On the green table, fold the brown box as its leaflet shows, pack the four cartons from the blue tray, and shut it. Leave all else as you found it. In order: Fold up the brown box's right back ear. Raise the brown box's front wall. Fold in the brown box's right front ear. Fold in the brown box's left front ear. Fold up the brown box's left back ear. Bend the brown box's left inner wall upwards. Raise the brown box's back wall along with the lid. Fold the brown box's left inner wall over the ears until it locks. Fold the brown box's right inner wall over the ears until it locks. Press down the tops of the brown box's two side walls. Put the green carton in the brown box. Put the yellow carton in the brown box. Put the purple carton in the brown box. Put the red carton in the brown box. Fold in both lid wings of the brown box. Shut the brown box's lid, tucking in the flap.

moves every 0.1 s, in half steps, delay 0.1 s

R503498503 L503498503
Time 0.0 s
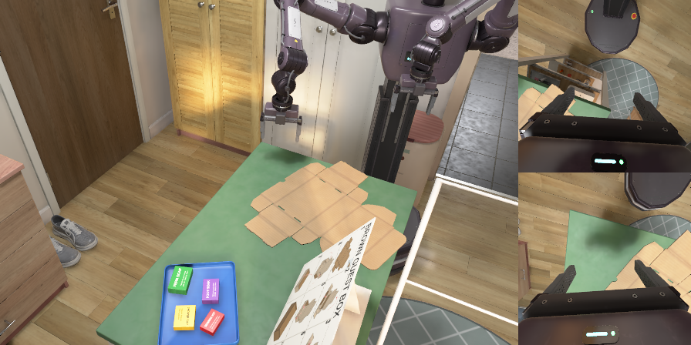C540 R521715556500600500599500487110e528613624 L634693569500600500599500487110e697577582

B500499500
B499496501
R501498503 L502500501 B499491502
B499486503
B498482504
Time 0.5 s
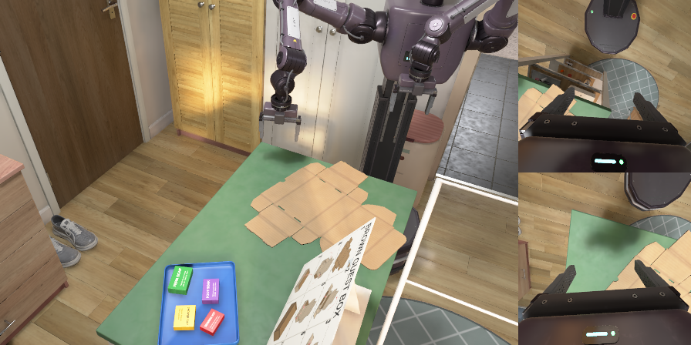C540 R520715556500600500599500487110e526614624 L632693569500600500599500487110e695577583

B497478505
B497474505
B497470506
B496466507
B495463508
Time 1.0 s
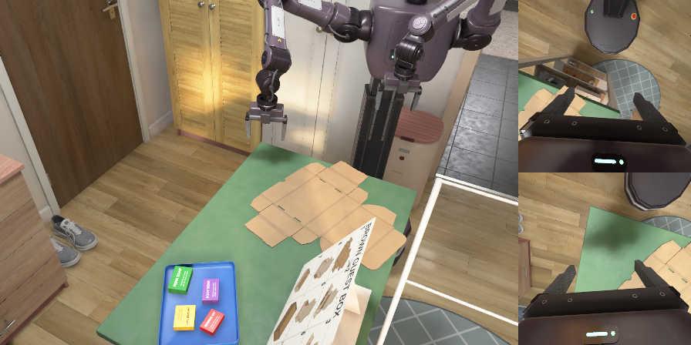C540 R506715557500600500599500489110e510614625 L618693573500600500599500490110e680577588

B495459509
B496456510
B495454510
B495452510
B495449511
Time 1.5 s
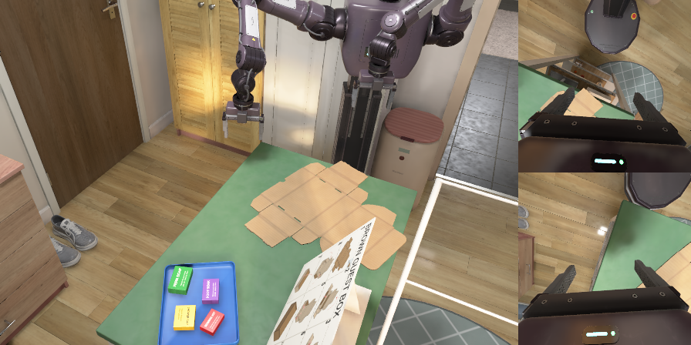C540 R487715557500600500600500493110e492614625 L598693577500600500600500493110e663577593

B494446512
B494445512
B494444512
B494443512
B493442512
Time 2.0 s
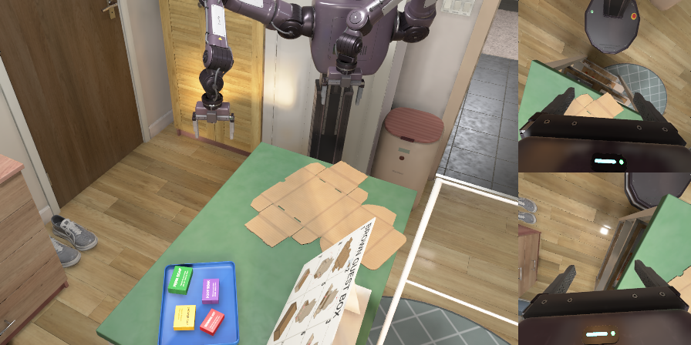C540 R461715557500600500600500497110e464614625 L572693581500600500600500497110e636577601

B494442512
B494442513
B494443513
B493443512
B494444512
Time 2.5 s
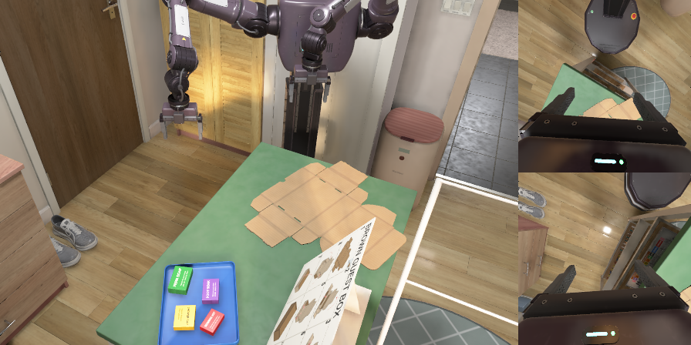C540 R434715554500600500600500502110e433613623 L543693584500600500600500502110e607577607

B494445512
B494447511
B494449511
B495452510
B495454510
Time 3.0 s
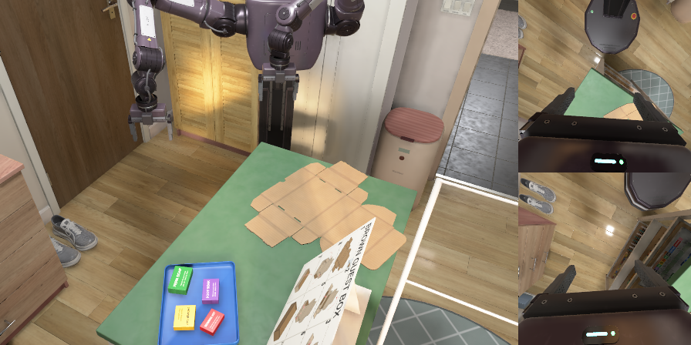C540 R409715552500600500600500506110e405613620 L517693586500600500600500507110e579577612

B495457509
B496460509
B496464508
B496467507
B497471506
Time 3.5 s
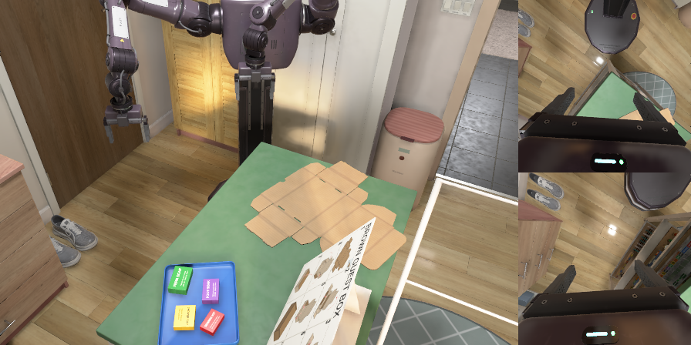C540 R391715549500600500600500510110e383613616 L497693587500600500599500510110e557577615

B498475506
B498479505
B498483503
B498487502
B499492502
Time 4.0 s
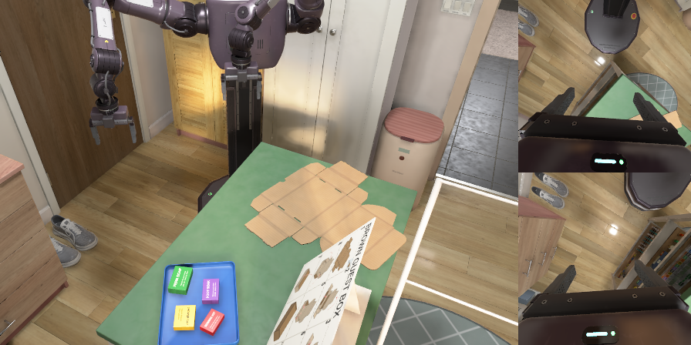C540 R380715547500600500599500512110e371613614 L486693587500600500599500512110e545577616

B499496501
B501497504
B504492512
B509484524
B513476535
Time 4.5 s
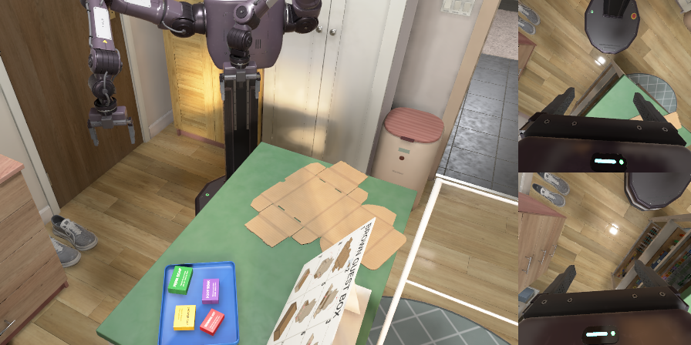C540 R381715543500600500599500514110e368613611 L486693586500600500599500515110e542577616

B517469544
B521464553
B524460560
B526456567
B528453572
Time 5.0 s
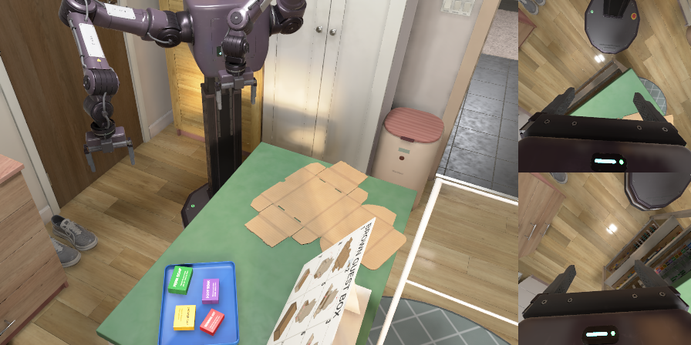C540 R389716510500600500594500533110e364614578 L483693572500600500594500534110e534577614

B530451575
B531450577
B531449577
B530450575
B528453572
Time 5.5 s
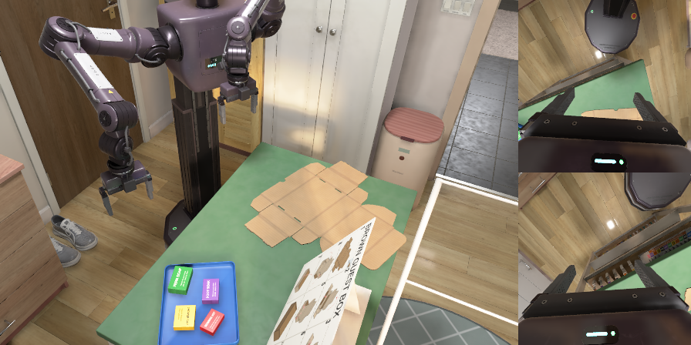C540 R414715466500600500581500559110e370613525 L486693553500600500580500559110e523577608

B526456567
B523460561
B520465553
B517471544
B513477534
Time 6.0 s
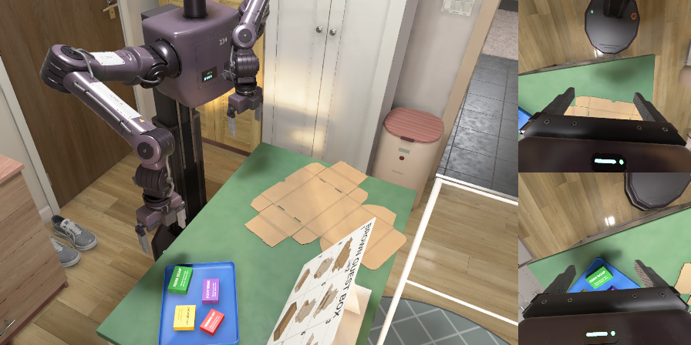C540 R443715438500600500564500577110e387613483 L492693539500600500564500577110e515577601

B509484524
B505491514
hold
hold
hold
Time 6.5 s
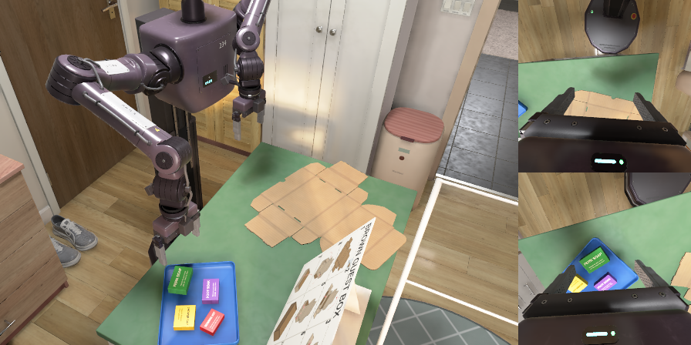C540 R452715432500600500559500581110e395613470 L495693536500600500559500581110e513577599

hold
hold
R503494503500492500460 L524504491498470499460
R508486509498484499460 L544508487496440501460
R511482510498480499460 L555510486494428500460
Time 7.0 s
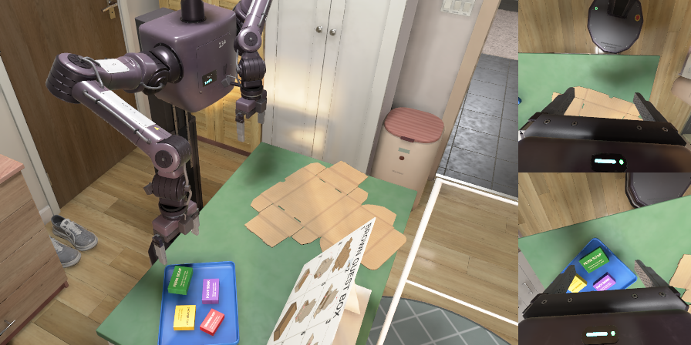C540 R452715432500600500556500583110e395613470 L498694535500600499546500589110e514578598

R511482510498478499460 L557510485494426498500
R510482509496478499460 L554510484494426498460
R508484509496478499460 L552510483494428500460
R508484509498478499460 L552510481494428500460
R510482509498478499460 L554512484496426499460e523522487
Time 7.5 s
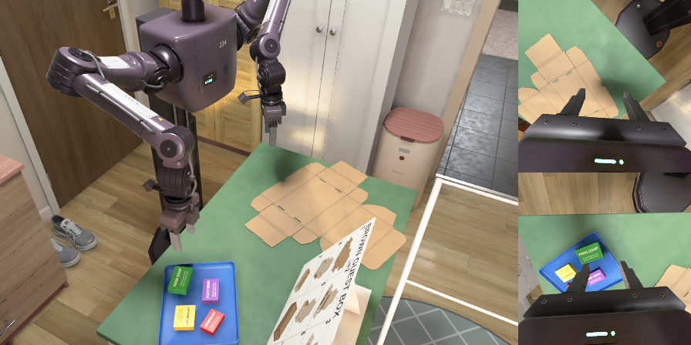C540 R455710434501600498537502593048e395610471 L513697530502600495477505597070e524584597

R511482510498478499460 L556514484496426499460e520522485
R510484509498478499500 L554514484494428500460
R510484509498478499500 L552514483491428501460
R510482509498480499500 L551516485489428501470
R510482509498480499500 L551520485489428503500
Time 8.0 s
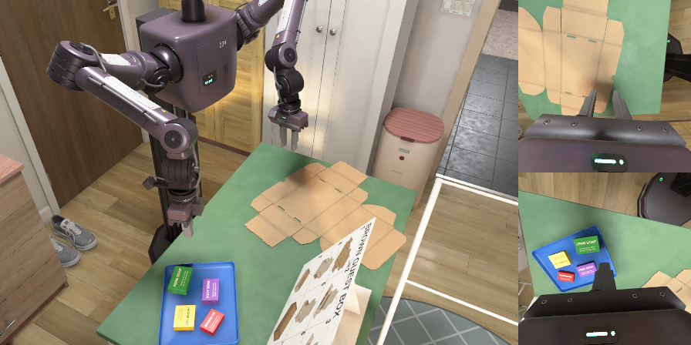C540 R458706435503600496517503599000e396607473 L528701524506600492420509559030e532590595

R509484511498478499500 L549520485488428504500
R510484509498478499500 L551520485488428504500
R510482509498478499500 L551522485489428503500e524534491
R510482509498478499500 L549522485489428503500e521534488
R510484509498478499500 L547522484486428504500e522538490
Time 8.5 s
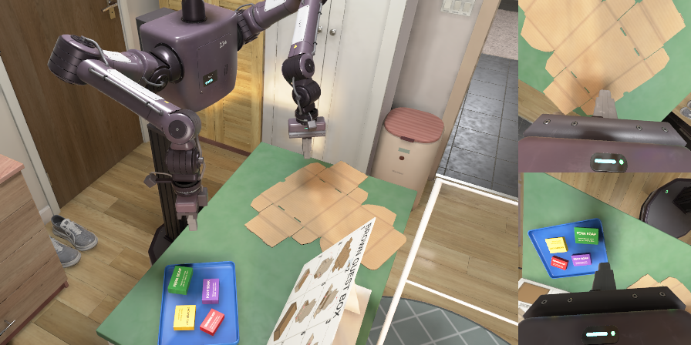C540 R461702437504600495496505600000e397604474 L543708519509599487401509492000e541600594

R510484509498478499500 L549526486485430506500
R511484510496478499500 L549530486484436510500
R510484509496480499500 L550536483470454526500
R508484509498480499500 L550540483458472539500e573590585
R508486509497484501500 L549538491456484538500
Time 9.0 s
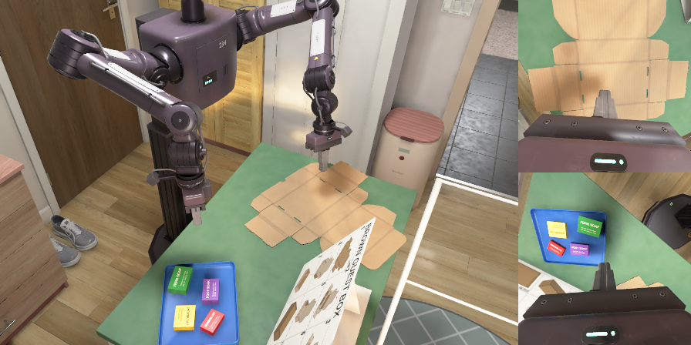C540 R464698439506600494476507597000e397601476 L556717513503596473420486441000e550612598

R508488509497488501500 L540532494463488530500
R501494504500494500500 L518516495478494516500
hold
hold
hold
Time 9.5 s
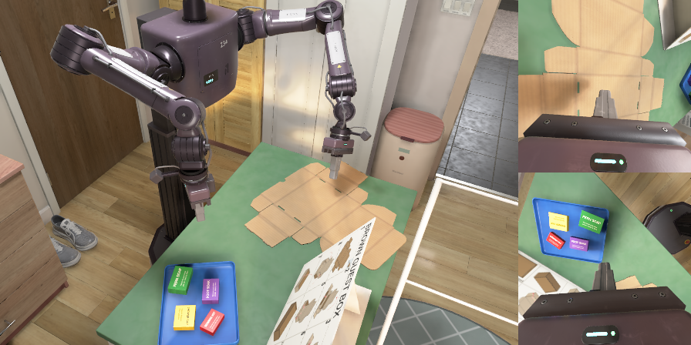C540 R465697440506600494468508595000e398600477 L563722512489587452430459441000e560628613

L501498503
hold
R502496507
R499496508
R498496508
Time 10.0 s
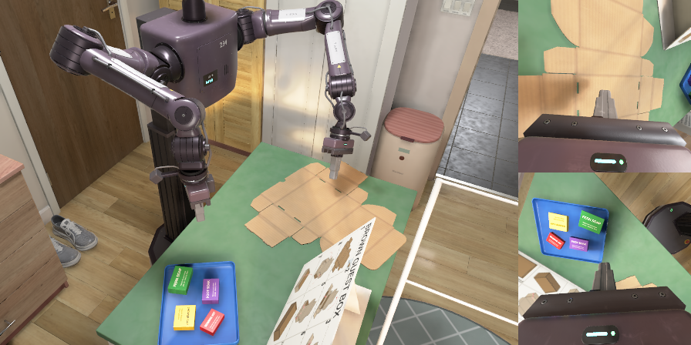C540 R466696440506600494469508595000e398600477 L563722512489587452430459441000e560628613

hold
hold
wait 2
R497498501
R494498500501500498500
R490498497501500496500
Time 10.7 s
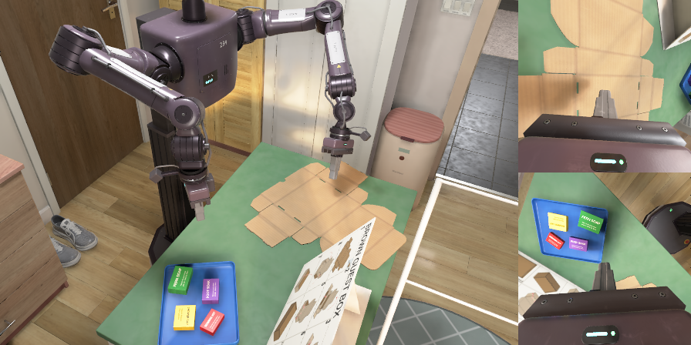C540 R465696440506600494469508595000e398600477 L563722512489587453430459441000e560628613

R485498493499500496500
R482500492500500494500
R479502493502502494500
R477506493502502492500
R477510493503500490500e467530498
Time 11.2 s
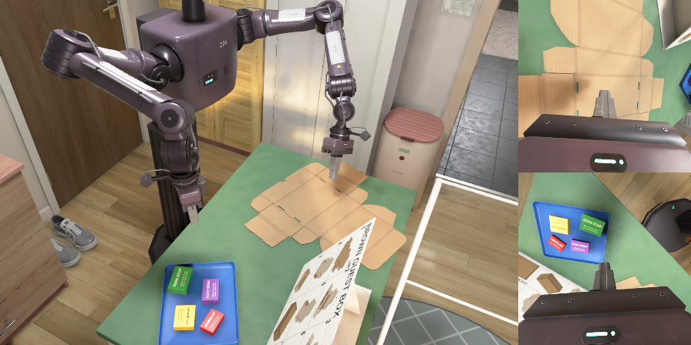C540 R461697437511599495470508595000e390604478 L563722512489587453430459441000e560628613

R478514495504498489500e466540495
R482518498504496489500e466544495
R488524504504494489500e470548494
R494530511506492487500e473556491
R503534518507488485500e476562490
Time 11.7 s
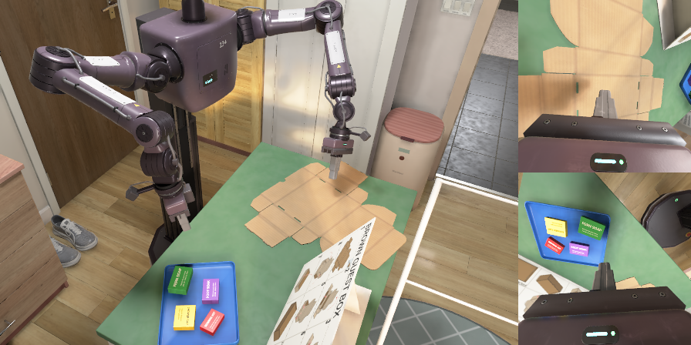C540 R457702436521598499468508594000e381614477 L563722512489587453430459441000e560628613

R515536524507486485500e481570487
R527540532507482485500e490574484
R540540538507478484500e502578482
R552538546506474483500e511580480
R565534553504468482500e522578478
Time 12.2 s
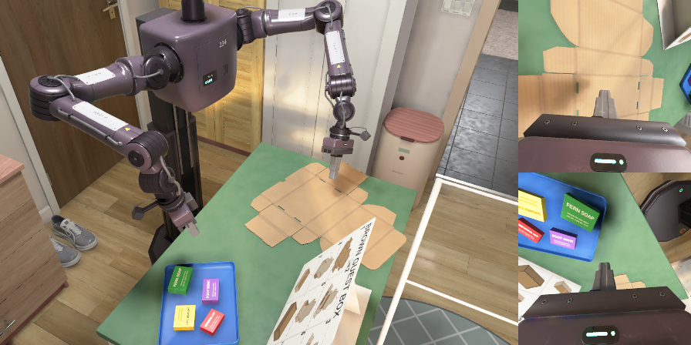C540 R463713443534593511454506589000e377632474 L563722512489587453430459441000e560628613

R575528560501464484500e534578473
R581524567501460484500e545570473
R589514569499456485500e560558471
R592506572494454485500e571550470
R588502573490452486500e574538474
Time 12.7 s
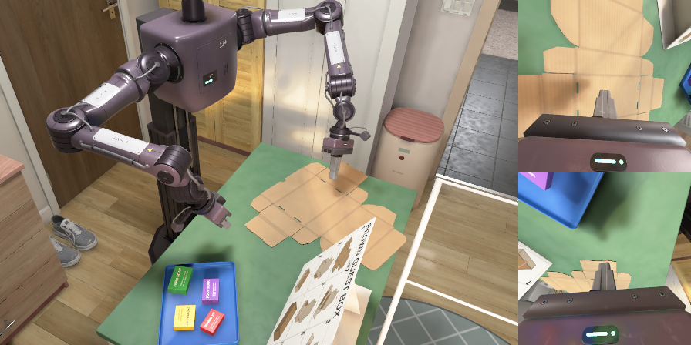C540 R484721459542587527427514567000e386650468 L563722512489587453430459441000e560628613

R581498568485452487500e580526475
R573496560480452489500e581512478
R565496553477452493500e582498481
R557494540475454494500e583488483
R549494531472456495500e578478488
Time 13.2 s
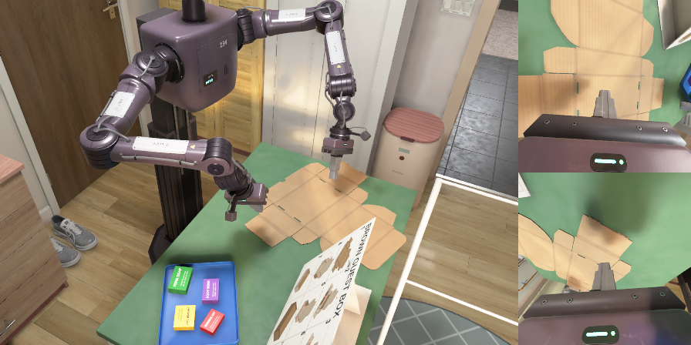C540 R506721476536588532408530524000e407655462 L563722512489587453430459441000e560628613

R541494522469456498500e576470491
R536492512466458500500e571462496
R530488504466460500500e566454498
R527486496466464501500e560454503 Le500504494
R523484488466468501500e554456507
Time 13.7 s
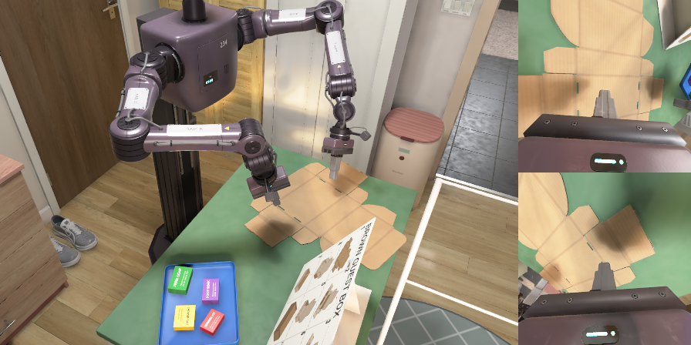C540 R518719480527595518408531475000e426645460 L563722512489587453430459441000e560628613

R520482483468470502500e549452510
R515480480470472503500e542454512
R512478477472476503500e538458512
R510478476473480504500e534460513
R507480477475484505500e530468512
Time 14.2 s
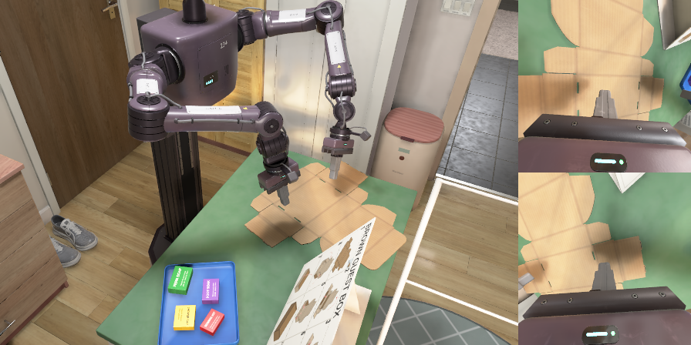C540 R523715475522597496419516443000e437633462 L563722512489587453430459441000e560628613

R505482478480486504500e523472512
R504484480484488503500e520476511
R502484486487492502500e516482509
R501488492491496501500
R499494497496498501500
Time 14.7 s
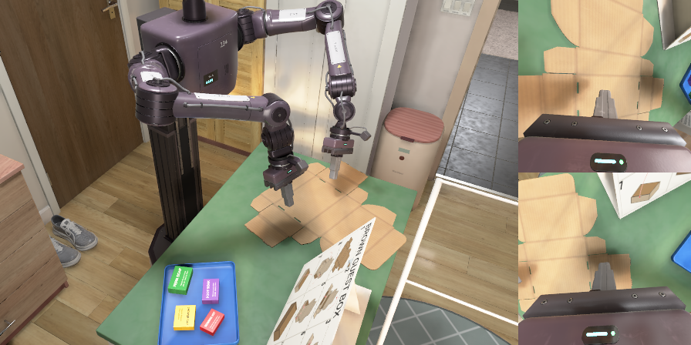C540 R525710469520596481427502432000e441625465 L563722512489587452430459441000e560628613

hold
hold
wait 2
R497500501
R494500498
hold
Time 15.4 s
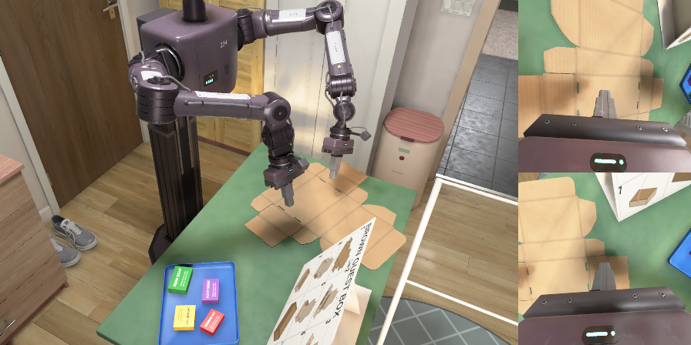C540 R525710468520596479428500431000e442624465 L563722512489587452430459441000e560628613

hold
hold
R502522492 L492524493
R506550481 L487548483
R508568469 L486556479
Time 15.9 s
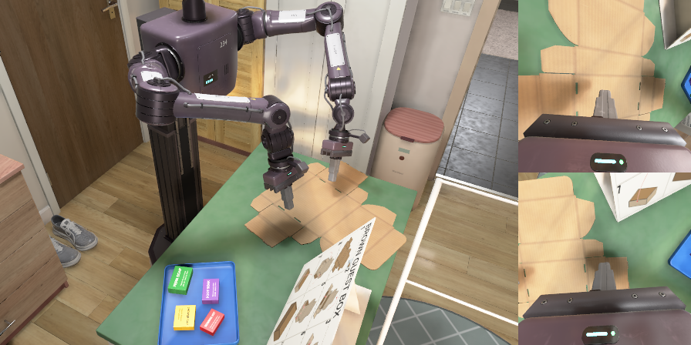C540 R525713466520596479428500431000e442625464 L562726511489587453430459441000e560629612

R509574465 L490552480500500500500
R509572473 L490544491
R507566484 L494534498
R506552494e525526506 L499528504
R504540501e523514507 L499526504
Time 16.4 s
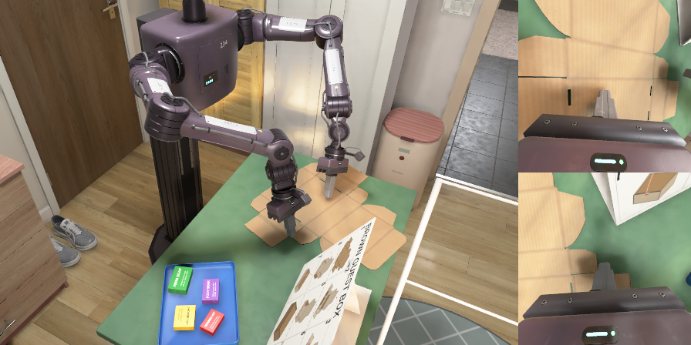C540 R528733459520596479427500431000e446635464 L560739507489587453430459441000e559638605

R501522503e515510505 L499520504
Re510506503
R500500500
R500500500499500502500
hold
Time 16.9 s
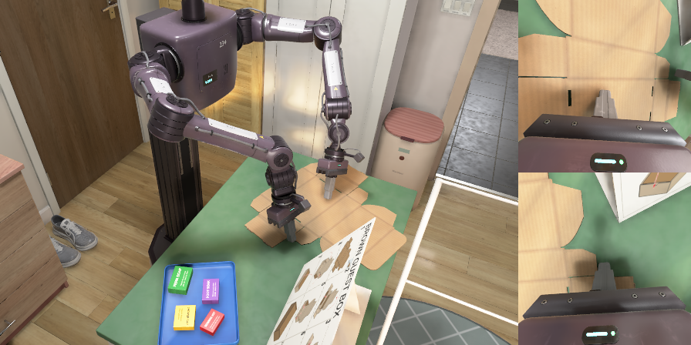C540 R528737459520596479428500431000e448637465 L560739506489587452430459442000e559639604

L498518506502500501500
hold
hold
R502498501
R503498499
hold
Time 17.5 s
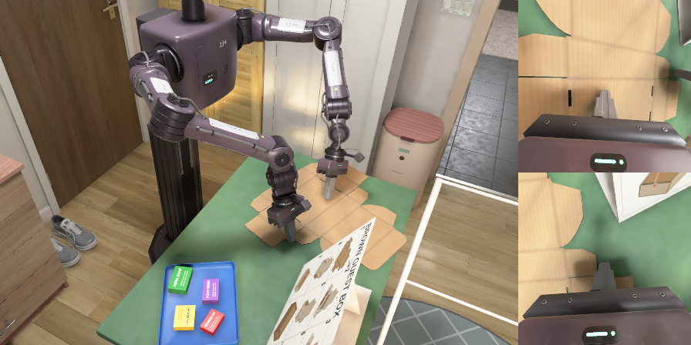C540 R528737459520596479427499431000e449637465 L560739506488587451430458442000e559639605

hold
hold
R503516503501498498500
R506528506
R510522509
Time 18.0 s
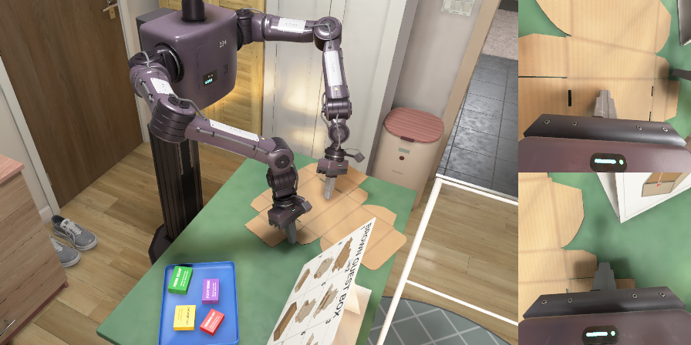C540 R529739459520596479428500431000e449637465 L560739506488587451430458442000e559639605

R515506513
R517502514
R517494514
R511484510
R509474511
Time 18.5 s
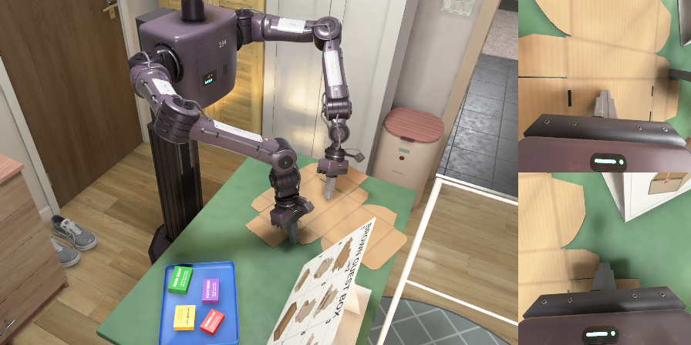C540 R531739460520596478428499431000e452639466 L561739507489587452430459442000e559639605

R508472513
R508472513
R510474516
R508480513
R496492501
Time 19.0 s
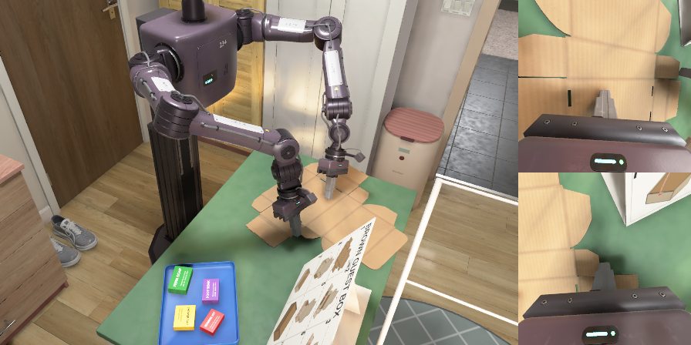C540 R532732461520596478428499431000e452635466 L561739507489587452430459442000e559639605

R481508487
R480534483
R489552488
R501538503
R511512512
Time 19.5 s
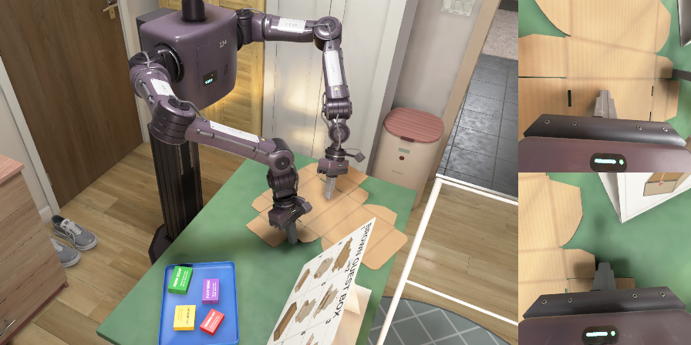C540 R529740459520596479428500431000e449638465 L561739507489587452430459442000e559639605

R516498516
R516494516
R513484513
R512472514501500498500
R515466520
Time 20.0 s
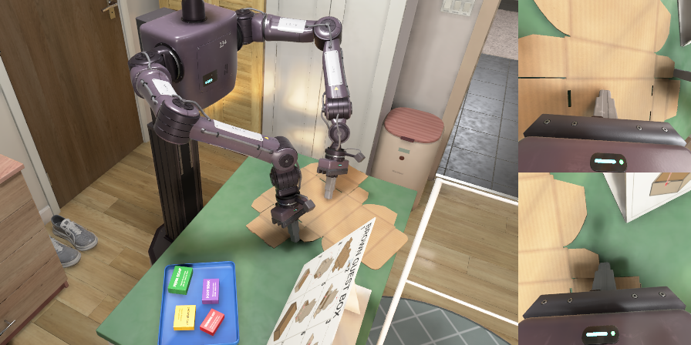C540 R531738461520596478428499431000e452639466 L561739507489587452430459442000e559639605

R520466523
R525468527
R530472531
R532482536
R532490536
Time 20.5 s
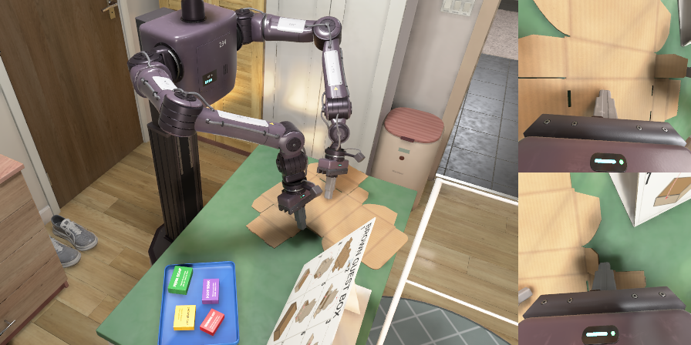C540 R537729466521595479428500431000e454635468 L561739507489587452430459442000e559639605

R530492531
R531496529
R529504528
R529512528e538508525
R527520526e537508527
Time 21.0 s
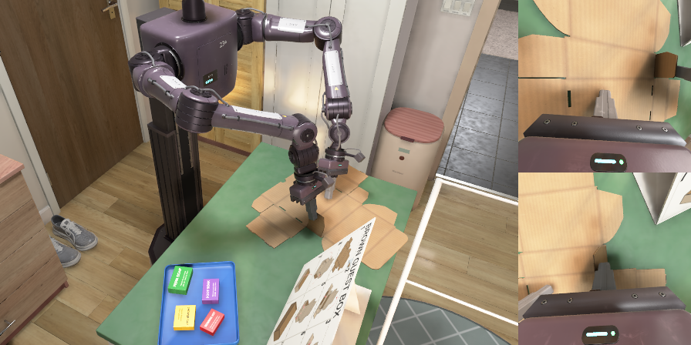C540 R545729474521596479428500431000e463636473 L561739507489587452430458442000e559639605

R524526523e530518523
R517532518e527524519
R513536513
R506528506
R499512502
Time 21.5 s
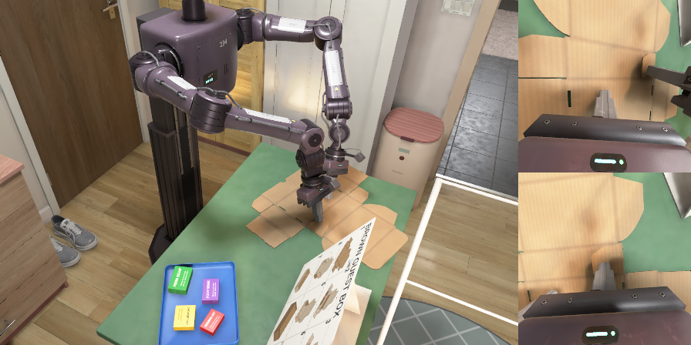C540 R551738479520596479428500431000e470640478 L561739507489587451430458442000e559639605

R491490495
R485474487
R478462478
R469460473
R459464465
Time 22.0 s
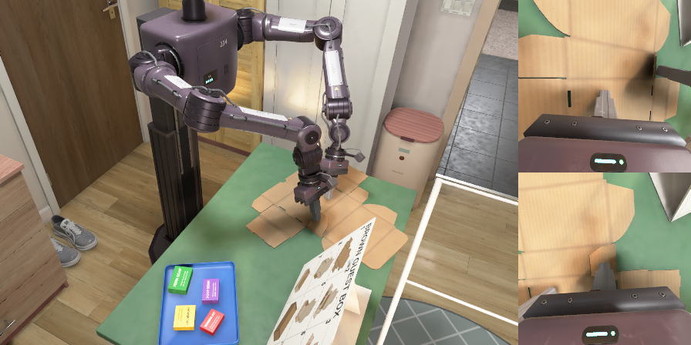C540 R547732476521595479428500431000e467637476 L561739507489587451430458442000e559639605

R448470466
R436476496
R429480531
R436488555502508501500
R451494566506518500500e492494498
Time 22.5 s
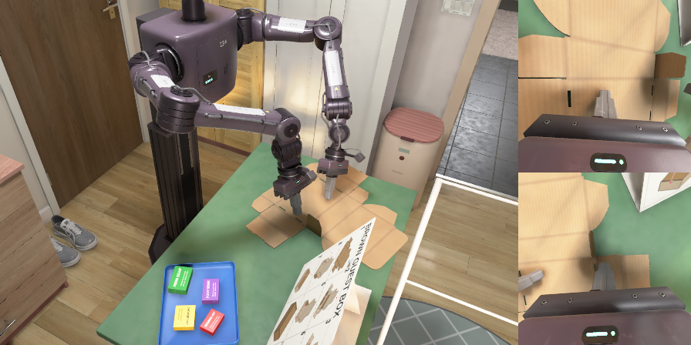C540 R531725476521595479427501431000e453632467 L561739506489587452430458442000e559639605

R466502571515534501500
R477508570521548501500
R483510570525554502500
R485510571523556501500
R483510570523558501500
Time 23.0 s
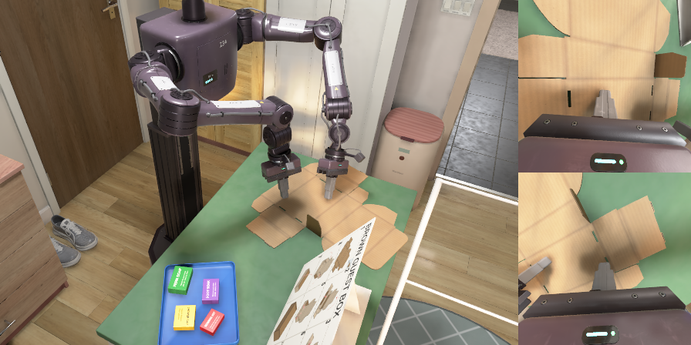C540 R523726495514598488407509466000e453634467 L561739506489587451430458442000e559639605

R483510570523558499500
R485510571523556499500
R485510571523556499500e506524502
R483510570523556499500e502524501
R484510568523556499500
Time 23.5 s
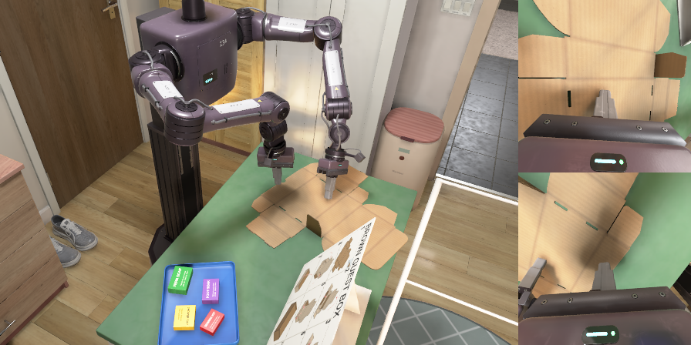C540 R519729515512599503403511521000e456641468 L561739506489587451430458442000e559639604

R486516563523556499500
R491520552523556499500
R494532532521550501500
R500538513517542499500
R501526503511524499500
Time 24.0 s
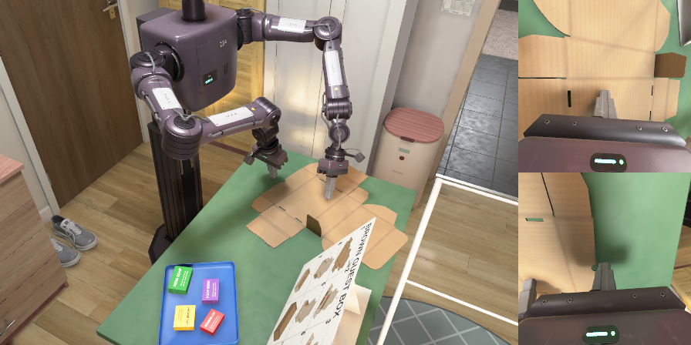C540 R517735529518597516426502567000e453651467 L561739506489587451430458442000e559639605

hold
hold
R498500499500500500500
R500502500
R503514497500498500500
R507526492
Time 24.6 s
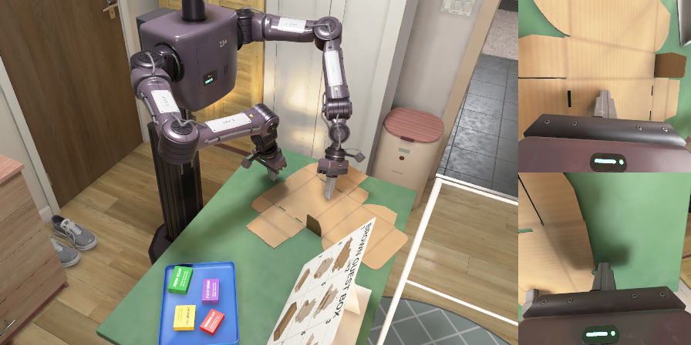C540 R517737529519597518431500572000e451655467 L561739506489587451430458442000e559639605

R511520487
R513506485
R514502483498500499500
R514494483
R509484490e504484499
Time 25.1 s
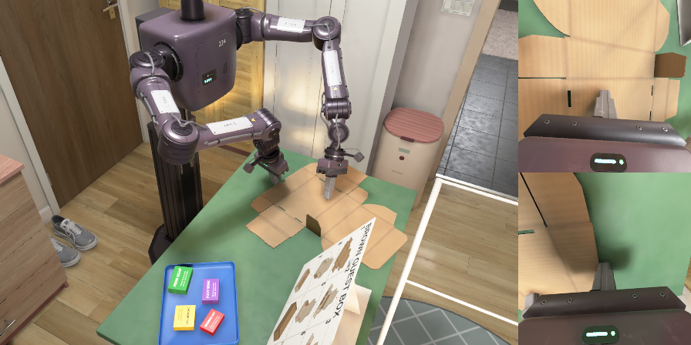C540 R518740527518597519430499571000e451656467 L560739507489587451430458442000e559639604

R508474494
R508470496
R510470495
R513472494
R511474493
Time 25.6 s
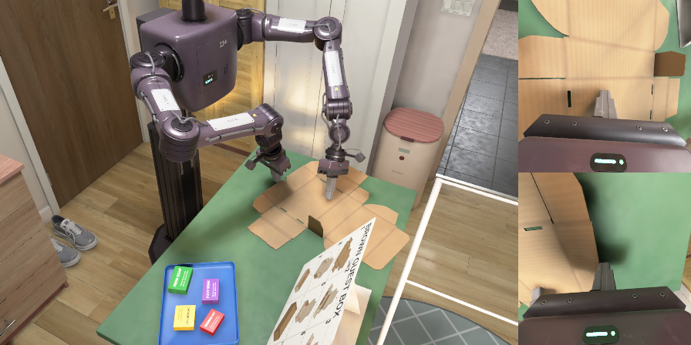C540 R519735525517597518430499571000e452652467 L561739506489586451430458442000e559639604

R498486506
R478508522500500500500 L493518508
R479534520
R490552511
R503538499
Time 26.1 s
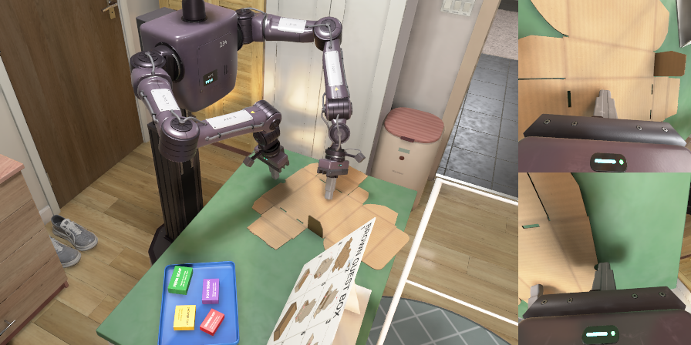C540 R518737528518597518430500571000e451655467 L561739506489586451430458442000e559639605

R510512489
R515498486
R515494486
R511482491
R512472489
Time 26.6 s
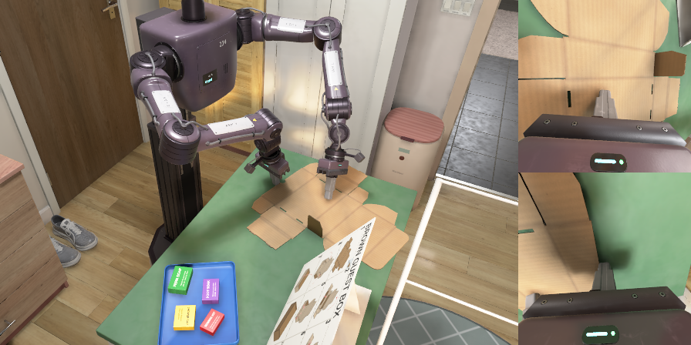C540 R519740526518597518430499571000e452655467 L561739506489586451430458442000e559639604

R514466488
R520464483e501476496
R528462478505502491500e488480492
R534464473509502484500e469492486
R535472469509502480500e459496483
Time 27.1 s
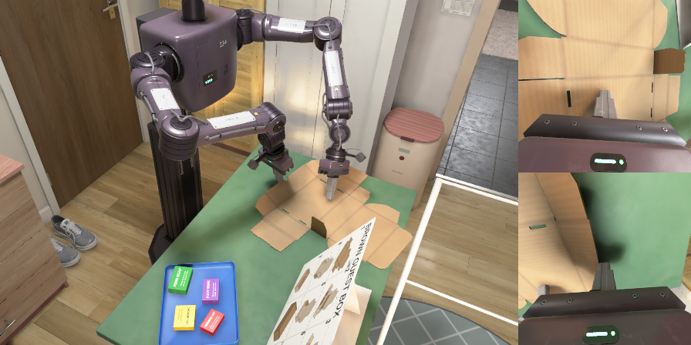C540 R522732523518596520430498571000e451651466 L562739506490586451430459442000e559639605

R538480466507502477500
R541490465508502475500
R543502464507502477500
R542520461501504484500
R545530460496506488500
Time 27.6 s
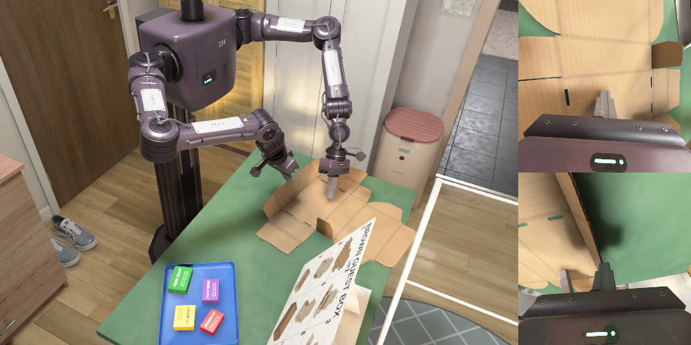C540 R529726516534589529430503571000e440651463 L562739506492586450430460442000e559639605

R542544463492504491500
R538550468492504491500
R523538482496502494500
R510532489
R504522495
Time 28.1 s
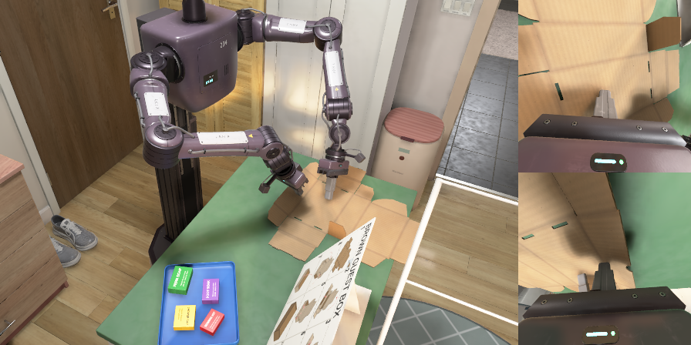C540 R538736507541588524433511573000e442656464 L561739506489587451430458442000e559639605

R498510499
R494492506
R486474512
R479460520501500503500
R472458527505498504500e495480496
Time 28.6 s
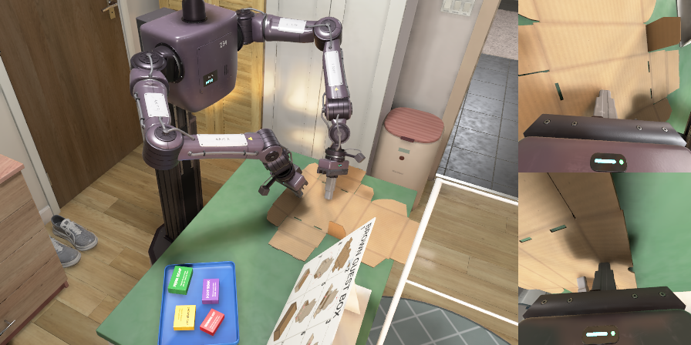C540 R537735508542588524433512573000e441656463 L561739506489587451430458442000e559639605

R462472534505498504500e484482493
R449488534
R436496523
R429500506
R428510481
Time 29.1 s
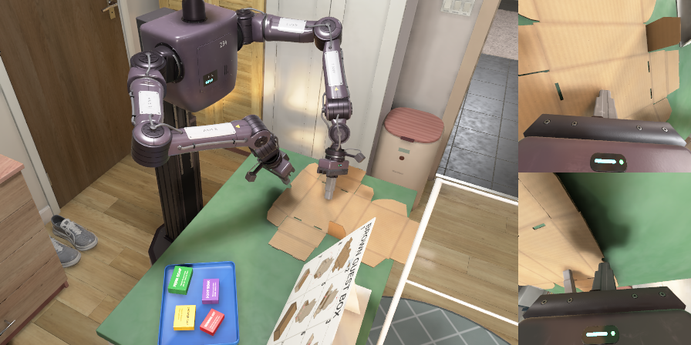C540 R525729515539588526432509573000e433653461 L561739506489586451430458442000e559639605

R432516457
R436518445
R442520445
R459518453
R475514460
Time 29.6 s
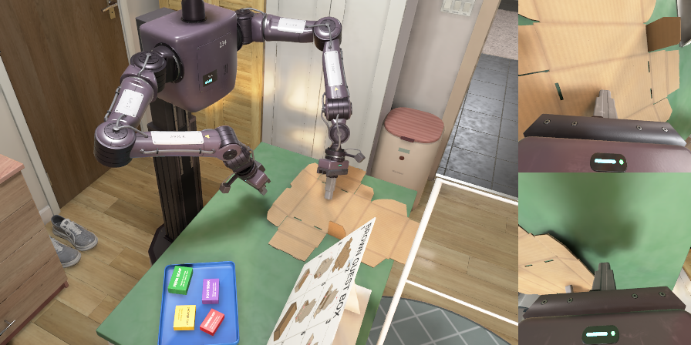C540 R506733504540588527432508573000e412652460 L561739506489587451430458442000e559639605

R488508479
hold
hold
R502498501
R503498503499498502500
R517502518496492507500e549498493 L493520508
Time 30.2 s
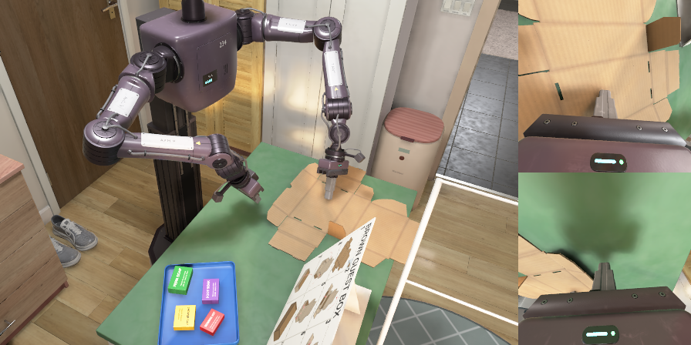C540 R503735499539588527432508573000e407652461 L561739506489587451430458442000e559639605

R533506534492486512500 L493522508
R546506545491482516500
R552508548490478518500
R550508548487478519500
R546508545488480517500
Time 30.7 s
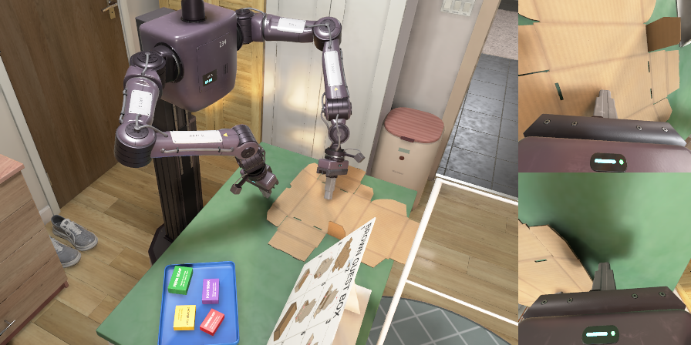C540 R512737507525593525422504562000e429652461 L560739506489586451430458442000e559639604

R540514532492486510500
R530518516496494505500
R523512499499498502500e532498512
R520502490
R516488490
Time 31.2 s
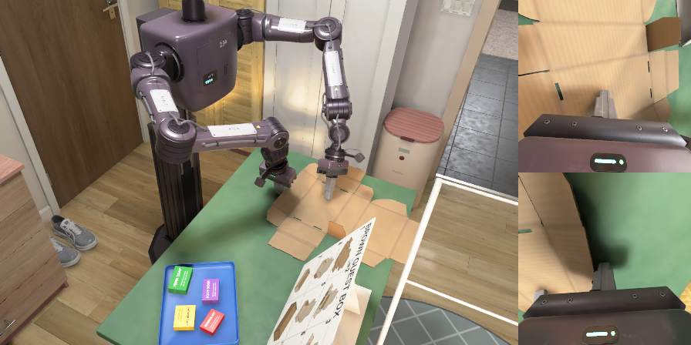C540 R522740514514597522415500553000e450653466 L560739506489586451430458442000e559639605

R513478492
R518470489
R523468487 L495524509
R526468483506500496500
R532468481512500489500
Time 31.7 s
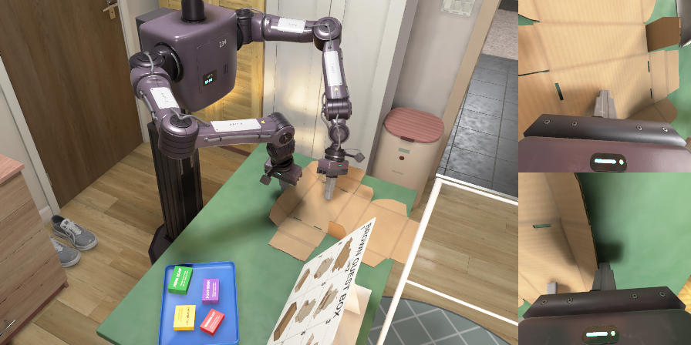C540 R526734512513597522415500553000e452650467 L561739506489586451430458442000e559640604

R535472478515502486500
R535478478513502485500
R522486484
hold
hold
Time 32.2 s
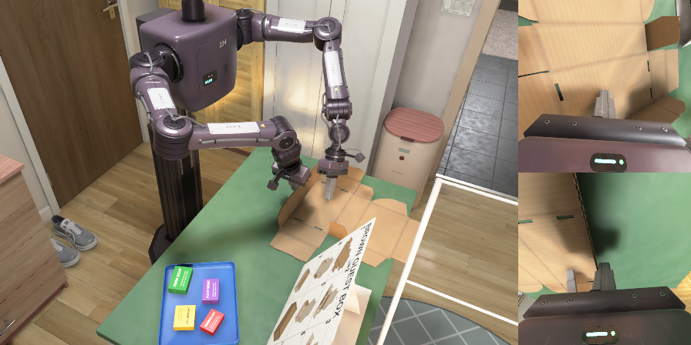C540 R533729507522592532415502553000e449650465 L561739506489586451430458442000e559640605

hold
R519494487505500491500 L494524511508502507500
R533492475509498484500 L494524511513502513500
R537498472507500485500 L495524509514500515500
R533504477504502489500 L494524511514500515500
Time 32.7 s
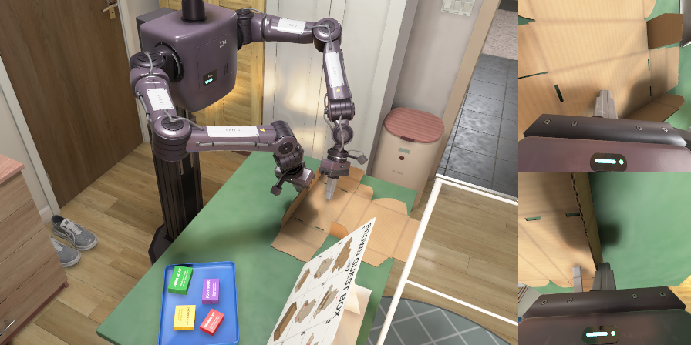C540 R538728504527589536415505552000e447651465 L561739506484587454432456441000e559640603

R531512483499502491500 L492524510514502515500
R529518482496502492500 L492524510512502514500
R524522485496502494500 L492524510510500509500
R521524488496504494500
R516526490
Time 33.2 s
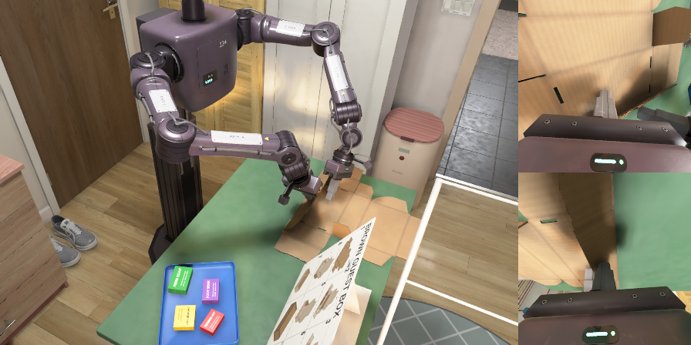C540 R545732500533588535416511553000e450653466 L561740506475588460437453438000e557641598

R511526491
R509524492
hold
R496506499e501494498
R485490506499500502500
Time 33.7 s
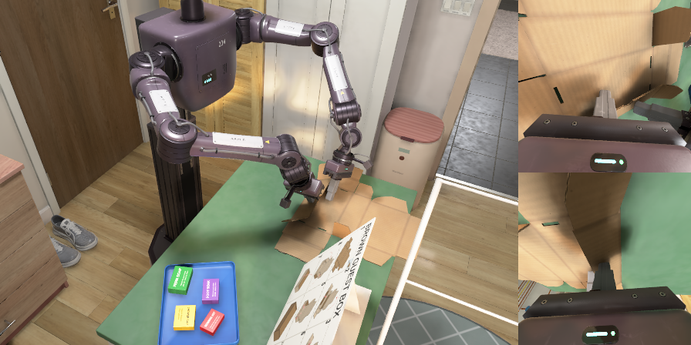C540 R546734499535587534416512553000e451654467 L561740506475588459437454438000e557642598

R474478515503500505500
R464476520504500508500
R451482522503498505500
R442490517
R434500502
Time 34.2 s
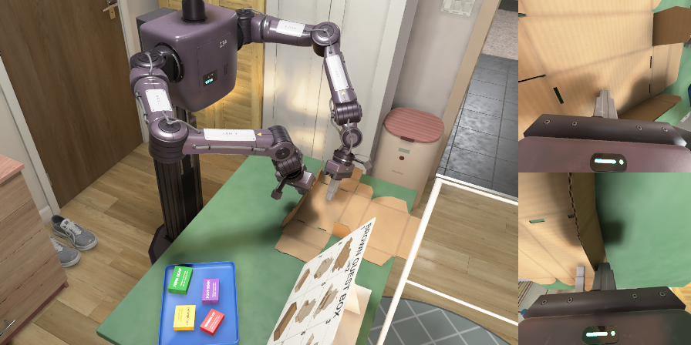C540 R537729503531588536415508553000e445651464 L561740506474588460437453438000e557641598

R432506484
R437512461
R445516442
R452518434
R461518433e465492497
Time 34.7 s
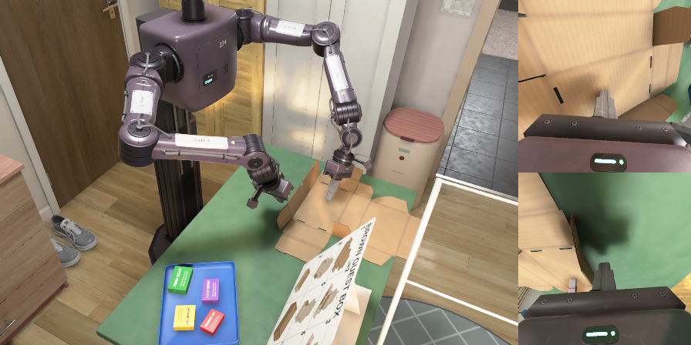C540 R520731494531588536415508553000e428652460 L561740506475588460437453438000e557641598

R474516443
R486512458
R495508477
hold
hold
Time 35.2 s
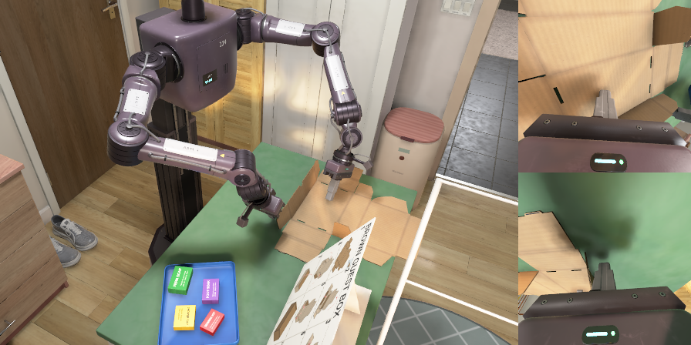C540 R515735482531588536415508553000e422651460 L561740506475588460437454438000e557641598

hold
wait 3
R503500503
hold
hold
hold
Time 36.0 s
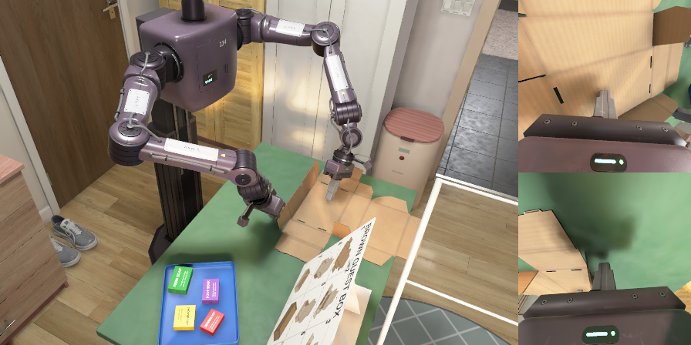C540 R515735482531588536415508553000e422651460 L561740506475588460437453438000e557641598

R531506476
R561514455
R563510462
R547518478
R547518490
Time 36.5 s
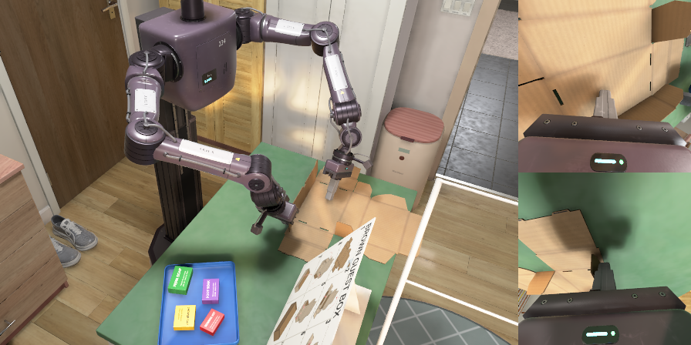C540 R526735475531588537415509552000e432651461 L561740506475588460437454438000e557641598

R551506504
R547500517
R541498528
R531498533
R522500537
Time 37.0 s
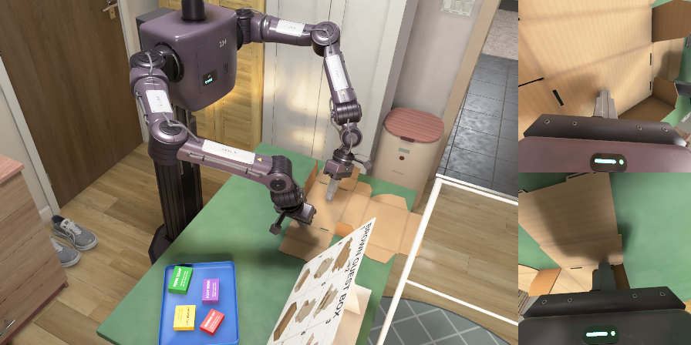C540 R538737478531588536415508553000e445653464 L561740506474588460437454437000e557641598

R514500540e511498506
R505500542
R496498539
R491500533
R490500524
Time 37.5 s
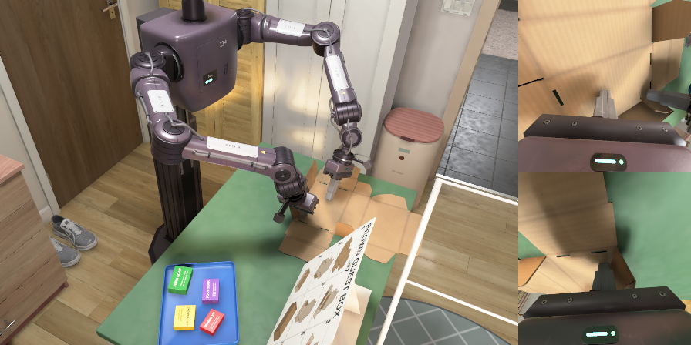C540 R540737488531588536415508553000e447653465 L561740506474588460437454437000e557641598

R492500512
R501500490
R511500466
R507500452
R498496447 L493518508
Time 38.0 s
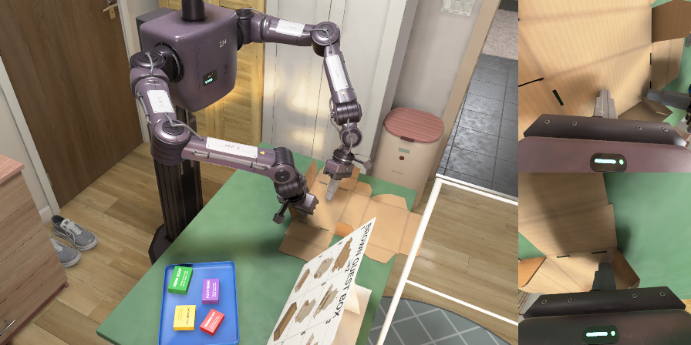C540 R540737486531588536415508553000e447653465 L561740506474588460437453437000e557641598

R493478449497500501500 L496492507504496501500
R495456458495500503500 L499460510504492501500
R507432473493498502500 L507434532503490499500
R518420489492498504500 L512428561503488499500e514448561
R531436521491498503500 L514438580502488501500e512456573
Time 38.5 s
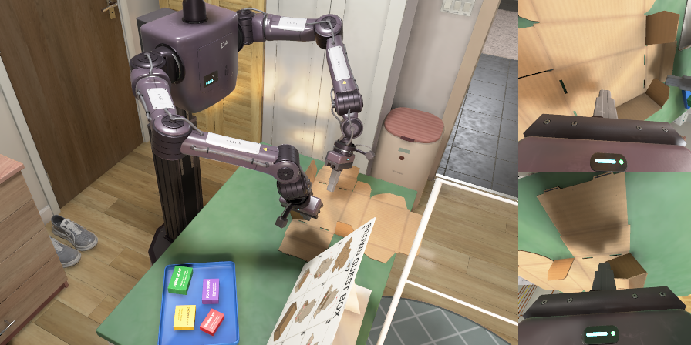C540 R542724474529590533415509552000e449645465 L562729512477589461442455432000e560633608

R541464549491498503500 L514450587502488501500e508468578
R544494565492498506500 L502462589502488501500e503476581
R542516571492498506500 L485468585502488501500
R531542565492498504500 L459480579504488501500
R522560554493498502500 L437494570504488501500
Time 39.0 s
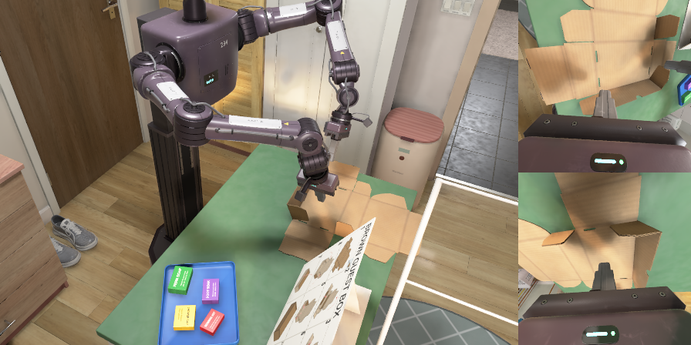C540 R553722488525593527413509549000e460643470 L562719534481590460450456425000e560626628

R514564540493498502500 L428508561504488501500
R509558530494500500500 L435522552502490501500
R505548516 L458554531502494501500e502520507
R500538506500500500500e516514516 L485578506e509536478
R498536499 L513568487e513546473
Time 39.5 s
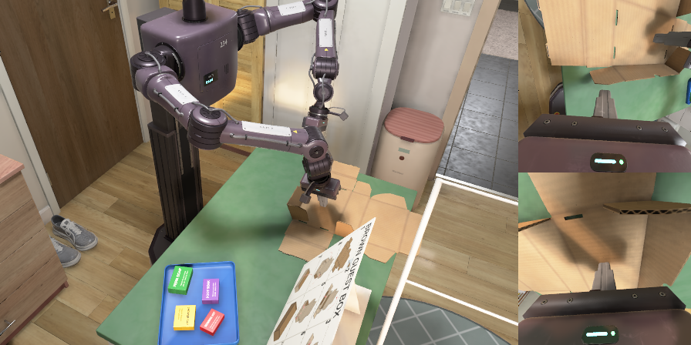C540 R556737497523595522413510548000e468651477 L547727547484590460457458420000e559629643

R499530497 L526544483
R494528498 L518520489
hold
hold
hold
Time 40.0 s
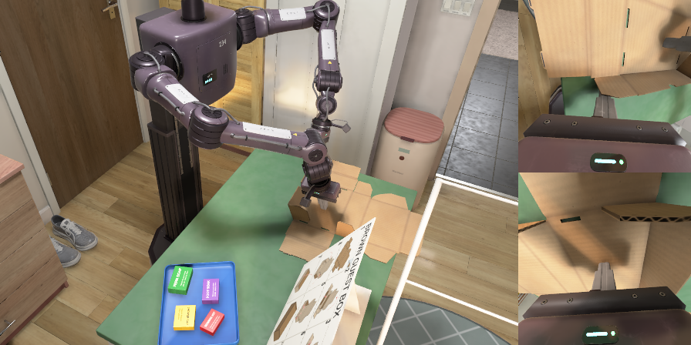C540 R557739497524594523413511548000e469652478 L551735545484590460457457420000e561636638

hold
hold
L501498496
hold
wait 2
L520506485
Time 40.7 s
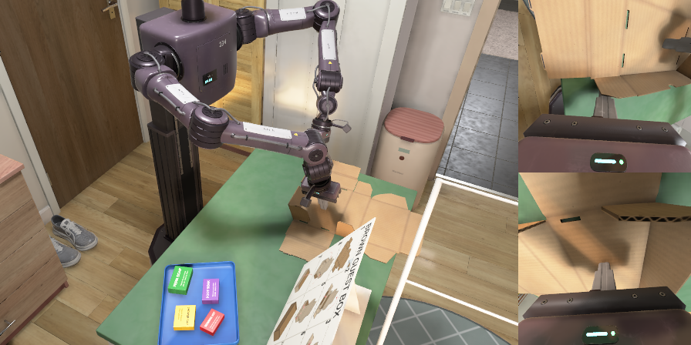C540 R557739497524594523413510548000e469652478 L551735544484590460457458420000e561636637

L536512474
L540510473
L535512476
L535512465
L531514457
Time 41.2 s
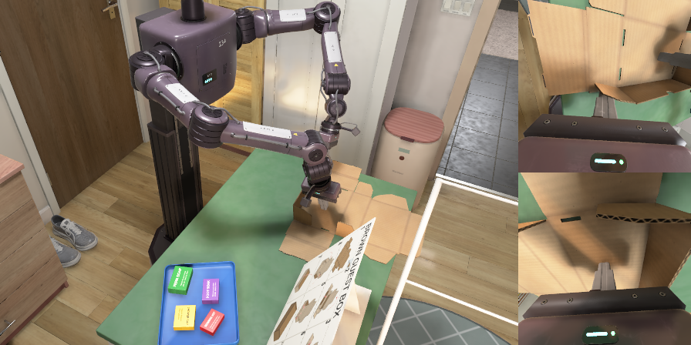C540 R557739497524594522413511548000e469652478 L559735539483590460457457421000e562637632

L517506449
L502500448
L492498453
L486498460e498496461
L478498465
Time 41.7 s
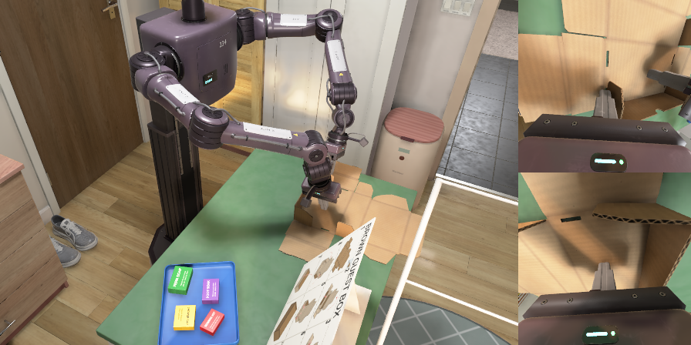C540 R557739497524594522413511548000e469652478 L562737527484591461457458420000e562639620

L471500472
L470502482
L471500486
L477500493
L486500498
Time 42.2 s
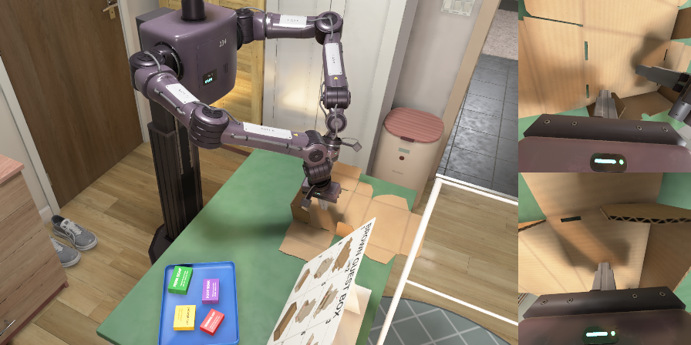C540 R557739497524594522413511548000e469651478 L555737520484590460457458420000e561638614

L509500505
L534500511
L543502524
L541500535501500498500
L541490541504498493500
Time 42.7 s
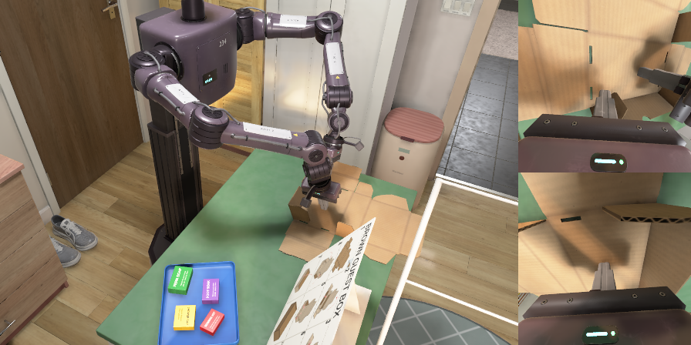C540 R557739497524594523413511548000e469651478 L559737522484590460457458420000e562638616

L545480542511496487500
L563480531517496480500
L580484518518494476500e493470468
L590488508518492476500e492476455
L591490505518492476500e490486446
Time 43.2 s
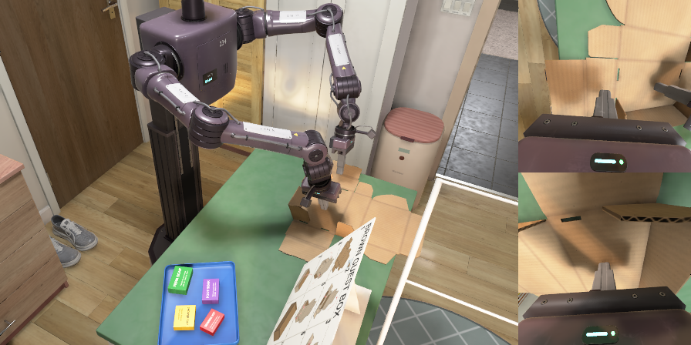C540 R557739497524594522413511548000e469651478 L575733532499595470455472415000e561632618

L586498501518494476500e488494439
L576506500518494476500e488510439
L547522498517494480500e491528451
L518532495511496487500
L503524497505498491500
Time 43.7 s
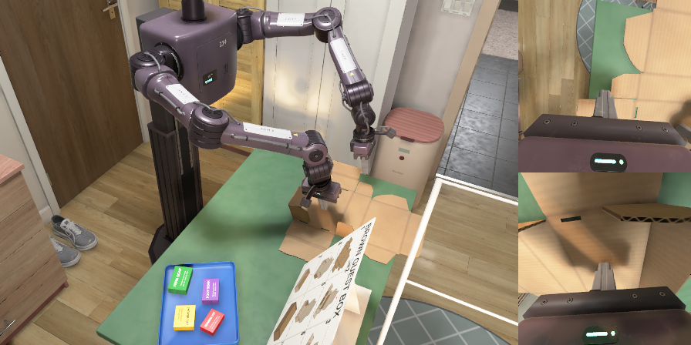C540 R557739497524594523413511548000e469651478 L596733532520597486457496410000e559633604

L501508498
L500502500500500500500
hold
hold
hold
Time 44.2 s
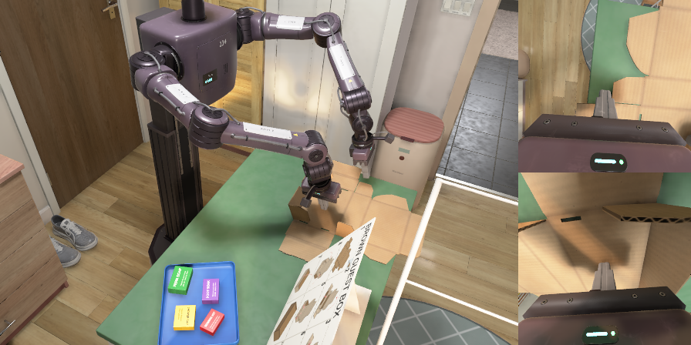C540 R557739497524594523413511548000e469651478 L597737532524597489458500409000e558635602

hold
hold
L499502502
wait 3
R491526501 L499514496
R493524502 L501528490502502501500
L497522484
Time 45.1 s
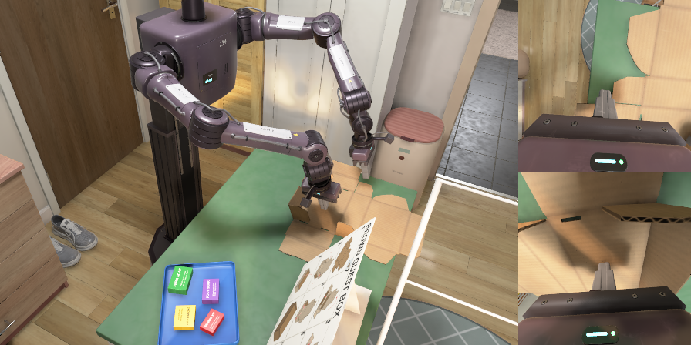C540 R557739497524594522413511548000e469651478 L597738532524597489458500409000e558635601

L491506482
L492498487
L495490490
L493480489
L493474489
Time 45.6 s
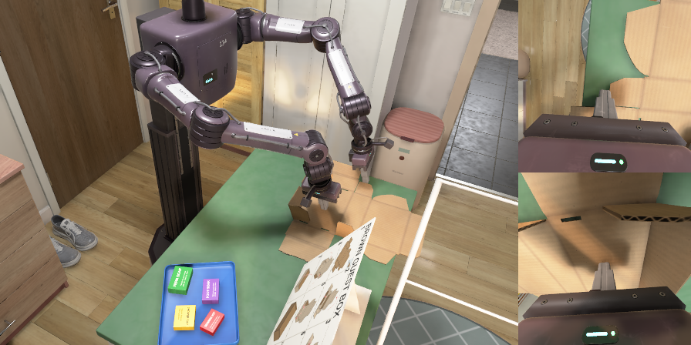C540 R557739496524595522413510548000e469651478 L597740530524597490458501409000e557637598

R492524504 L492474487
L492474487
L490476484
L492480487
L499492504
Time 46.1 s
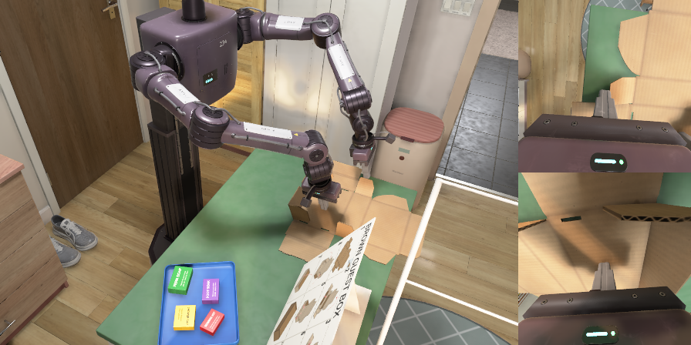C540 R557739496524595522413511548000e469651478 L596733528524597490458501409000e557633598

L508508521
L511536525
L508554515
L499538497
L492510485
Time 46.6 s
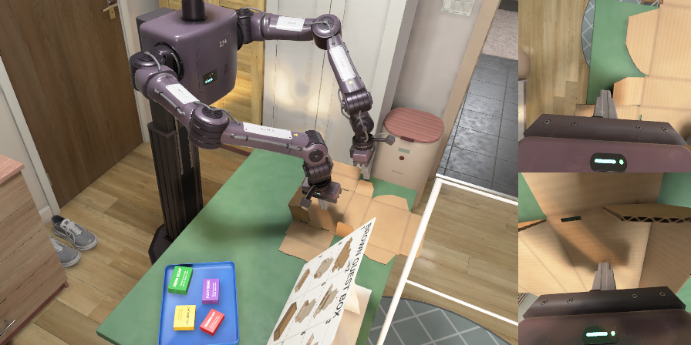C540 R557739496524594522413511548000e469651478 L597739531523597490457500410000e558637600

L490496484
L493490489
L492482487
L490476484
L488470479
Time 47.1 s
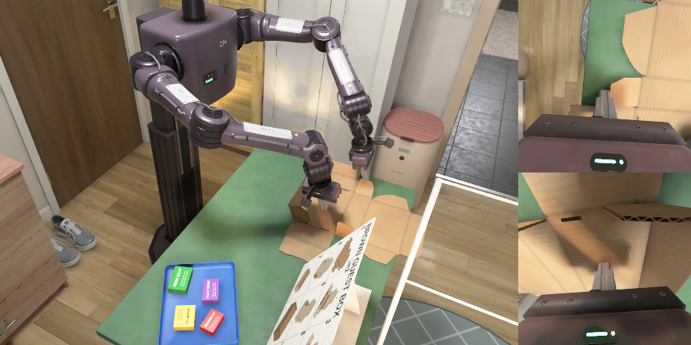C540 R557739496524595522413511548000e469651478 L596738529524597490458501409000e557637598

L485468474
L483470469
L482474465
L480482460
L480490460e482500465
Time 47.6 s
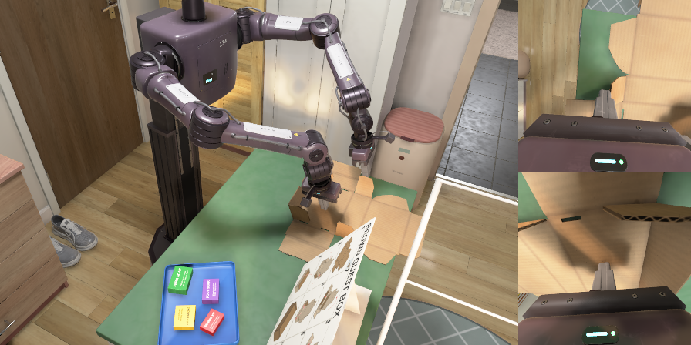C540 R557739496524595522413511548000e469651478 L593730523524597490457501410000e555633595

L481494462e480500464
L483498463
L481506462
L482512465
L483520467
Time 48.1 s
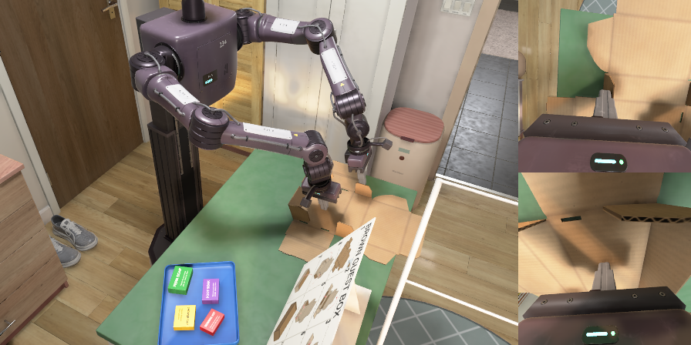C540 R557739496524594522413511548000e469651478 L588729512523597490457501410000e550634585

L485528470
L488534477
L492536485
L496528492
hold
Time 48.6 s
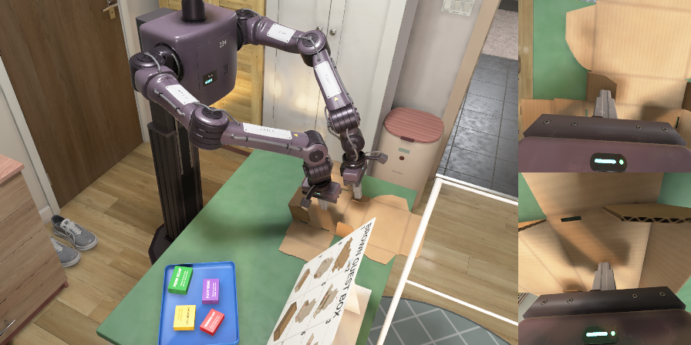C540 R557739496524594522413511548000e469651478 L585737505523597490457501410000e545641577

L505488510
L508472520
L513462530
L515462537
L517468550
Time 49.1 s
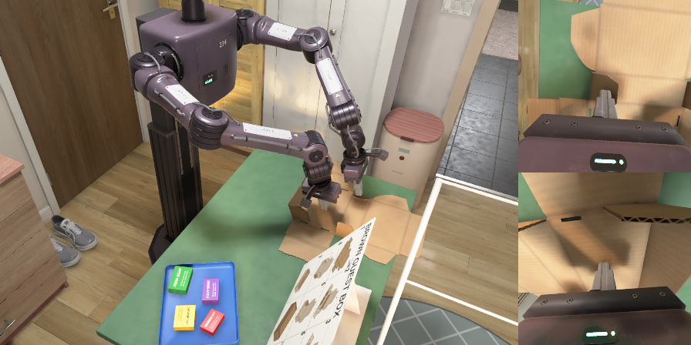C540 R557739496524594523413511548000e469651478 L586733508524597489457501410000e548638581

L519480565
L513488582
L504494592e532474582
L494498595e525474584
L490502596
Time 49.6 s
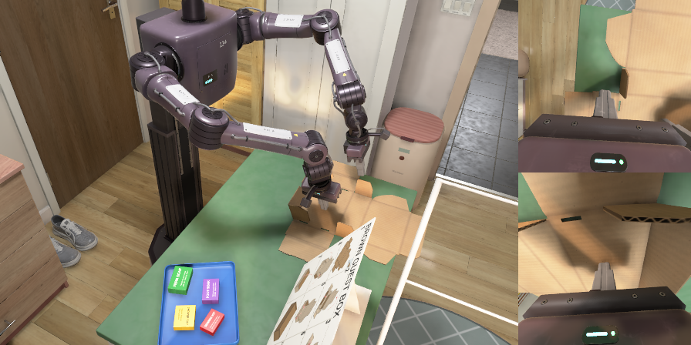C540 R557739496524594522413511548000e469651478 L589727527524597489457500410000e557630600

L488504595
L489508593e514512593
L490516583e509522581
L491528566
L492538537
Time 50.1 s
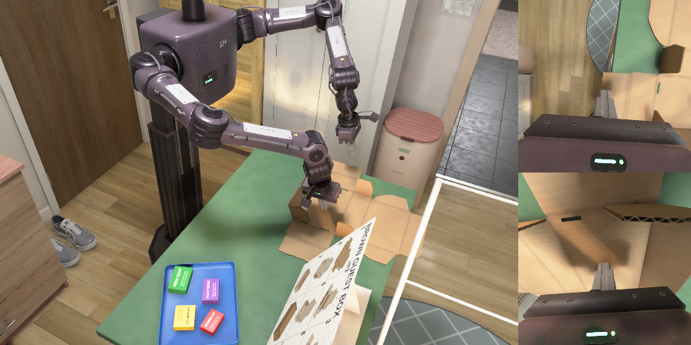C540 R557739496524594522413511548000e469651478 L586729552524597489457500410000e561629625

L496542513
L497528501
hold
hold
L500500500
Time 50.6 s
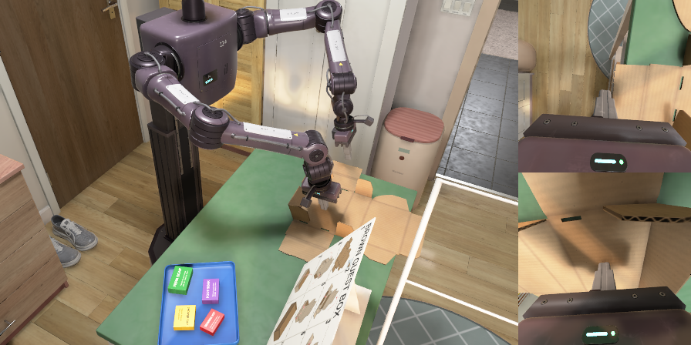C540 R557739496524594522413511548000e469651478 L585737557523597489457500410000e562633629

L500502500
L501516496
L501526490498500499500
L496520486e503526490
L492506485e502522494
L495492490
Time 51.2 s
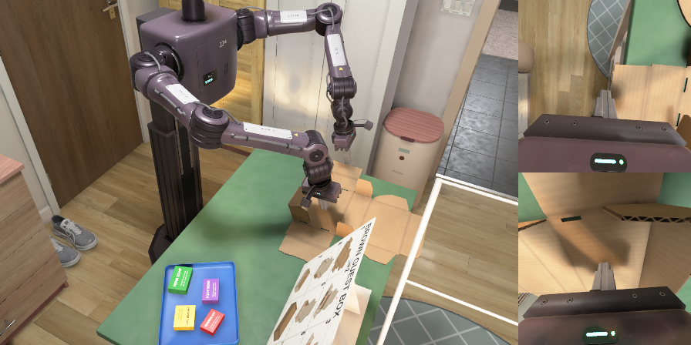C540 R557739496524594522413511548000e469651478 L585741555524597489457500410000e562636627

L496482492
L496472492
L495466490
L494464487
L491466482
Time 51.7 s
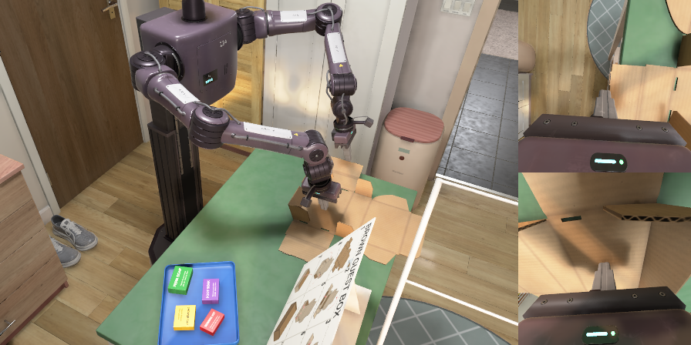C540 R557739496524595522413511548000e469651478 L585736554524597489457500409000e562635627

L490468478
L490474478
L500490500
L510512522
L512544527
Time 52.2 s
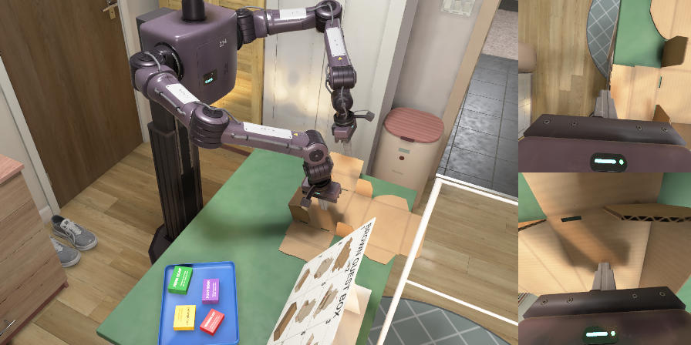C540 R557739496524594522413511548000e469651478 L584729552524597489457500410000e562632627

L509566518
L500548500497500501500
L491510482490500505500
L488482477477500512500
L489470482465500516500e492498563
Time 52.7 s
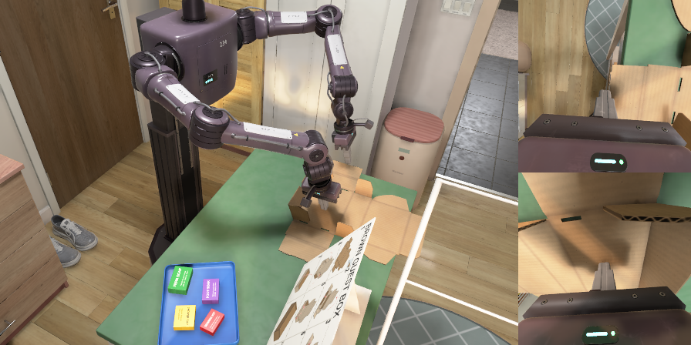C540 R557739496524594522413511548000e469651478 L585739554522597485457496410000e562638630

L488466477456500519500e487508578
L487468470453500522500e485522573
L485474468455500521500e486522561
L485480468461500517500
L489490475473500510500
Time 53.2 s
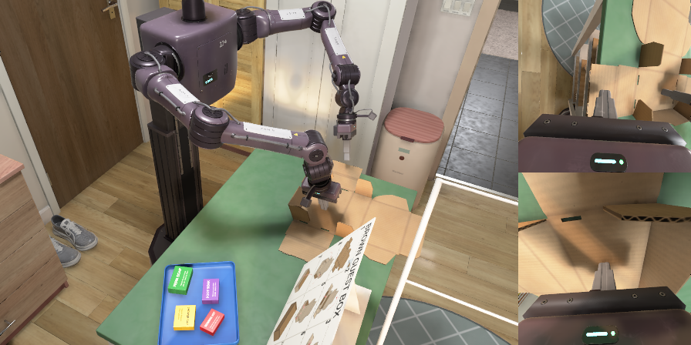C540 R557739496524595522413511548000e469651478 L581731548505586449462455419000e558641649

L490504484486500504500
L494520487
L494536492
L495540490
L496536488498498499500
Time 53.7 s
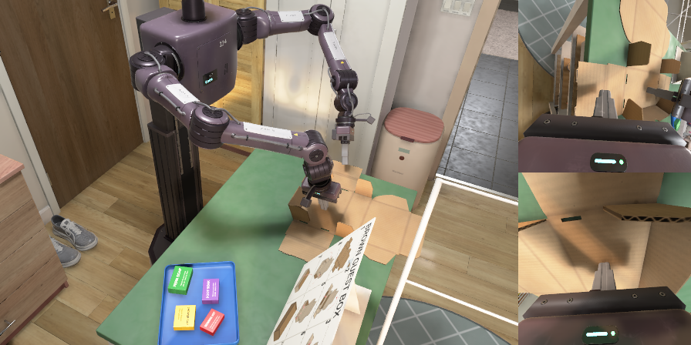C540 R557739496524594522413511548000e469651478 L579734543501579439465443426000e558645650

L496518492
L497500497
L496486494
L497474491501500498500
L494464485504498495500
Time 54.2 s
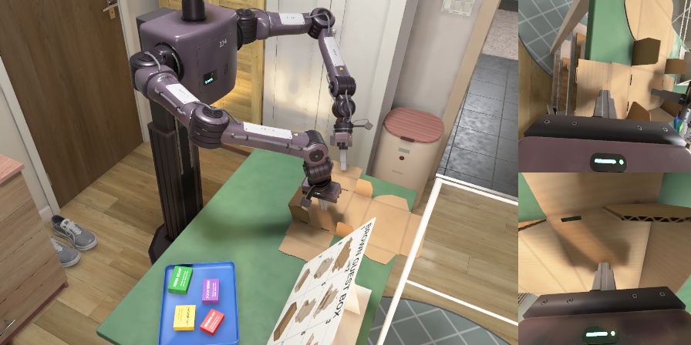C540 R557739496524595522413511548000e469651478 L578737541502578438465442426000e558647648

L490458480506498494500
L486458472509498492500
Re506512506 L483464467513500494500e512474458
L481470460515500494500e514474446
L485478463515500492500e512478439
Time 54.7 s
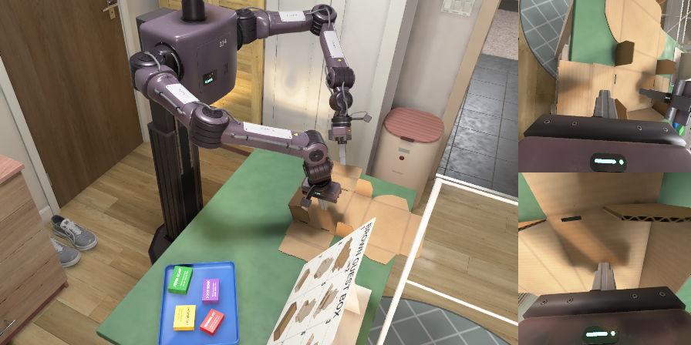C540 R557739496524595522413511548000e469651478 L575727535507582443463449422000e560642644

L497496495513500494500e505484466
L515514532511500497500
L529516552513500498500
L541510554518502497500
L558500529521502499500
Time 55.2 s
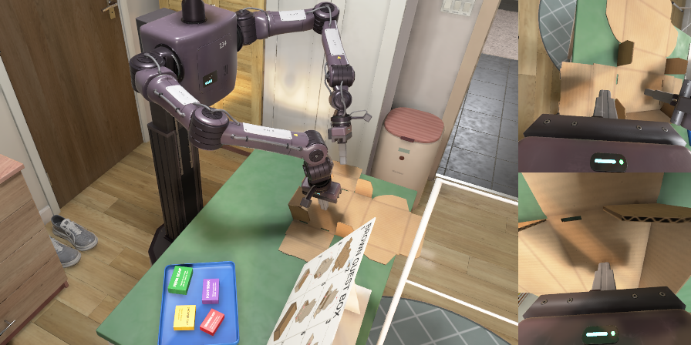C540 R557739496524594522413511548000e469652478 L577726537511588454461462416000e561638639

L570492498524502497500
L574486472524502497500
L569482455524502497538
L550484438526502498500
L524486426526500498500
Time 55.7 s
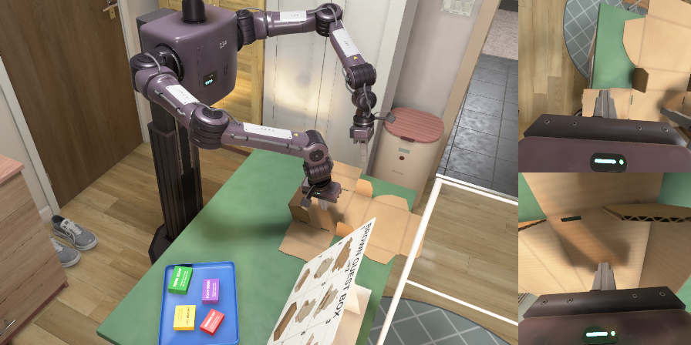C540 R557739496524595522413511548000e469652478 L596724536512596474458481411000e561634620

L495492418525500495500
L478496419520502496500
L474496432511502497500
L478498451505500497500
L488500477
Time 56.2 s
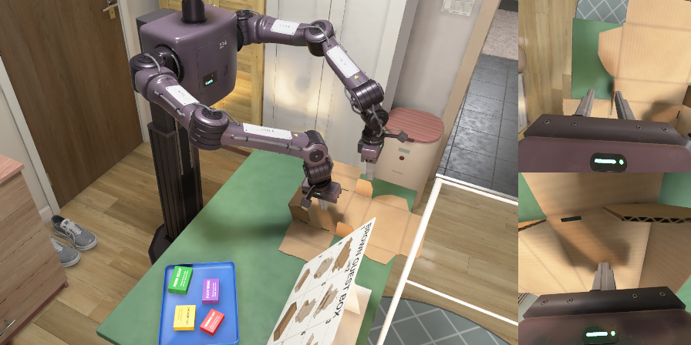C540 R557739496524594523413511548000e469652478 L595722515514599493457499410038e549635584

hold
hold
hold
hold
hold
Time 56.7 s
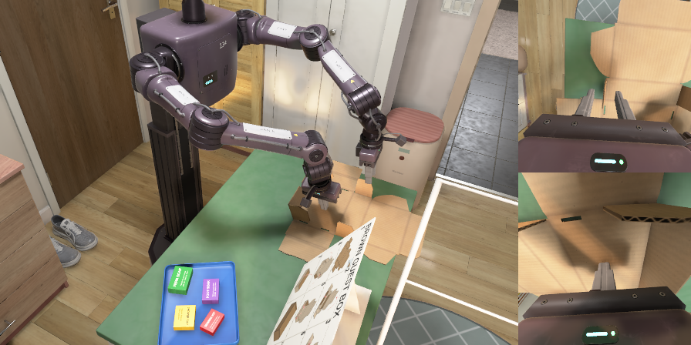C540 R557739496524594522413511548000e469652478 L594722512514599493457500410038e546636580

hold
L499500504
hold
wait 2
L507500530493500502462e531488546
L514502559486500504500e558476599
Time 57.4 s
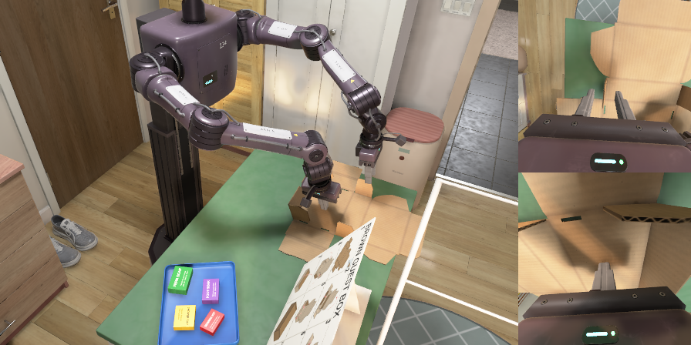C540 R557739496524594522413511548000e469652478 L593722512514599493457500410038e547636580

L513506582482498505500e561488627
L502514589480498504500e550502636
L489520585478500503500
L476526580477500505500
L471530581479500506500
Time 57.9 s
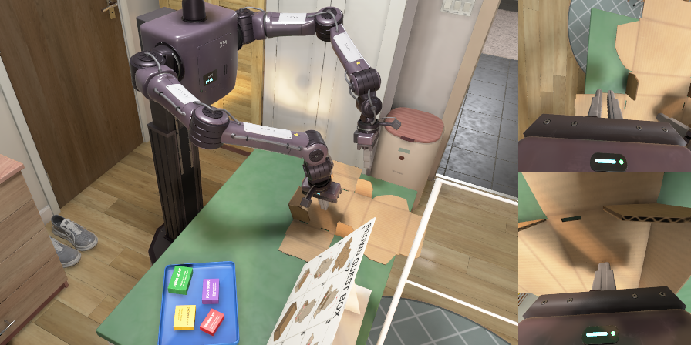C540 R557739496524594522413511548000e469651478 L595725533512597477458484411002e561633615

L473530582480500504500
L475532578480498504500
L475536572482498505500
L480544548488500504500
L489552522493500502500
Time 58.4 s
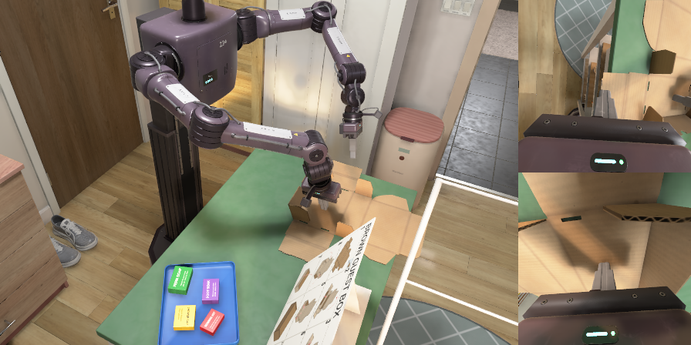C540 R557739496524595522413511548000e469651478 L587733554509591458460465415000e559640648

L494552500
L493544489e507510477
L491524482
L492504480
L492486485
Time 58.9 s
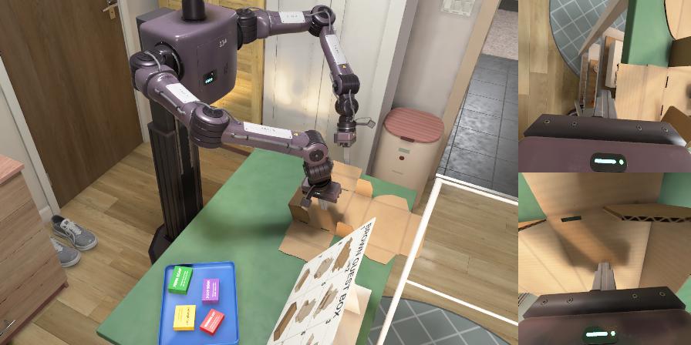C540 R557739496524594522413511548000e469651478 L585745555508589456460462416000e559645648

L494472492
L495462490
L492458485499500502500
L489456475492502504500
L485460468485502508500
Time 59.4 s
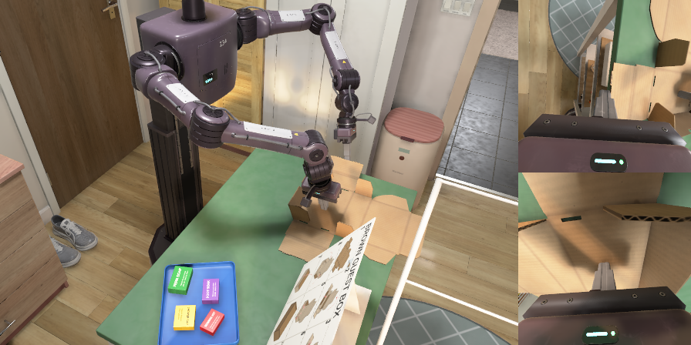C540 R557739496524595522413511548000e469651478 L584738553508589456461462416000e559642648

L483468463478500510500
L481478460473498510500
L485490470479498508500
L491498482486500504500
L495500490493500502500
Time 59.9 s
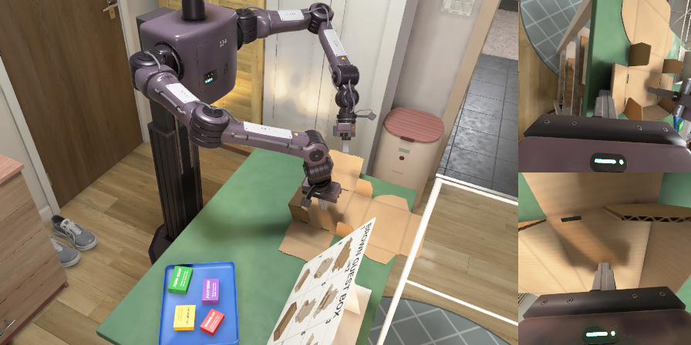C540 R557739496524595522413511548000e469651478 L580730545502580440464445425000e557644652

hold
hold
hold
hold
hold
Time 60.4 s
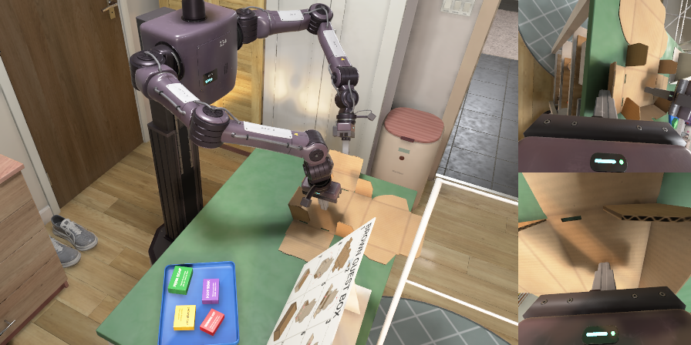C540 R557739496524595522413511548000e469651478 L580730545501579438465442426000e557644653

L495518490
L494536487
L491542482
L487542481500500500500
L486538485
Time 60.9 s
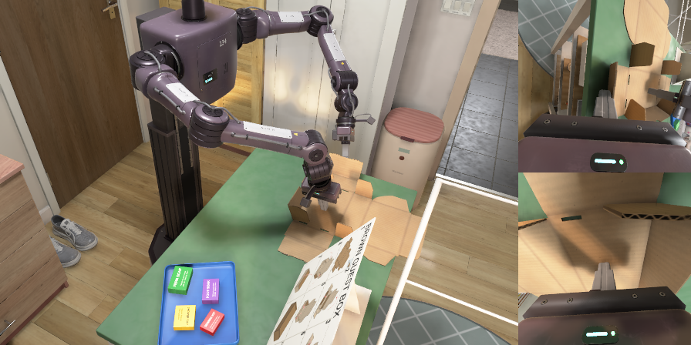C540 R557739496524595521413511549000e469651478 L580734544502578437465442427000e558646651

L499506489
L497484497
L496472494501500498500
L494462487502498494500e504480493
L492456480505496491500
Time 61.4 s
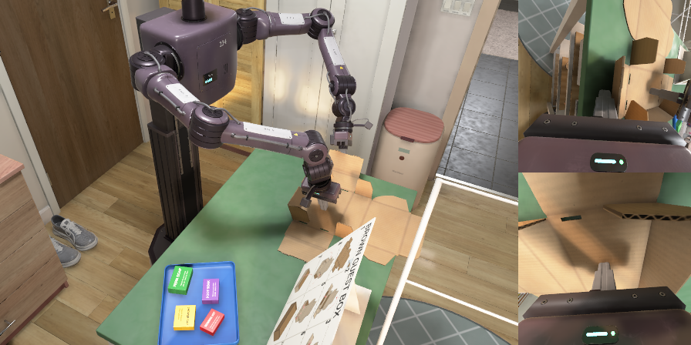C540 R557739496524595522413511548000e469651478 L578735541502579438465443426000e558646649

L488458473509498492500
L484462465512500496500
L482468458515500494500
L481478460515500492500
L496498492513500494500
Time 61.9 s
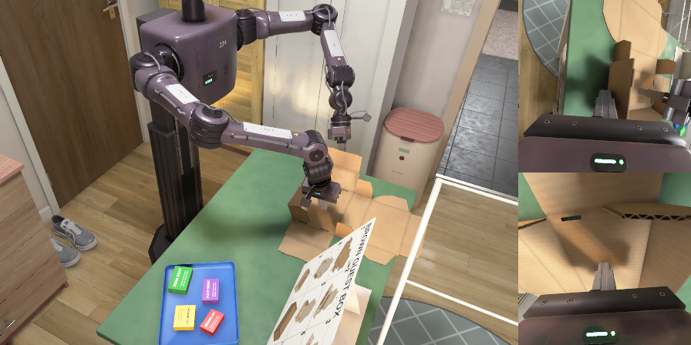C540 R557739496524595522413511548000e469651478 L574725534508583445463452421000e560641641

L514516528512500496500
L529520552513500498500
L541514555517502499500
L558502529521502499500
L572492498524502497500e508474429
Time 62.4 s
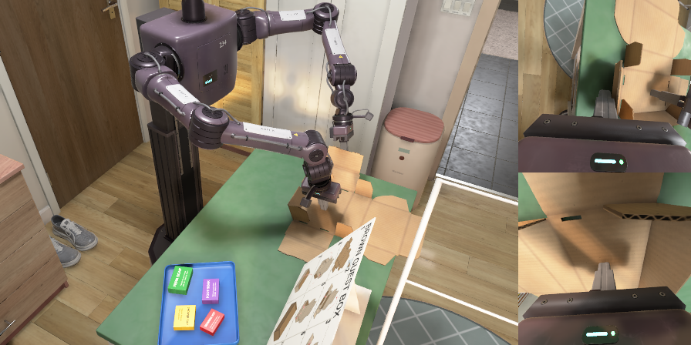C540 R557739496524595522413511548000e469651478 L579727541511590457460464416000e561639640

L575486470524502497500
L570482453524502497538
L550484438526502498500
L524486426527502496500
L495492418525500495500
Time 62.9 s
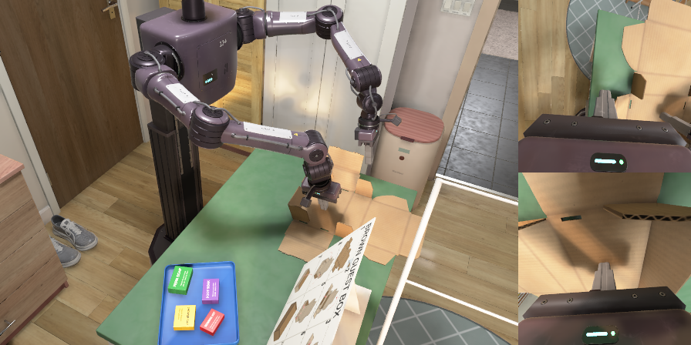C540 R557739496524595522413511548000e469651478 L598724533512597478458485411000e561633613

L477496421520500496500
L473498434513500498500
L476498450504500499500
L487500475
hold
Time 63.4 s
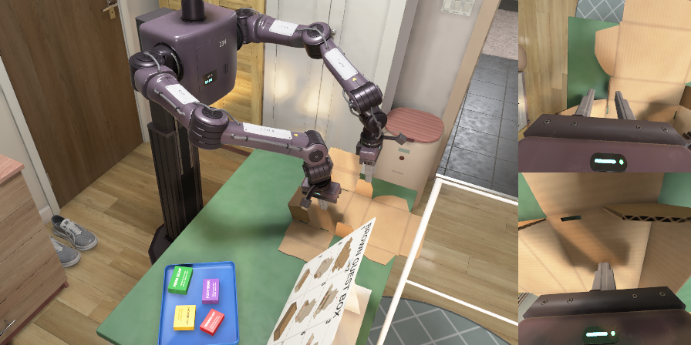C540 R557739496524594523413511548000e469651478 L593722513514599493457500410038e548636581

hold
hold
L499500502
hold
R492514504 L500510500
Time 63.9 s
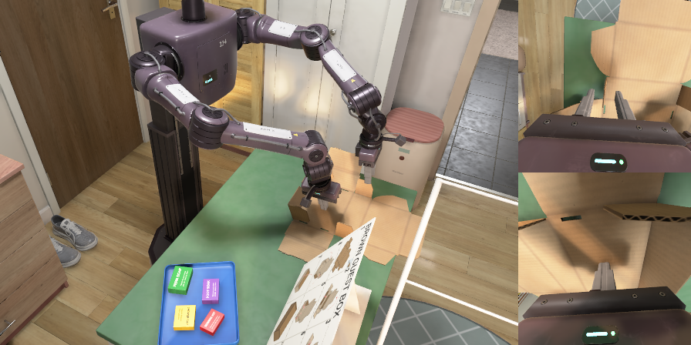C540 R557739496524594522413511548000e469651478 L593722512514599493457499410038e547636580

R492494504 L500528500500502500500
R495486503 L498540499
R497486501 L496538499
L494524500501500498500
L494510504
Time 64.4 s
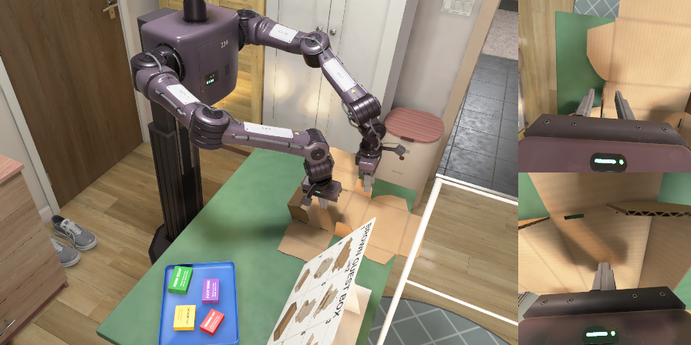C540 R557738496523595523413510548000e468650477 L594731511514599493456500410038e546641578

hold
hold
L496500505500500500495
hold
hold
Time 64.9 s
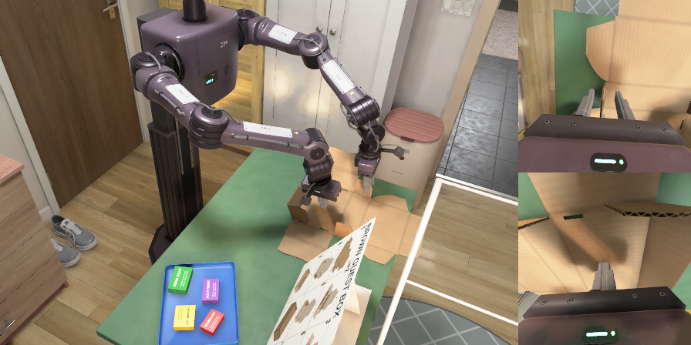C540 R557738497523595523413510548000e468650477 L594731511514599493456500410038e545642577

R497498503
L496498507500500500495
hold
L496500505500500500495
hold
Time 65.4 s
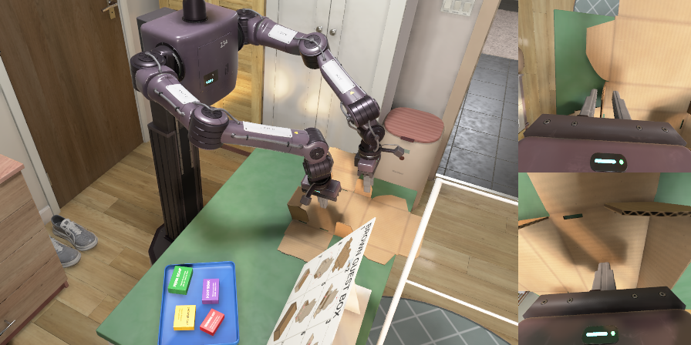C540 R556737497523595523413510548000e468650477 L594731511514599493456500410023e545642578

L496500505500500500495
L496498505
L496498505500500500495
hold
L496500507500500500496
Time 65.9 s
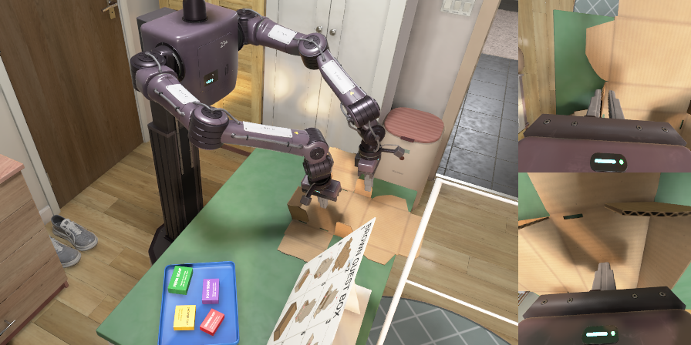C540 R556737497523595523413510548000e468650477 L594731511514599493456500410013e545642577

hold
L496498505500500500497
hold
L494498504500500500497
hold
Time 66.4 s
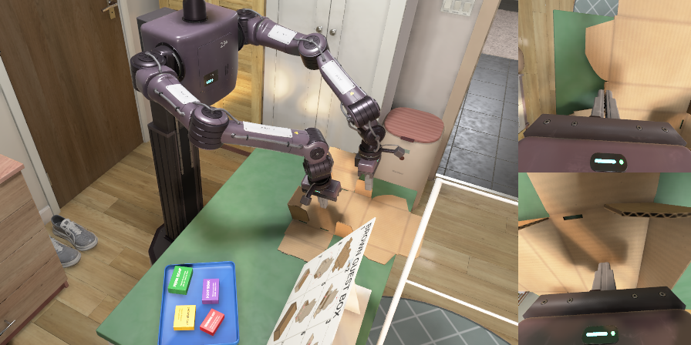C540 R557737497523595523413510548000e468650477 L594731511514599494456500410003e545642577

R492498504500502500500 L492498506500502500500
R483498507500506500500 L485498506500506500505
R470500513500510500500 L475498505500510500500
R458500518498516499500 L464498501500516500500
R453498522498518499500 L456498500500518500500
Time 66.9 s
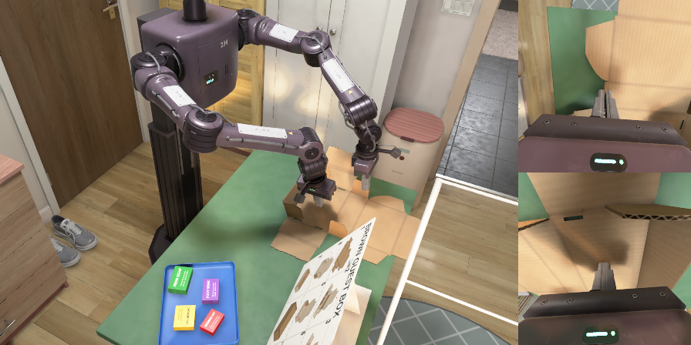C540 R552738498524595521416510553000e465651474 L590731511514599493451500413002e546641579

R450496524500518500500 L454498500500518500500
R457498522502516501500 L460498500498516499500
R468500515500512500500 L473498500498514499500
R482510511500508500500 L483500501500508500500
R492528506
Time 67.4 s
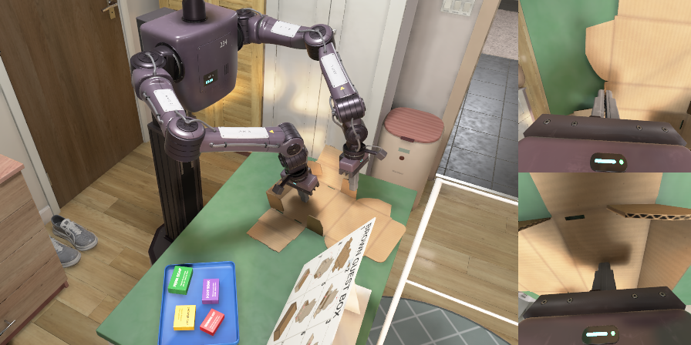C540 R541738503528595517425510565000e454653468 L580731510513599490438500422002e550637584

R497532503
hold
L496498505499500502500
L492494506498500499500
L486488510496502494500
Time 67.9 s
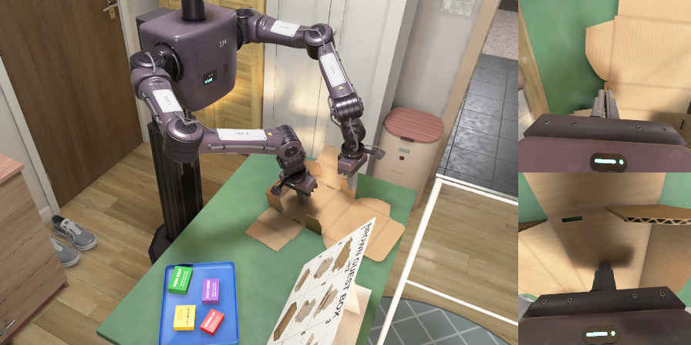C540 R541739504528594517425510565000e454654468 L580731510514598489438500421002e550637584

L480484515492502493500
L475482519492502493500e517478537
R499524497 L468480519492502493500
L465482518490504491500
L461486517490504491505
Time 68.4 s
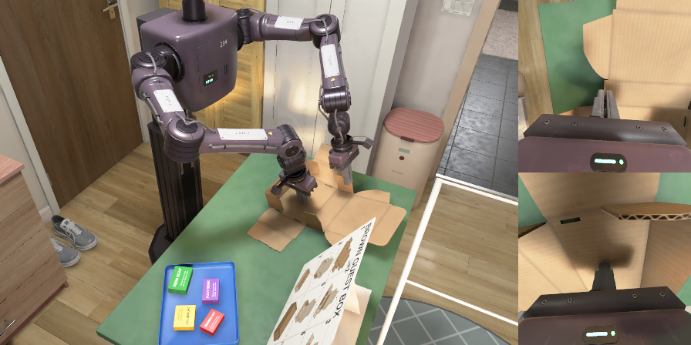C540 R541739504527595518425509565000e454654468 L577729515527594481440501420003e555633594

L456492517490506492500
L456500517490506492500
L456508517492506493500
L456516519493508496500
L456526517493508496500
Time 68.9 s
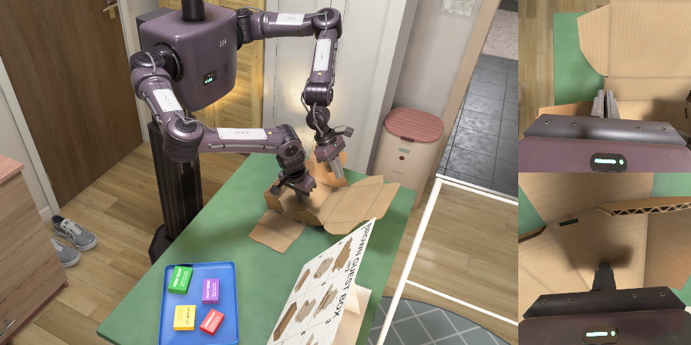C540 R540739504526595517425509565000e454654468 L570726520542586471441501420004e558631603

L458536518495508496500
R503512499499500497530 L463542517499508502500
R493490502501500498500 L465548516504508508505
R484460505503498499540e479480487 L470550515508506509500
R475434505503498497540e470468482 L482552517508502507505
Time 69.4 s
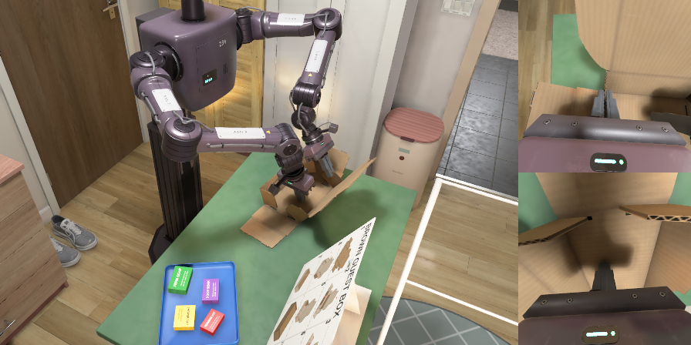C540 R539738504527595518425509565000e453654468 L564729523547580463438499421003e559633606

R470426494501498496540e463462479 L486548517
R466430481501496498540e460466481 L486542518
R471440478503496499540 L489534515e499510491
R478454478503498499540 L494524511
R486472485502500501532
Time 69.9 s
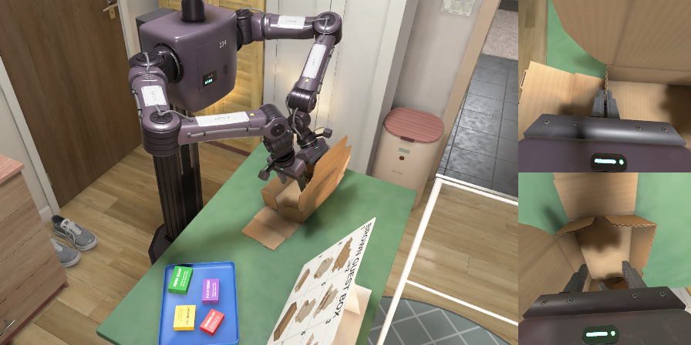C540 R531719501529594520423510563071e443645463 L560734525546581463438500422003e559635605

R493490496
R500498500500500500500
R501500503
hold
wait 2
R486504485499494510484 L500514506505500504490
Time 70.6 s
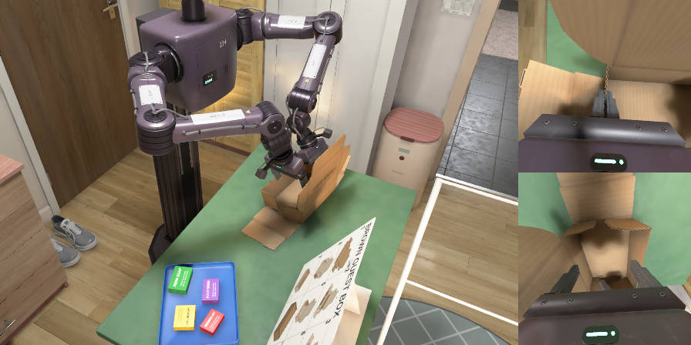C540 R529717499529594520423510563096e440644462 L560734525545581464438500422003e559635605

R471508467500490519500
R465510459501488523500e517484506
R463514458500488525500e523472506
R470518469499490521500e525468508
R482522479500494513500e522478509 L500514506503500503522
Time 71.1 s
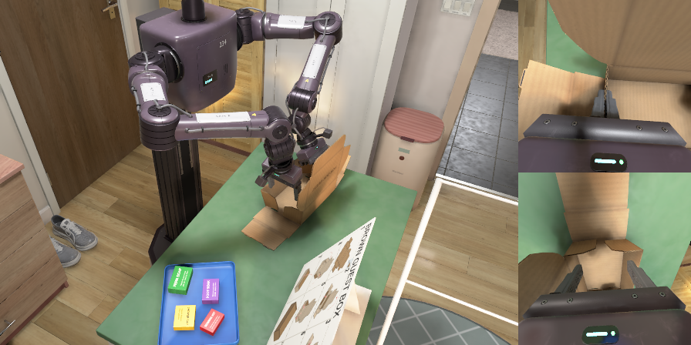C540 R522720491511597523418496556080e443640463 L560734525545582464438500422002e559635605

R490526491500498506500
R497526497499500502492
R499522502
R501514503499500502493
R501516503499500502500 L499500502
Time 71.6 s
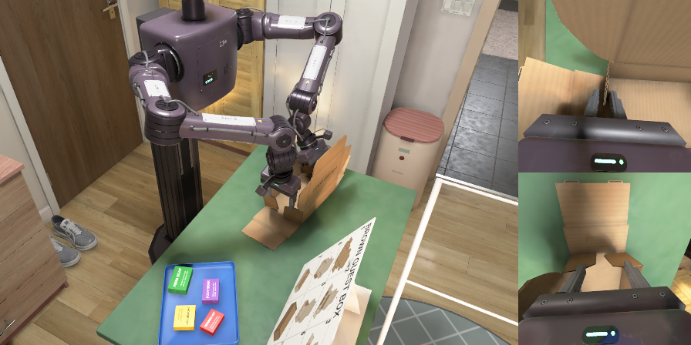C540 R520725487505597523416492554065e445638464 L560736526545582465438500422024e559636605

R504516501498502499491 L497496503501500503500
R504520499497504497500 L491476508504500506500
R504520499495504496495 L486450512509498511500
R502524501492504493500 L481430513511498516500
R502524501492504491496 L479418512515498520500
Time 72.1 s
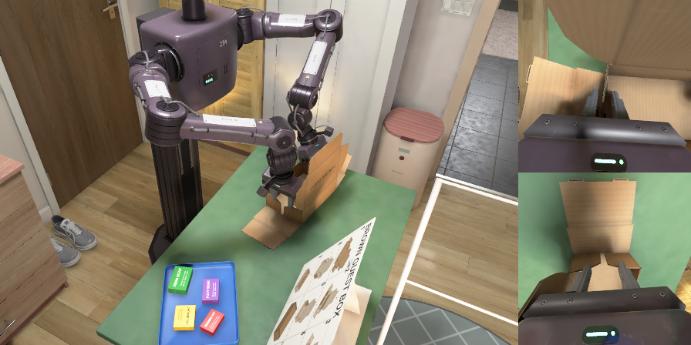C540 R522726487508598521417495556048e445639464 L558731527541586468438500421024e559632607

R497526501495502496500 L482412511518498521500
L491414516517498520476
L517442537509498518500
R497522503 L548476558501500515500e507492580
R498522506 L564498567496500513500
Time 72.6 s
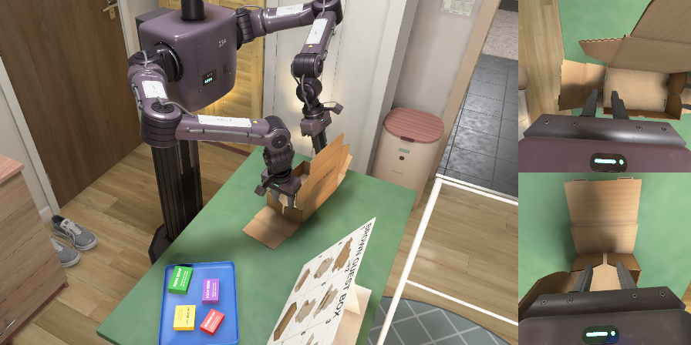C540 R523726487514598517418502557043e443639463 L556710533525595480439499420024e559622614

R500522506 L568506569494500511500
R499522508 L568512569495500509500
R496524507 L565514565495500509500
L558528555493500508500
L547548536491500510500
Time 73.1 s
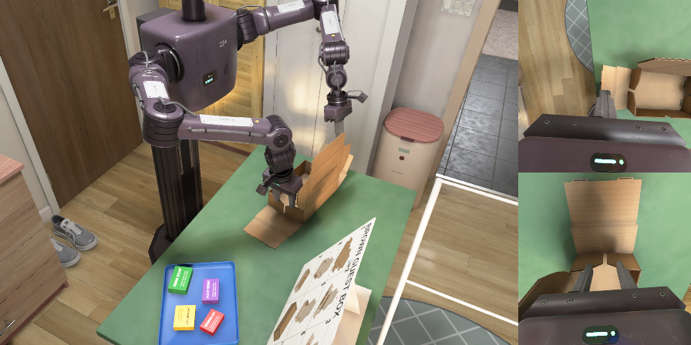C540 R524726487514598516418502557043e444640463 L574711551515596475440489421000e559627640

L532570511488500511500e501532515
L518586489486500510500
L503584472481500513500
L490572459475500517500
L480550451470500520500
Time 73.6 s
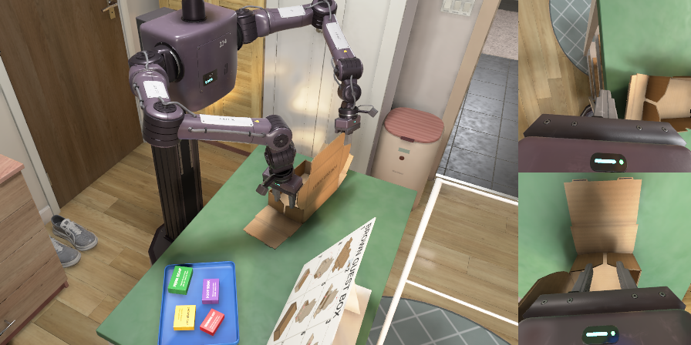C540 R524726487514598516418502557043e444640463 L582731553504593463442472423000e559637645

L475530454471498518500
L482512471482498511500
hold
hold
hold
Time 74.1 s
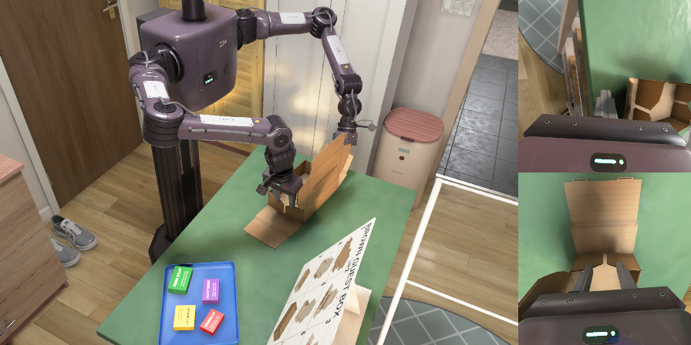C540 R524726487514598516418502557043e444640463 L578738545493584447447452430000e560645645

hold
hold
L499500497
L499500496
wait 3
L499498489492502506500
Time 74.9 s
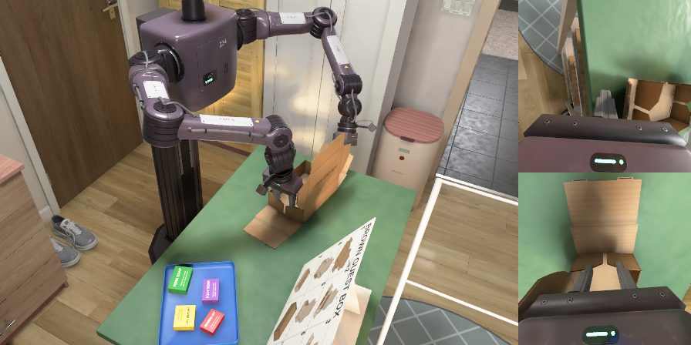C540 R524726487514598516418502557043e444640463 L578738544493584447447452430000e560645644

L500496481484504511500
L495488482487502508500
L489474482493498502500
L485462480492492491500
L487458483492486480534
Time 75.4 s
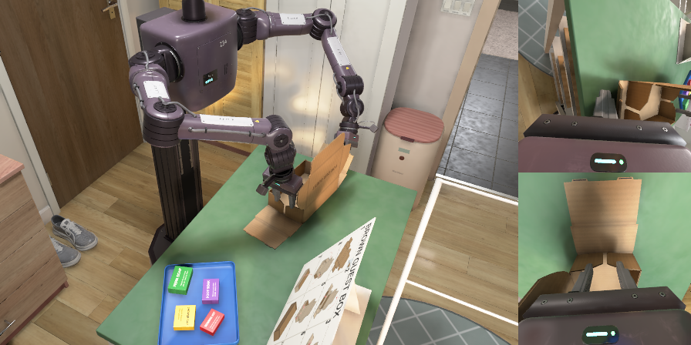C540 R524726488514598516418502557043e444640463 L577735540489579439449443435000e559646645

L490456486492482474500e494486525
Re510506503 L490456486490482472500
L481456475488482471500
L469460460490484473500
L459478451494490481500
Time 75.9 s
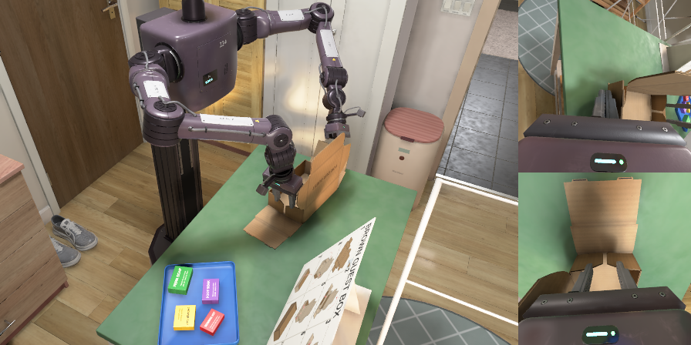C540 R524726488514598516418502557043e444639463 L574723535517572433447449432008e558643651

L458498448498494487500
L467518458506498489500
L478526470511500491500
L487518483508502494500
hold
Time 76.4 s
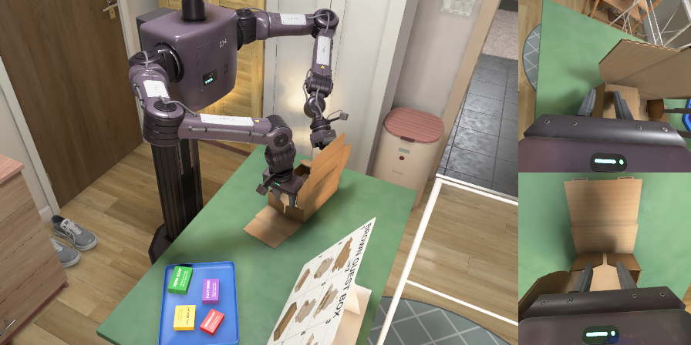C540 R524726488514598516418502557043e444639463 L566723524531569435445458428034e561645638

hold
hold
L496510494510502495500
L492514491519504487500
L494518492525502483500
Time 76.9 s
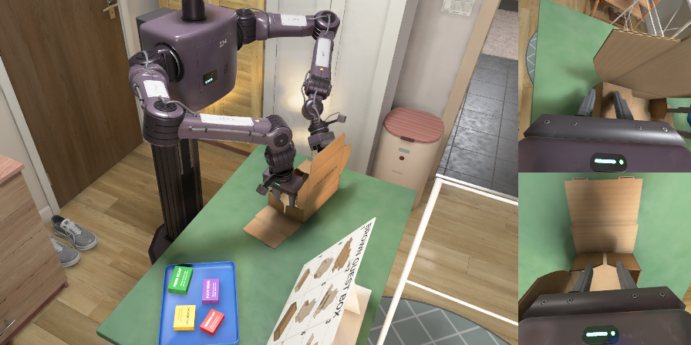C540 R524726488514598516418502557043e444639463 L564724523532571437443462428034e562645635

L499522497527500481496
L502526501525500481500
L503530503523500482500
L501534504522500484500
L501532503521500486470
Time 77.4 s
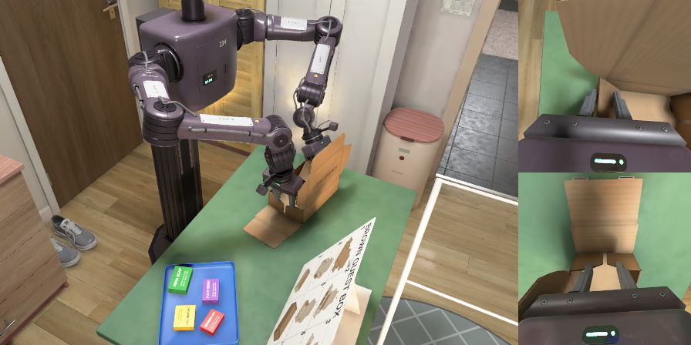C540 R524726488514598517418502557043e444639463 L563729521545576452438488423030e562644619

L503522505513500492500
L502516507
L503516509
L503514509
L503514509
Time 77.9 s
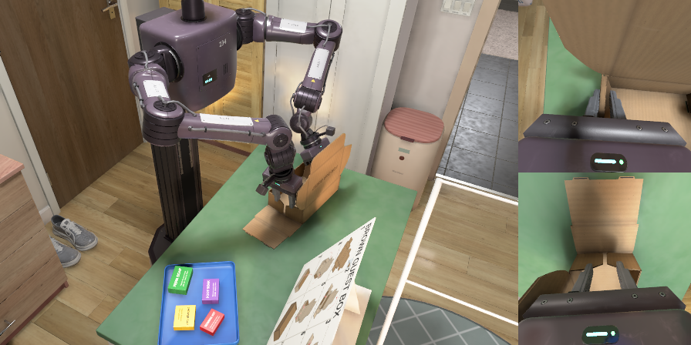C540 R524726488514598516418502557043e444639463 L564732522549576457437496422016e561645614

L502514507
hold
hold
L501520503503500503507
L503528503
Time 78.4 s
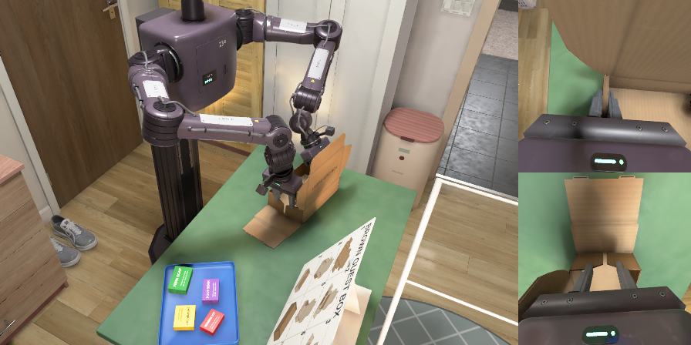C540 R524726488514598517418502557043e444639463 L565732523550576459437499422009e561645613

L506536502
L506540500503500503507
L506544502
L506542502
L506538502
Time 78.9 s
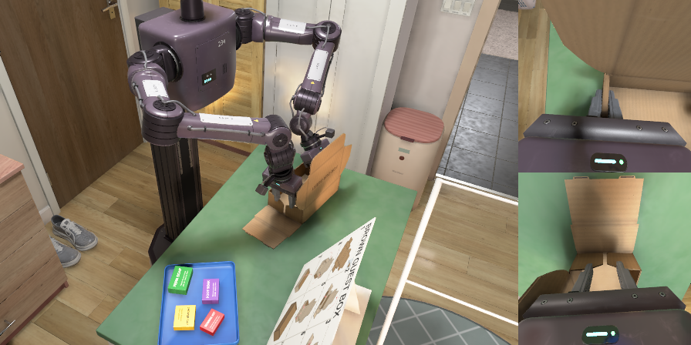C540 R524726488514598516418502557043e445639463 L565734523550576459437500423010e561646612

hold
hold
hold
L506526500500500500530
L505518497500502500540
L503510499500502500540
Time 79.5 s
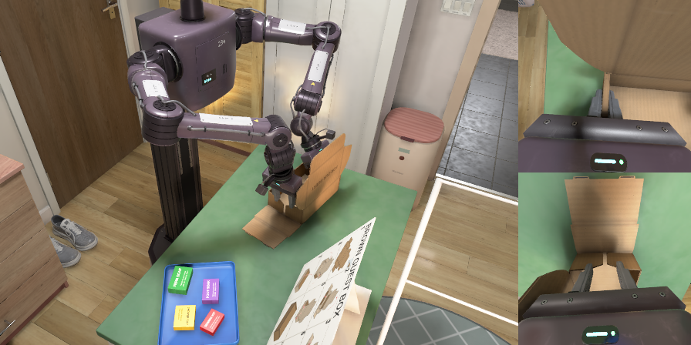C540 R524726488514598516418502557043e445639463 L565735522549577459436500423010e561647612

L499502502500500500540
L499494502498500499540e502488501
L499488502498500499540e501488503
L501490503498500499531
hold
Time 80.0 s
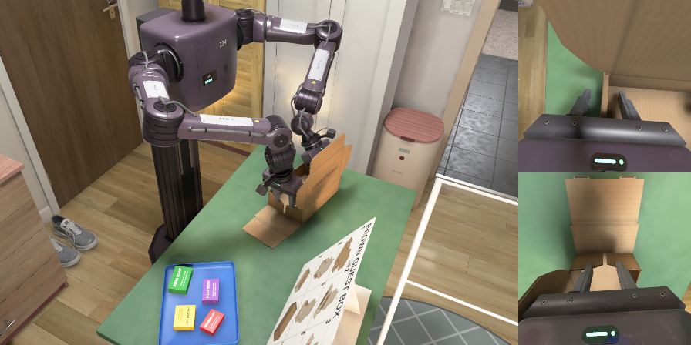C540 R524726488514598517418502557043e444639463 L565733522549577459436500423058e561645612

L500500500500500500500
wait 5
L499502502
hold
hold
hold
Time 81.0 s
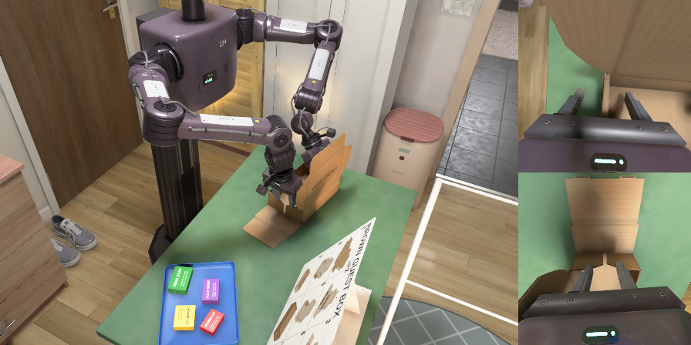C540 R524726488514598517418502557043e444639463 L565733523549577459436500423076e561645613

R495496503489478501500 L487504508511500512500
R491472501479456499460 L472508514520500523500
R478462495475446498460 L467508510522500522500
R460466487475444498460 L465508505522500516500
R448480479476444496460 L463510498520498509500
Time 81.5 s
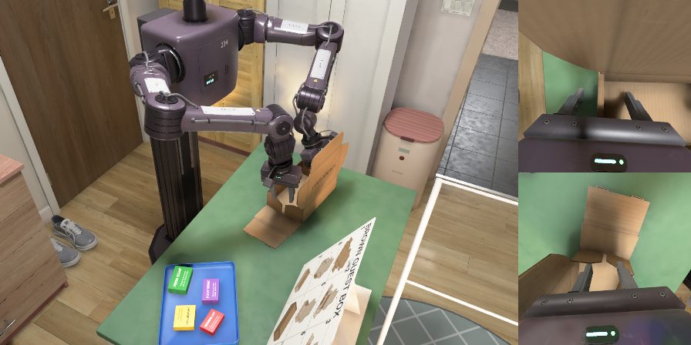C540 R521721487510599506404508527044e445634464 L560735524537588470436501423076e561645610

R445492469476444496460 L467516491516496503500
R453506457476444496471e462486494 L479526493511498499500
R466516451476444496500 L494532500
R472520449473444498500 L501522504500500500500
R475522448473444498500 L502522507
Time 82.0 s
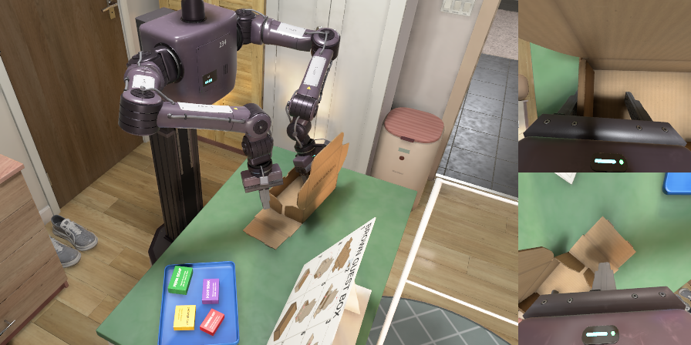C540 R508722475515598489405512472000e433629461 L554739523536591479437507423076e558647600

R476524444475444498500
R474524443477446499500
R478530453480450498500
R484538465482458496500
R492546480488476498500e480530498
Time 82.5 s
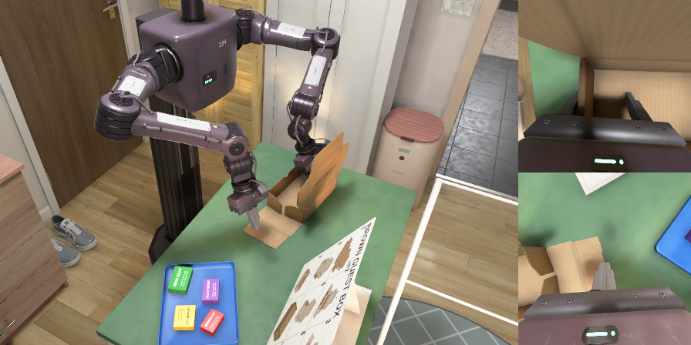C540 R502729461526594478431502428000e419633460 L554739523535591478437505423076e558647601

R498544493
R500528500500498500500
R502508501
hold
hold
R506500496
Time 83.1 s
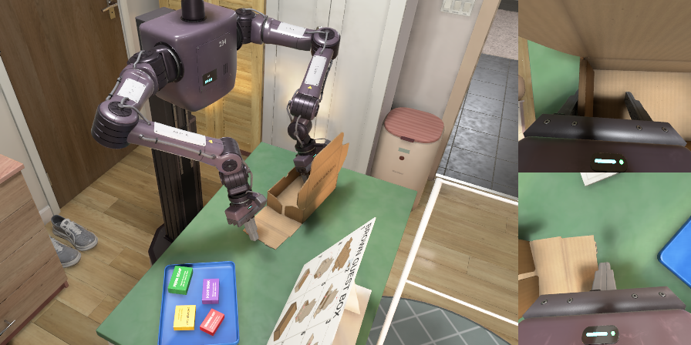C540 R501737459528593477436500423000e417638460 L554739522535591478437505423076e558647601

R509502492
R509514497500494500500
R508524502500490500500
R507520511500492500500
R510506516
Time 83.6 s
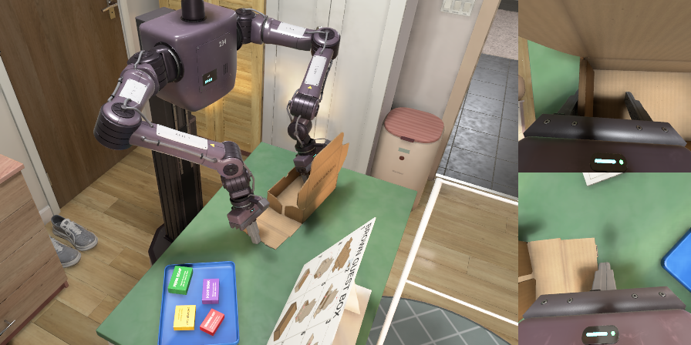C540 R503740458529593478439500421000e419639459 L554739522535591477437505423076e558647601

R511498516
R510490514
R510478514
R510468514
R511462516
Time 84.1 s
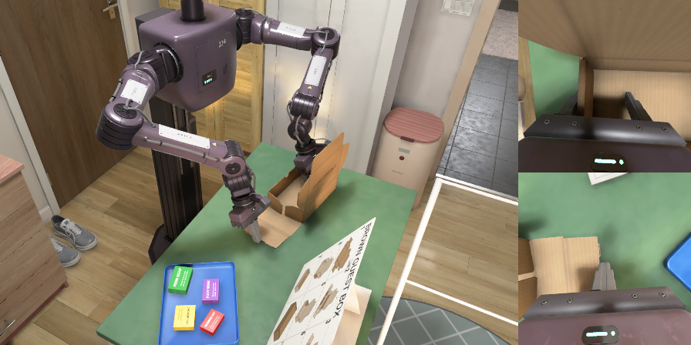C540 R503738460528593478440499420000e420638459 L555739522535591478437505423076e558647601

R513462517
R514466521
R517472518
R514488490
R511502461
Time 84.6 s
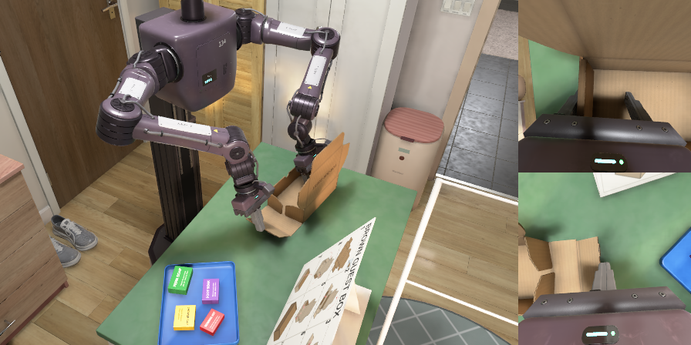C540 R506729462528593478440499420000e420635460 L555739522535591478437505422076e558647601

R505506466e500500500
Re502496501
hold
R499498502
hold
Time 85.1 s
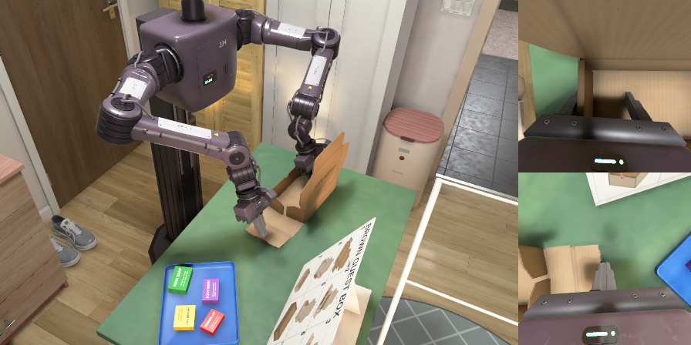C540 R507730457529593479440500420000e420635460 L555739522535591478437505422076e558647601

hold
R498500499
hold
hold
hold
R510522489500498500500 L499522508
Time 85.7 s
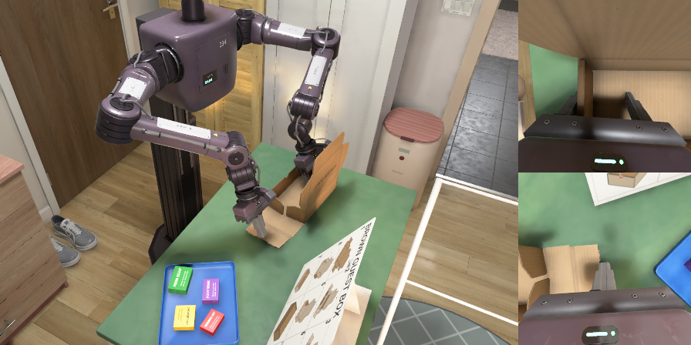C540 R507730456529593479440500420000e419635460 L555739522535591478437505422076e558647601

R518544478 L499524508
R520550477500496500500
R519540481
R516522497503498499500
R517502514508500494500
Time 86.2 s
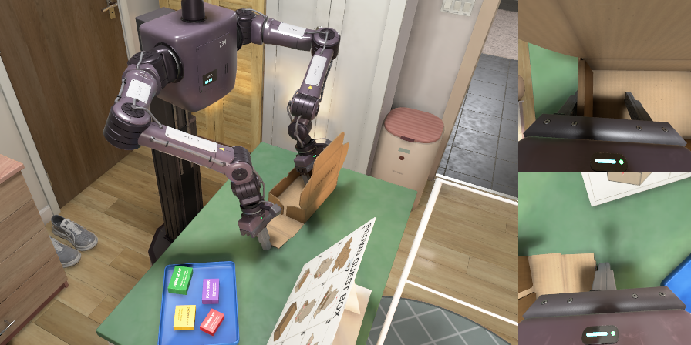C540 R511739452529593479442500418000e425639460 L555739522535591477437505422076e558647601

R517484520520500485500
R515466520533500477500
R522458530542500469500
R527462538544500468500 L498524506
R530470543541498471500e471510505
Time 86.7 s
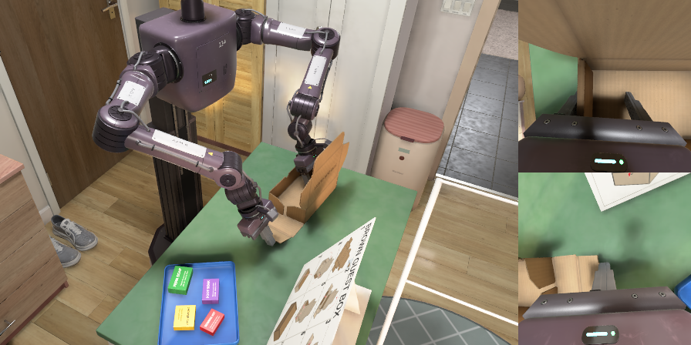C540 R514734455544590500444527422000e415641459 L555739523535591477437505422075e558647601

R529480541537496476500
R520490528526498485500
R510500516513500492500
R507502511
R506502508503498499500
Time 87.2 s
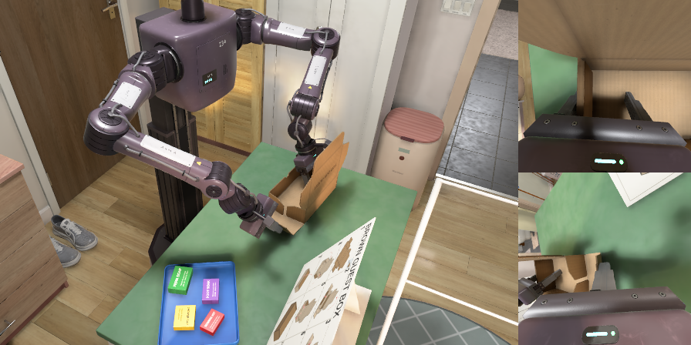C540 R519730462559577524452557433000e411643460 L554739522535591477437505422076e558647601

hold
hold
hold
hold
R506518508
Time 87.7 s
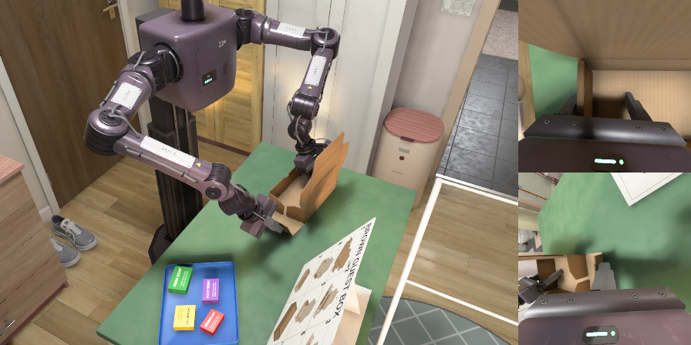C540 R519730463559577525453558433000e411643460 L555739522535591477437505422076e558647601

R507536511
R510542514501498503500
R510538516
R507522511
R503500505
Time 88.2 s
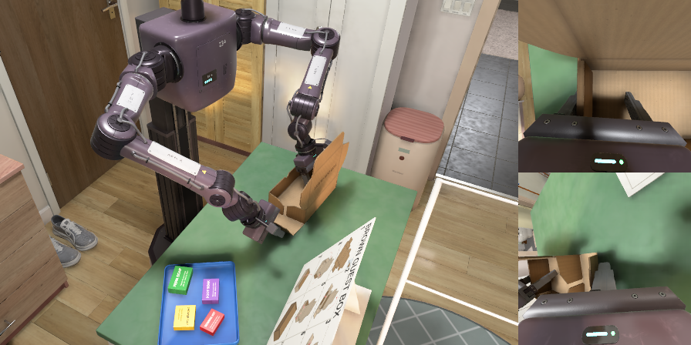C540 R521738465558577526453558433000e415646460 L554739522535591477437505422076e558647601

R503484505
R506474508
R511462512492504498500
R512456514485508493534
R510456516481514487500
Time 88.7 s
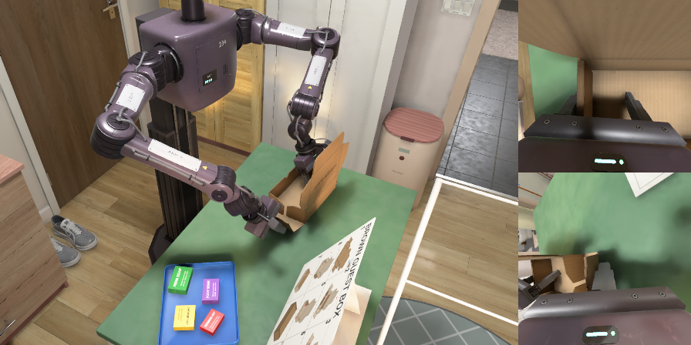C540 R522733467559577523453556432000e414645460 L554739522535591477437505422076e558647601

R510456514478518482500
R519456525476516482500
R531460542478514484500e509494497
R537478554483512488500e534496492
R539498555489506494500
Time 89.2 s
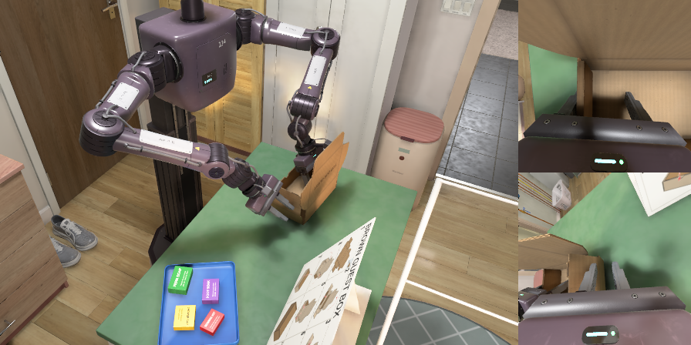C540 R527722473571570498450549428034e409644460 L554739522535591477437505422076e558647601

R530518543489502503500
R522526528487500506500
R513520517492498506500
hold
hold
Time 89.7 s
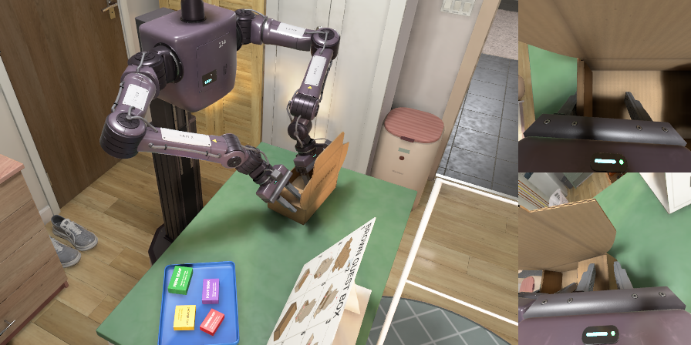C540 R534724483571569489448541425034e421645459 L554739522535591477437505422076e558647601

hold
R499510502491500508500
R502514507482500515500 L501520509
R502518507477498520500
R501522503474500521496
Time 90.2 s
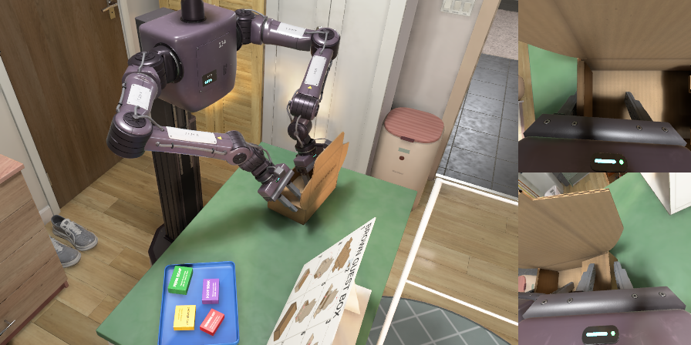C540 R534725484568572484446534422034e426644460 L554739522535591477437505422076e558647601

R498528499475500519500
R499530497475500517500
R497534497478500516500
R498532499480500515500
R495522496488500511470
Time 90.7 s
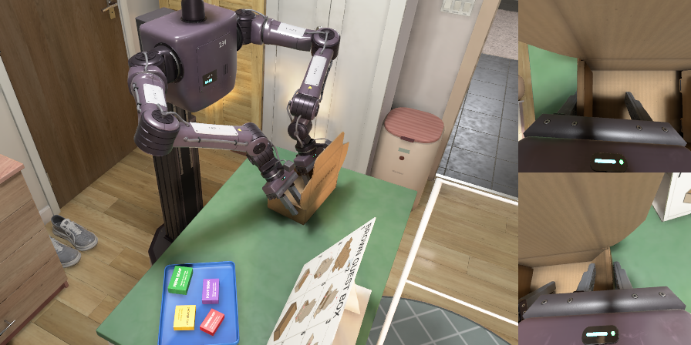C540 R535731484557576468444507418030e441645462 L554739522535591477437505422076e558647601

R494510494
R494506494
R496506499
R496506499
R497504497
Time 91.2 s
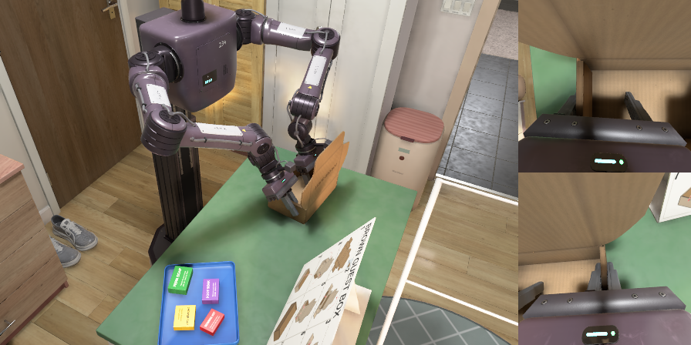C540 R534733483554576463443500418008e444645463 L555739523535591478437505422076e558647601

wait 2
R497512497501500503507
R499520496
R502526494e511502504
R502534492e510508503
R502538492e508512502
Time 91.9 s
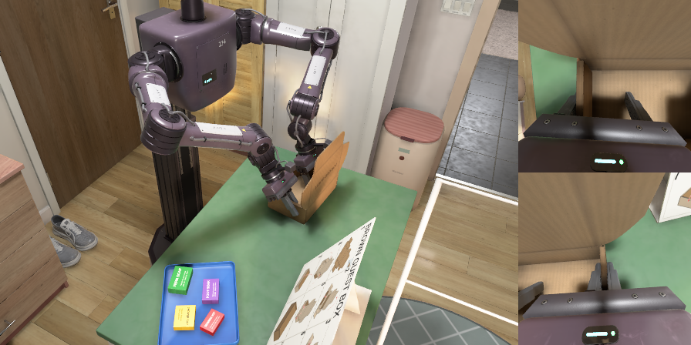C540 R534733483554576463443500418009e444645463 L555739523535591477437505422076e558647601

R500540494501502503507
hold
R500536494
hold
hold
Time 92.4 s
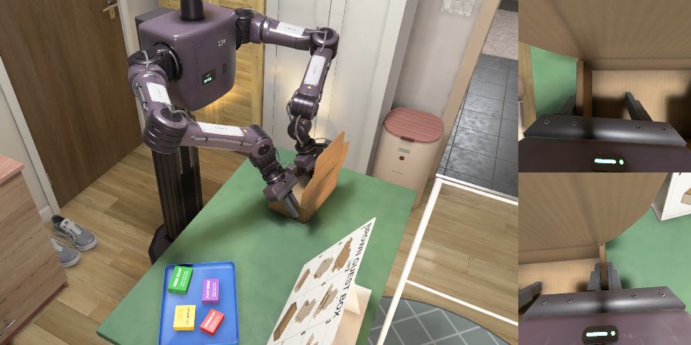C540 R534735483553577464444500417010e445645464 L555739523536591477437505422076e558647600

R501520496501500498490 L492498518501492504500
R501510496 L487478527495484509500
R497508489 L489474509494488506500
R487506481 L487484489497498501500e498486487
R477506467498502499500 L483494469e490494465
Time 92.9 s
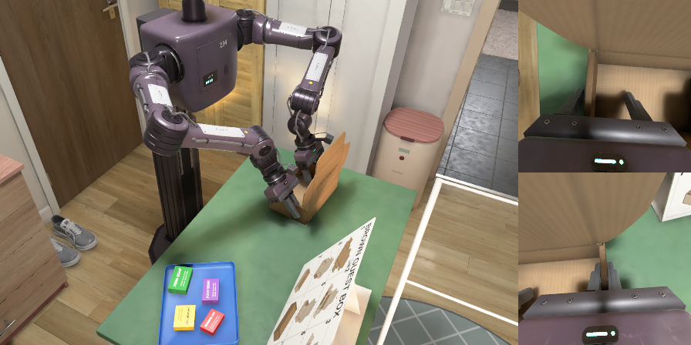C540 R535735482553577465444501417009e444645463 L553736526533592477444499417076e559647604

R471506455 L479498453501502498500e484504453
R468506443499504497500 L474500443500504500500e478508446
R464506436 L474500439500504500500e476506444
R467506439498504499500 L476498444500504500500
R472506449 L478498451500504500500
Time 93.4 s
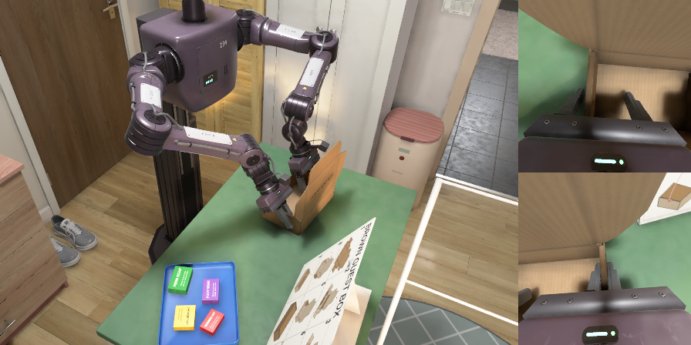C540 R528735469552577463442501419009e433643460 L548736512532592476441500419076e554647592

R478506463498502499500 L485500463
R485506474499502497513 L490498478500502500464
R492504487 L499490497
R496500494498500499500 L502480513501500503460
R493490502501500503500 L505472523503500505460
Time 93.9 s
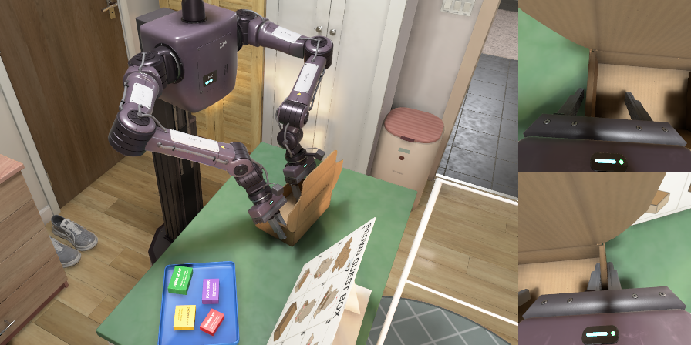C540 R523735460551577462440501420009e426642460 L544735504532592476440500420076e550647584

R489478507506500508500 L505464525503500505460
R482470515511500516500 L506462519504500506469e506468508
R475466524517500525500 L506464508504500506500e497458495
R470466526522500528500 L499470502508500501500e486464479
R469466524520502530500 L493476502513498498500e477470467
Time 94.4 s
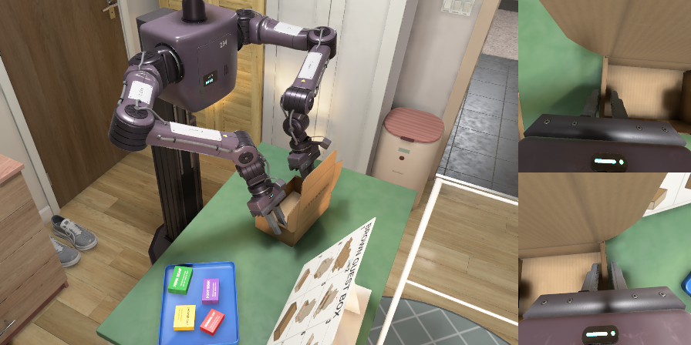C540 R520729463541586470440500420022e426638460 L546725508527594479440500420023e552639588

R477466524507504530500 L491480503514496496500e474474464
R486466525496504526500 L490484505512498496500e475476469
R492478518494502517500
hold
L499498502
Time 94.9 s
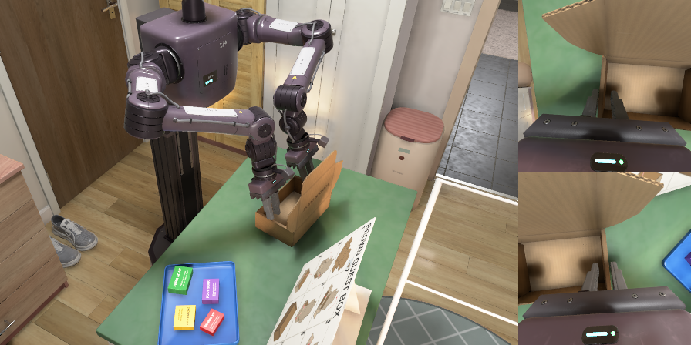C540 R514721468519595474439491421022e436631462 L544721508530595489441510420023e547632581

R499500502500500500478 L497498501500500500478
hold
hold
hold
hold
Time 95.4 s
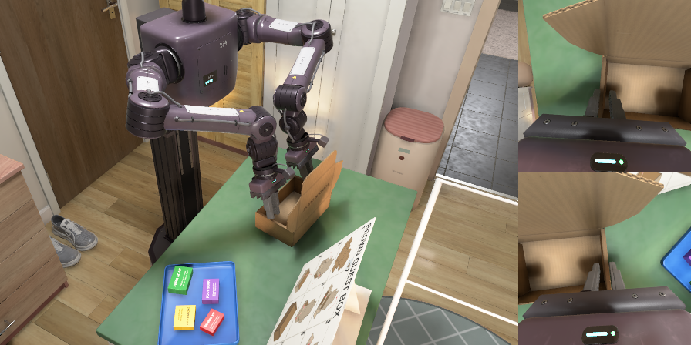C540 R514721468519595474439490421010e436631462 L544721508530595489441510420010e547632581

hold
L499502502
R497512501 L499512502e496498494
R497526501 L501524504e492494491
R497530501 L502530507e494502492
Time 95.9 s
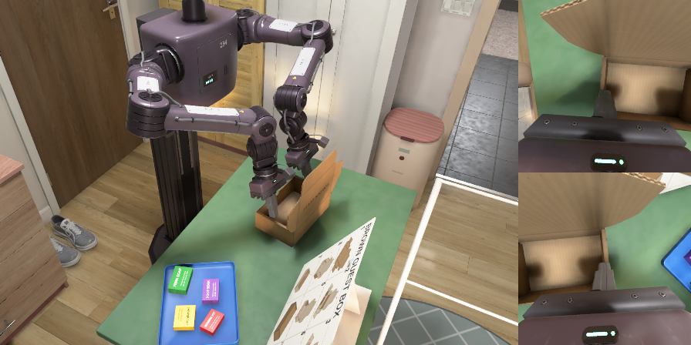C540 R514722468519595474439490421000e436632462 L544722508530595489441510420000e546632580

R496528501 L502528507e499516496
R494532500 L500526506e499516496
R496528501 L500522506e501514498
R495506503 L499500504
R497486503 L497478501e496480501
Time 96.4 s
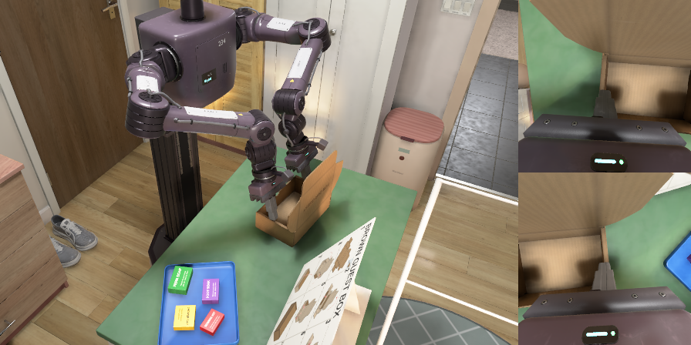C540 R514724468520594473439490421000e437633462 L544724508531594488441509420000e546632579

R499480504 L499476502e494478498
L494482504e496486499
hold
hold
hold
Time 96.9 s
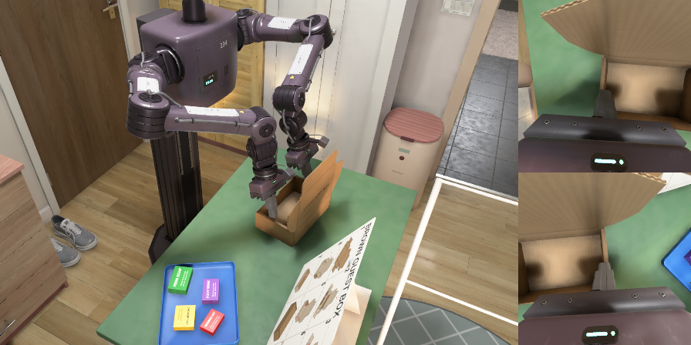C540 R514721468519595474439490421000e436632462 L544721508530595489441510420000e545628580

hold
R501500503 L501500503
L501500504
hold
hold
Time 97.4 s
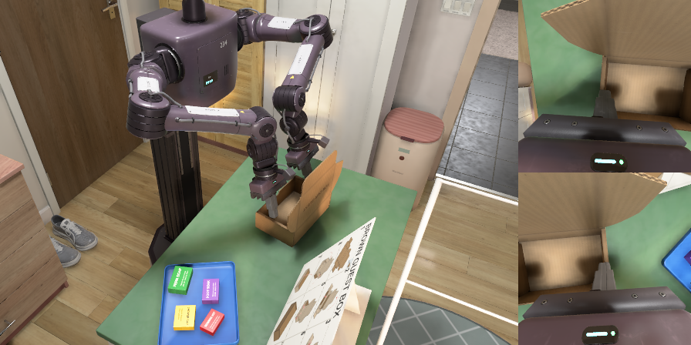C540 R515722468519595474439490421000e436632462 L544721508530595489441510420000e545628580

hold
R490470505501494498540 L505500504493500502526
R474444502501488496540 L510502503489500503500
R444456478499484496540e410488492 L511502504487500502500
R417484452500482494540 L509504505489500503500
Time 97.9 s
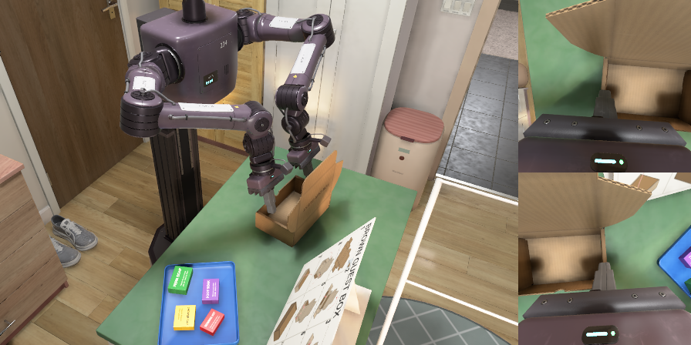C540 R512716468521595475443492419000e430630461 L545722508529595485441506420000e547628583

R405502435502482494540 L505518504493500502500
R405508431502482494540 L500536500
R405510431502482494540 L500544500
R406510434502480494529 L501542503
R407508436500480494500 L500540506
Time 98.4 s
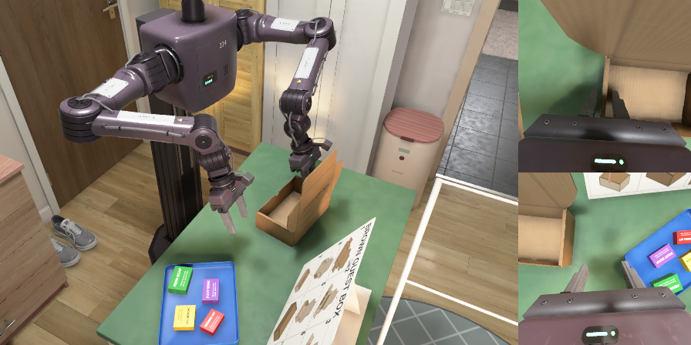C540 R487715451530593481457495410068e393638465 L546729508528594480441501419026e550633585

R405508435499482496500 L501536504
R404508433499482496500 L499520504
R407510432502480494500 L499504502498500499474
R412518435502480494500e472518527
R422528441500480494500
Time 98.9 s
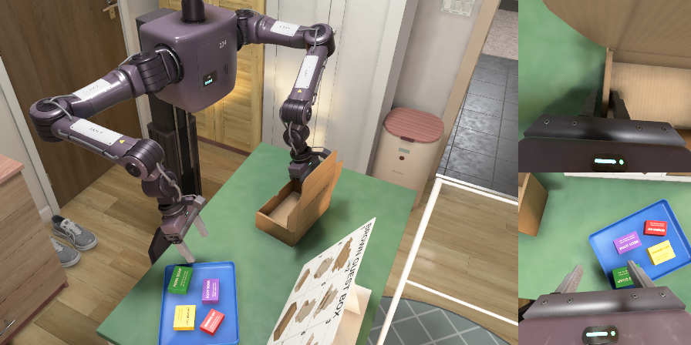C540 R461718432539591488474499403082e371647478 L546736508528594480441500419026e550637584

R456538462499484496500
R486544485501488498500 L501500504
R503526497 L501504504
L501506504
R501498504 L501510504
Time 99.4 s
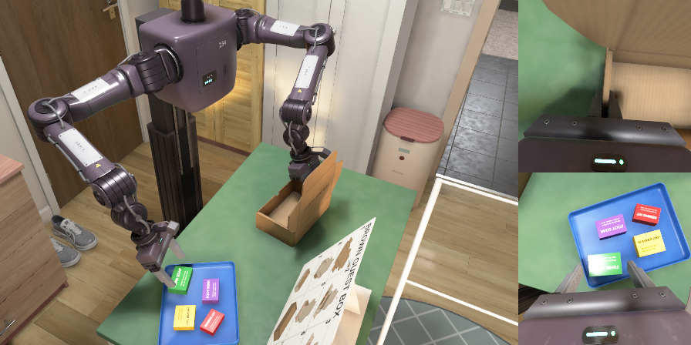C540 R451727422543590495487500401082e370647479 L546736508528594480441500419009e550637585

L501512504
L501516504
L501518504500500500515
hold
hold
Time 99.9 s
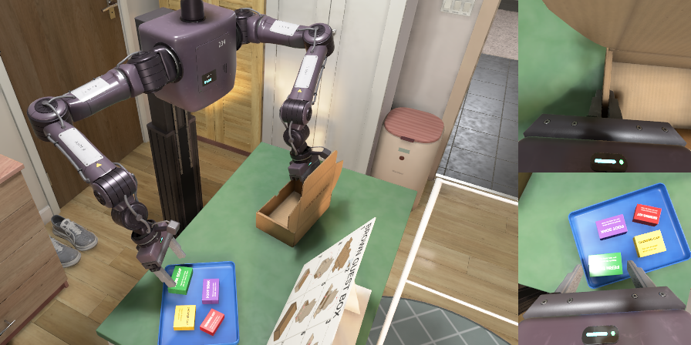C540 R451727422543590494487500401082e370647479 L546736508528594479441500419009e550637584

hold
hold
L501512503500500500500
R499496504498500499500 L497492501
L497468503
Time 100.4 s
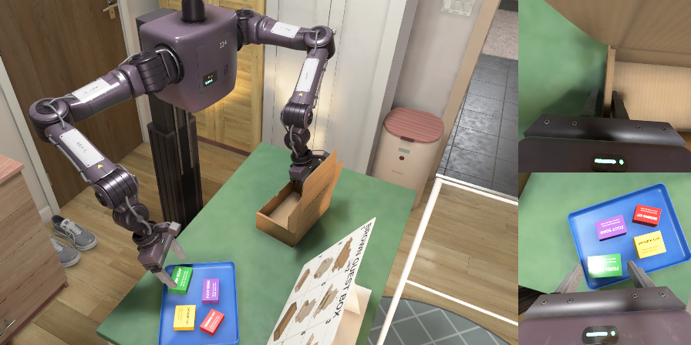C540 R451728422543590494487500401082e370648479 L547739508527594480441500419024e550639584

L499446504
L499434504
L495434503504500499500
L489448501512498496500
L483464501519496494500
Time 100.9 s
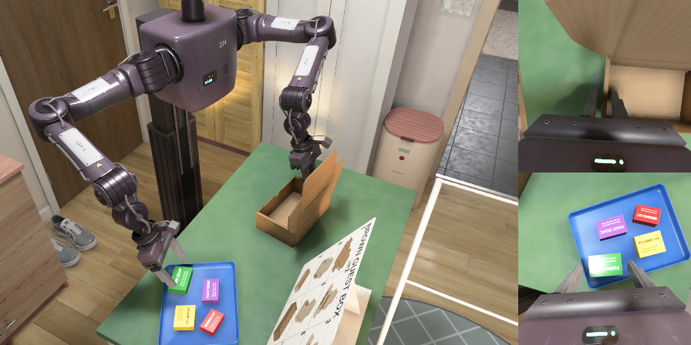C540 R451727422543590494487500401082e370648479 L546724508528594482441502419024e550631586

L487480502514498496500
hold
hold
L503500505
hold
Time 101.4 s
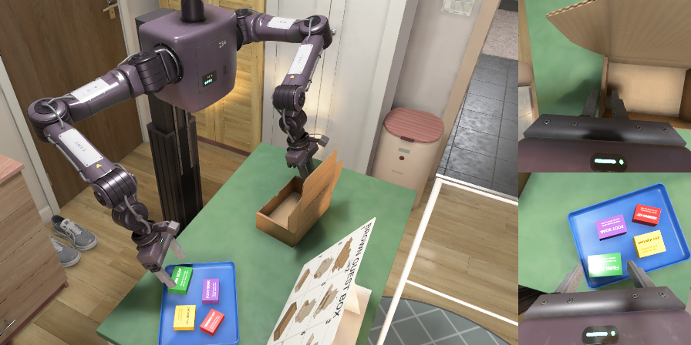C540 R451728422543590494487500401082e370648479 L544721508530595490442510419024e546629580

hold
R497498501 L497498501
R497496503 L497498503
L497498503
hold
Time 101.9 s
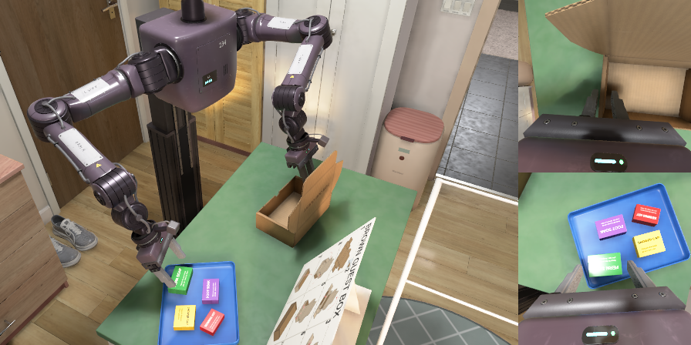C540 R451727422543590494487500401082e370648479 L544721508530595490442510419024e546629580

hold
hold
R511516499500498494500
R520532498499498489500 L499498504
R515534499501498492500
R511528499
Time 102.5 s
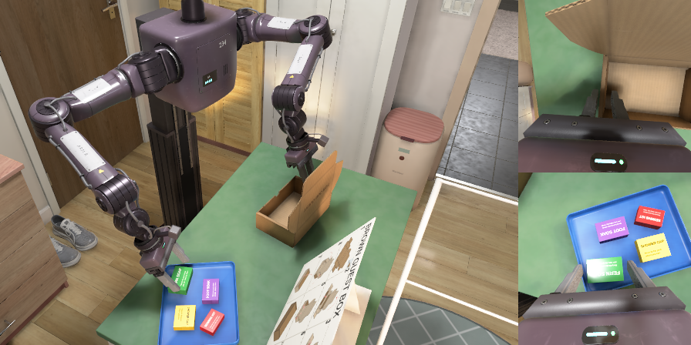C540 R453732422547588494488500401082e371647478 L543721508530595490442510419024e546629580

R508524502
R506522502498500499497
R503512503
hold
hold
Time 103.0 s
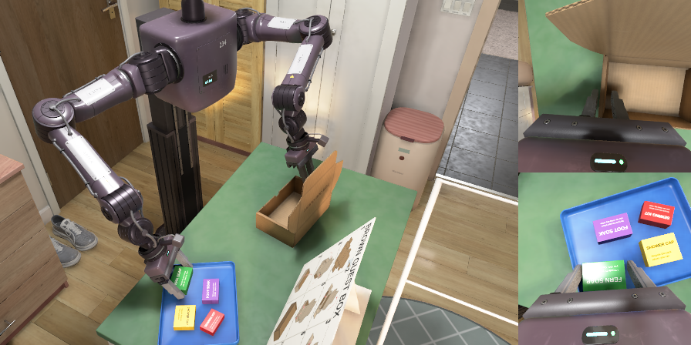C540 R455738421548587495489500401082e374646476 L544721508530595490442510419024e546629580

R499498502500500500496
R501498503500500500497
hold
R499496504500500500497
hold
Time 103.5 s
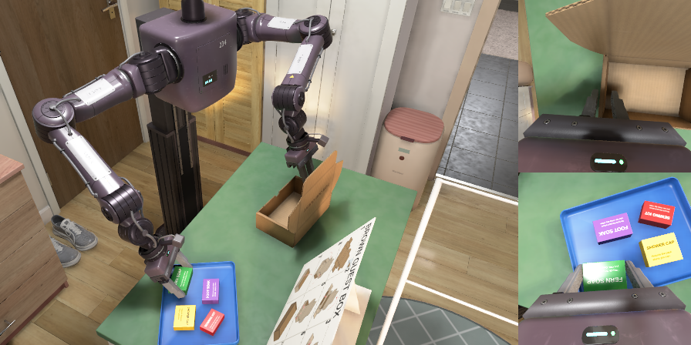C540 R455738421548587495488500401074e374646476 L544721508530595490442510419024e546629580

R499496504500500500497
hold
hold
R499492502 L501496504500504500500
R499464502500502500500 L509480511503522499500
R503430505500504500500 L517464518505544497500e513464532
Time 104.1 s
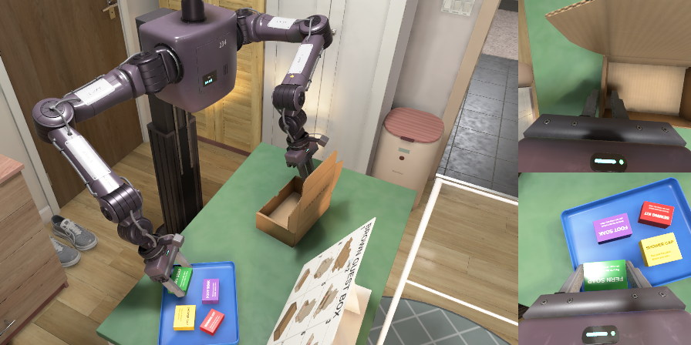C540 R455737421548588495488501401073e373646476 L544720508530595489439510421024e546628580

R512404514500510500500 L520454521507554498500
R527400526500514500500 L520454523507556498500
R560434547499516502500 L521456519507556498500
R591474568499516502500 L523458512509556499516
R603496578500516500500 L525460506509556499500
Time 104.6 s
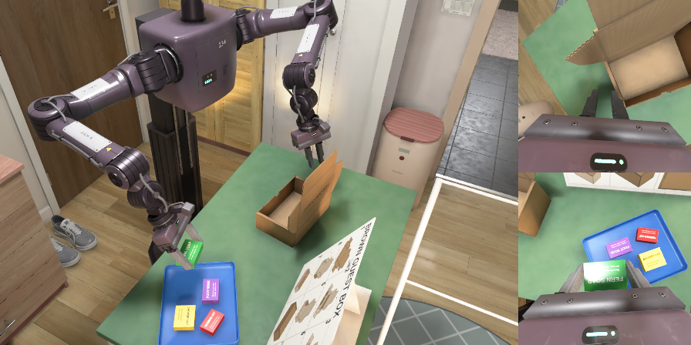C540 R465716429547588489477500403073e370647479 L549708513525595481409516462024e550619592

R602500580500514500500 L527460502507556498500
R600498581500514500500 L526460498507556498500
R600498581501516498500 L527462494507556498500
R600500581501516498500e604468452 L529462488507556498500
R602498580500514500500e622464456 L532464487507556498500
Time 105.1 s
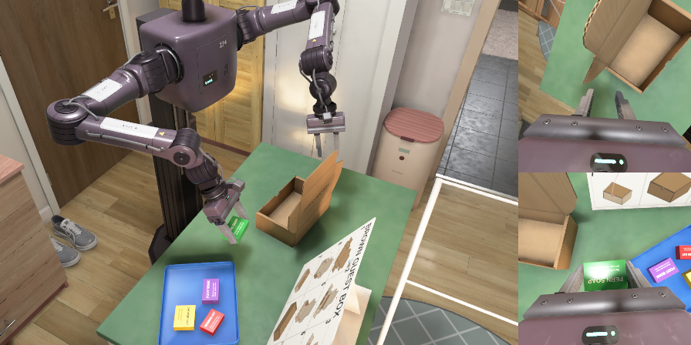C540 R493717450545588482463500407073e386641467 L557698511515596478403519516040e551612599

R602496580500514500500e638466465 L532466485507556498500
R602500582500516500500e648474479 L528474484507552498500
R602498582498516499500e651478495 L521492486504536499500
R600498581500516500500 L511512491503520499500
R599498578500514500500 L505514497
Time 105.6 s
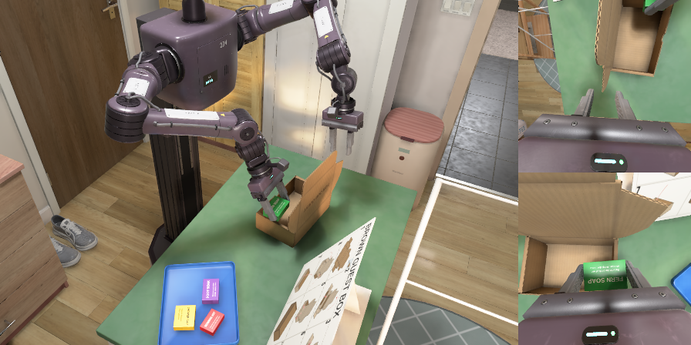C540 R522717472542588476450500413073e424633460 L565692507506598479419517556040e547608596

R592498574500514500500 L501504503500502500500
R572498562501510498500
R548498545501506498500
R522498522
R504498506500502500500 L496498501
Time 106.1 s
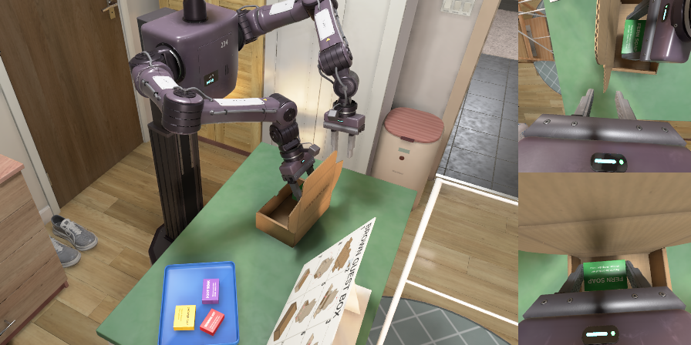C540 R542718488539588472442500419073e454633468 L566694506506598479420517558040e547609594

hold
hold
R497528501498500499500e508512502
R496558499e511522504
R496572499
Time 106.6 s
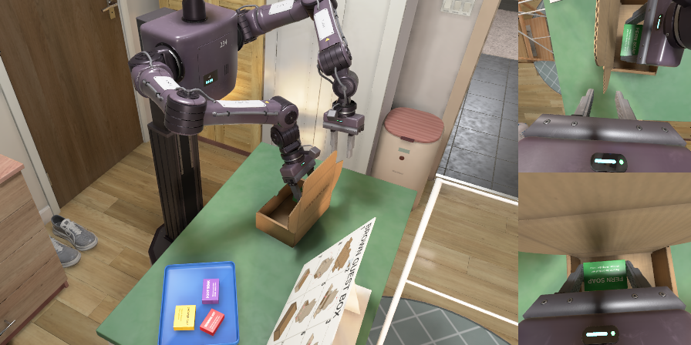C540 R542722487539588471441500419073e456634469 L565694506506598479420517558040e547609594

R498574499
R497560501
R497540501498500499508
R497518501
hold
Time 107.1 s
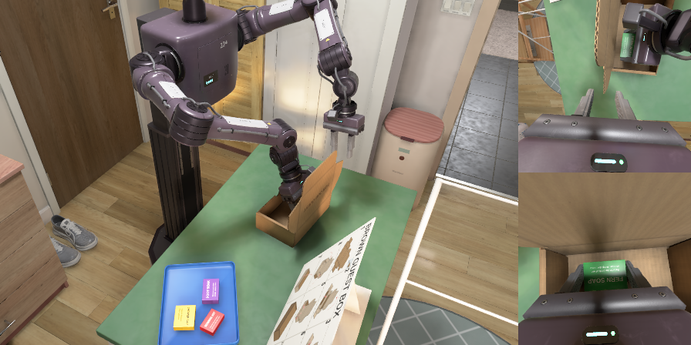C540 R542738487539587471441499419073e459642470 L565694506506598479420517558040e547609594

hold
R499492502
R499466502
R499434502
R495412503502504501500
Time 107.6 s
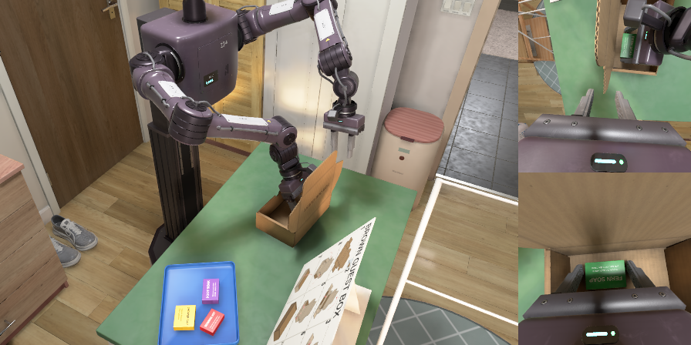C540 R542734487539587471441499419081e459642470 L565694506506598479420517558040e547609594

R487406500502512501497
R463428473500518500500e474466489
R439460442500522500500e448474479
R420486421502524501500
R413498413502524501497
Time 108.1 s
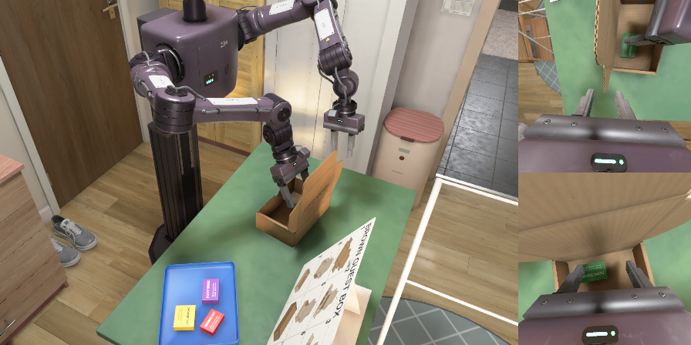C540 R533716478535587466430500429078e450632466 L565694507506598479420517558040e547609594

R412502410501522503500
R413502411501522503497
R415502413500522500500
R414502415500522500497e418504494
R414504415501524503500
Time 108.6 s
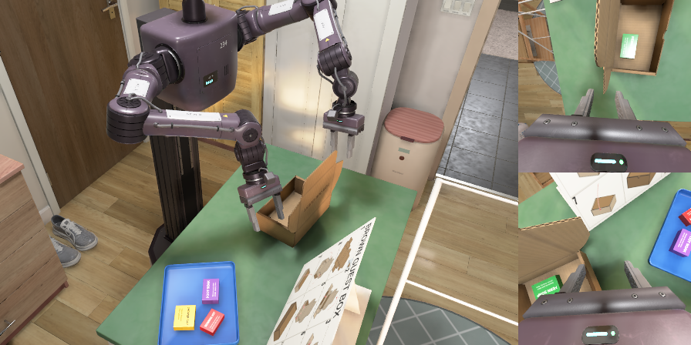C540 R508717453526588461416501446069e424634460 L565694506506598479420517558040e547609594

R415502413501524503497
R415502413500522500500
R415502413500522500500
R413502413500522500500
R415502413499522502500
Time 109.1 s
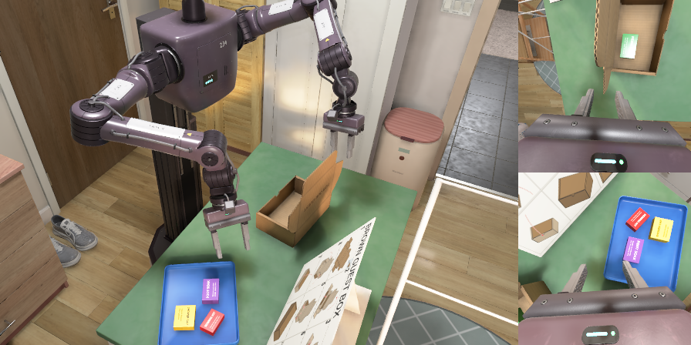C540 R485718428517589458406501465066e403637462 L565694506506598479420517558040e547609594

R415500413499524502500
R417502414500524500497
R420512417502522501500e487500506
R428522424502522501500
R455532445499518502500
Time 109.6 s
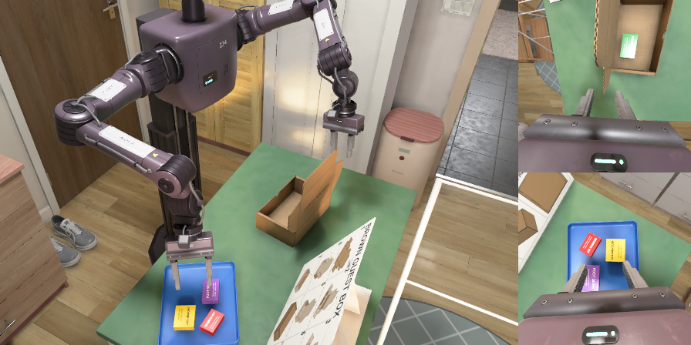C540 R462721403507590457401501487065e392640465 L565694506506598479420517558040e547609594

R481540473499514502500
R499526491
hold
R499496504498500499500
hold
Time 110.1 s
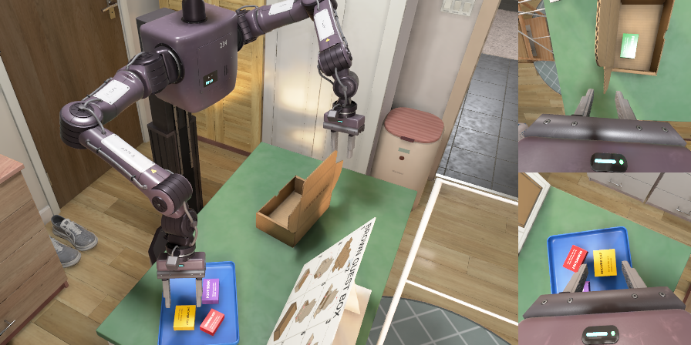C540 R458728397502590456400500495063e395640464 L565694506506598479420517558040e547609594

R499500504
R501522498
R500542494500502500500
R501546492
R501536492500500500497
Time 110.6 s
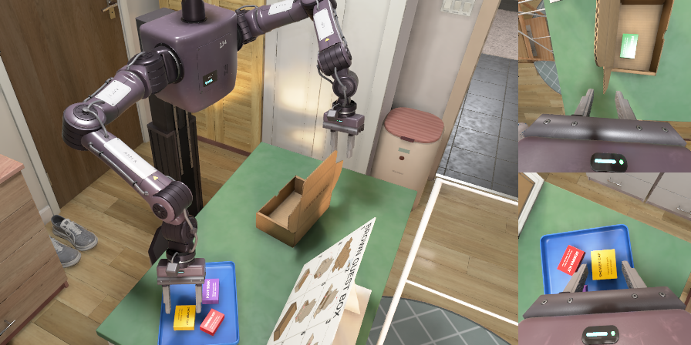C540 R458734396502590456400500496063e397641463 L565694506506598479420517558040e547609594

R499518497500500500496
hold
R499498504
hold
R499498504500500500497
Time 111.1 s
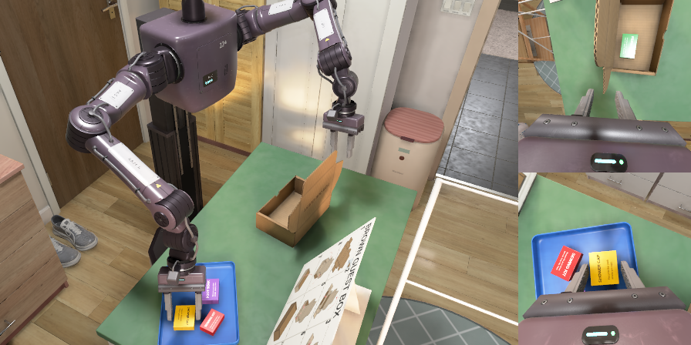C540 R458738394502590456400500496059e399643462 L565694506506598479420517558040e547609594

hold
R499496504498500499497
R499496502
R499498502500500500497
hold
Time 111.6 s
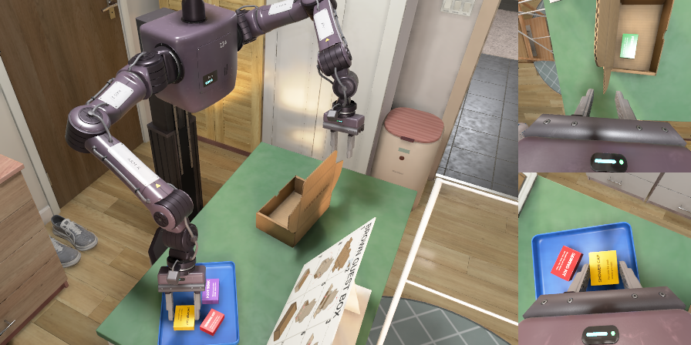C540 R458738394502590456400500496050e399643462 L565694506506598479420517558040e547609594

R499498504500500500497
R499496504
hold
R499492502
R499466502500498500500
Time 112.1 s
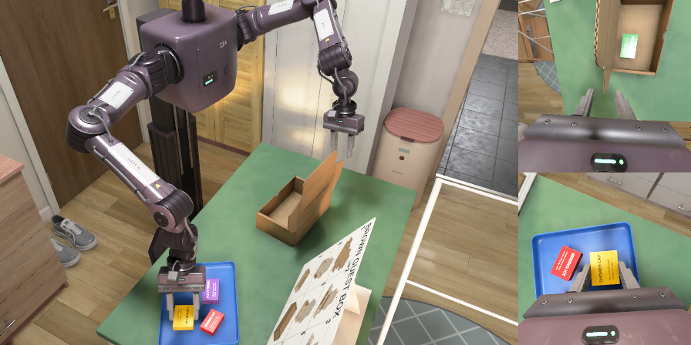C540 R458738395502590456400500496049e399643462 L565694506506598479420517558040e547609594

R501436504500494500500
R507410511500486500500
R515402524500476500500
R542430552500472500500
R569468579499472502500e514486496
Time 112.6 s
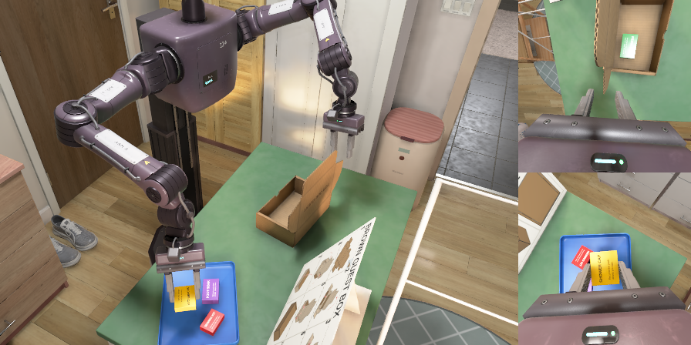C540 R460718398508590457402501482049e392640465 L565694506506598479420517558040e547609594

R585490593499472502500
R587498596500472500500
R584502597502474501500
R583500594502474501500
R583500594500474500500e559484486
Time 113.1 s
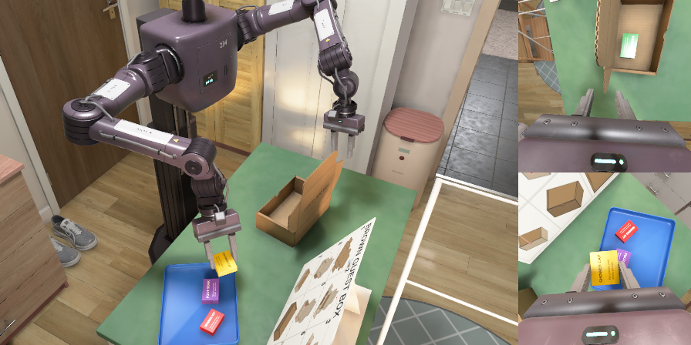C540 R484717423518590460410500457049e398638463 L565694506506598479420517558040e547609594

R584500597501472498500e563486487
R584500597500472500500e571488489
R585500595500474500500e578490492
R585500595500474500500e585490496
R582500596502472501500e588490501
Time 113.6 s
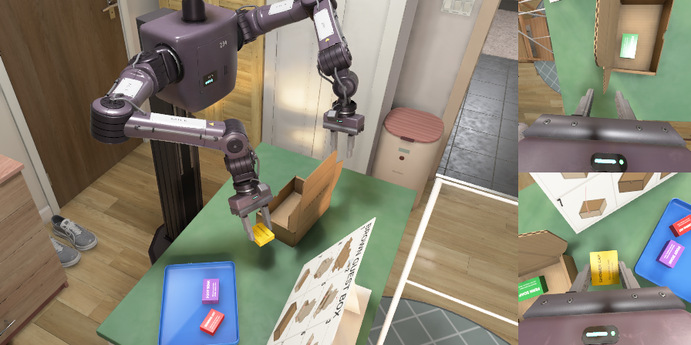C540 R507717449528590466423499436049e415634460 L565694506506598479420517558040e547609594

R580498591502474501500e582494506
R575498586501476498500e578494511
R558500567501482498500e566500511
R539498547500488500500e547504509
R517498525500492500500e525500506
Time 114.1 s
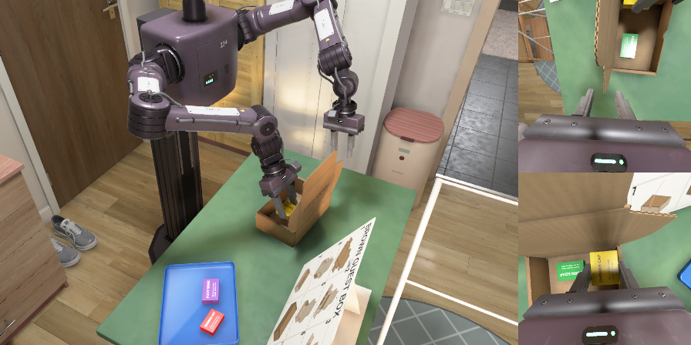C540 R527718470534590473439500421049e436632462 L565694506506598479420517558040e547609594

hold
hold
hold
R502528501
R504558501
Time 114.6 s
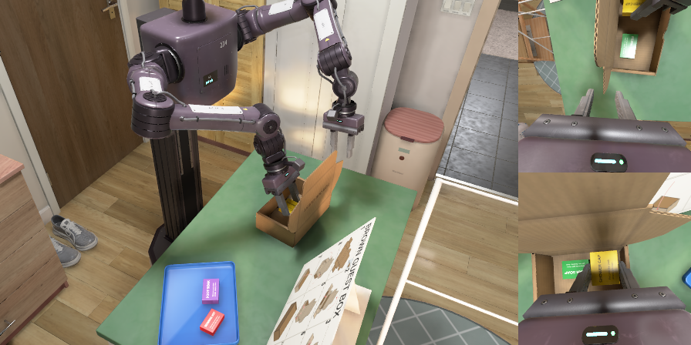C540 R528718472535590474441500419049e439632462 L565694506506598479420517558040e547609594

R503574503502500501500
R501574503
R497560503
R497540503498500499508
R497520503
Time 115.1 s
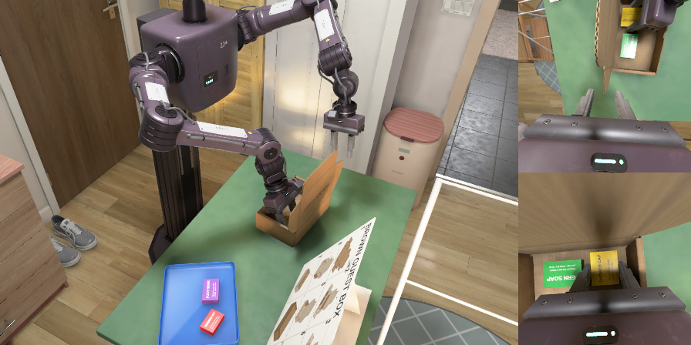C540 R529737472534591475441500419049e442641462 L565694506506598479420517558040e547609594

hold
hold
R500492500
R499464502
R499430504e492468499
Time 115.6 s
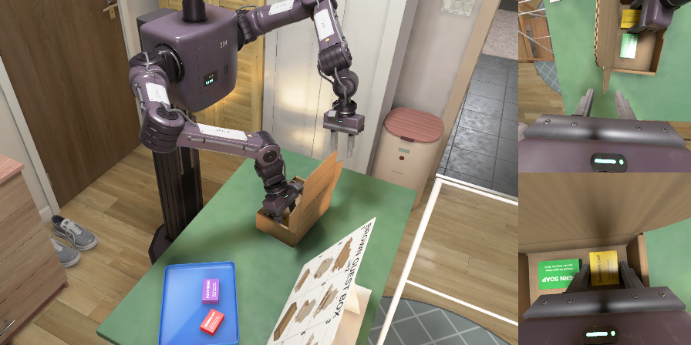C540 R529737472534590475441500419057e442642463 L565694506506598479420517558040e547609594

R497408503502494501500e484452499
R488404498503488505525
R461430471502482507500
R435464443501476509500
R418490423503476509500
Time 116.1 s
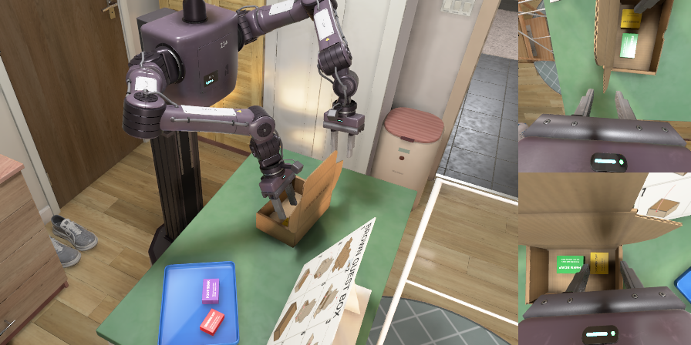C540 R523717467534592479450499413059e433632461 L566694507506598479420517558040e547609594

R412502415503476509500
R411504412503476509500
R414504415501476509500e433506505
R413504417501478509500e447502508
R413504417501478509500
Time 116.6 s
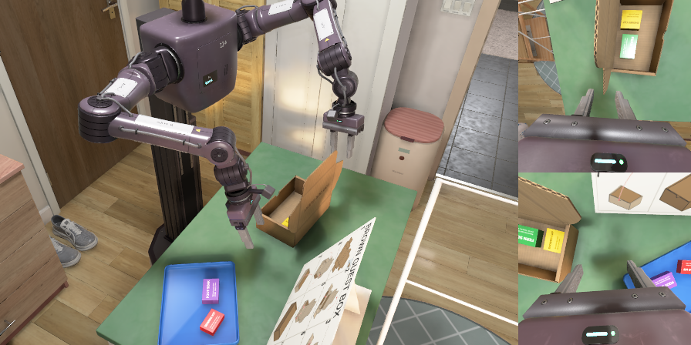C540 R499717443529595489471498404082e408634461 L565694506506598479420517558040e547609594

R410504414503476509500
R412506415503476509500
R415514418501476509500
R426524425501476509500
R454538453501478509500
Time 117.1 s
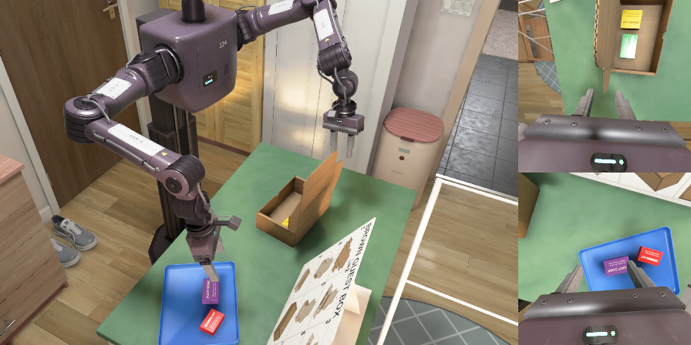C540 R475720419523597498493500400082e399636463 L565694506506598479420517558040e547609594

R485544482500484506500
R498528499
R501506504
hold
hold
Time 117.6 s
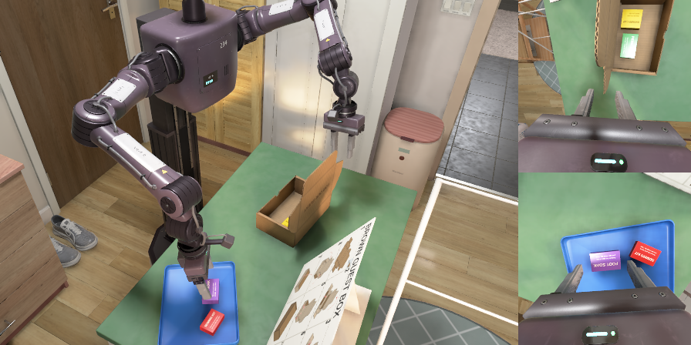C540 R472728415519598501503501400082e404637461 L565694506506598479420517558040e547609595

hold
hold
hold
R501498504
hold
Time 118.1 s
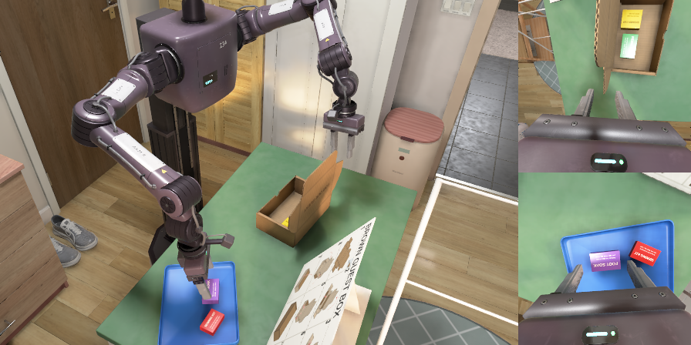C540 R472728414519598501503500400082e404637461 L565694506506598479420517558040e547609594

hold
hold
R501520503499496502500e525498495
R504544501
R506548502500498500500
R503540503498498499497
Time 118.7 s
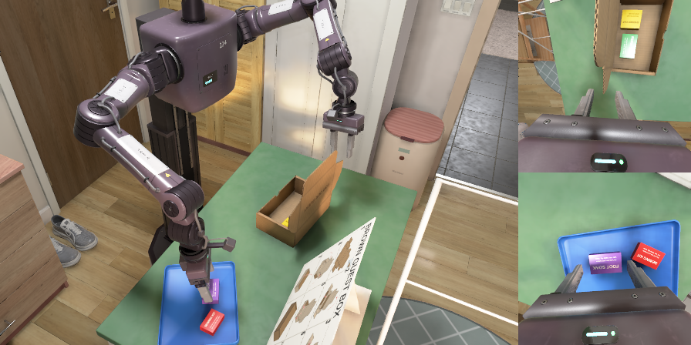C540 R472733414519598501505500400082e406638461 L565694506506598479420517558040e547609594

R501520503
R499504504
hold
hold
R499498504500500500497
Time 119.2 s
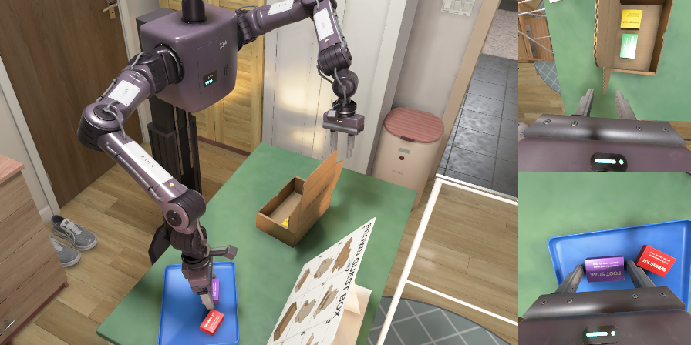C540 R473739414519598501505500400079e408639460 L565694506506598479420517558040e547609594

hold
R499498504500500500497
hold
R499496504500500500497
hold
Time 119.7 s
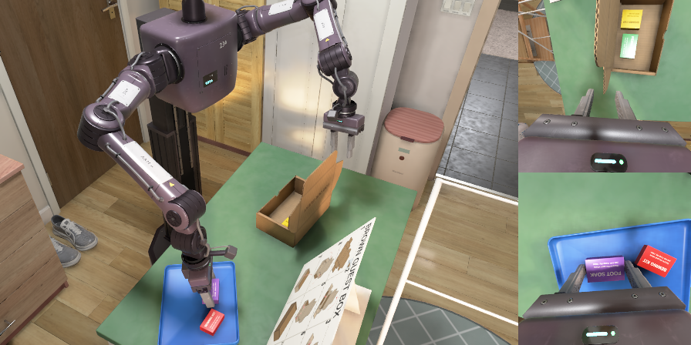C540 R473739415519598501505500400073e408639460 L565694506506598479420517558040e547609594

R499496502500500500497
hold
R501498503500500500497
hold
R499498504
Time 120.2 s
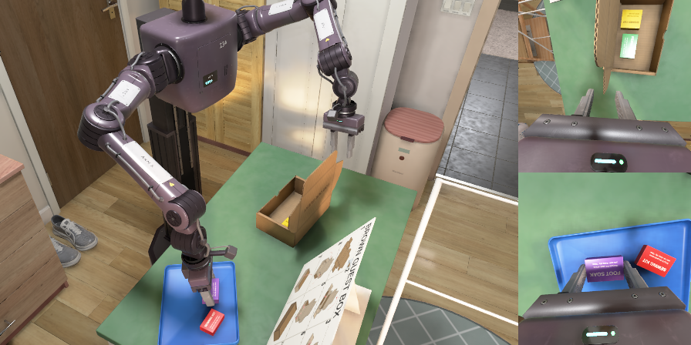C540 R473739414519598501505500400065e408639460 L565694506506598479420517558040e547609594

R499492504
R499466504500502500500
R501434504500506500500
R504408512500512500500
R513400525500518500500
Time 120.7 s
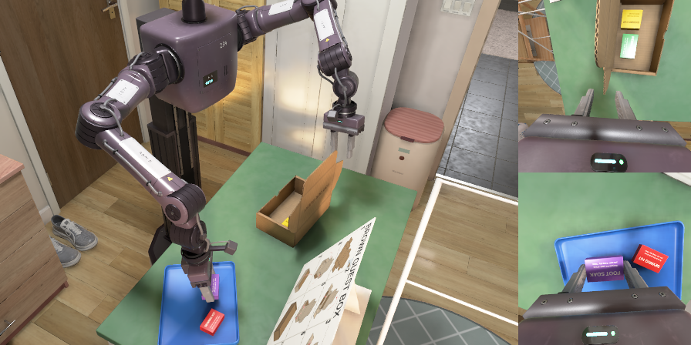C540 R473732414519598501503500400065e406637461 L565694506506598479420517558040e547609594

R534428555500522500500
R558466586500522500500
R570488603500520500500
R571498605500520500500
R568500606500520500500
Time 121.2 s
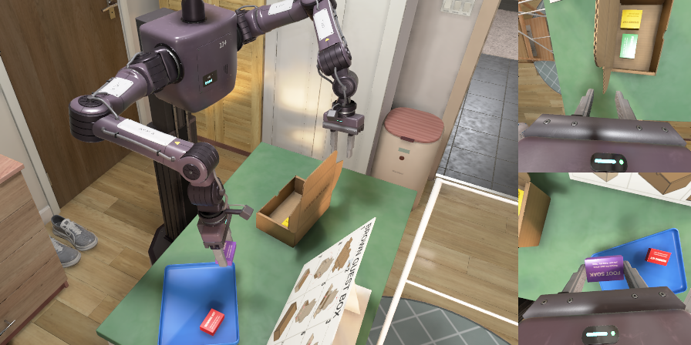C540 R484716431519598497484500401065e404635462 L565694506506598479420517558040e547609594

R566500606500520500500e561486493
R567500604500520500500
R569498605500522500500
R568500606502522501500
R569500605501520498500
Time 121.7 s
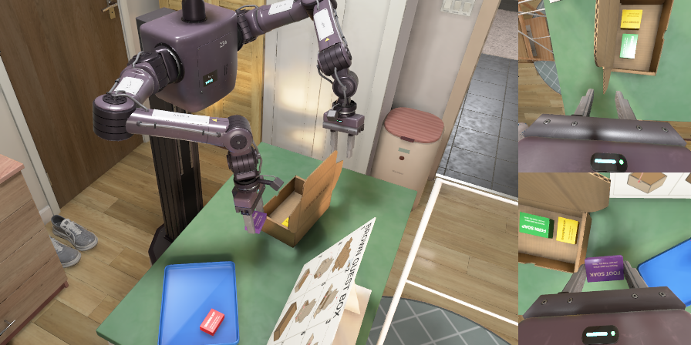C540 R504717460517598493465499406065e420632460 L565694506506598479420517558040e547609594

R567500604501520498500e602492516
R567498604500520500500
R566498600500520500500
R562500594500518500500e601484544
R547500574500514500500e581476543
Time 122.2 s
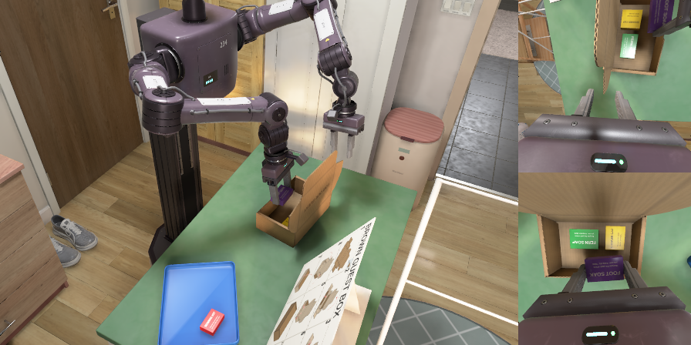C540 R523718488516598490448500415065e447631465 L565694506506598479420517558040e547609594

R531496552501510498500
R515496526
R502498507
R498498499500500500500
hold
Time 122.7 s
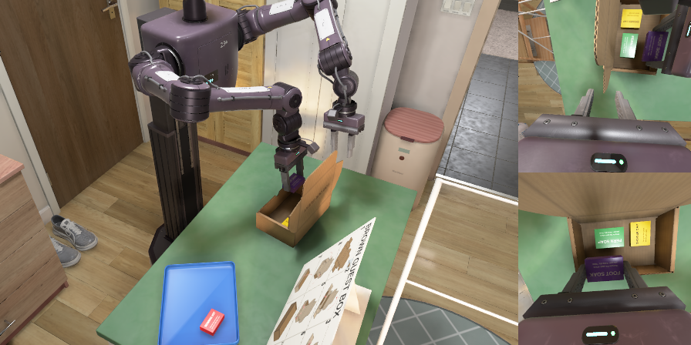C540 R531718500516598489442500419065e459628472 L565694506506598479420517558040e547609594

R497504501
R498528499
R499556497
R499574497
R498578499
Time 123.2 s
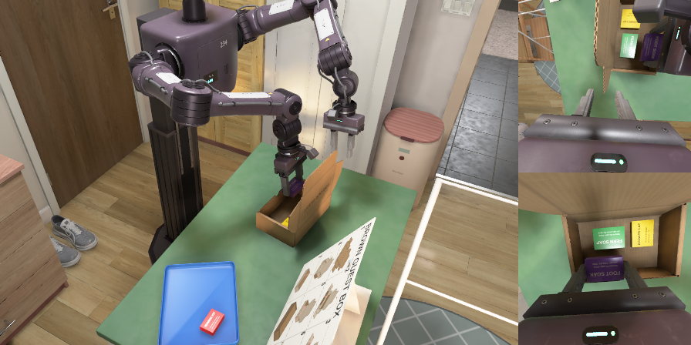C540 R531724499515598489442500419065e460631472 L565694506506598479420517558040e547609594

R497564501
R497542503498500499508
R497520503
hold
hold
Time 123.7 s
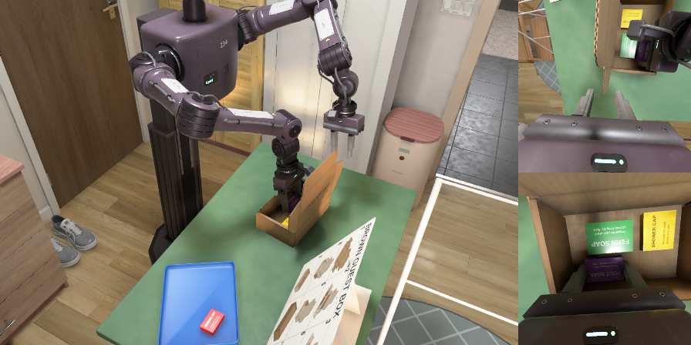C540 R531739499516598488442500419065e463639472 L565694506506598479420517558040e547609594

hold
hold
hold
hold
R499492502
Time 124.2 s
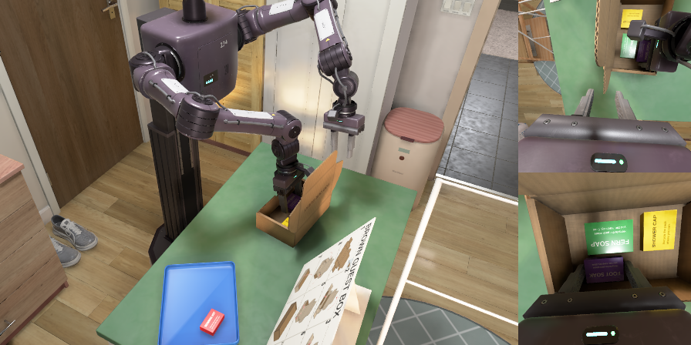C540 R531739499515598488442499419073e463639472 L565694506506598479420517558040e547609594

R499464502
R499432502
R497410503e488452498
R490406499502498501500e480448496
R470426469
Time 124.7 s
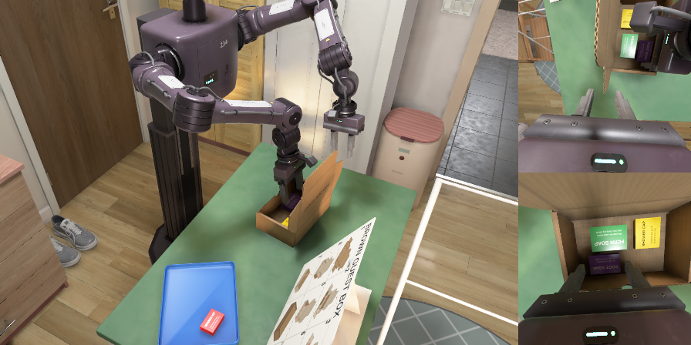C540 R531727499516598488442500419073e461632472 L565694506506598479420517558040e547609594

R445454436500496500500
R429478409500494500500
R422492397500494500500
R423498395
R424500397499496502500e404506483
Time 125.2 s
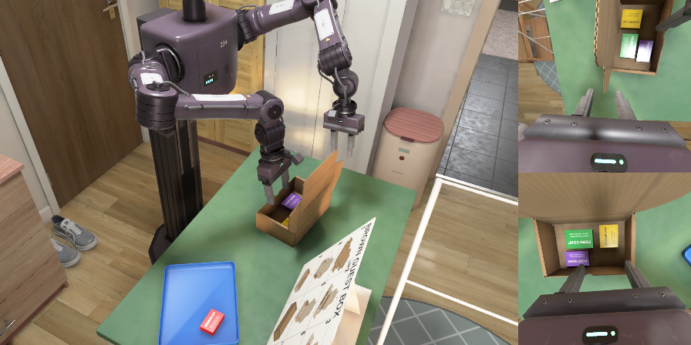C540 R516715480516598490445500416073e438627463 L565694506506598479420517558040e547609594

R427500396499494502500e410504492
R432500394
R439502392500496500500
R445502392498496499500
R451504392498496499500
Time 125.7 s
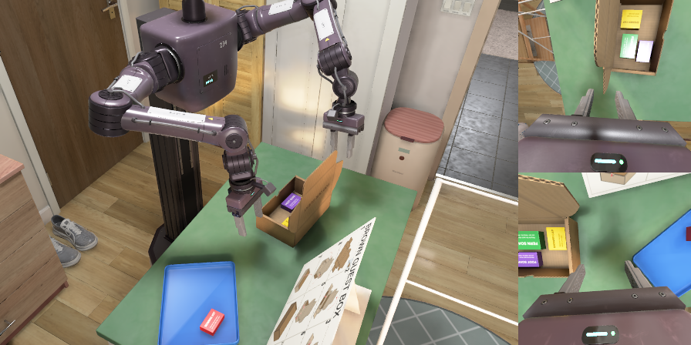C540 R497716450516598491449500414073e413631461 L565694506506598479420517558040e547609594

R454504390499496502500
R454504390499496502500e504498499
R454504390498496499500e513498498
R454502390498496499500e522500497
R453504392498494499500e540504494
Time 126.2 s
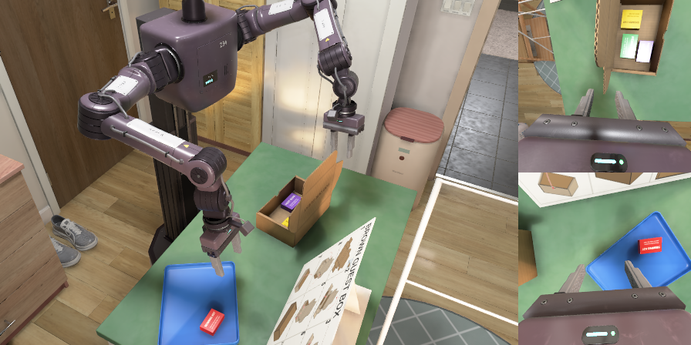C540 R482718415517598491452501412073e410632461 L565694506506598479420517558040e547609594

R457512393e557510493
R461524405497496501500e570526493
R478536440497496501500
R494544475
R499528496
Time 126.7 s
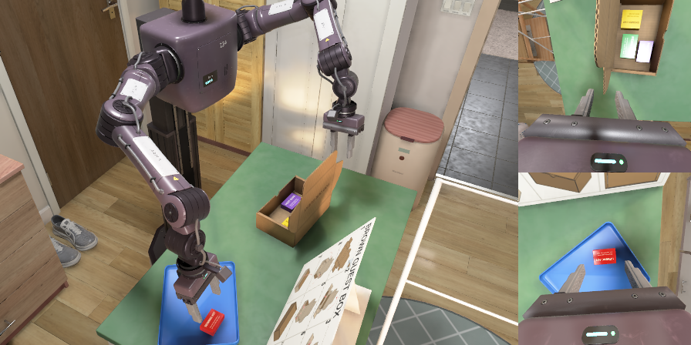C540 R473723392517598492456500410073e421636460 L565694506506598479420517558040e547609594

hold
hold
hold
hold
hold
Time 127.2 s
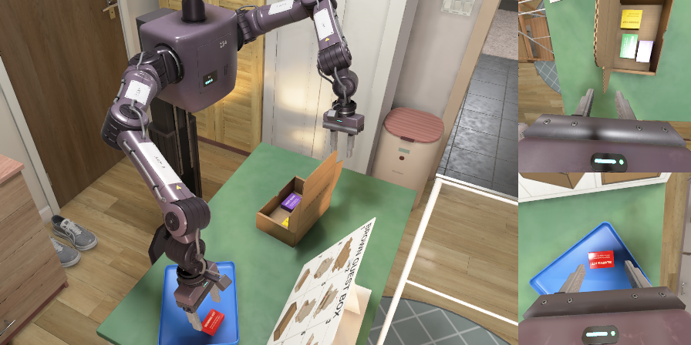C540 R473727391517598491456500410073e422638459 L565694506506598479420517558040e547609595

hold
R498498506
hold
hold
hold
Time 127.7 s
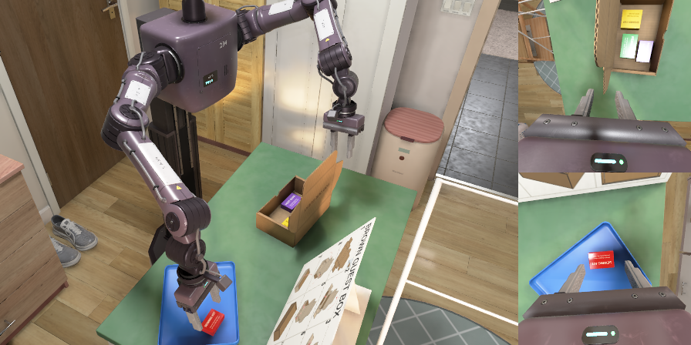C540 R473727391517598491456500410073e422638459 L565694506506598479420517558040e547609594

R505522510
R510546514
R509550511
R504540506501500498497
R501522504501500498496
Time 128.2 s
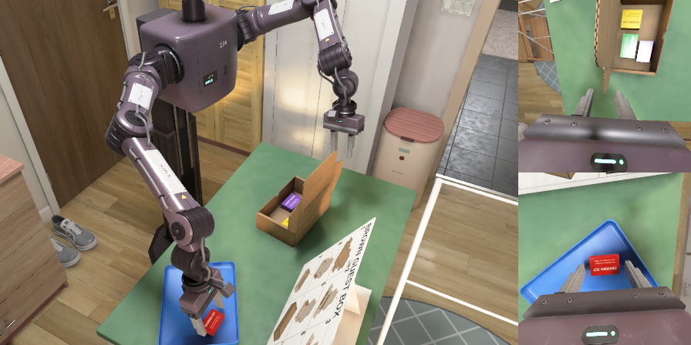C540 R475737392517598492456500410073e424642459 L565694506506598479420517558040e547609594

hold
hold
R499496504500500500497
hold
R499498504500500500497
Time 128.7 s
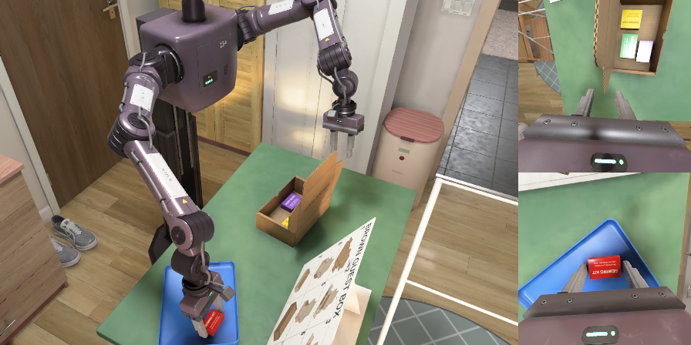C540 R475739392517598492456501410067e425644459 L565694506506598479420517558040e547609595

hold
R498496506498500499497
R498496506
R499496504500500500497
hold
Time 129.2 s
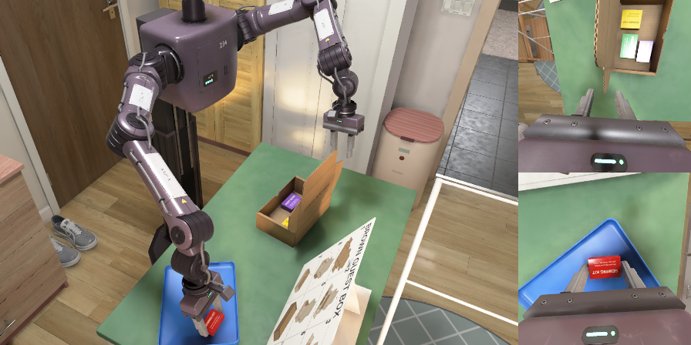C540 R475739392518598491456500410058e424644459 L565694506506598479420517558040e547609594

R501498504499500502497
R498498506
R498492506500500500500
R497464503500500500497
R500428506
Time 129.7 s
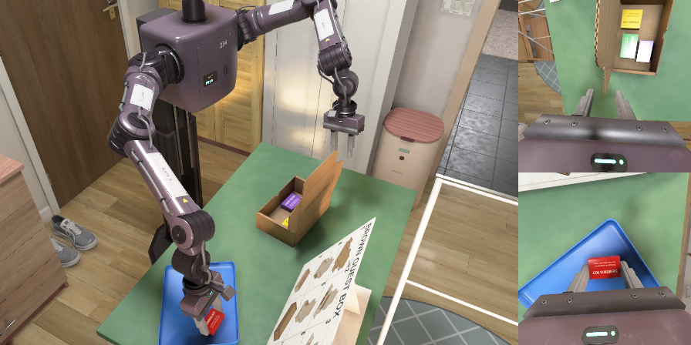C540 R475737392517598492456500410056e425644459 L565694506506598479420517558040e547609594

R506400521500504500500
R514396540500506500500
R532432576500506500500
R549474608500506500500
R556496624500506500500
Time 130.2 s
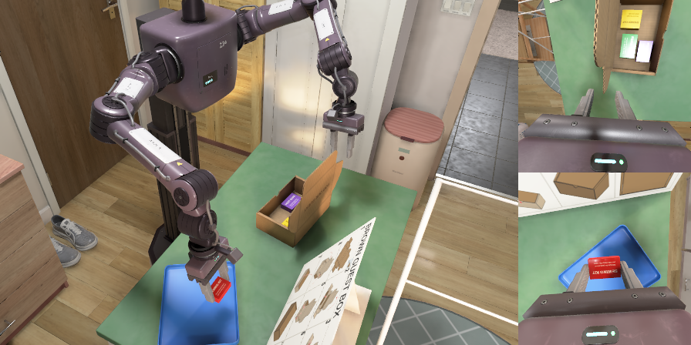C540 R481717404517598491452500412055e416634460 L565694506506598479420517558040e547609595

R556500626502506501500e496498501
R556502626502506501500e511496499
R558500626e526494498
R558500626500504500500e537496497
R556500626500506500500e551496498
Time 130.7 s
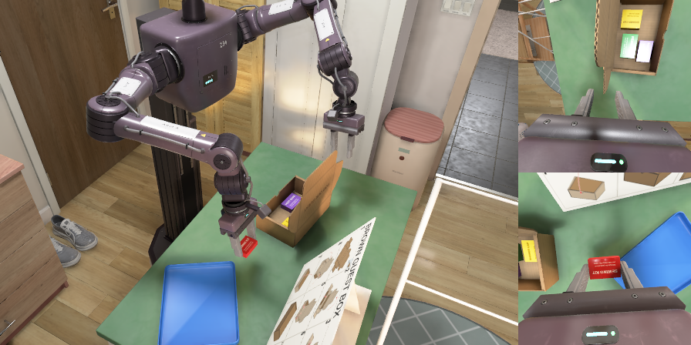C540 R497717438516598490448500415055e413633460 L565694506506598479420517558040e547609594

R554502625502506501500e563496500
R556500624503506499500e575494503
R555500621501506498500e582496508
R551500614500506500500e584494513
R540500591
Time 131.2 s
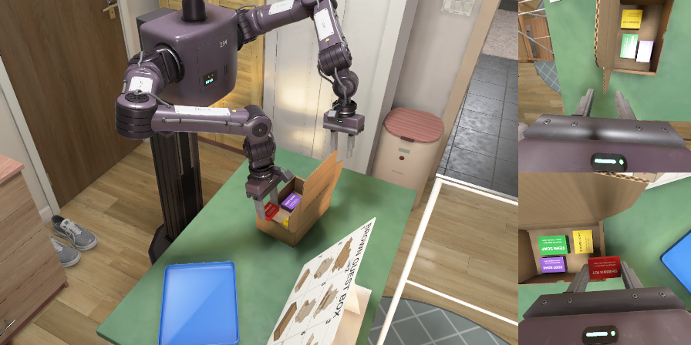C540 R512718471516598489443500418055e430632461 L565694506506598479420517558040e547609594

R528498564500502500500
R512498533
hold
hold
hold
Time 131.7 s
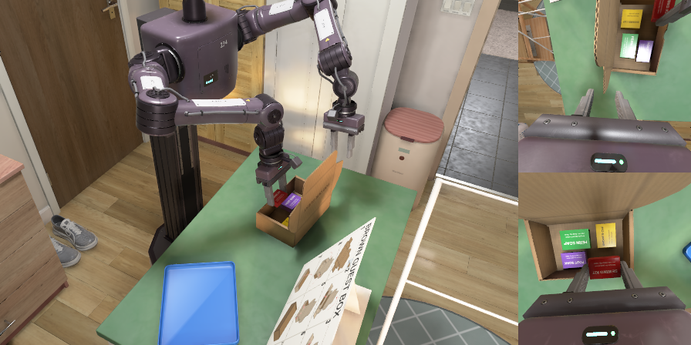C540 R517718482515598488442500419055e441631463 L565694506506598479420517558040e547609594

hold
hold
hold
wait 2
R502528501500502500500
R504560499
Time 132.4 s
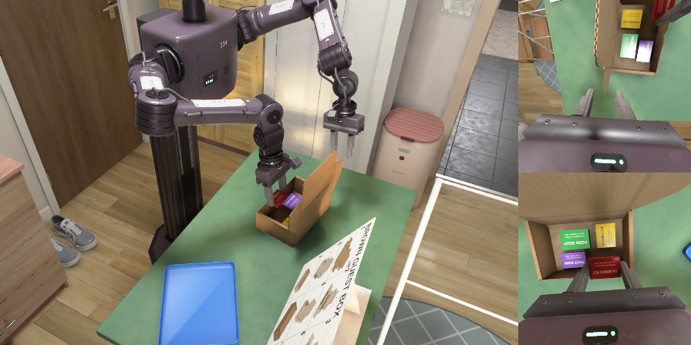C540 R517718482516598489442500419055e441631463 L565694506506598479420517558040e547609594

R502576501
R499578502
R499562502
R499540504501500498508
R499520504
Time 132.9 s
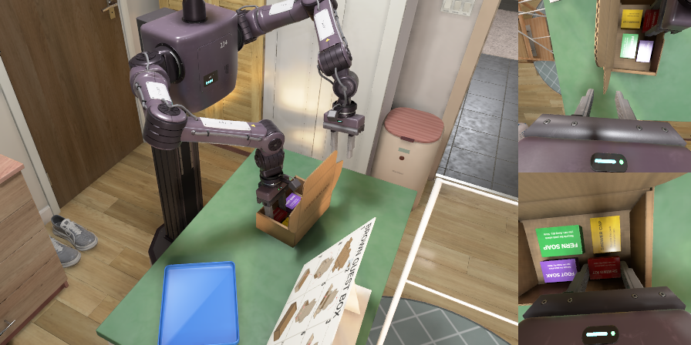C540 R518737482515598489441500419055e444640463 L565694506506598479420517558040e547609594

hold
hold
hold
hold
R497492501
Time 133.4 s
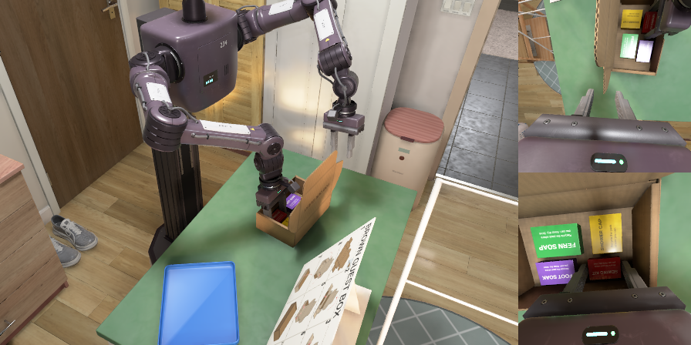C540 R518739482516598489441500419063e444642463 L565694506506598479420517558040e547609594

R497466501e504482501
R499438502500498500500e499464502
R499422504497486501500e490464499
R494416504496472501497e484464499
R495418496494458500500e477460499
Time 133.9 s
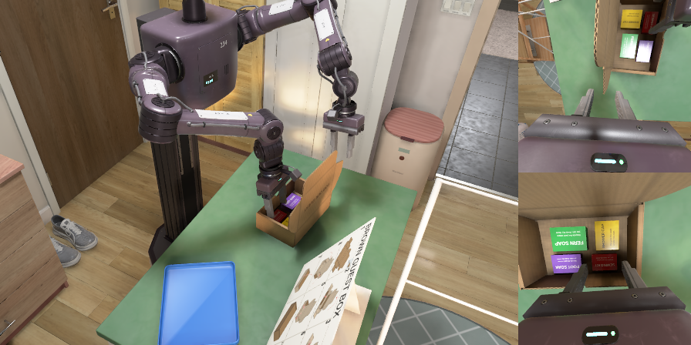C540 R518726482516598489447499415063e442636463 L565694506506598479420517558040e547609594

R492428485493446502500e473462500
R492434468493440502500
R491442451493440502500
R491446442493440502497
R490448442492440499500
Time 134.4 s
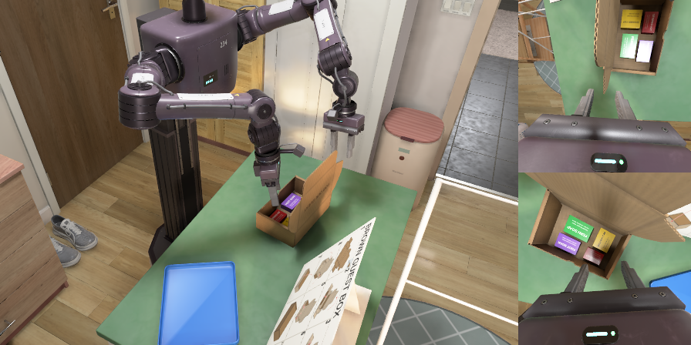C540 R516707473520598492497493400057e432626462 L565694506506598479420517558040e547609594

R490448442492438499497
R491448442491438501500
R502450444491440501497
R514456446491440501500
R533468452491440501497e544474512
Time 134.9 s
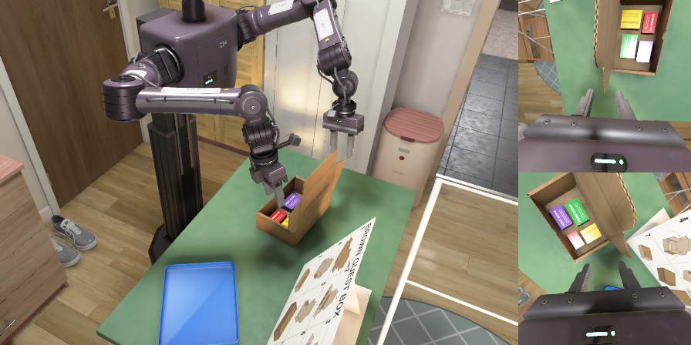C540 R515694456523597498552486416051e424622462 L565694506506598479420517558040e547609594

R545482458491442501500
R538504473494460500497
R520524490497480501500
R505518497498492499497
hold
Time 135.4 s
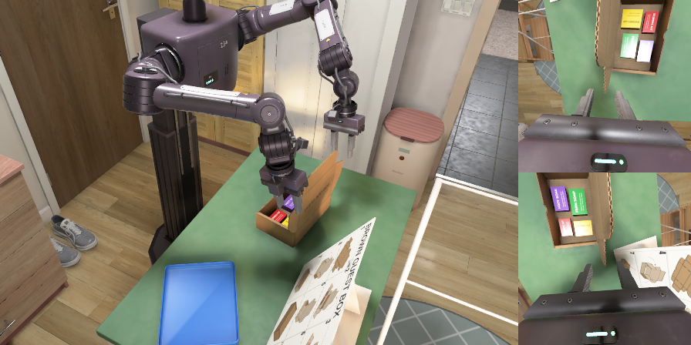C540 R523694448522598502580484442042e435618465 L566694506506598479420517558040e547609594

hold
hold
hold
hold
R499500504500500500497
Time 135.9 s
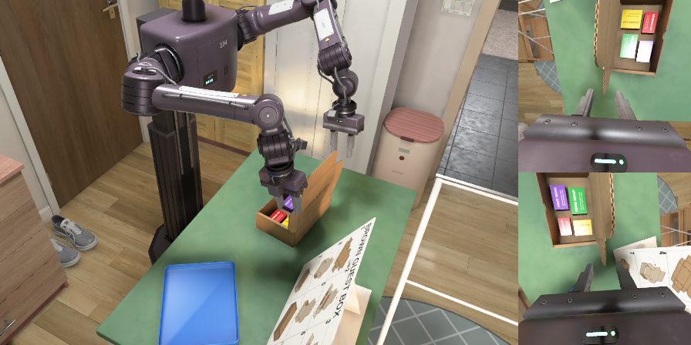C540 R523694448522597501580483442042e435619465 L565694506506598479420517558040e547609594

hold
R499498504
hold
hold
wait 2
R501512504500500500485 L500512500500500500484
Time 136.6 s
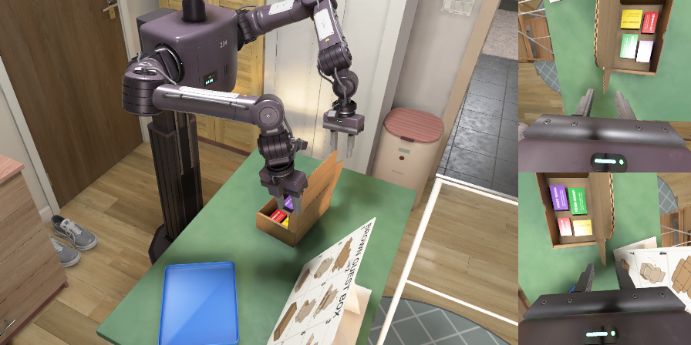C540 R523694448522597502580483442039e435619465 L565694506506598479420517558040e547609594

R505524504 L501526498
R508532502 L501534496
R507532504497500501500 L502534494
R505526504 L501528496
R503520505500500500476 L500520500498500499476
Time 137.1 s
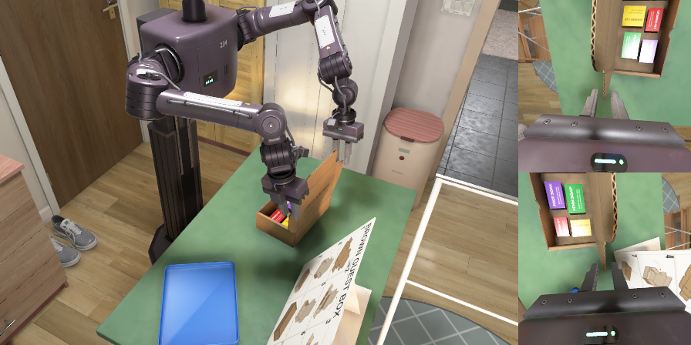C540 R525701448522598501580483442024e437621464 L566701504506598479420517558024e548613592

R501510504 L499510502
hold
hold
R499498504501502503500 L499500504501496504500
R488498511511520512500 L489500509508480515500
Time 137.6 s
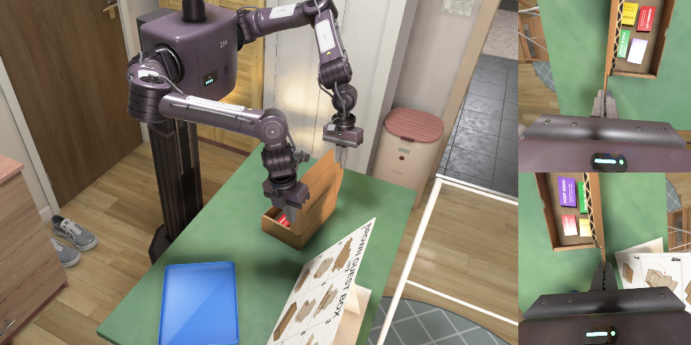C540 R525704448522598501580483442001e438623464 L566704504506598479420518558002e548615591

R479498520519540519500 L478500516513462525500
R476500528512558508500 L471502518503444516500
R474504534501572492500 L465506518492430499500e520510530
R472508539497578484500 L456510517485422493500e521512532
R476510543497580482500 L458512514481420494500e517520518
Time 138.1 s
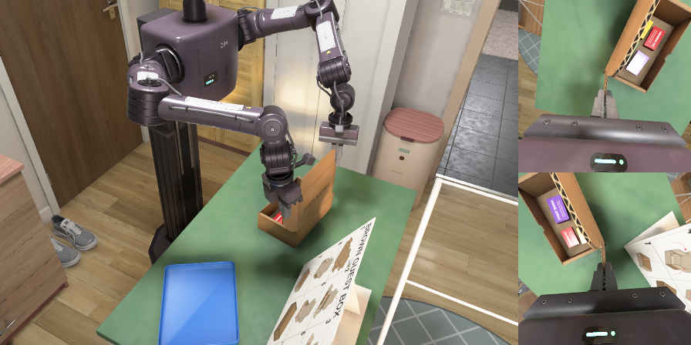C540 R521704452519598502549492413001e434625463 L561704507504598482403508521002e550617593

R487512540500582481500 L463512505480422496500e508520501
R495512536504580482500 L469512498481424500500
R499510535505574485500 L470512494480428502500
R501510534507572485500e521506501 L473512491482430505500
R505508531511568487500e530496504 L478510489483434507500
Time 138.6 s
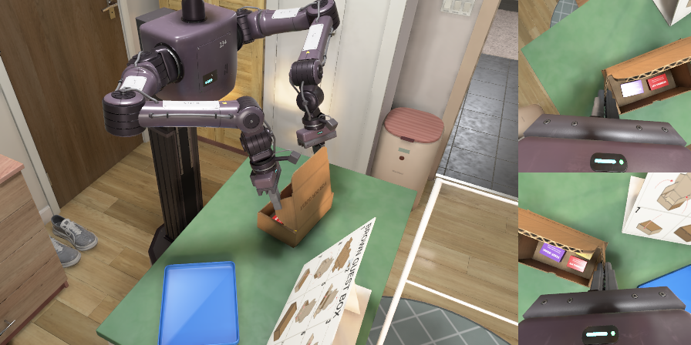C540 R517706462532593483475491404001e424630460 L551706507525593475415509449002e552621594

R508508526510560489500e535500503 L482508490484442505500
R503512522501542484500 L485514495482460498500
R496518520492524479500 L486520504481476487500
R486524518485510476500 L484526511480492479500
R482530517479500474500 L484530516480504472500
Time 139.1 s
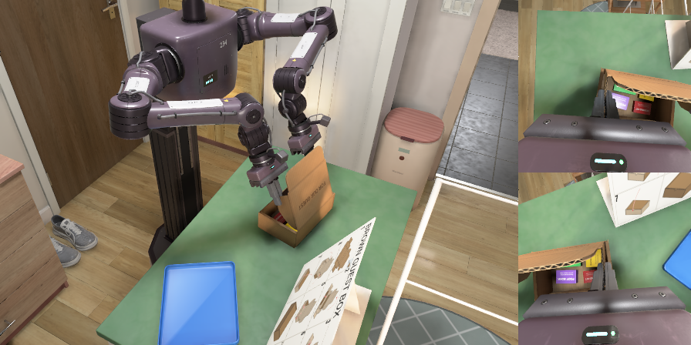C540 R518709468538587469433503426001e426632460 L546709505540587472446497416002e550625587

R481530513474490477500 L486530518483512469500
R482528509474484483500 L490528518488516471500
R490518505484490493500 L494518511495510482500
hold
hold
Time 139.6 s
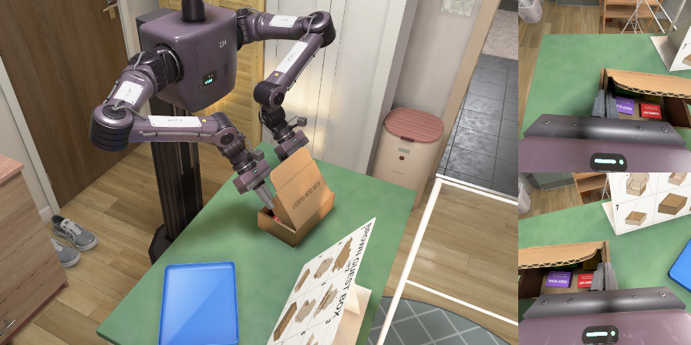C540 R514715471557568455438500421001e414640460 L543715508558568455439499421002e548628584

R501502503501498503514
hold
hold
R499502502
R497496503501500503500
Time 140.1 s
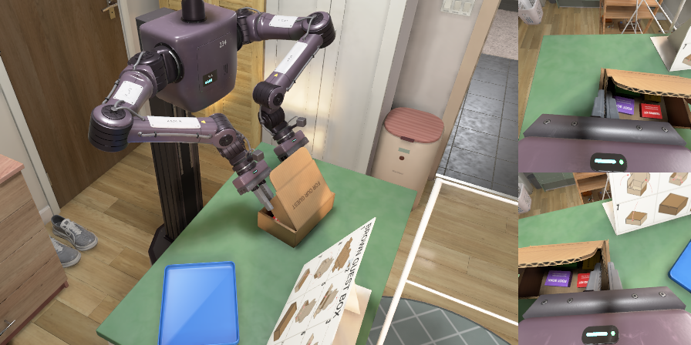C540 R514715471557569455439500421015e414640460 L544715508558568455439499421002e548628584

R485480514
R474464523502502501500
R464456513508508501500
R465452497516518501500
R475450473531532502500e484474505
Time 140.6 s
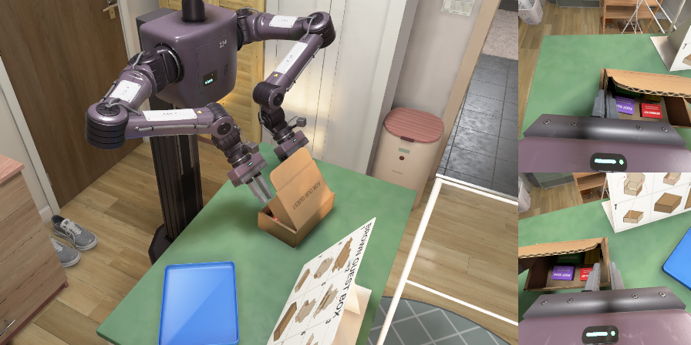C540 R509709473556571456437502423015e411638460 L544715508558568455439500421002e548628584

R489446456542542501500e492472504
R515438461546548500500e523466501
R538430479548548501500e556452502
R550428489546546502500e563432508
R552432496546548502540e562424516
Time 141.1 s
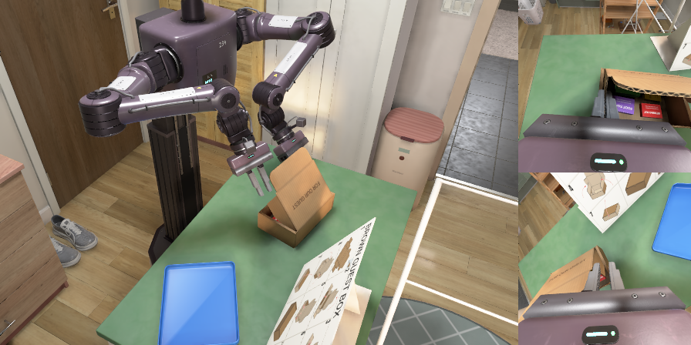C540 R509693464541586468413525457015e413629461 L543715508558568456439500421002e548628584

R553448517546548500540e563434520
R554468541548548501540e565448521
R555488558548548501540e564472517
R557498569546548500535e562498510
R557502576546548500500e558516504
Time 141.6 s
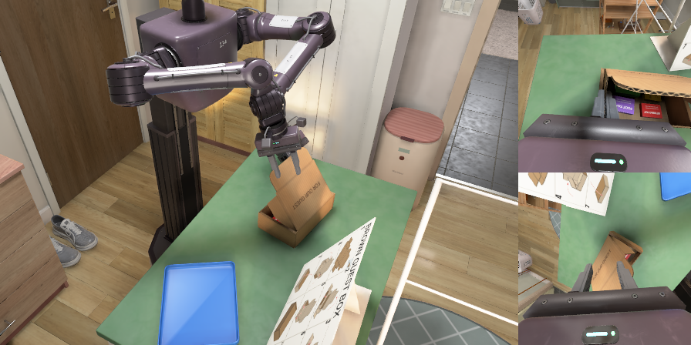C540 R524682471530595494406531514051e430613466 L544715508558568455439500421002e548627584

R555504575546546500500e548524501
R547508570542540499500e536528499
R535514560534532499500
R517522545519520500500
R502528532 L499502504501500503514
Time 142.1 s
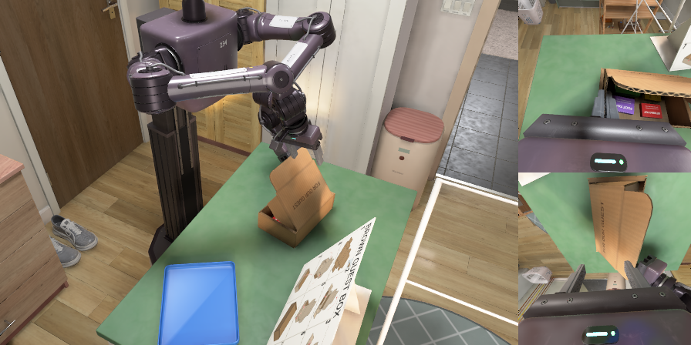C540 R538684489533592520421515559072e441619466 L544715508558568455439500421002e548627584

R498518518
hold
R499500504
L498496506
L485482514e497486501
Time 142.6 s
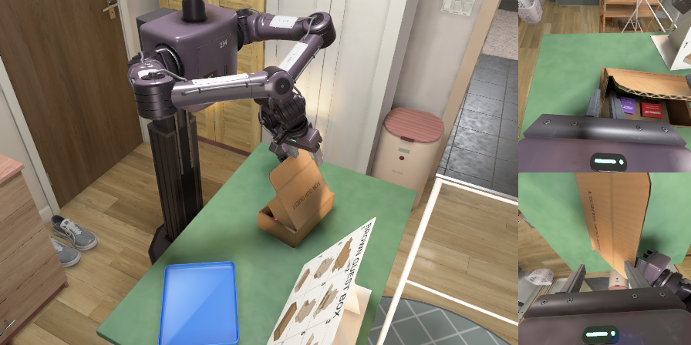C540 R538688493533592521423514562072e441622465 L544715508557569456439500421016e548628584

L476466528499500502500e489462501
L492468544499490510500e494442519
L516480556498478520500e506446540
R496504507498500499500 L534492557498472527500e524472561
R492508510 L543502550498468531500e535500568
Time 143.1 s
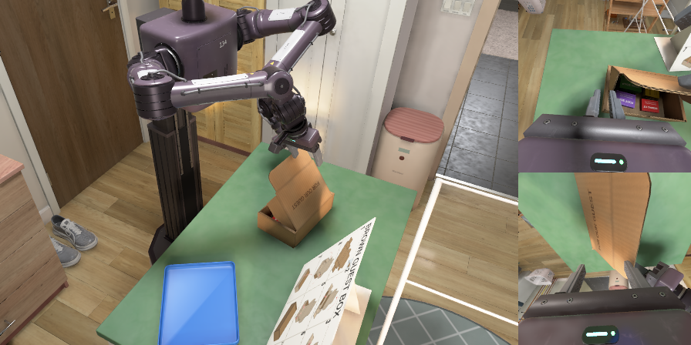C540 R538688493533592521423514562072e441621465 L542709517555573459446494416016e547617588

R489512513499500497500 L538508533496460539500e533516559
R484516516 L526508517493452546500
R480518515497500497500 L520510509495448549500
R480520515497500497500 L520510504494448551500
R480522517497500497500 L516510501494448551500
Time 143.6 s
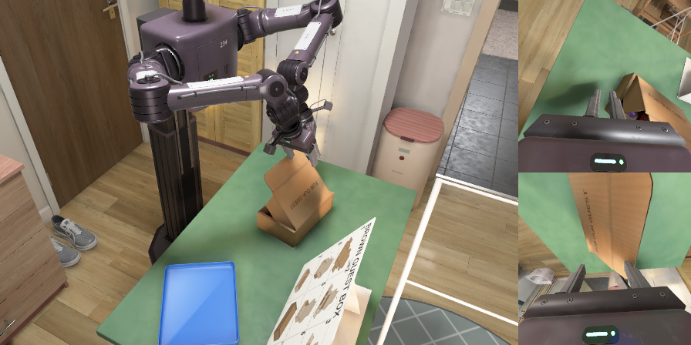C540 R535692496535592520423516562072e438624464 L551711524536590475489477403016e555620603

R482522517497500497500 L514512496494448551540
R485522514 L509514486495448549540
R486520512499500497500 L502516475495448549540
R486518510 L492516466492448550540e504540493
R489514509499500497500 L485516462493450548540
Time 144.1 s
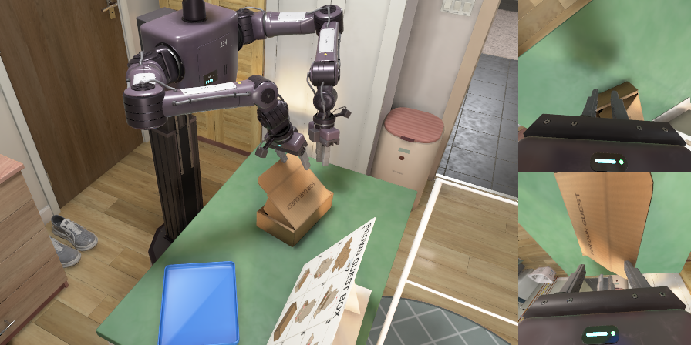C540 R531698500537591518423519561072e435627462 L555715521501598479548481414030e559631608

R491510508 L483518463495456542500
R492508506498500499500 L482522465496466532500
L480528470496482518500
L482532479
L487532487
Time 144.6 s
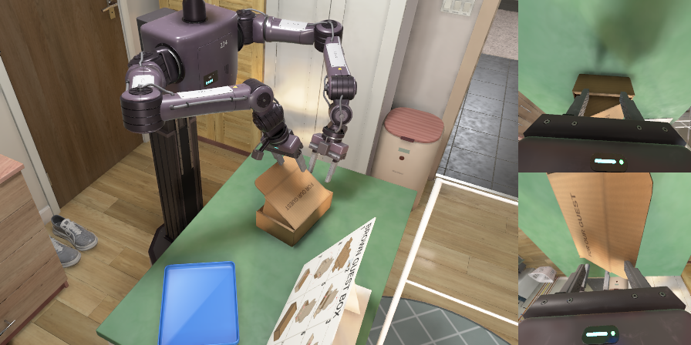C540 R529701501538591517424521561072e433628462 L550722511476593471578500438064e559642604

L492528493
L496518501
hold
hold
hold
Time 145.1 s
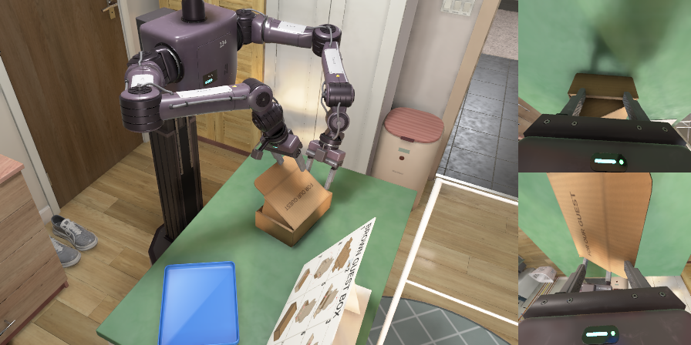C540 R528701501538591517424521561072e433628462 L549725508476592469578500438070e559644602

R495528503497498497528 L499522504
R490556505494498492500e493520496 L499524504
R485568506493500489500
R485566508493500489500
R490560505492500491500
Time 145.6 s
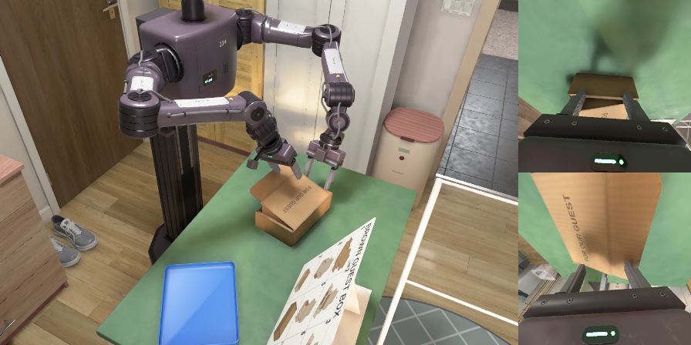C540 R526712503543589514424527559072e432632461 L549725508476592469578500438070e559644602

R495552503490500491500
R500540500492500491500
R503528497494498492500
R504526495496498494500
R508522490497500497500
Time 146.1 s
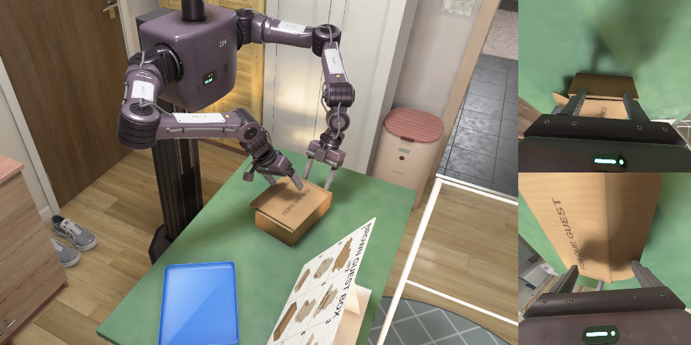C540 R526723503551586508427538557099e430639460 L549725508475592469578500437070e559644602

R513518487
R515514486
R518510485
R520508483e514498502
R520504485
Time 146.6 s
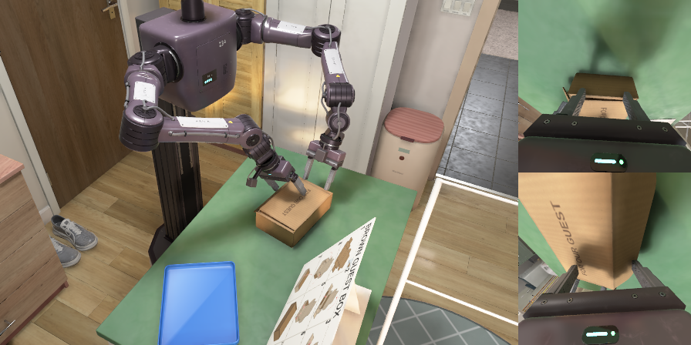C540 R529726500550586508427538557100e432641460 L549725508476592469579500438070e558644602

R517500487
hold
hold
hold
R509494490497500495500
R510490489497498495500
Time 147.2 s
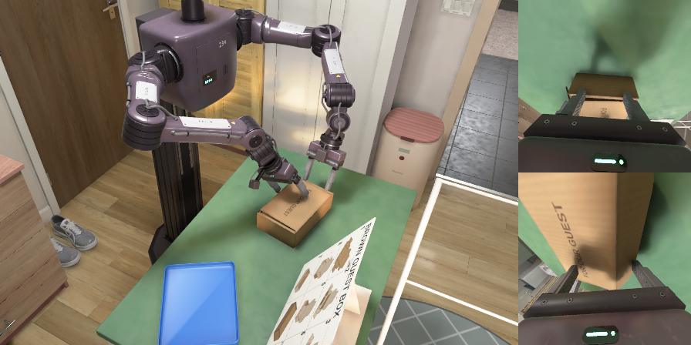C540 R530726499550586508426537557101e433640460 L549725508476592468579500439070e558644602

R510482489499498497500
R507474492500500500500
R507470492501502503500
R509470492503502505500
R511470491504500508500
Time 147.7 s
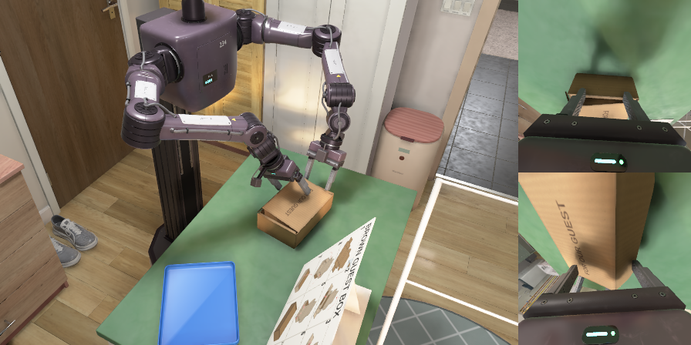C540 R531722498549587510425535556100e433638460 L549725508476592468580499439070e559645602

R512472489506500508500
R517474487506500508500
R522478484506500508500
R523484480504500506500
R523490482503500503500
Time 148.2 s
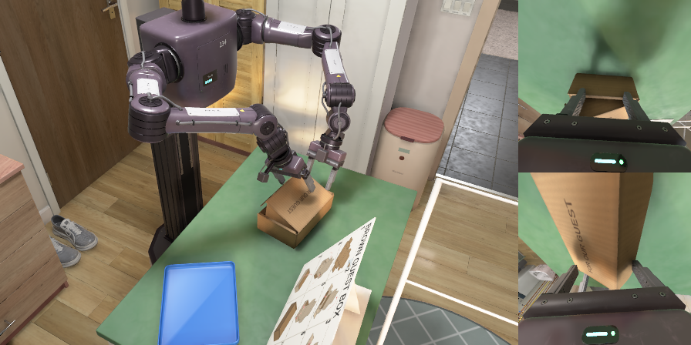C540 R534716496540590516422524558100e437635462 L549725508476592468580499439070e559645602

R514494488
hold
hold
R506500494
R509504490
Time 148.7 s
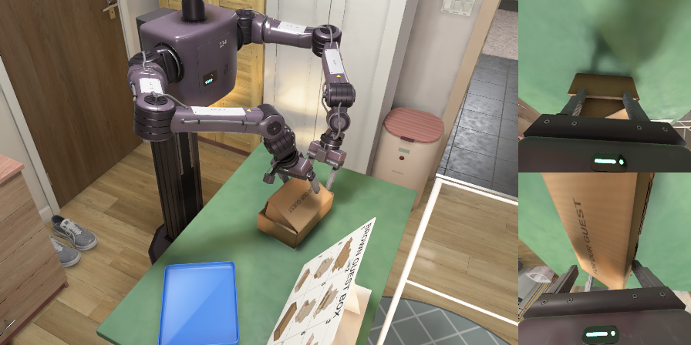C540 R536715494538591518422522559100e440635462 L549725508476592468580500439070e559645602

R507512492
R504518495498498499500e510500503
R498522499
R494520500
R487514506501500503500
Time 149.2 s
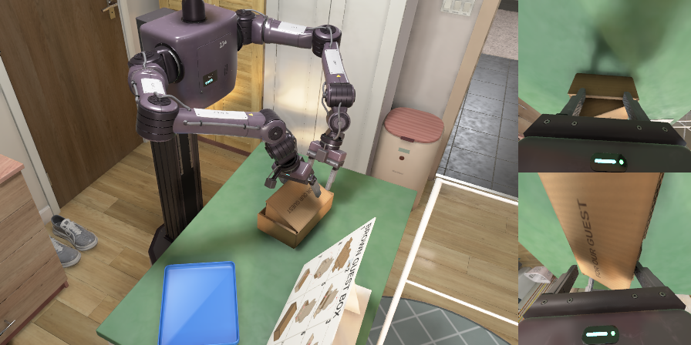C540 R537719493538591518421522558100e441635463 L549725508476592468580500439070e559645602

R482504511503500505500
R475498517504500506500
R472490520506500506500
R458474531508500513500
R450464538513500519500
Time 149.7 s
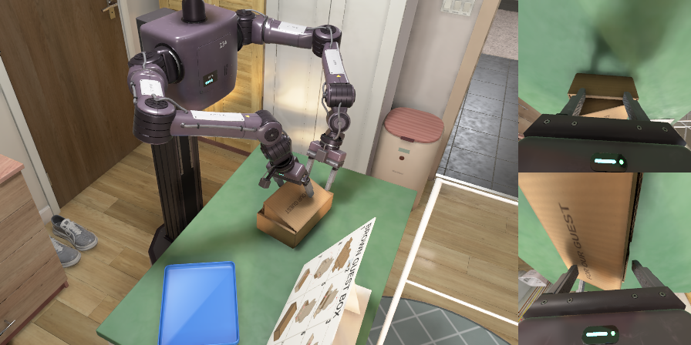C540 R532720497534592521421516559100e439636462 L549725507476592468579499439070e559645602

R457478534510500514500 L494524511
R472500522506500508500
R483522513
R491536510503500503500e510510501
R492538506
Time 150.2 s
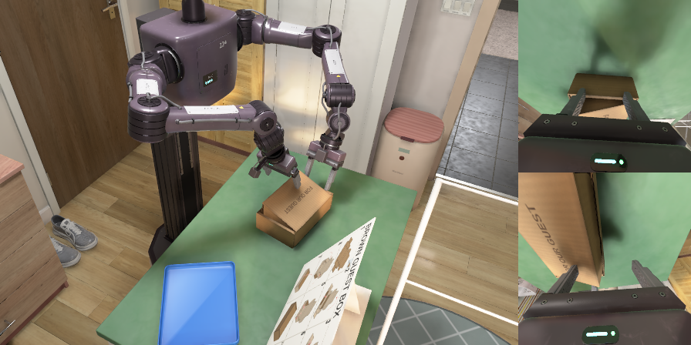C540 R522718504525593528420504560100e436635461 L549725507476592468579499438070e559645602

R494530504
R494524504
R497516503
R497510503
hold
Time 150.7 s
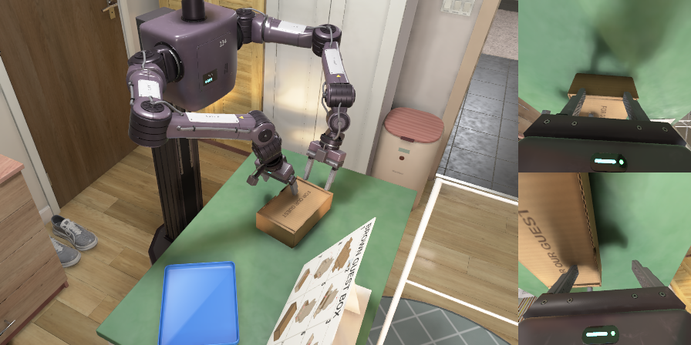C540 R521725505525593528420503560100e437638461 L549725507476592468579499438070e559644602

hold
R492480498499496502500 L498498514502504492500
R487452489496494501500 L500470519500506487500
R475434473493492496500 L506438521497508484500
R459436459492492493500 L506420527495510484500
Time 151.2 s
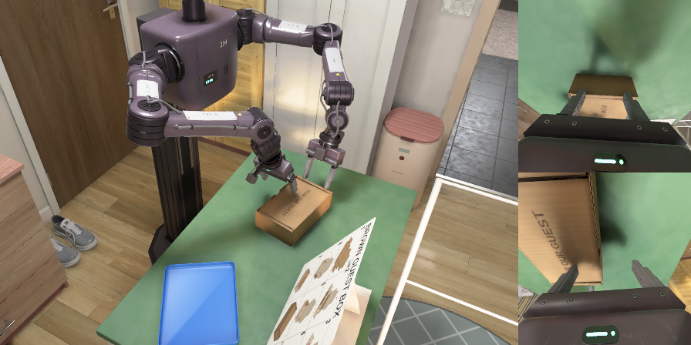C540 R520720503525593527419505558100e434636461 L549723509479593469577497437070e559642604

R447444449492492493500 L507420532493508483500
R443454442491492495500e430482500 L508426532494508485500e503458537
R446458440491492495500 L508440526495508490500
R449462443493492496500 L506458519496506492500
R459468453493492496500 L503480511
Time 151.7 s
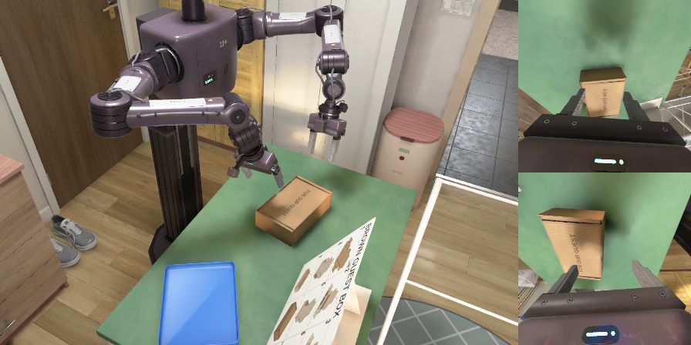C540 R506705489529593521415515551100e414631460 L552703516489593465571483432070e561631615

R469476467495494496500 L501494504
R482486484
R495496496 L499500504
hold
hold
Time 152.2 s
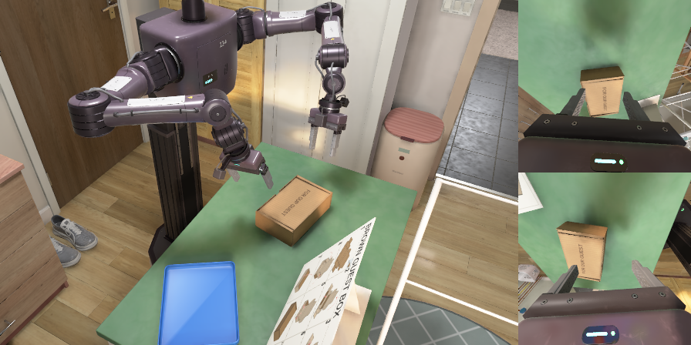C540 R499700480531593520413519546100e404632462 L552700517490593465570481431070e561630616

hold
hold
R497500503
hold
R497498501
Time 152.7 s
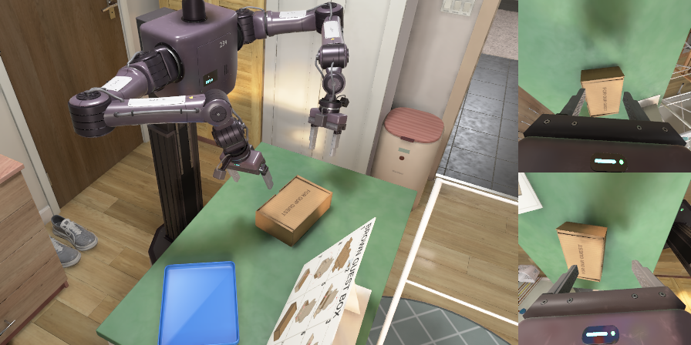C540 R499700480530593520413518547100e404632462 L552700517490593465570481431070e561630616

hold
hold
hold
hold
hold
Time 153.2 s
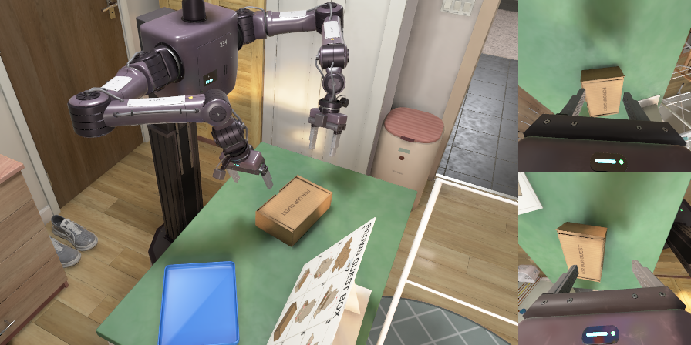C540 R499700480530593520413518547100e404632462 L552700517490593465570481431070e561630616

hold
hold
hold
hold
hold
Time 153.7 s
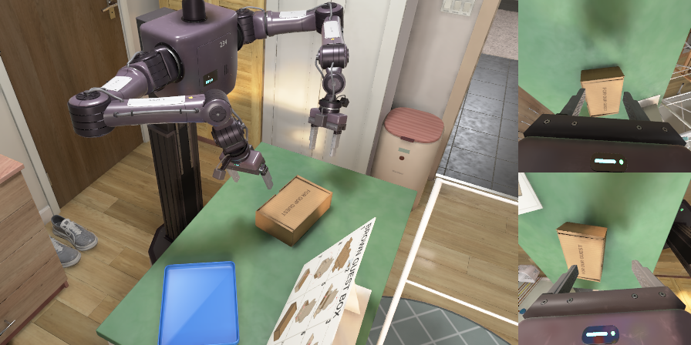C540 R499700480530593520413518547100e404632462 L552700517490593465570481431070e561630616

done
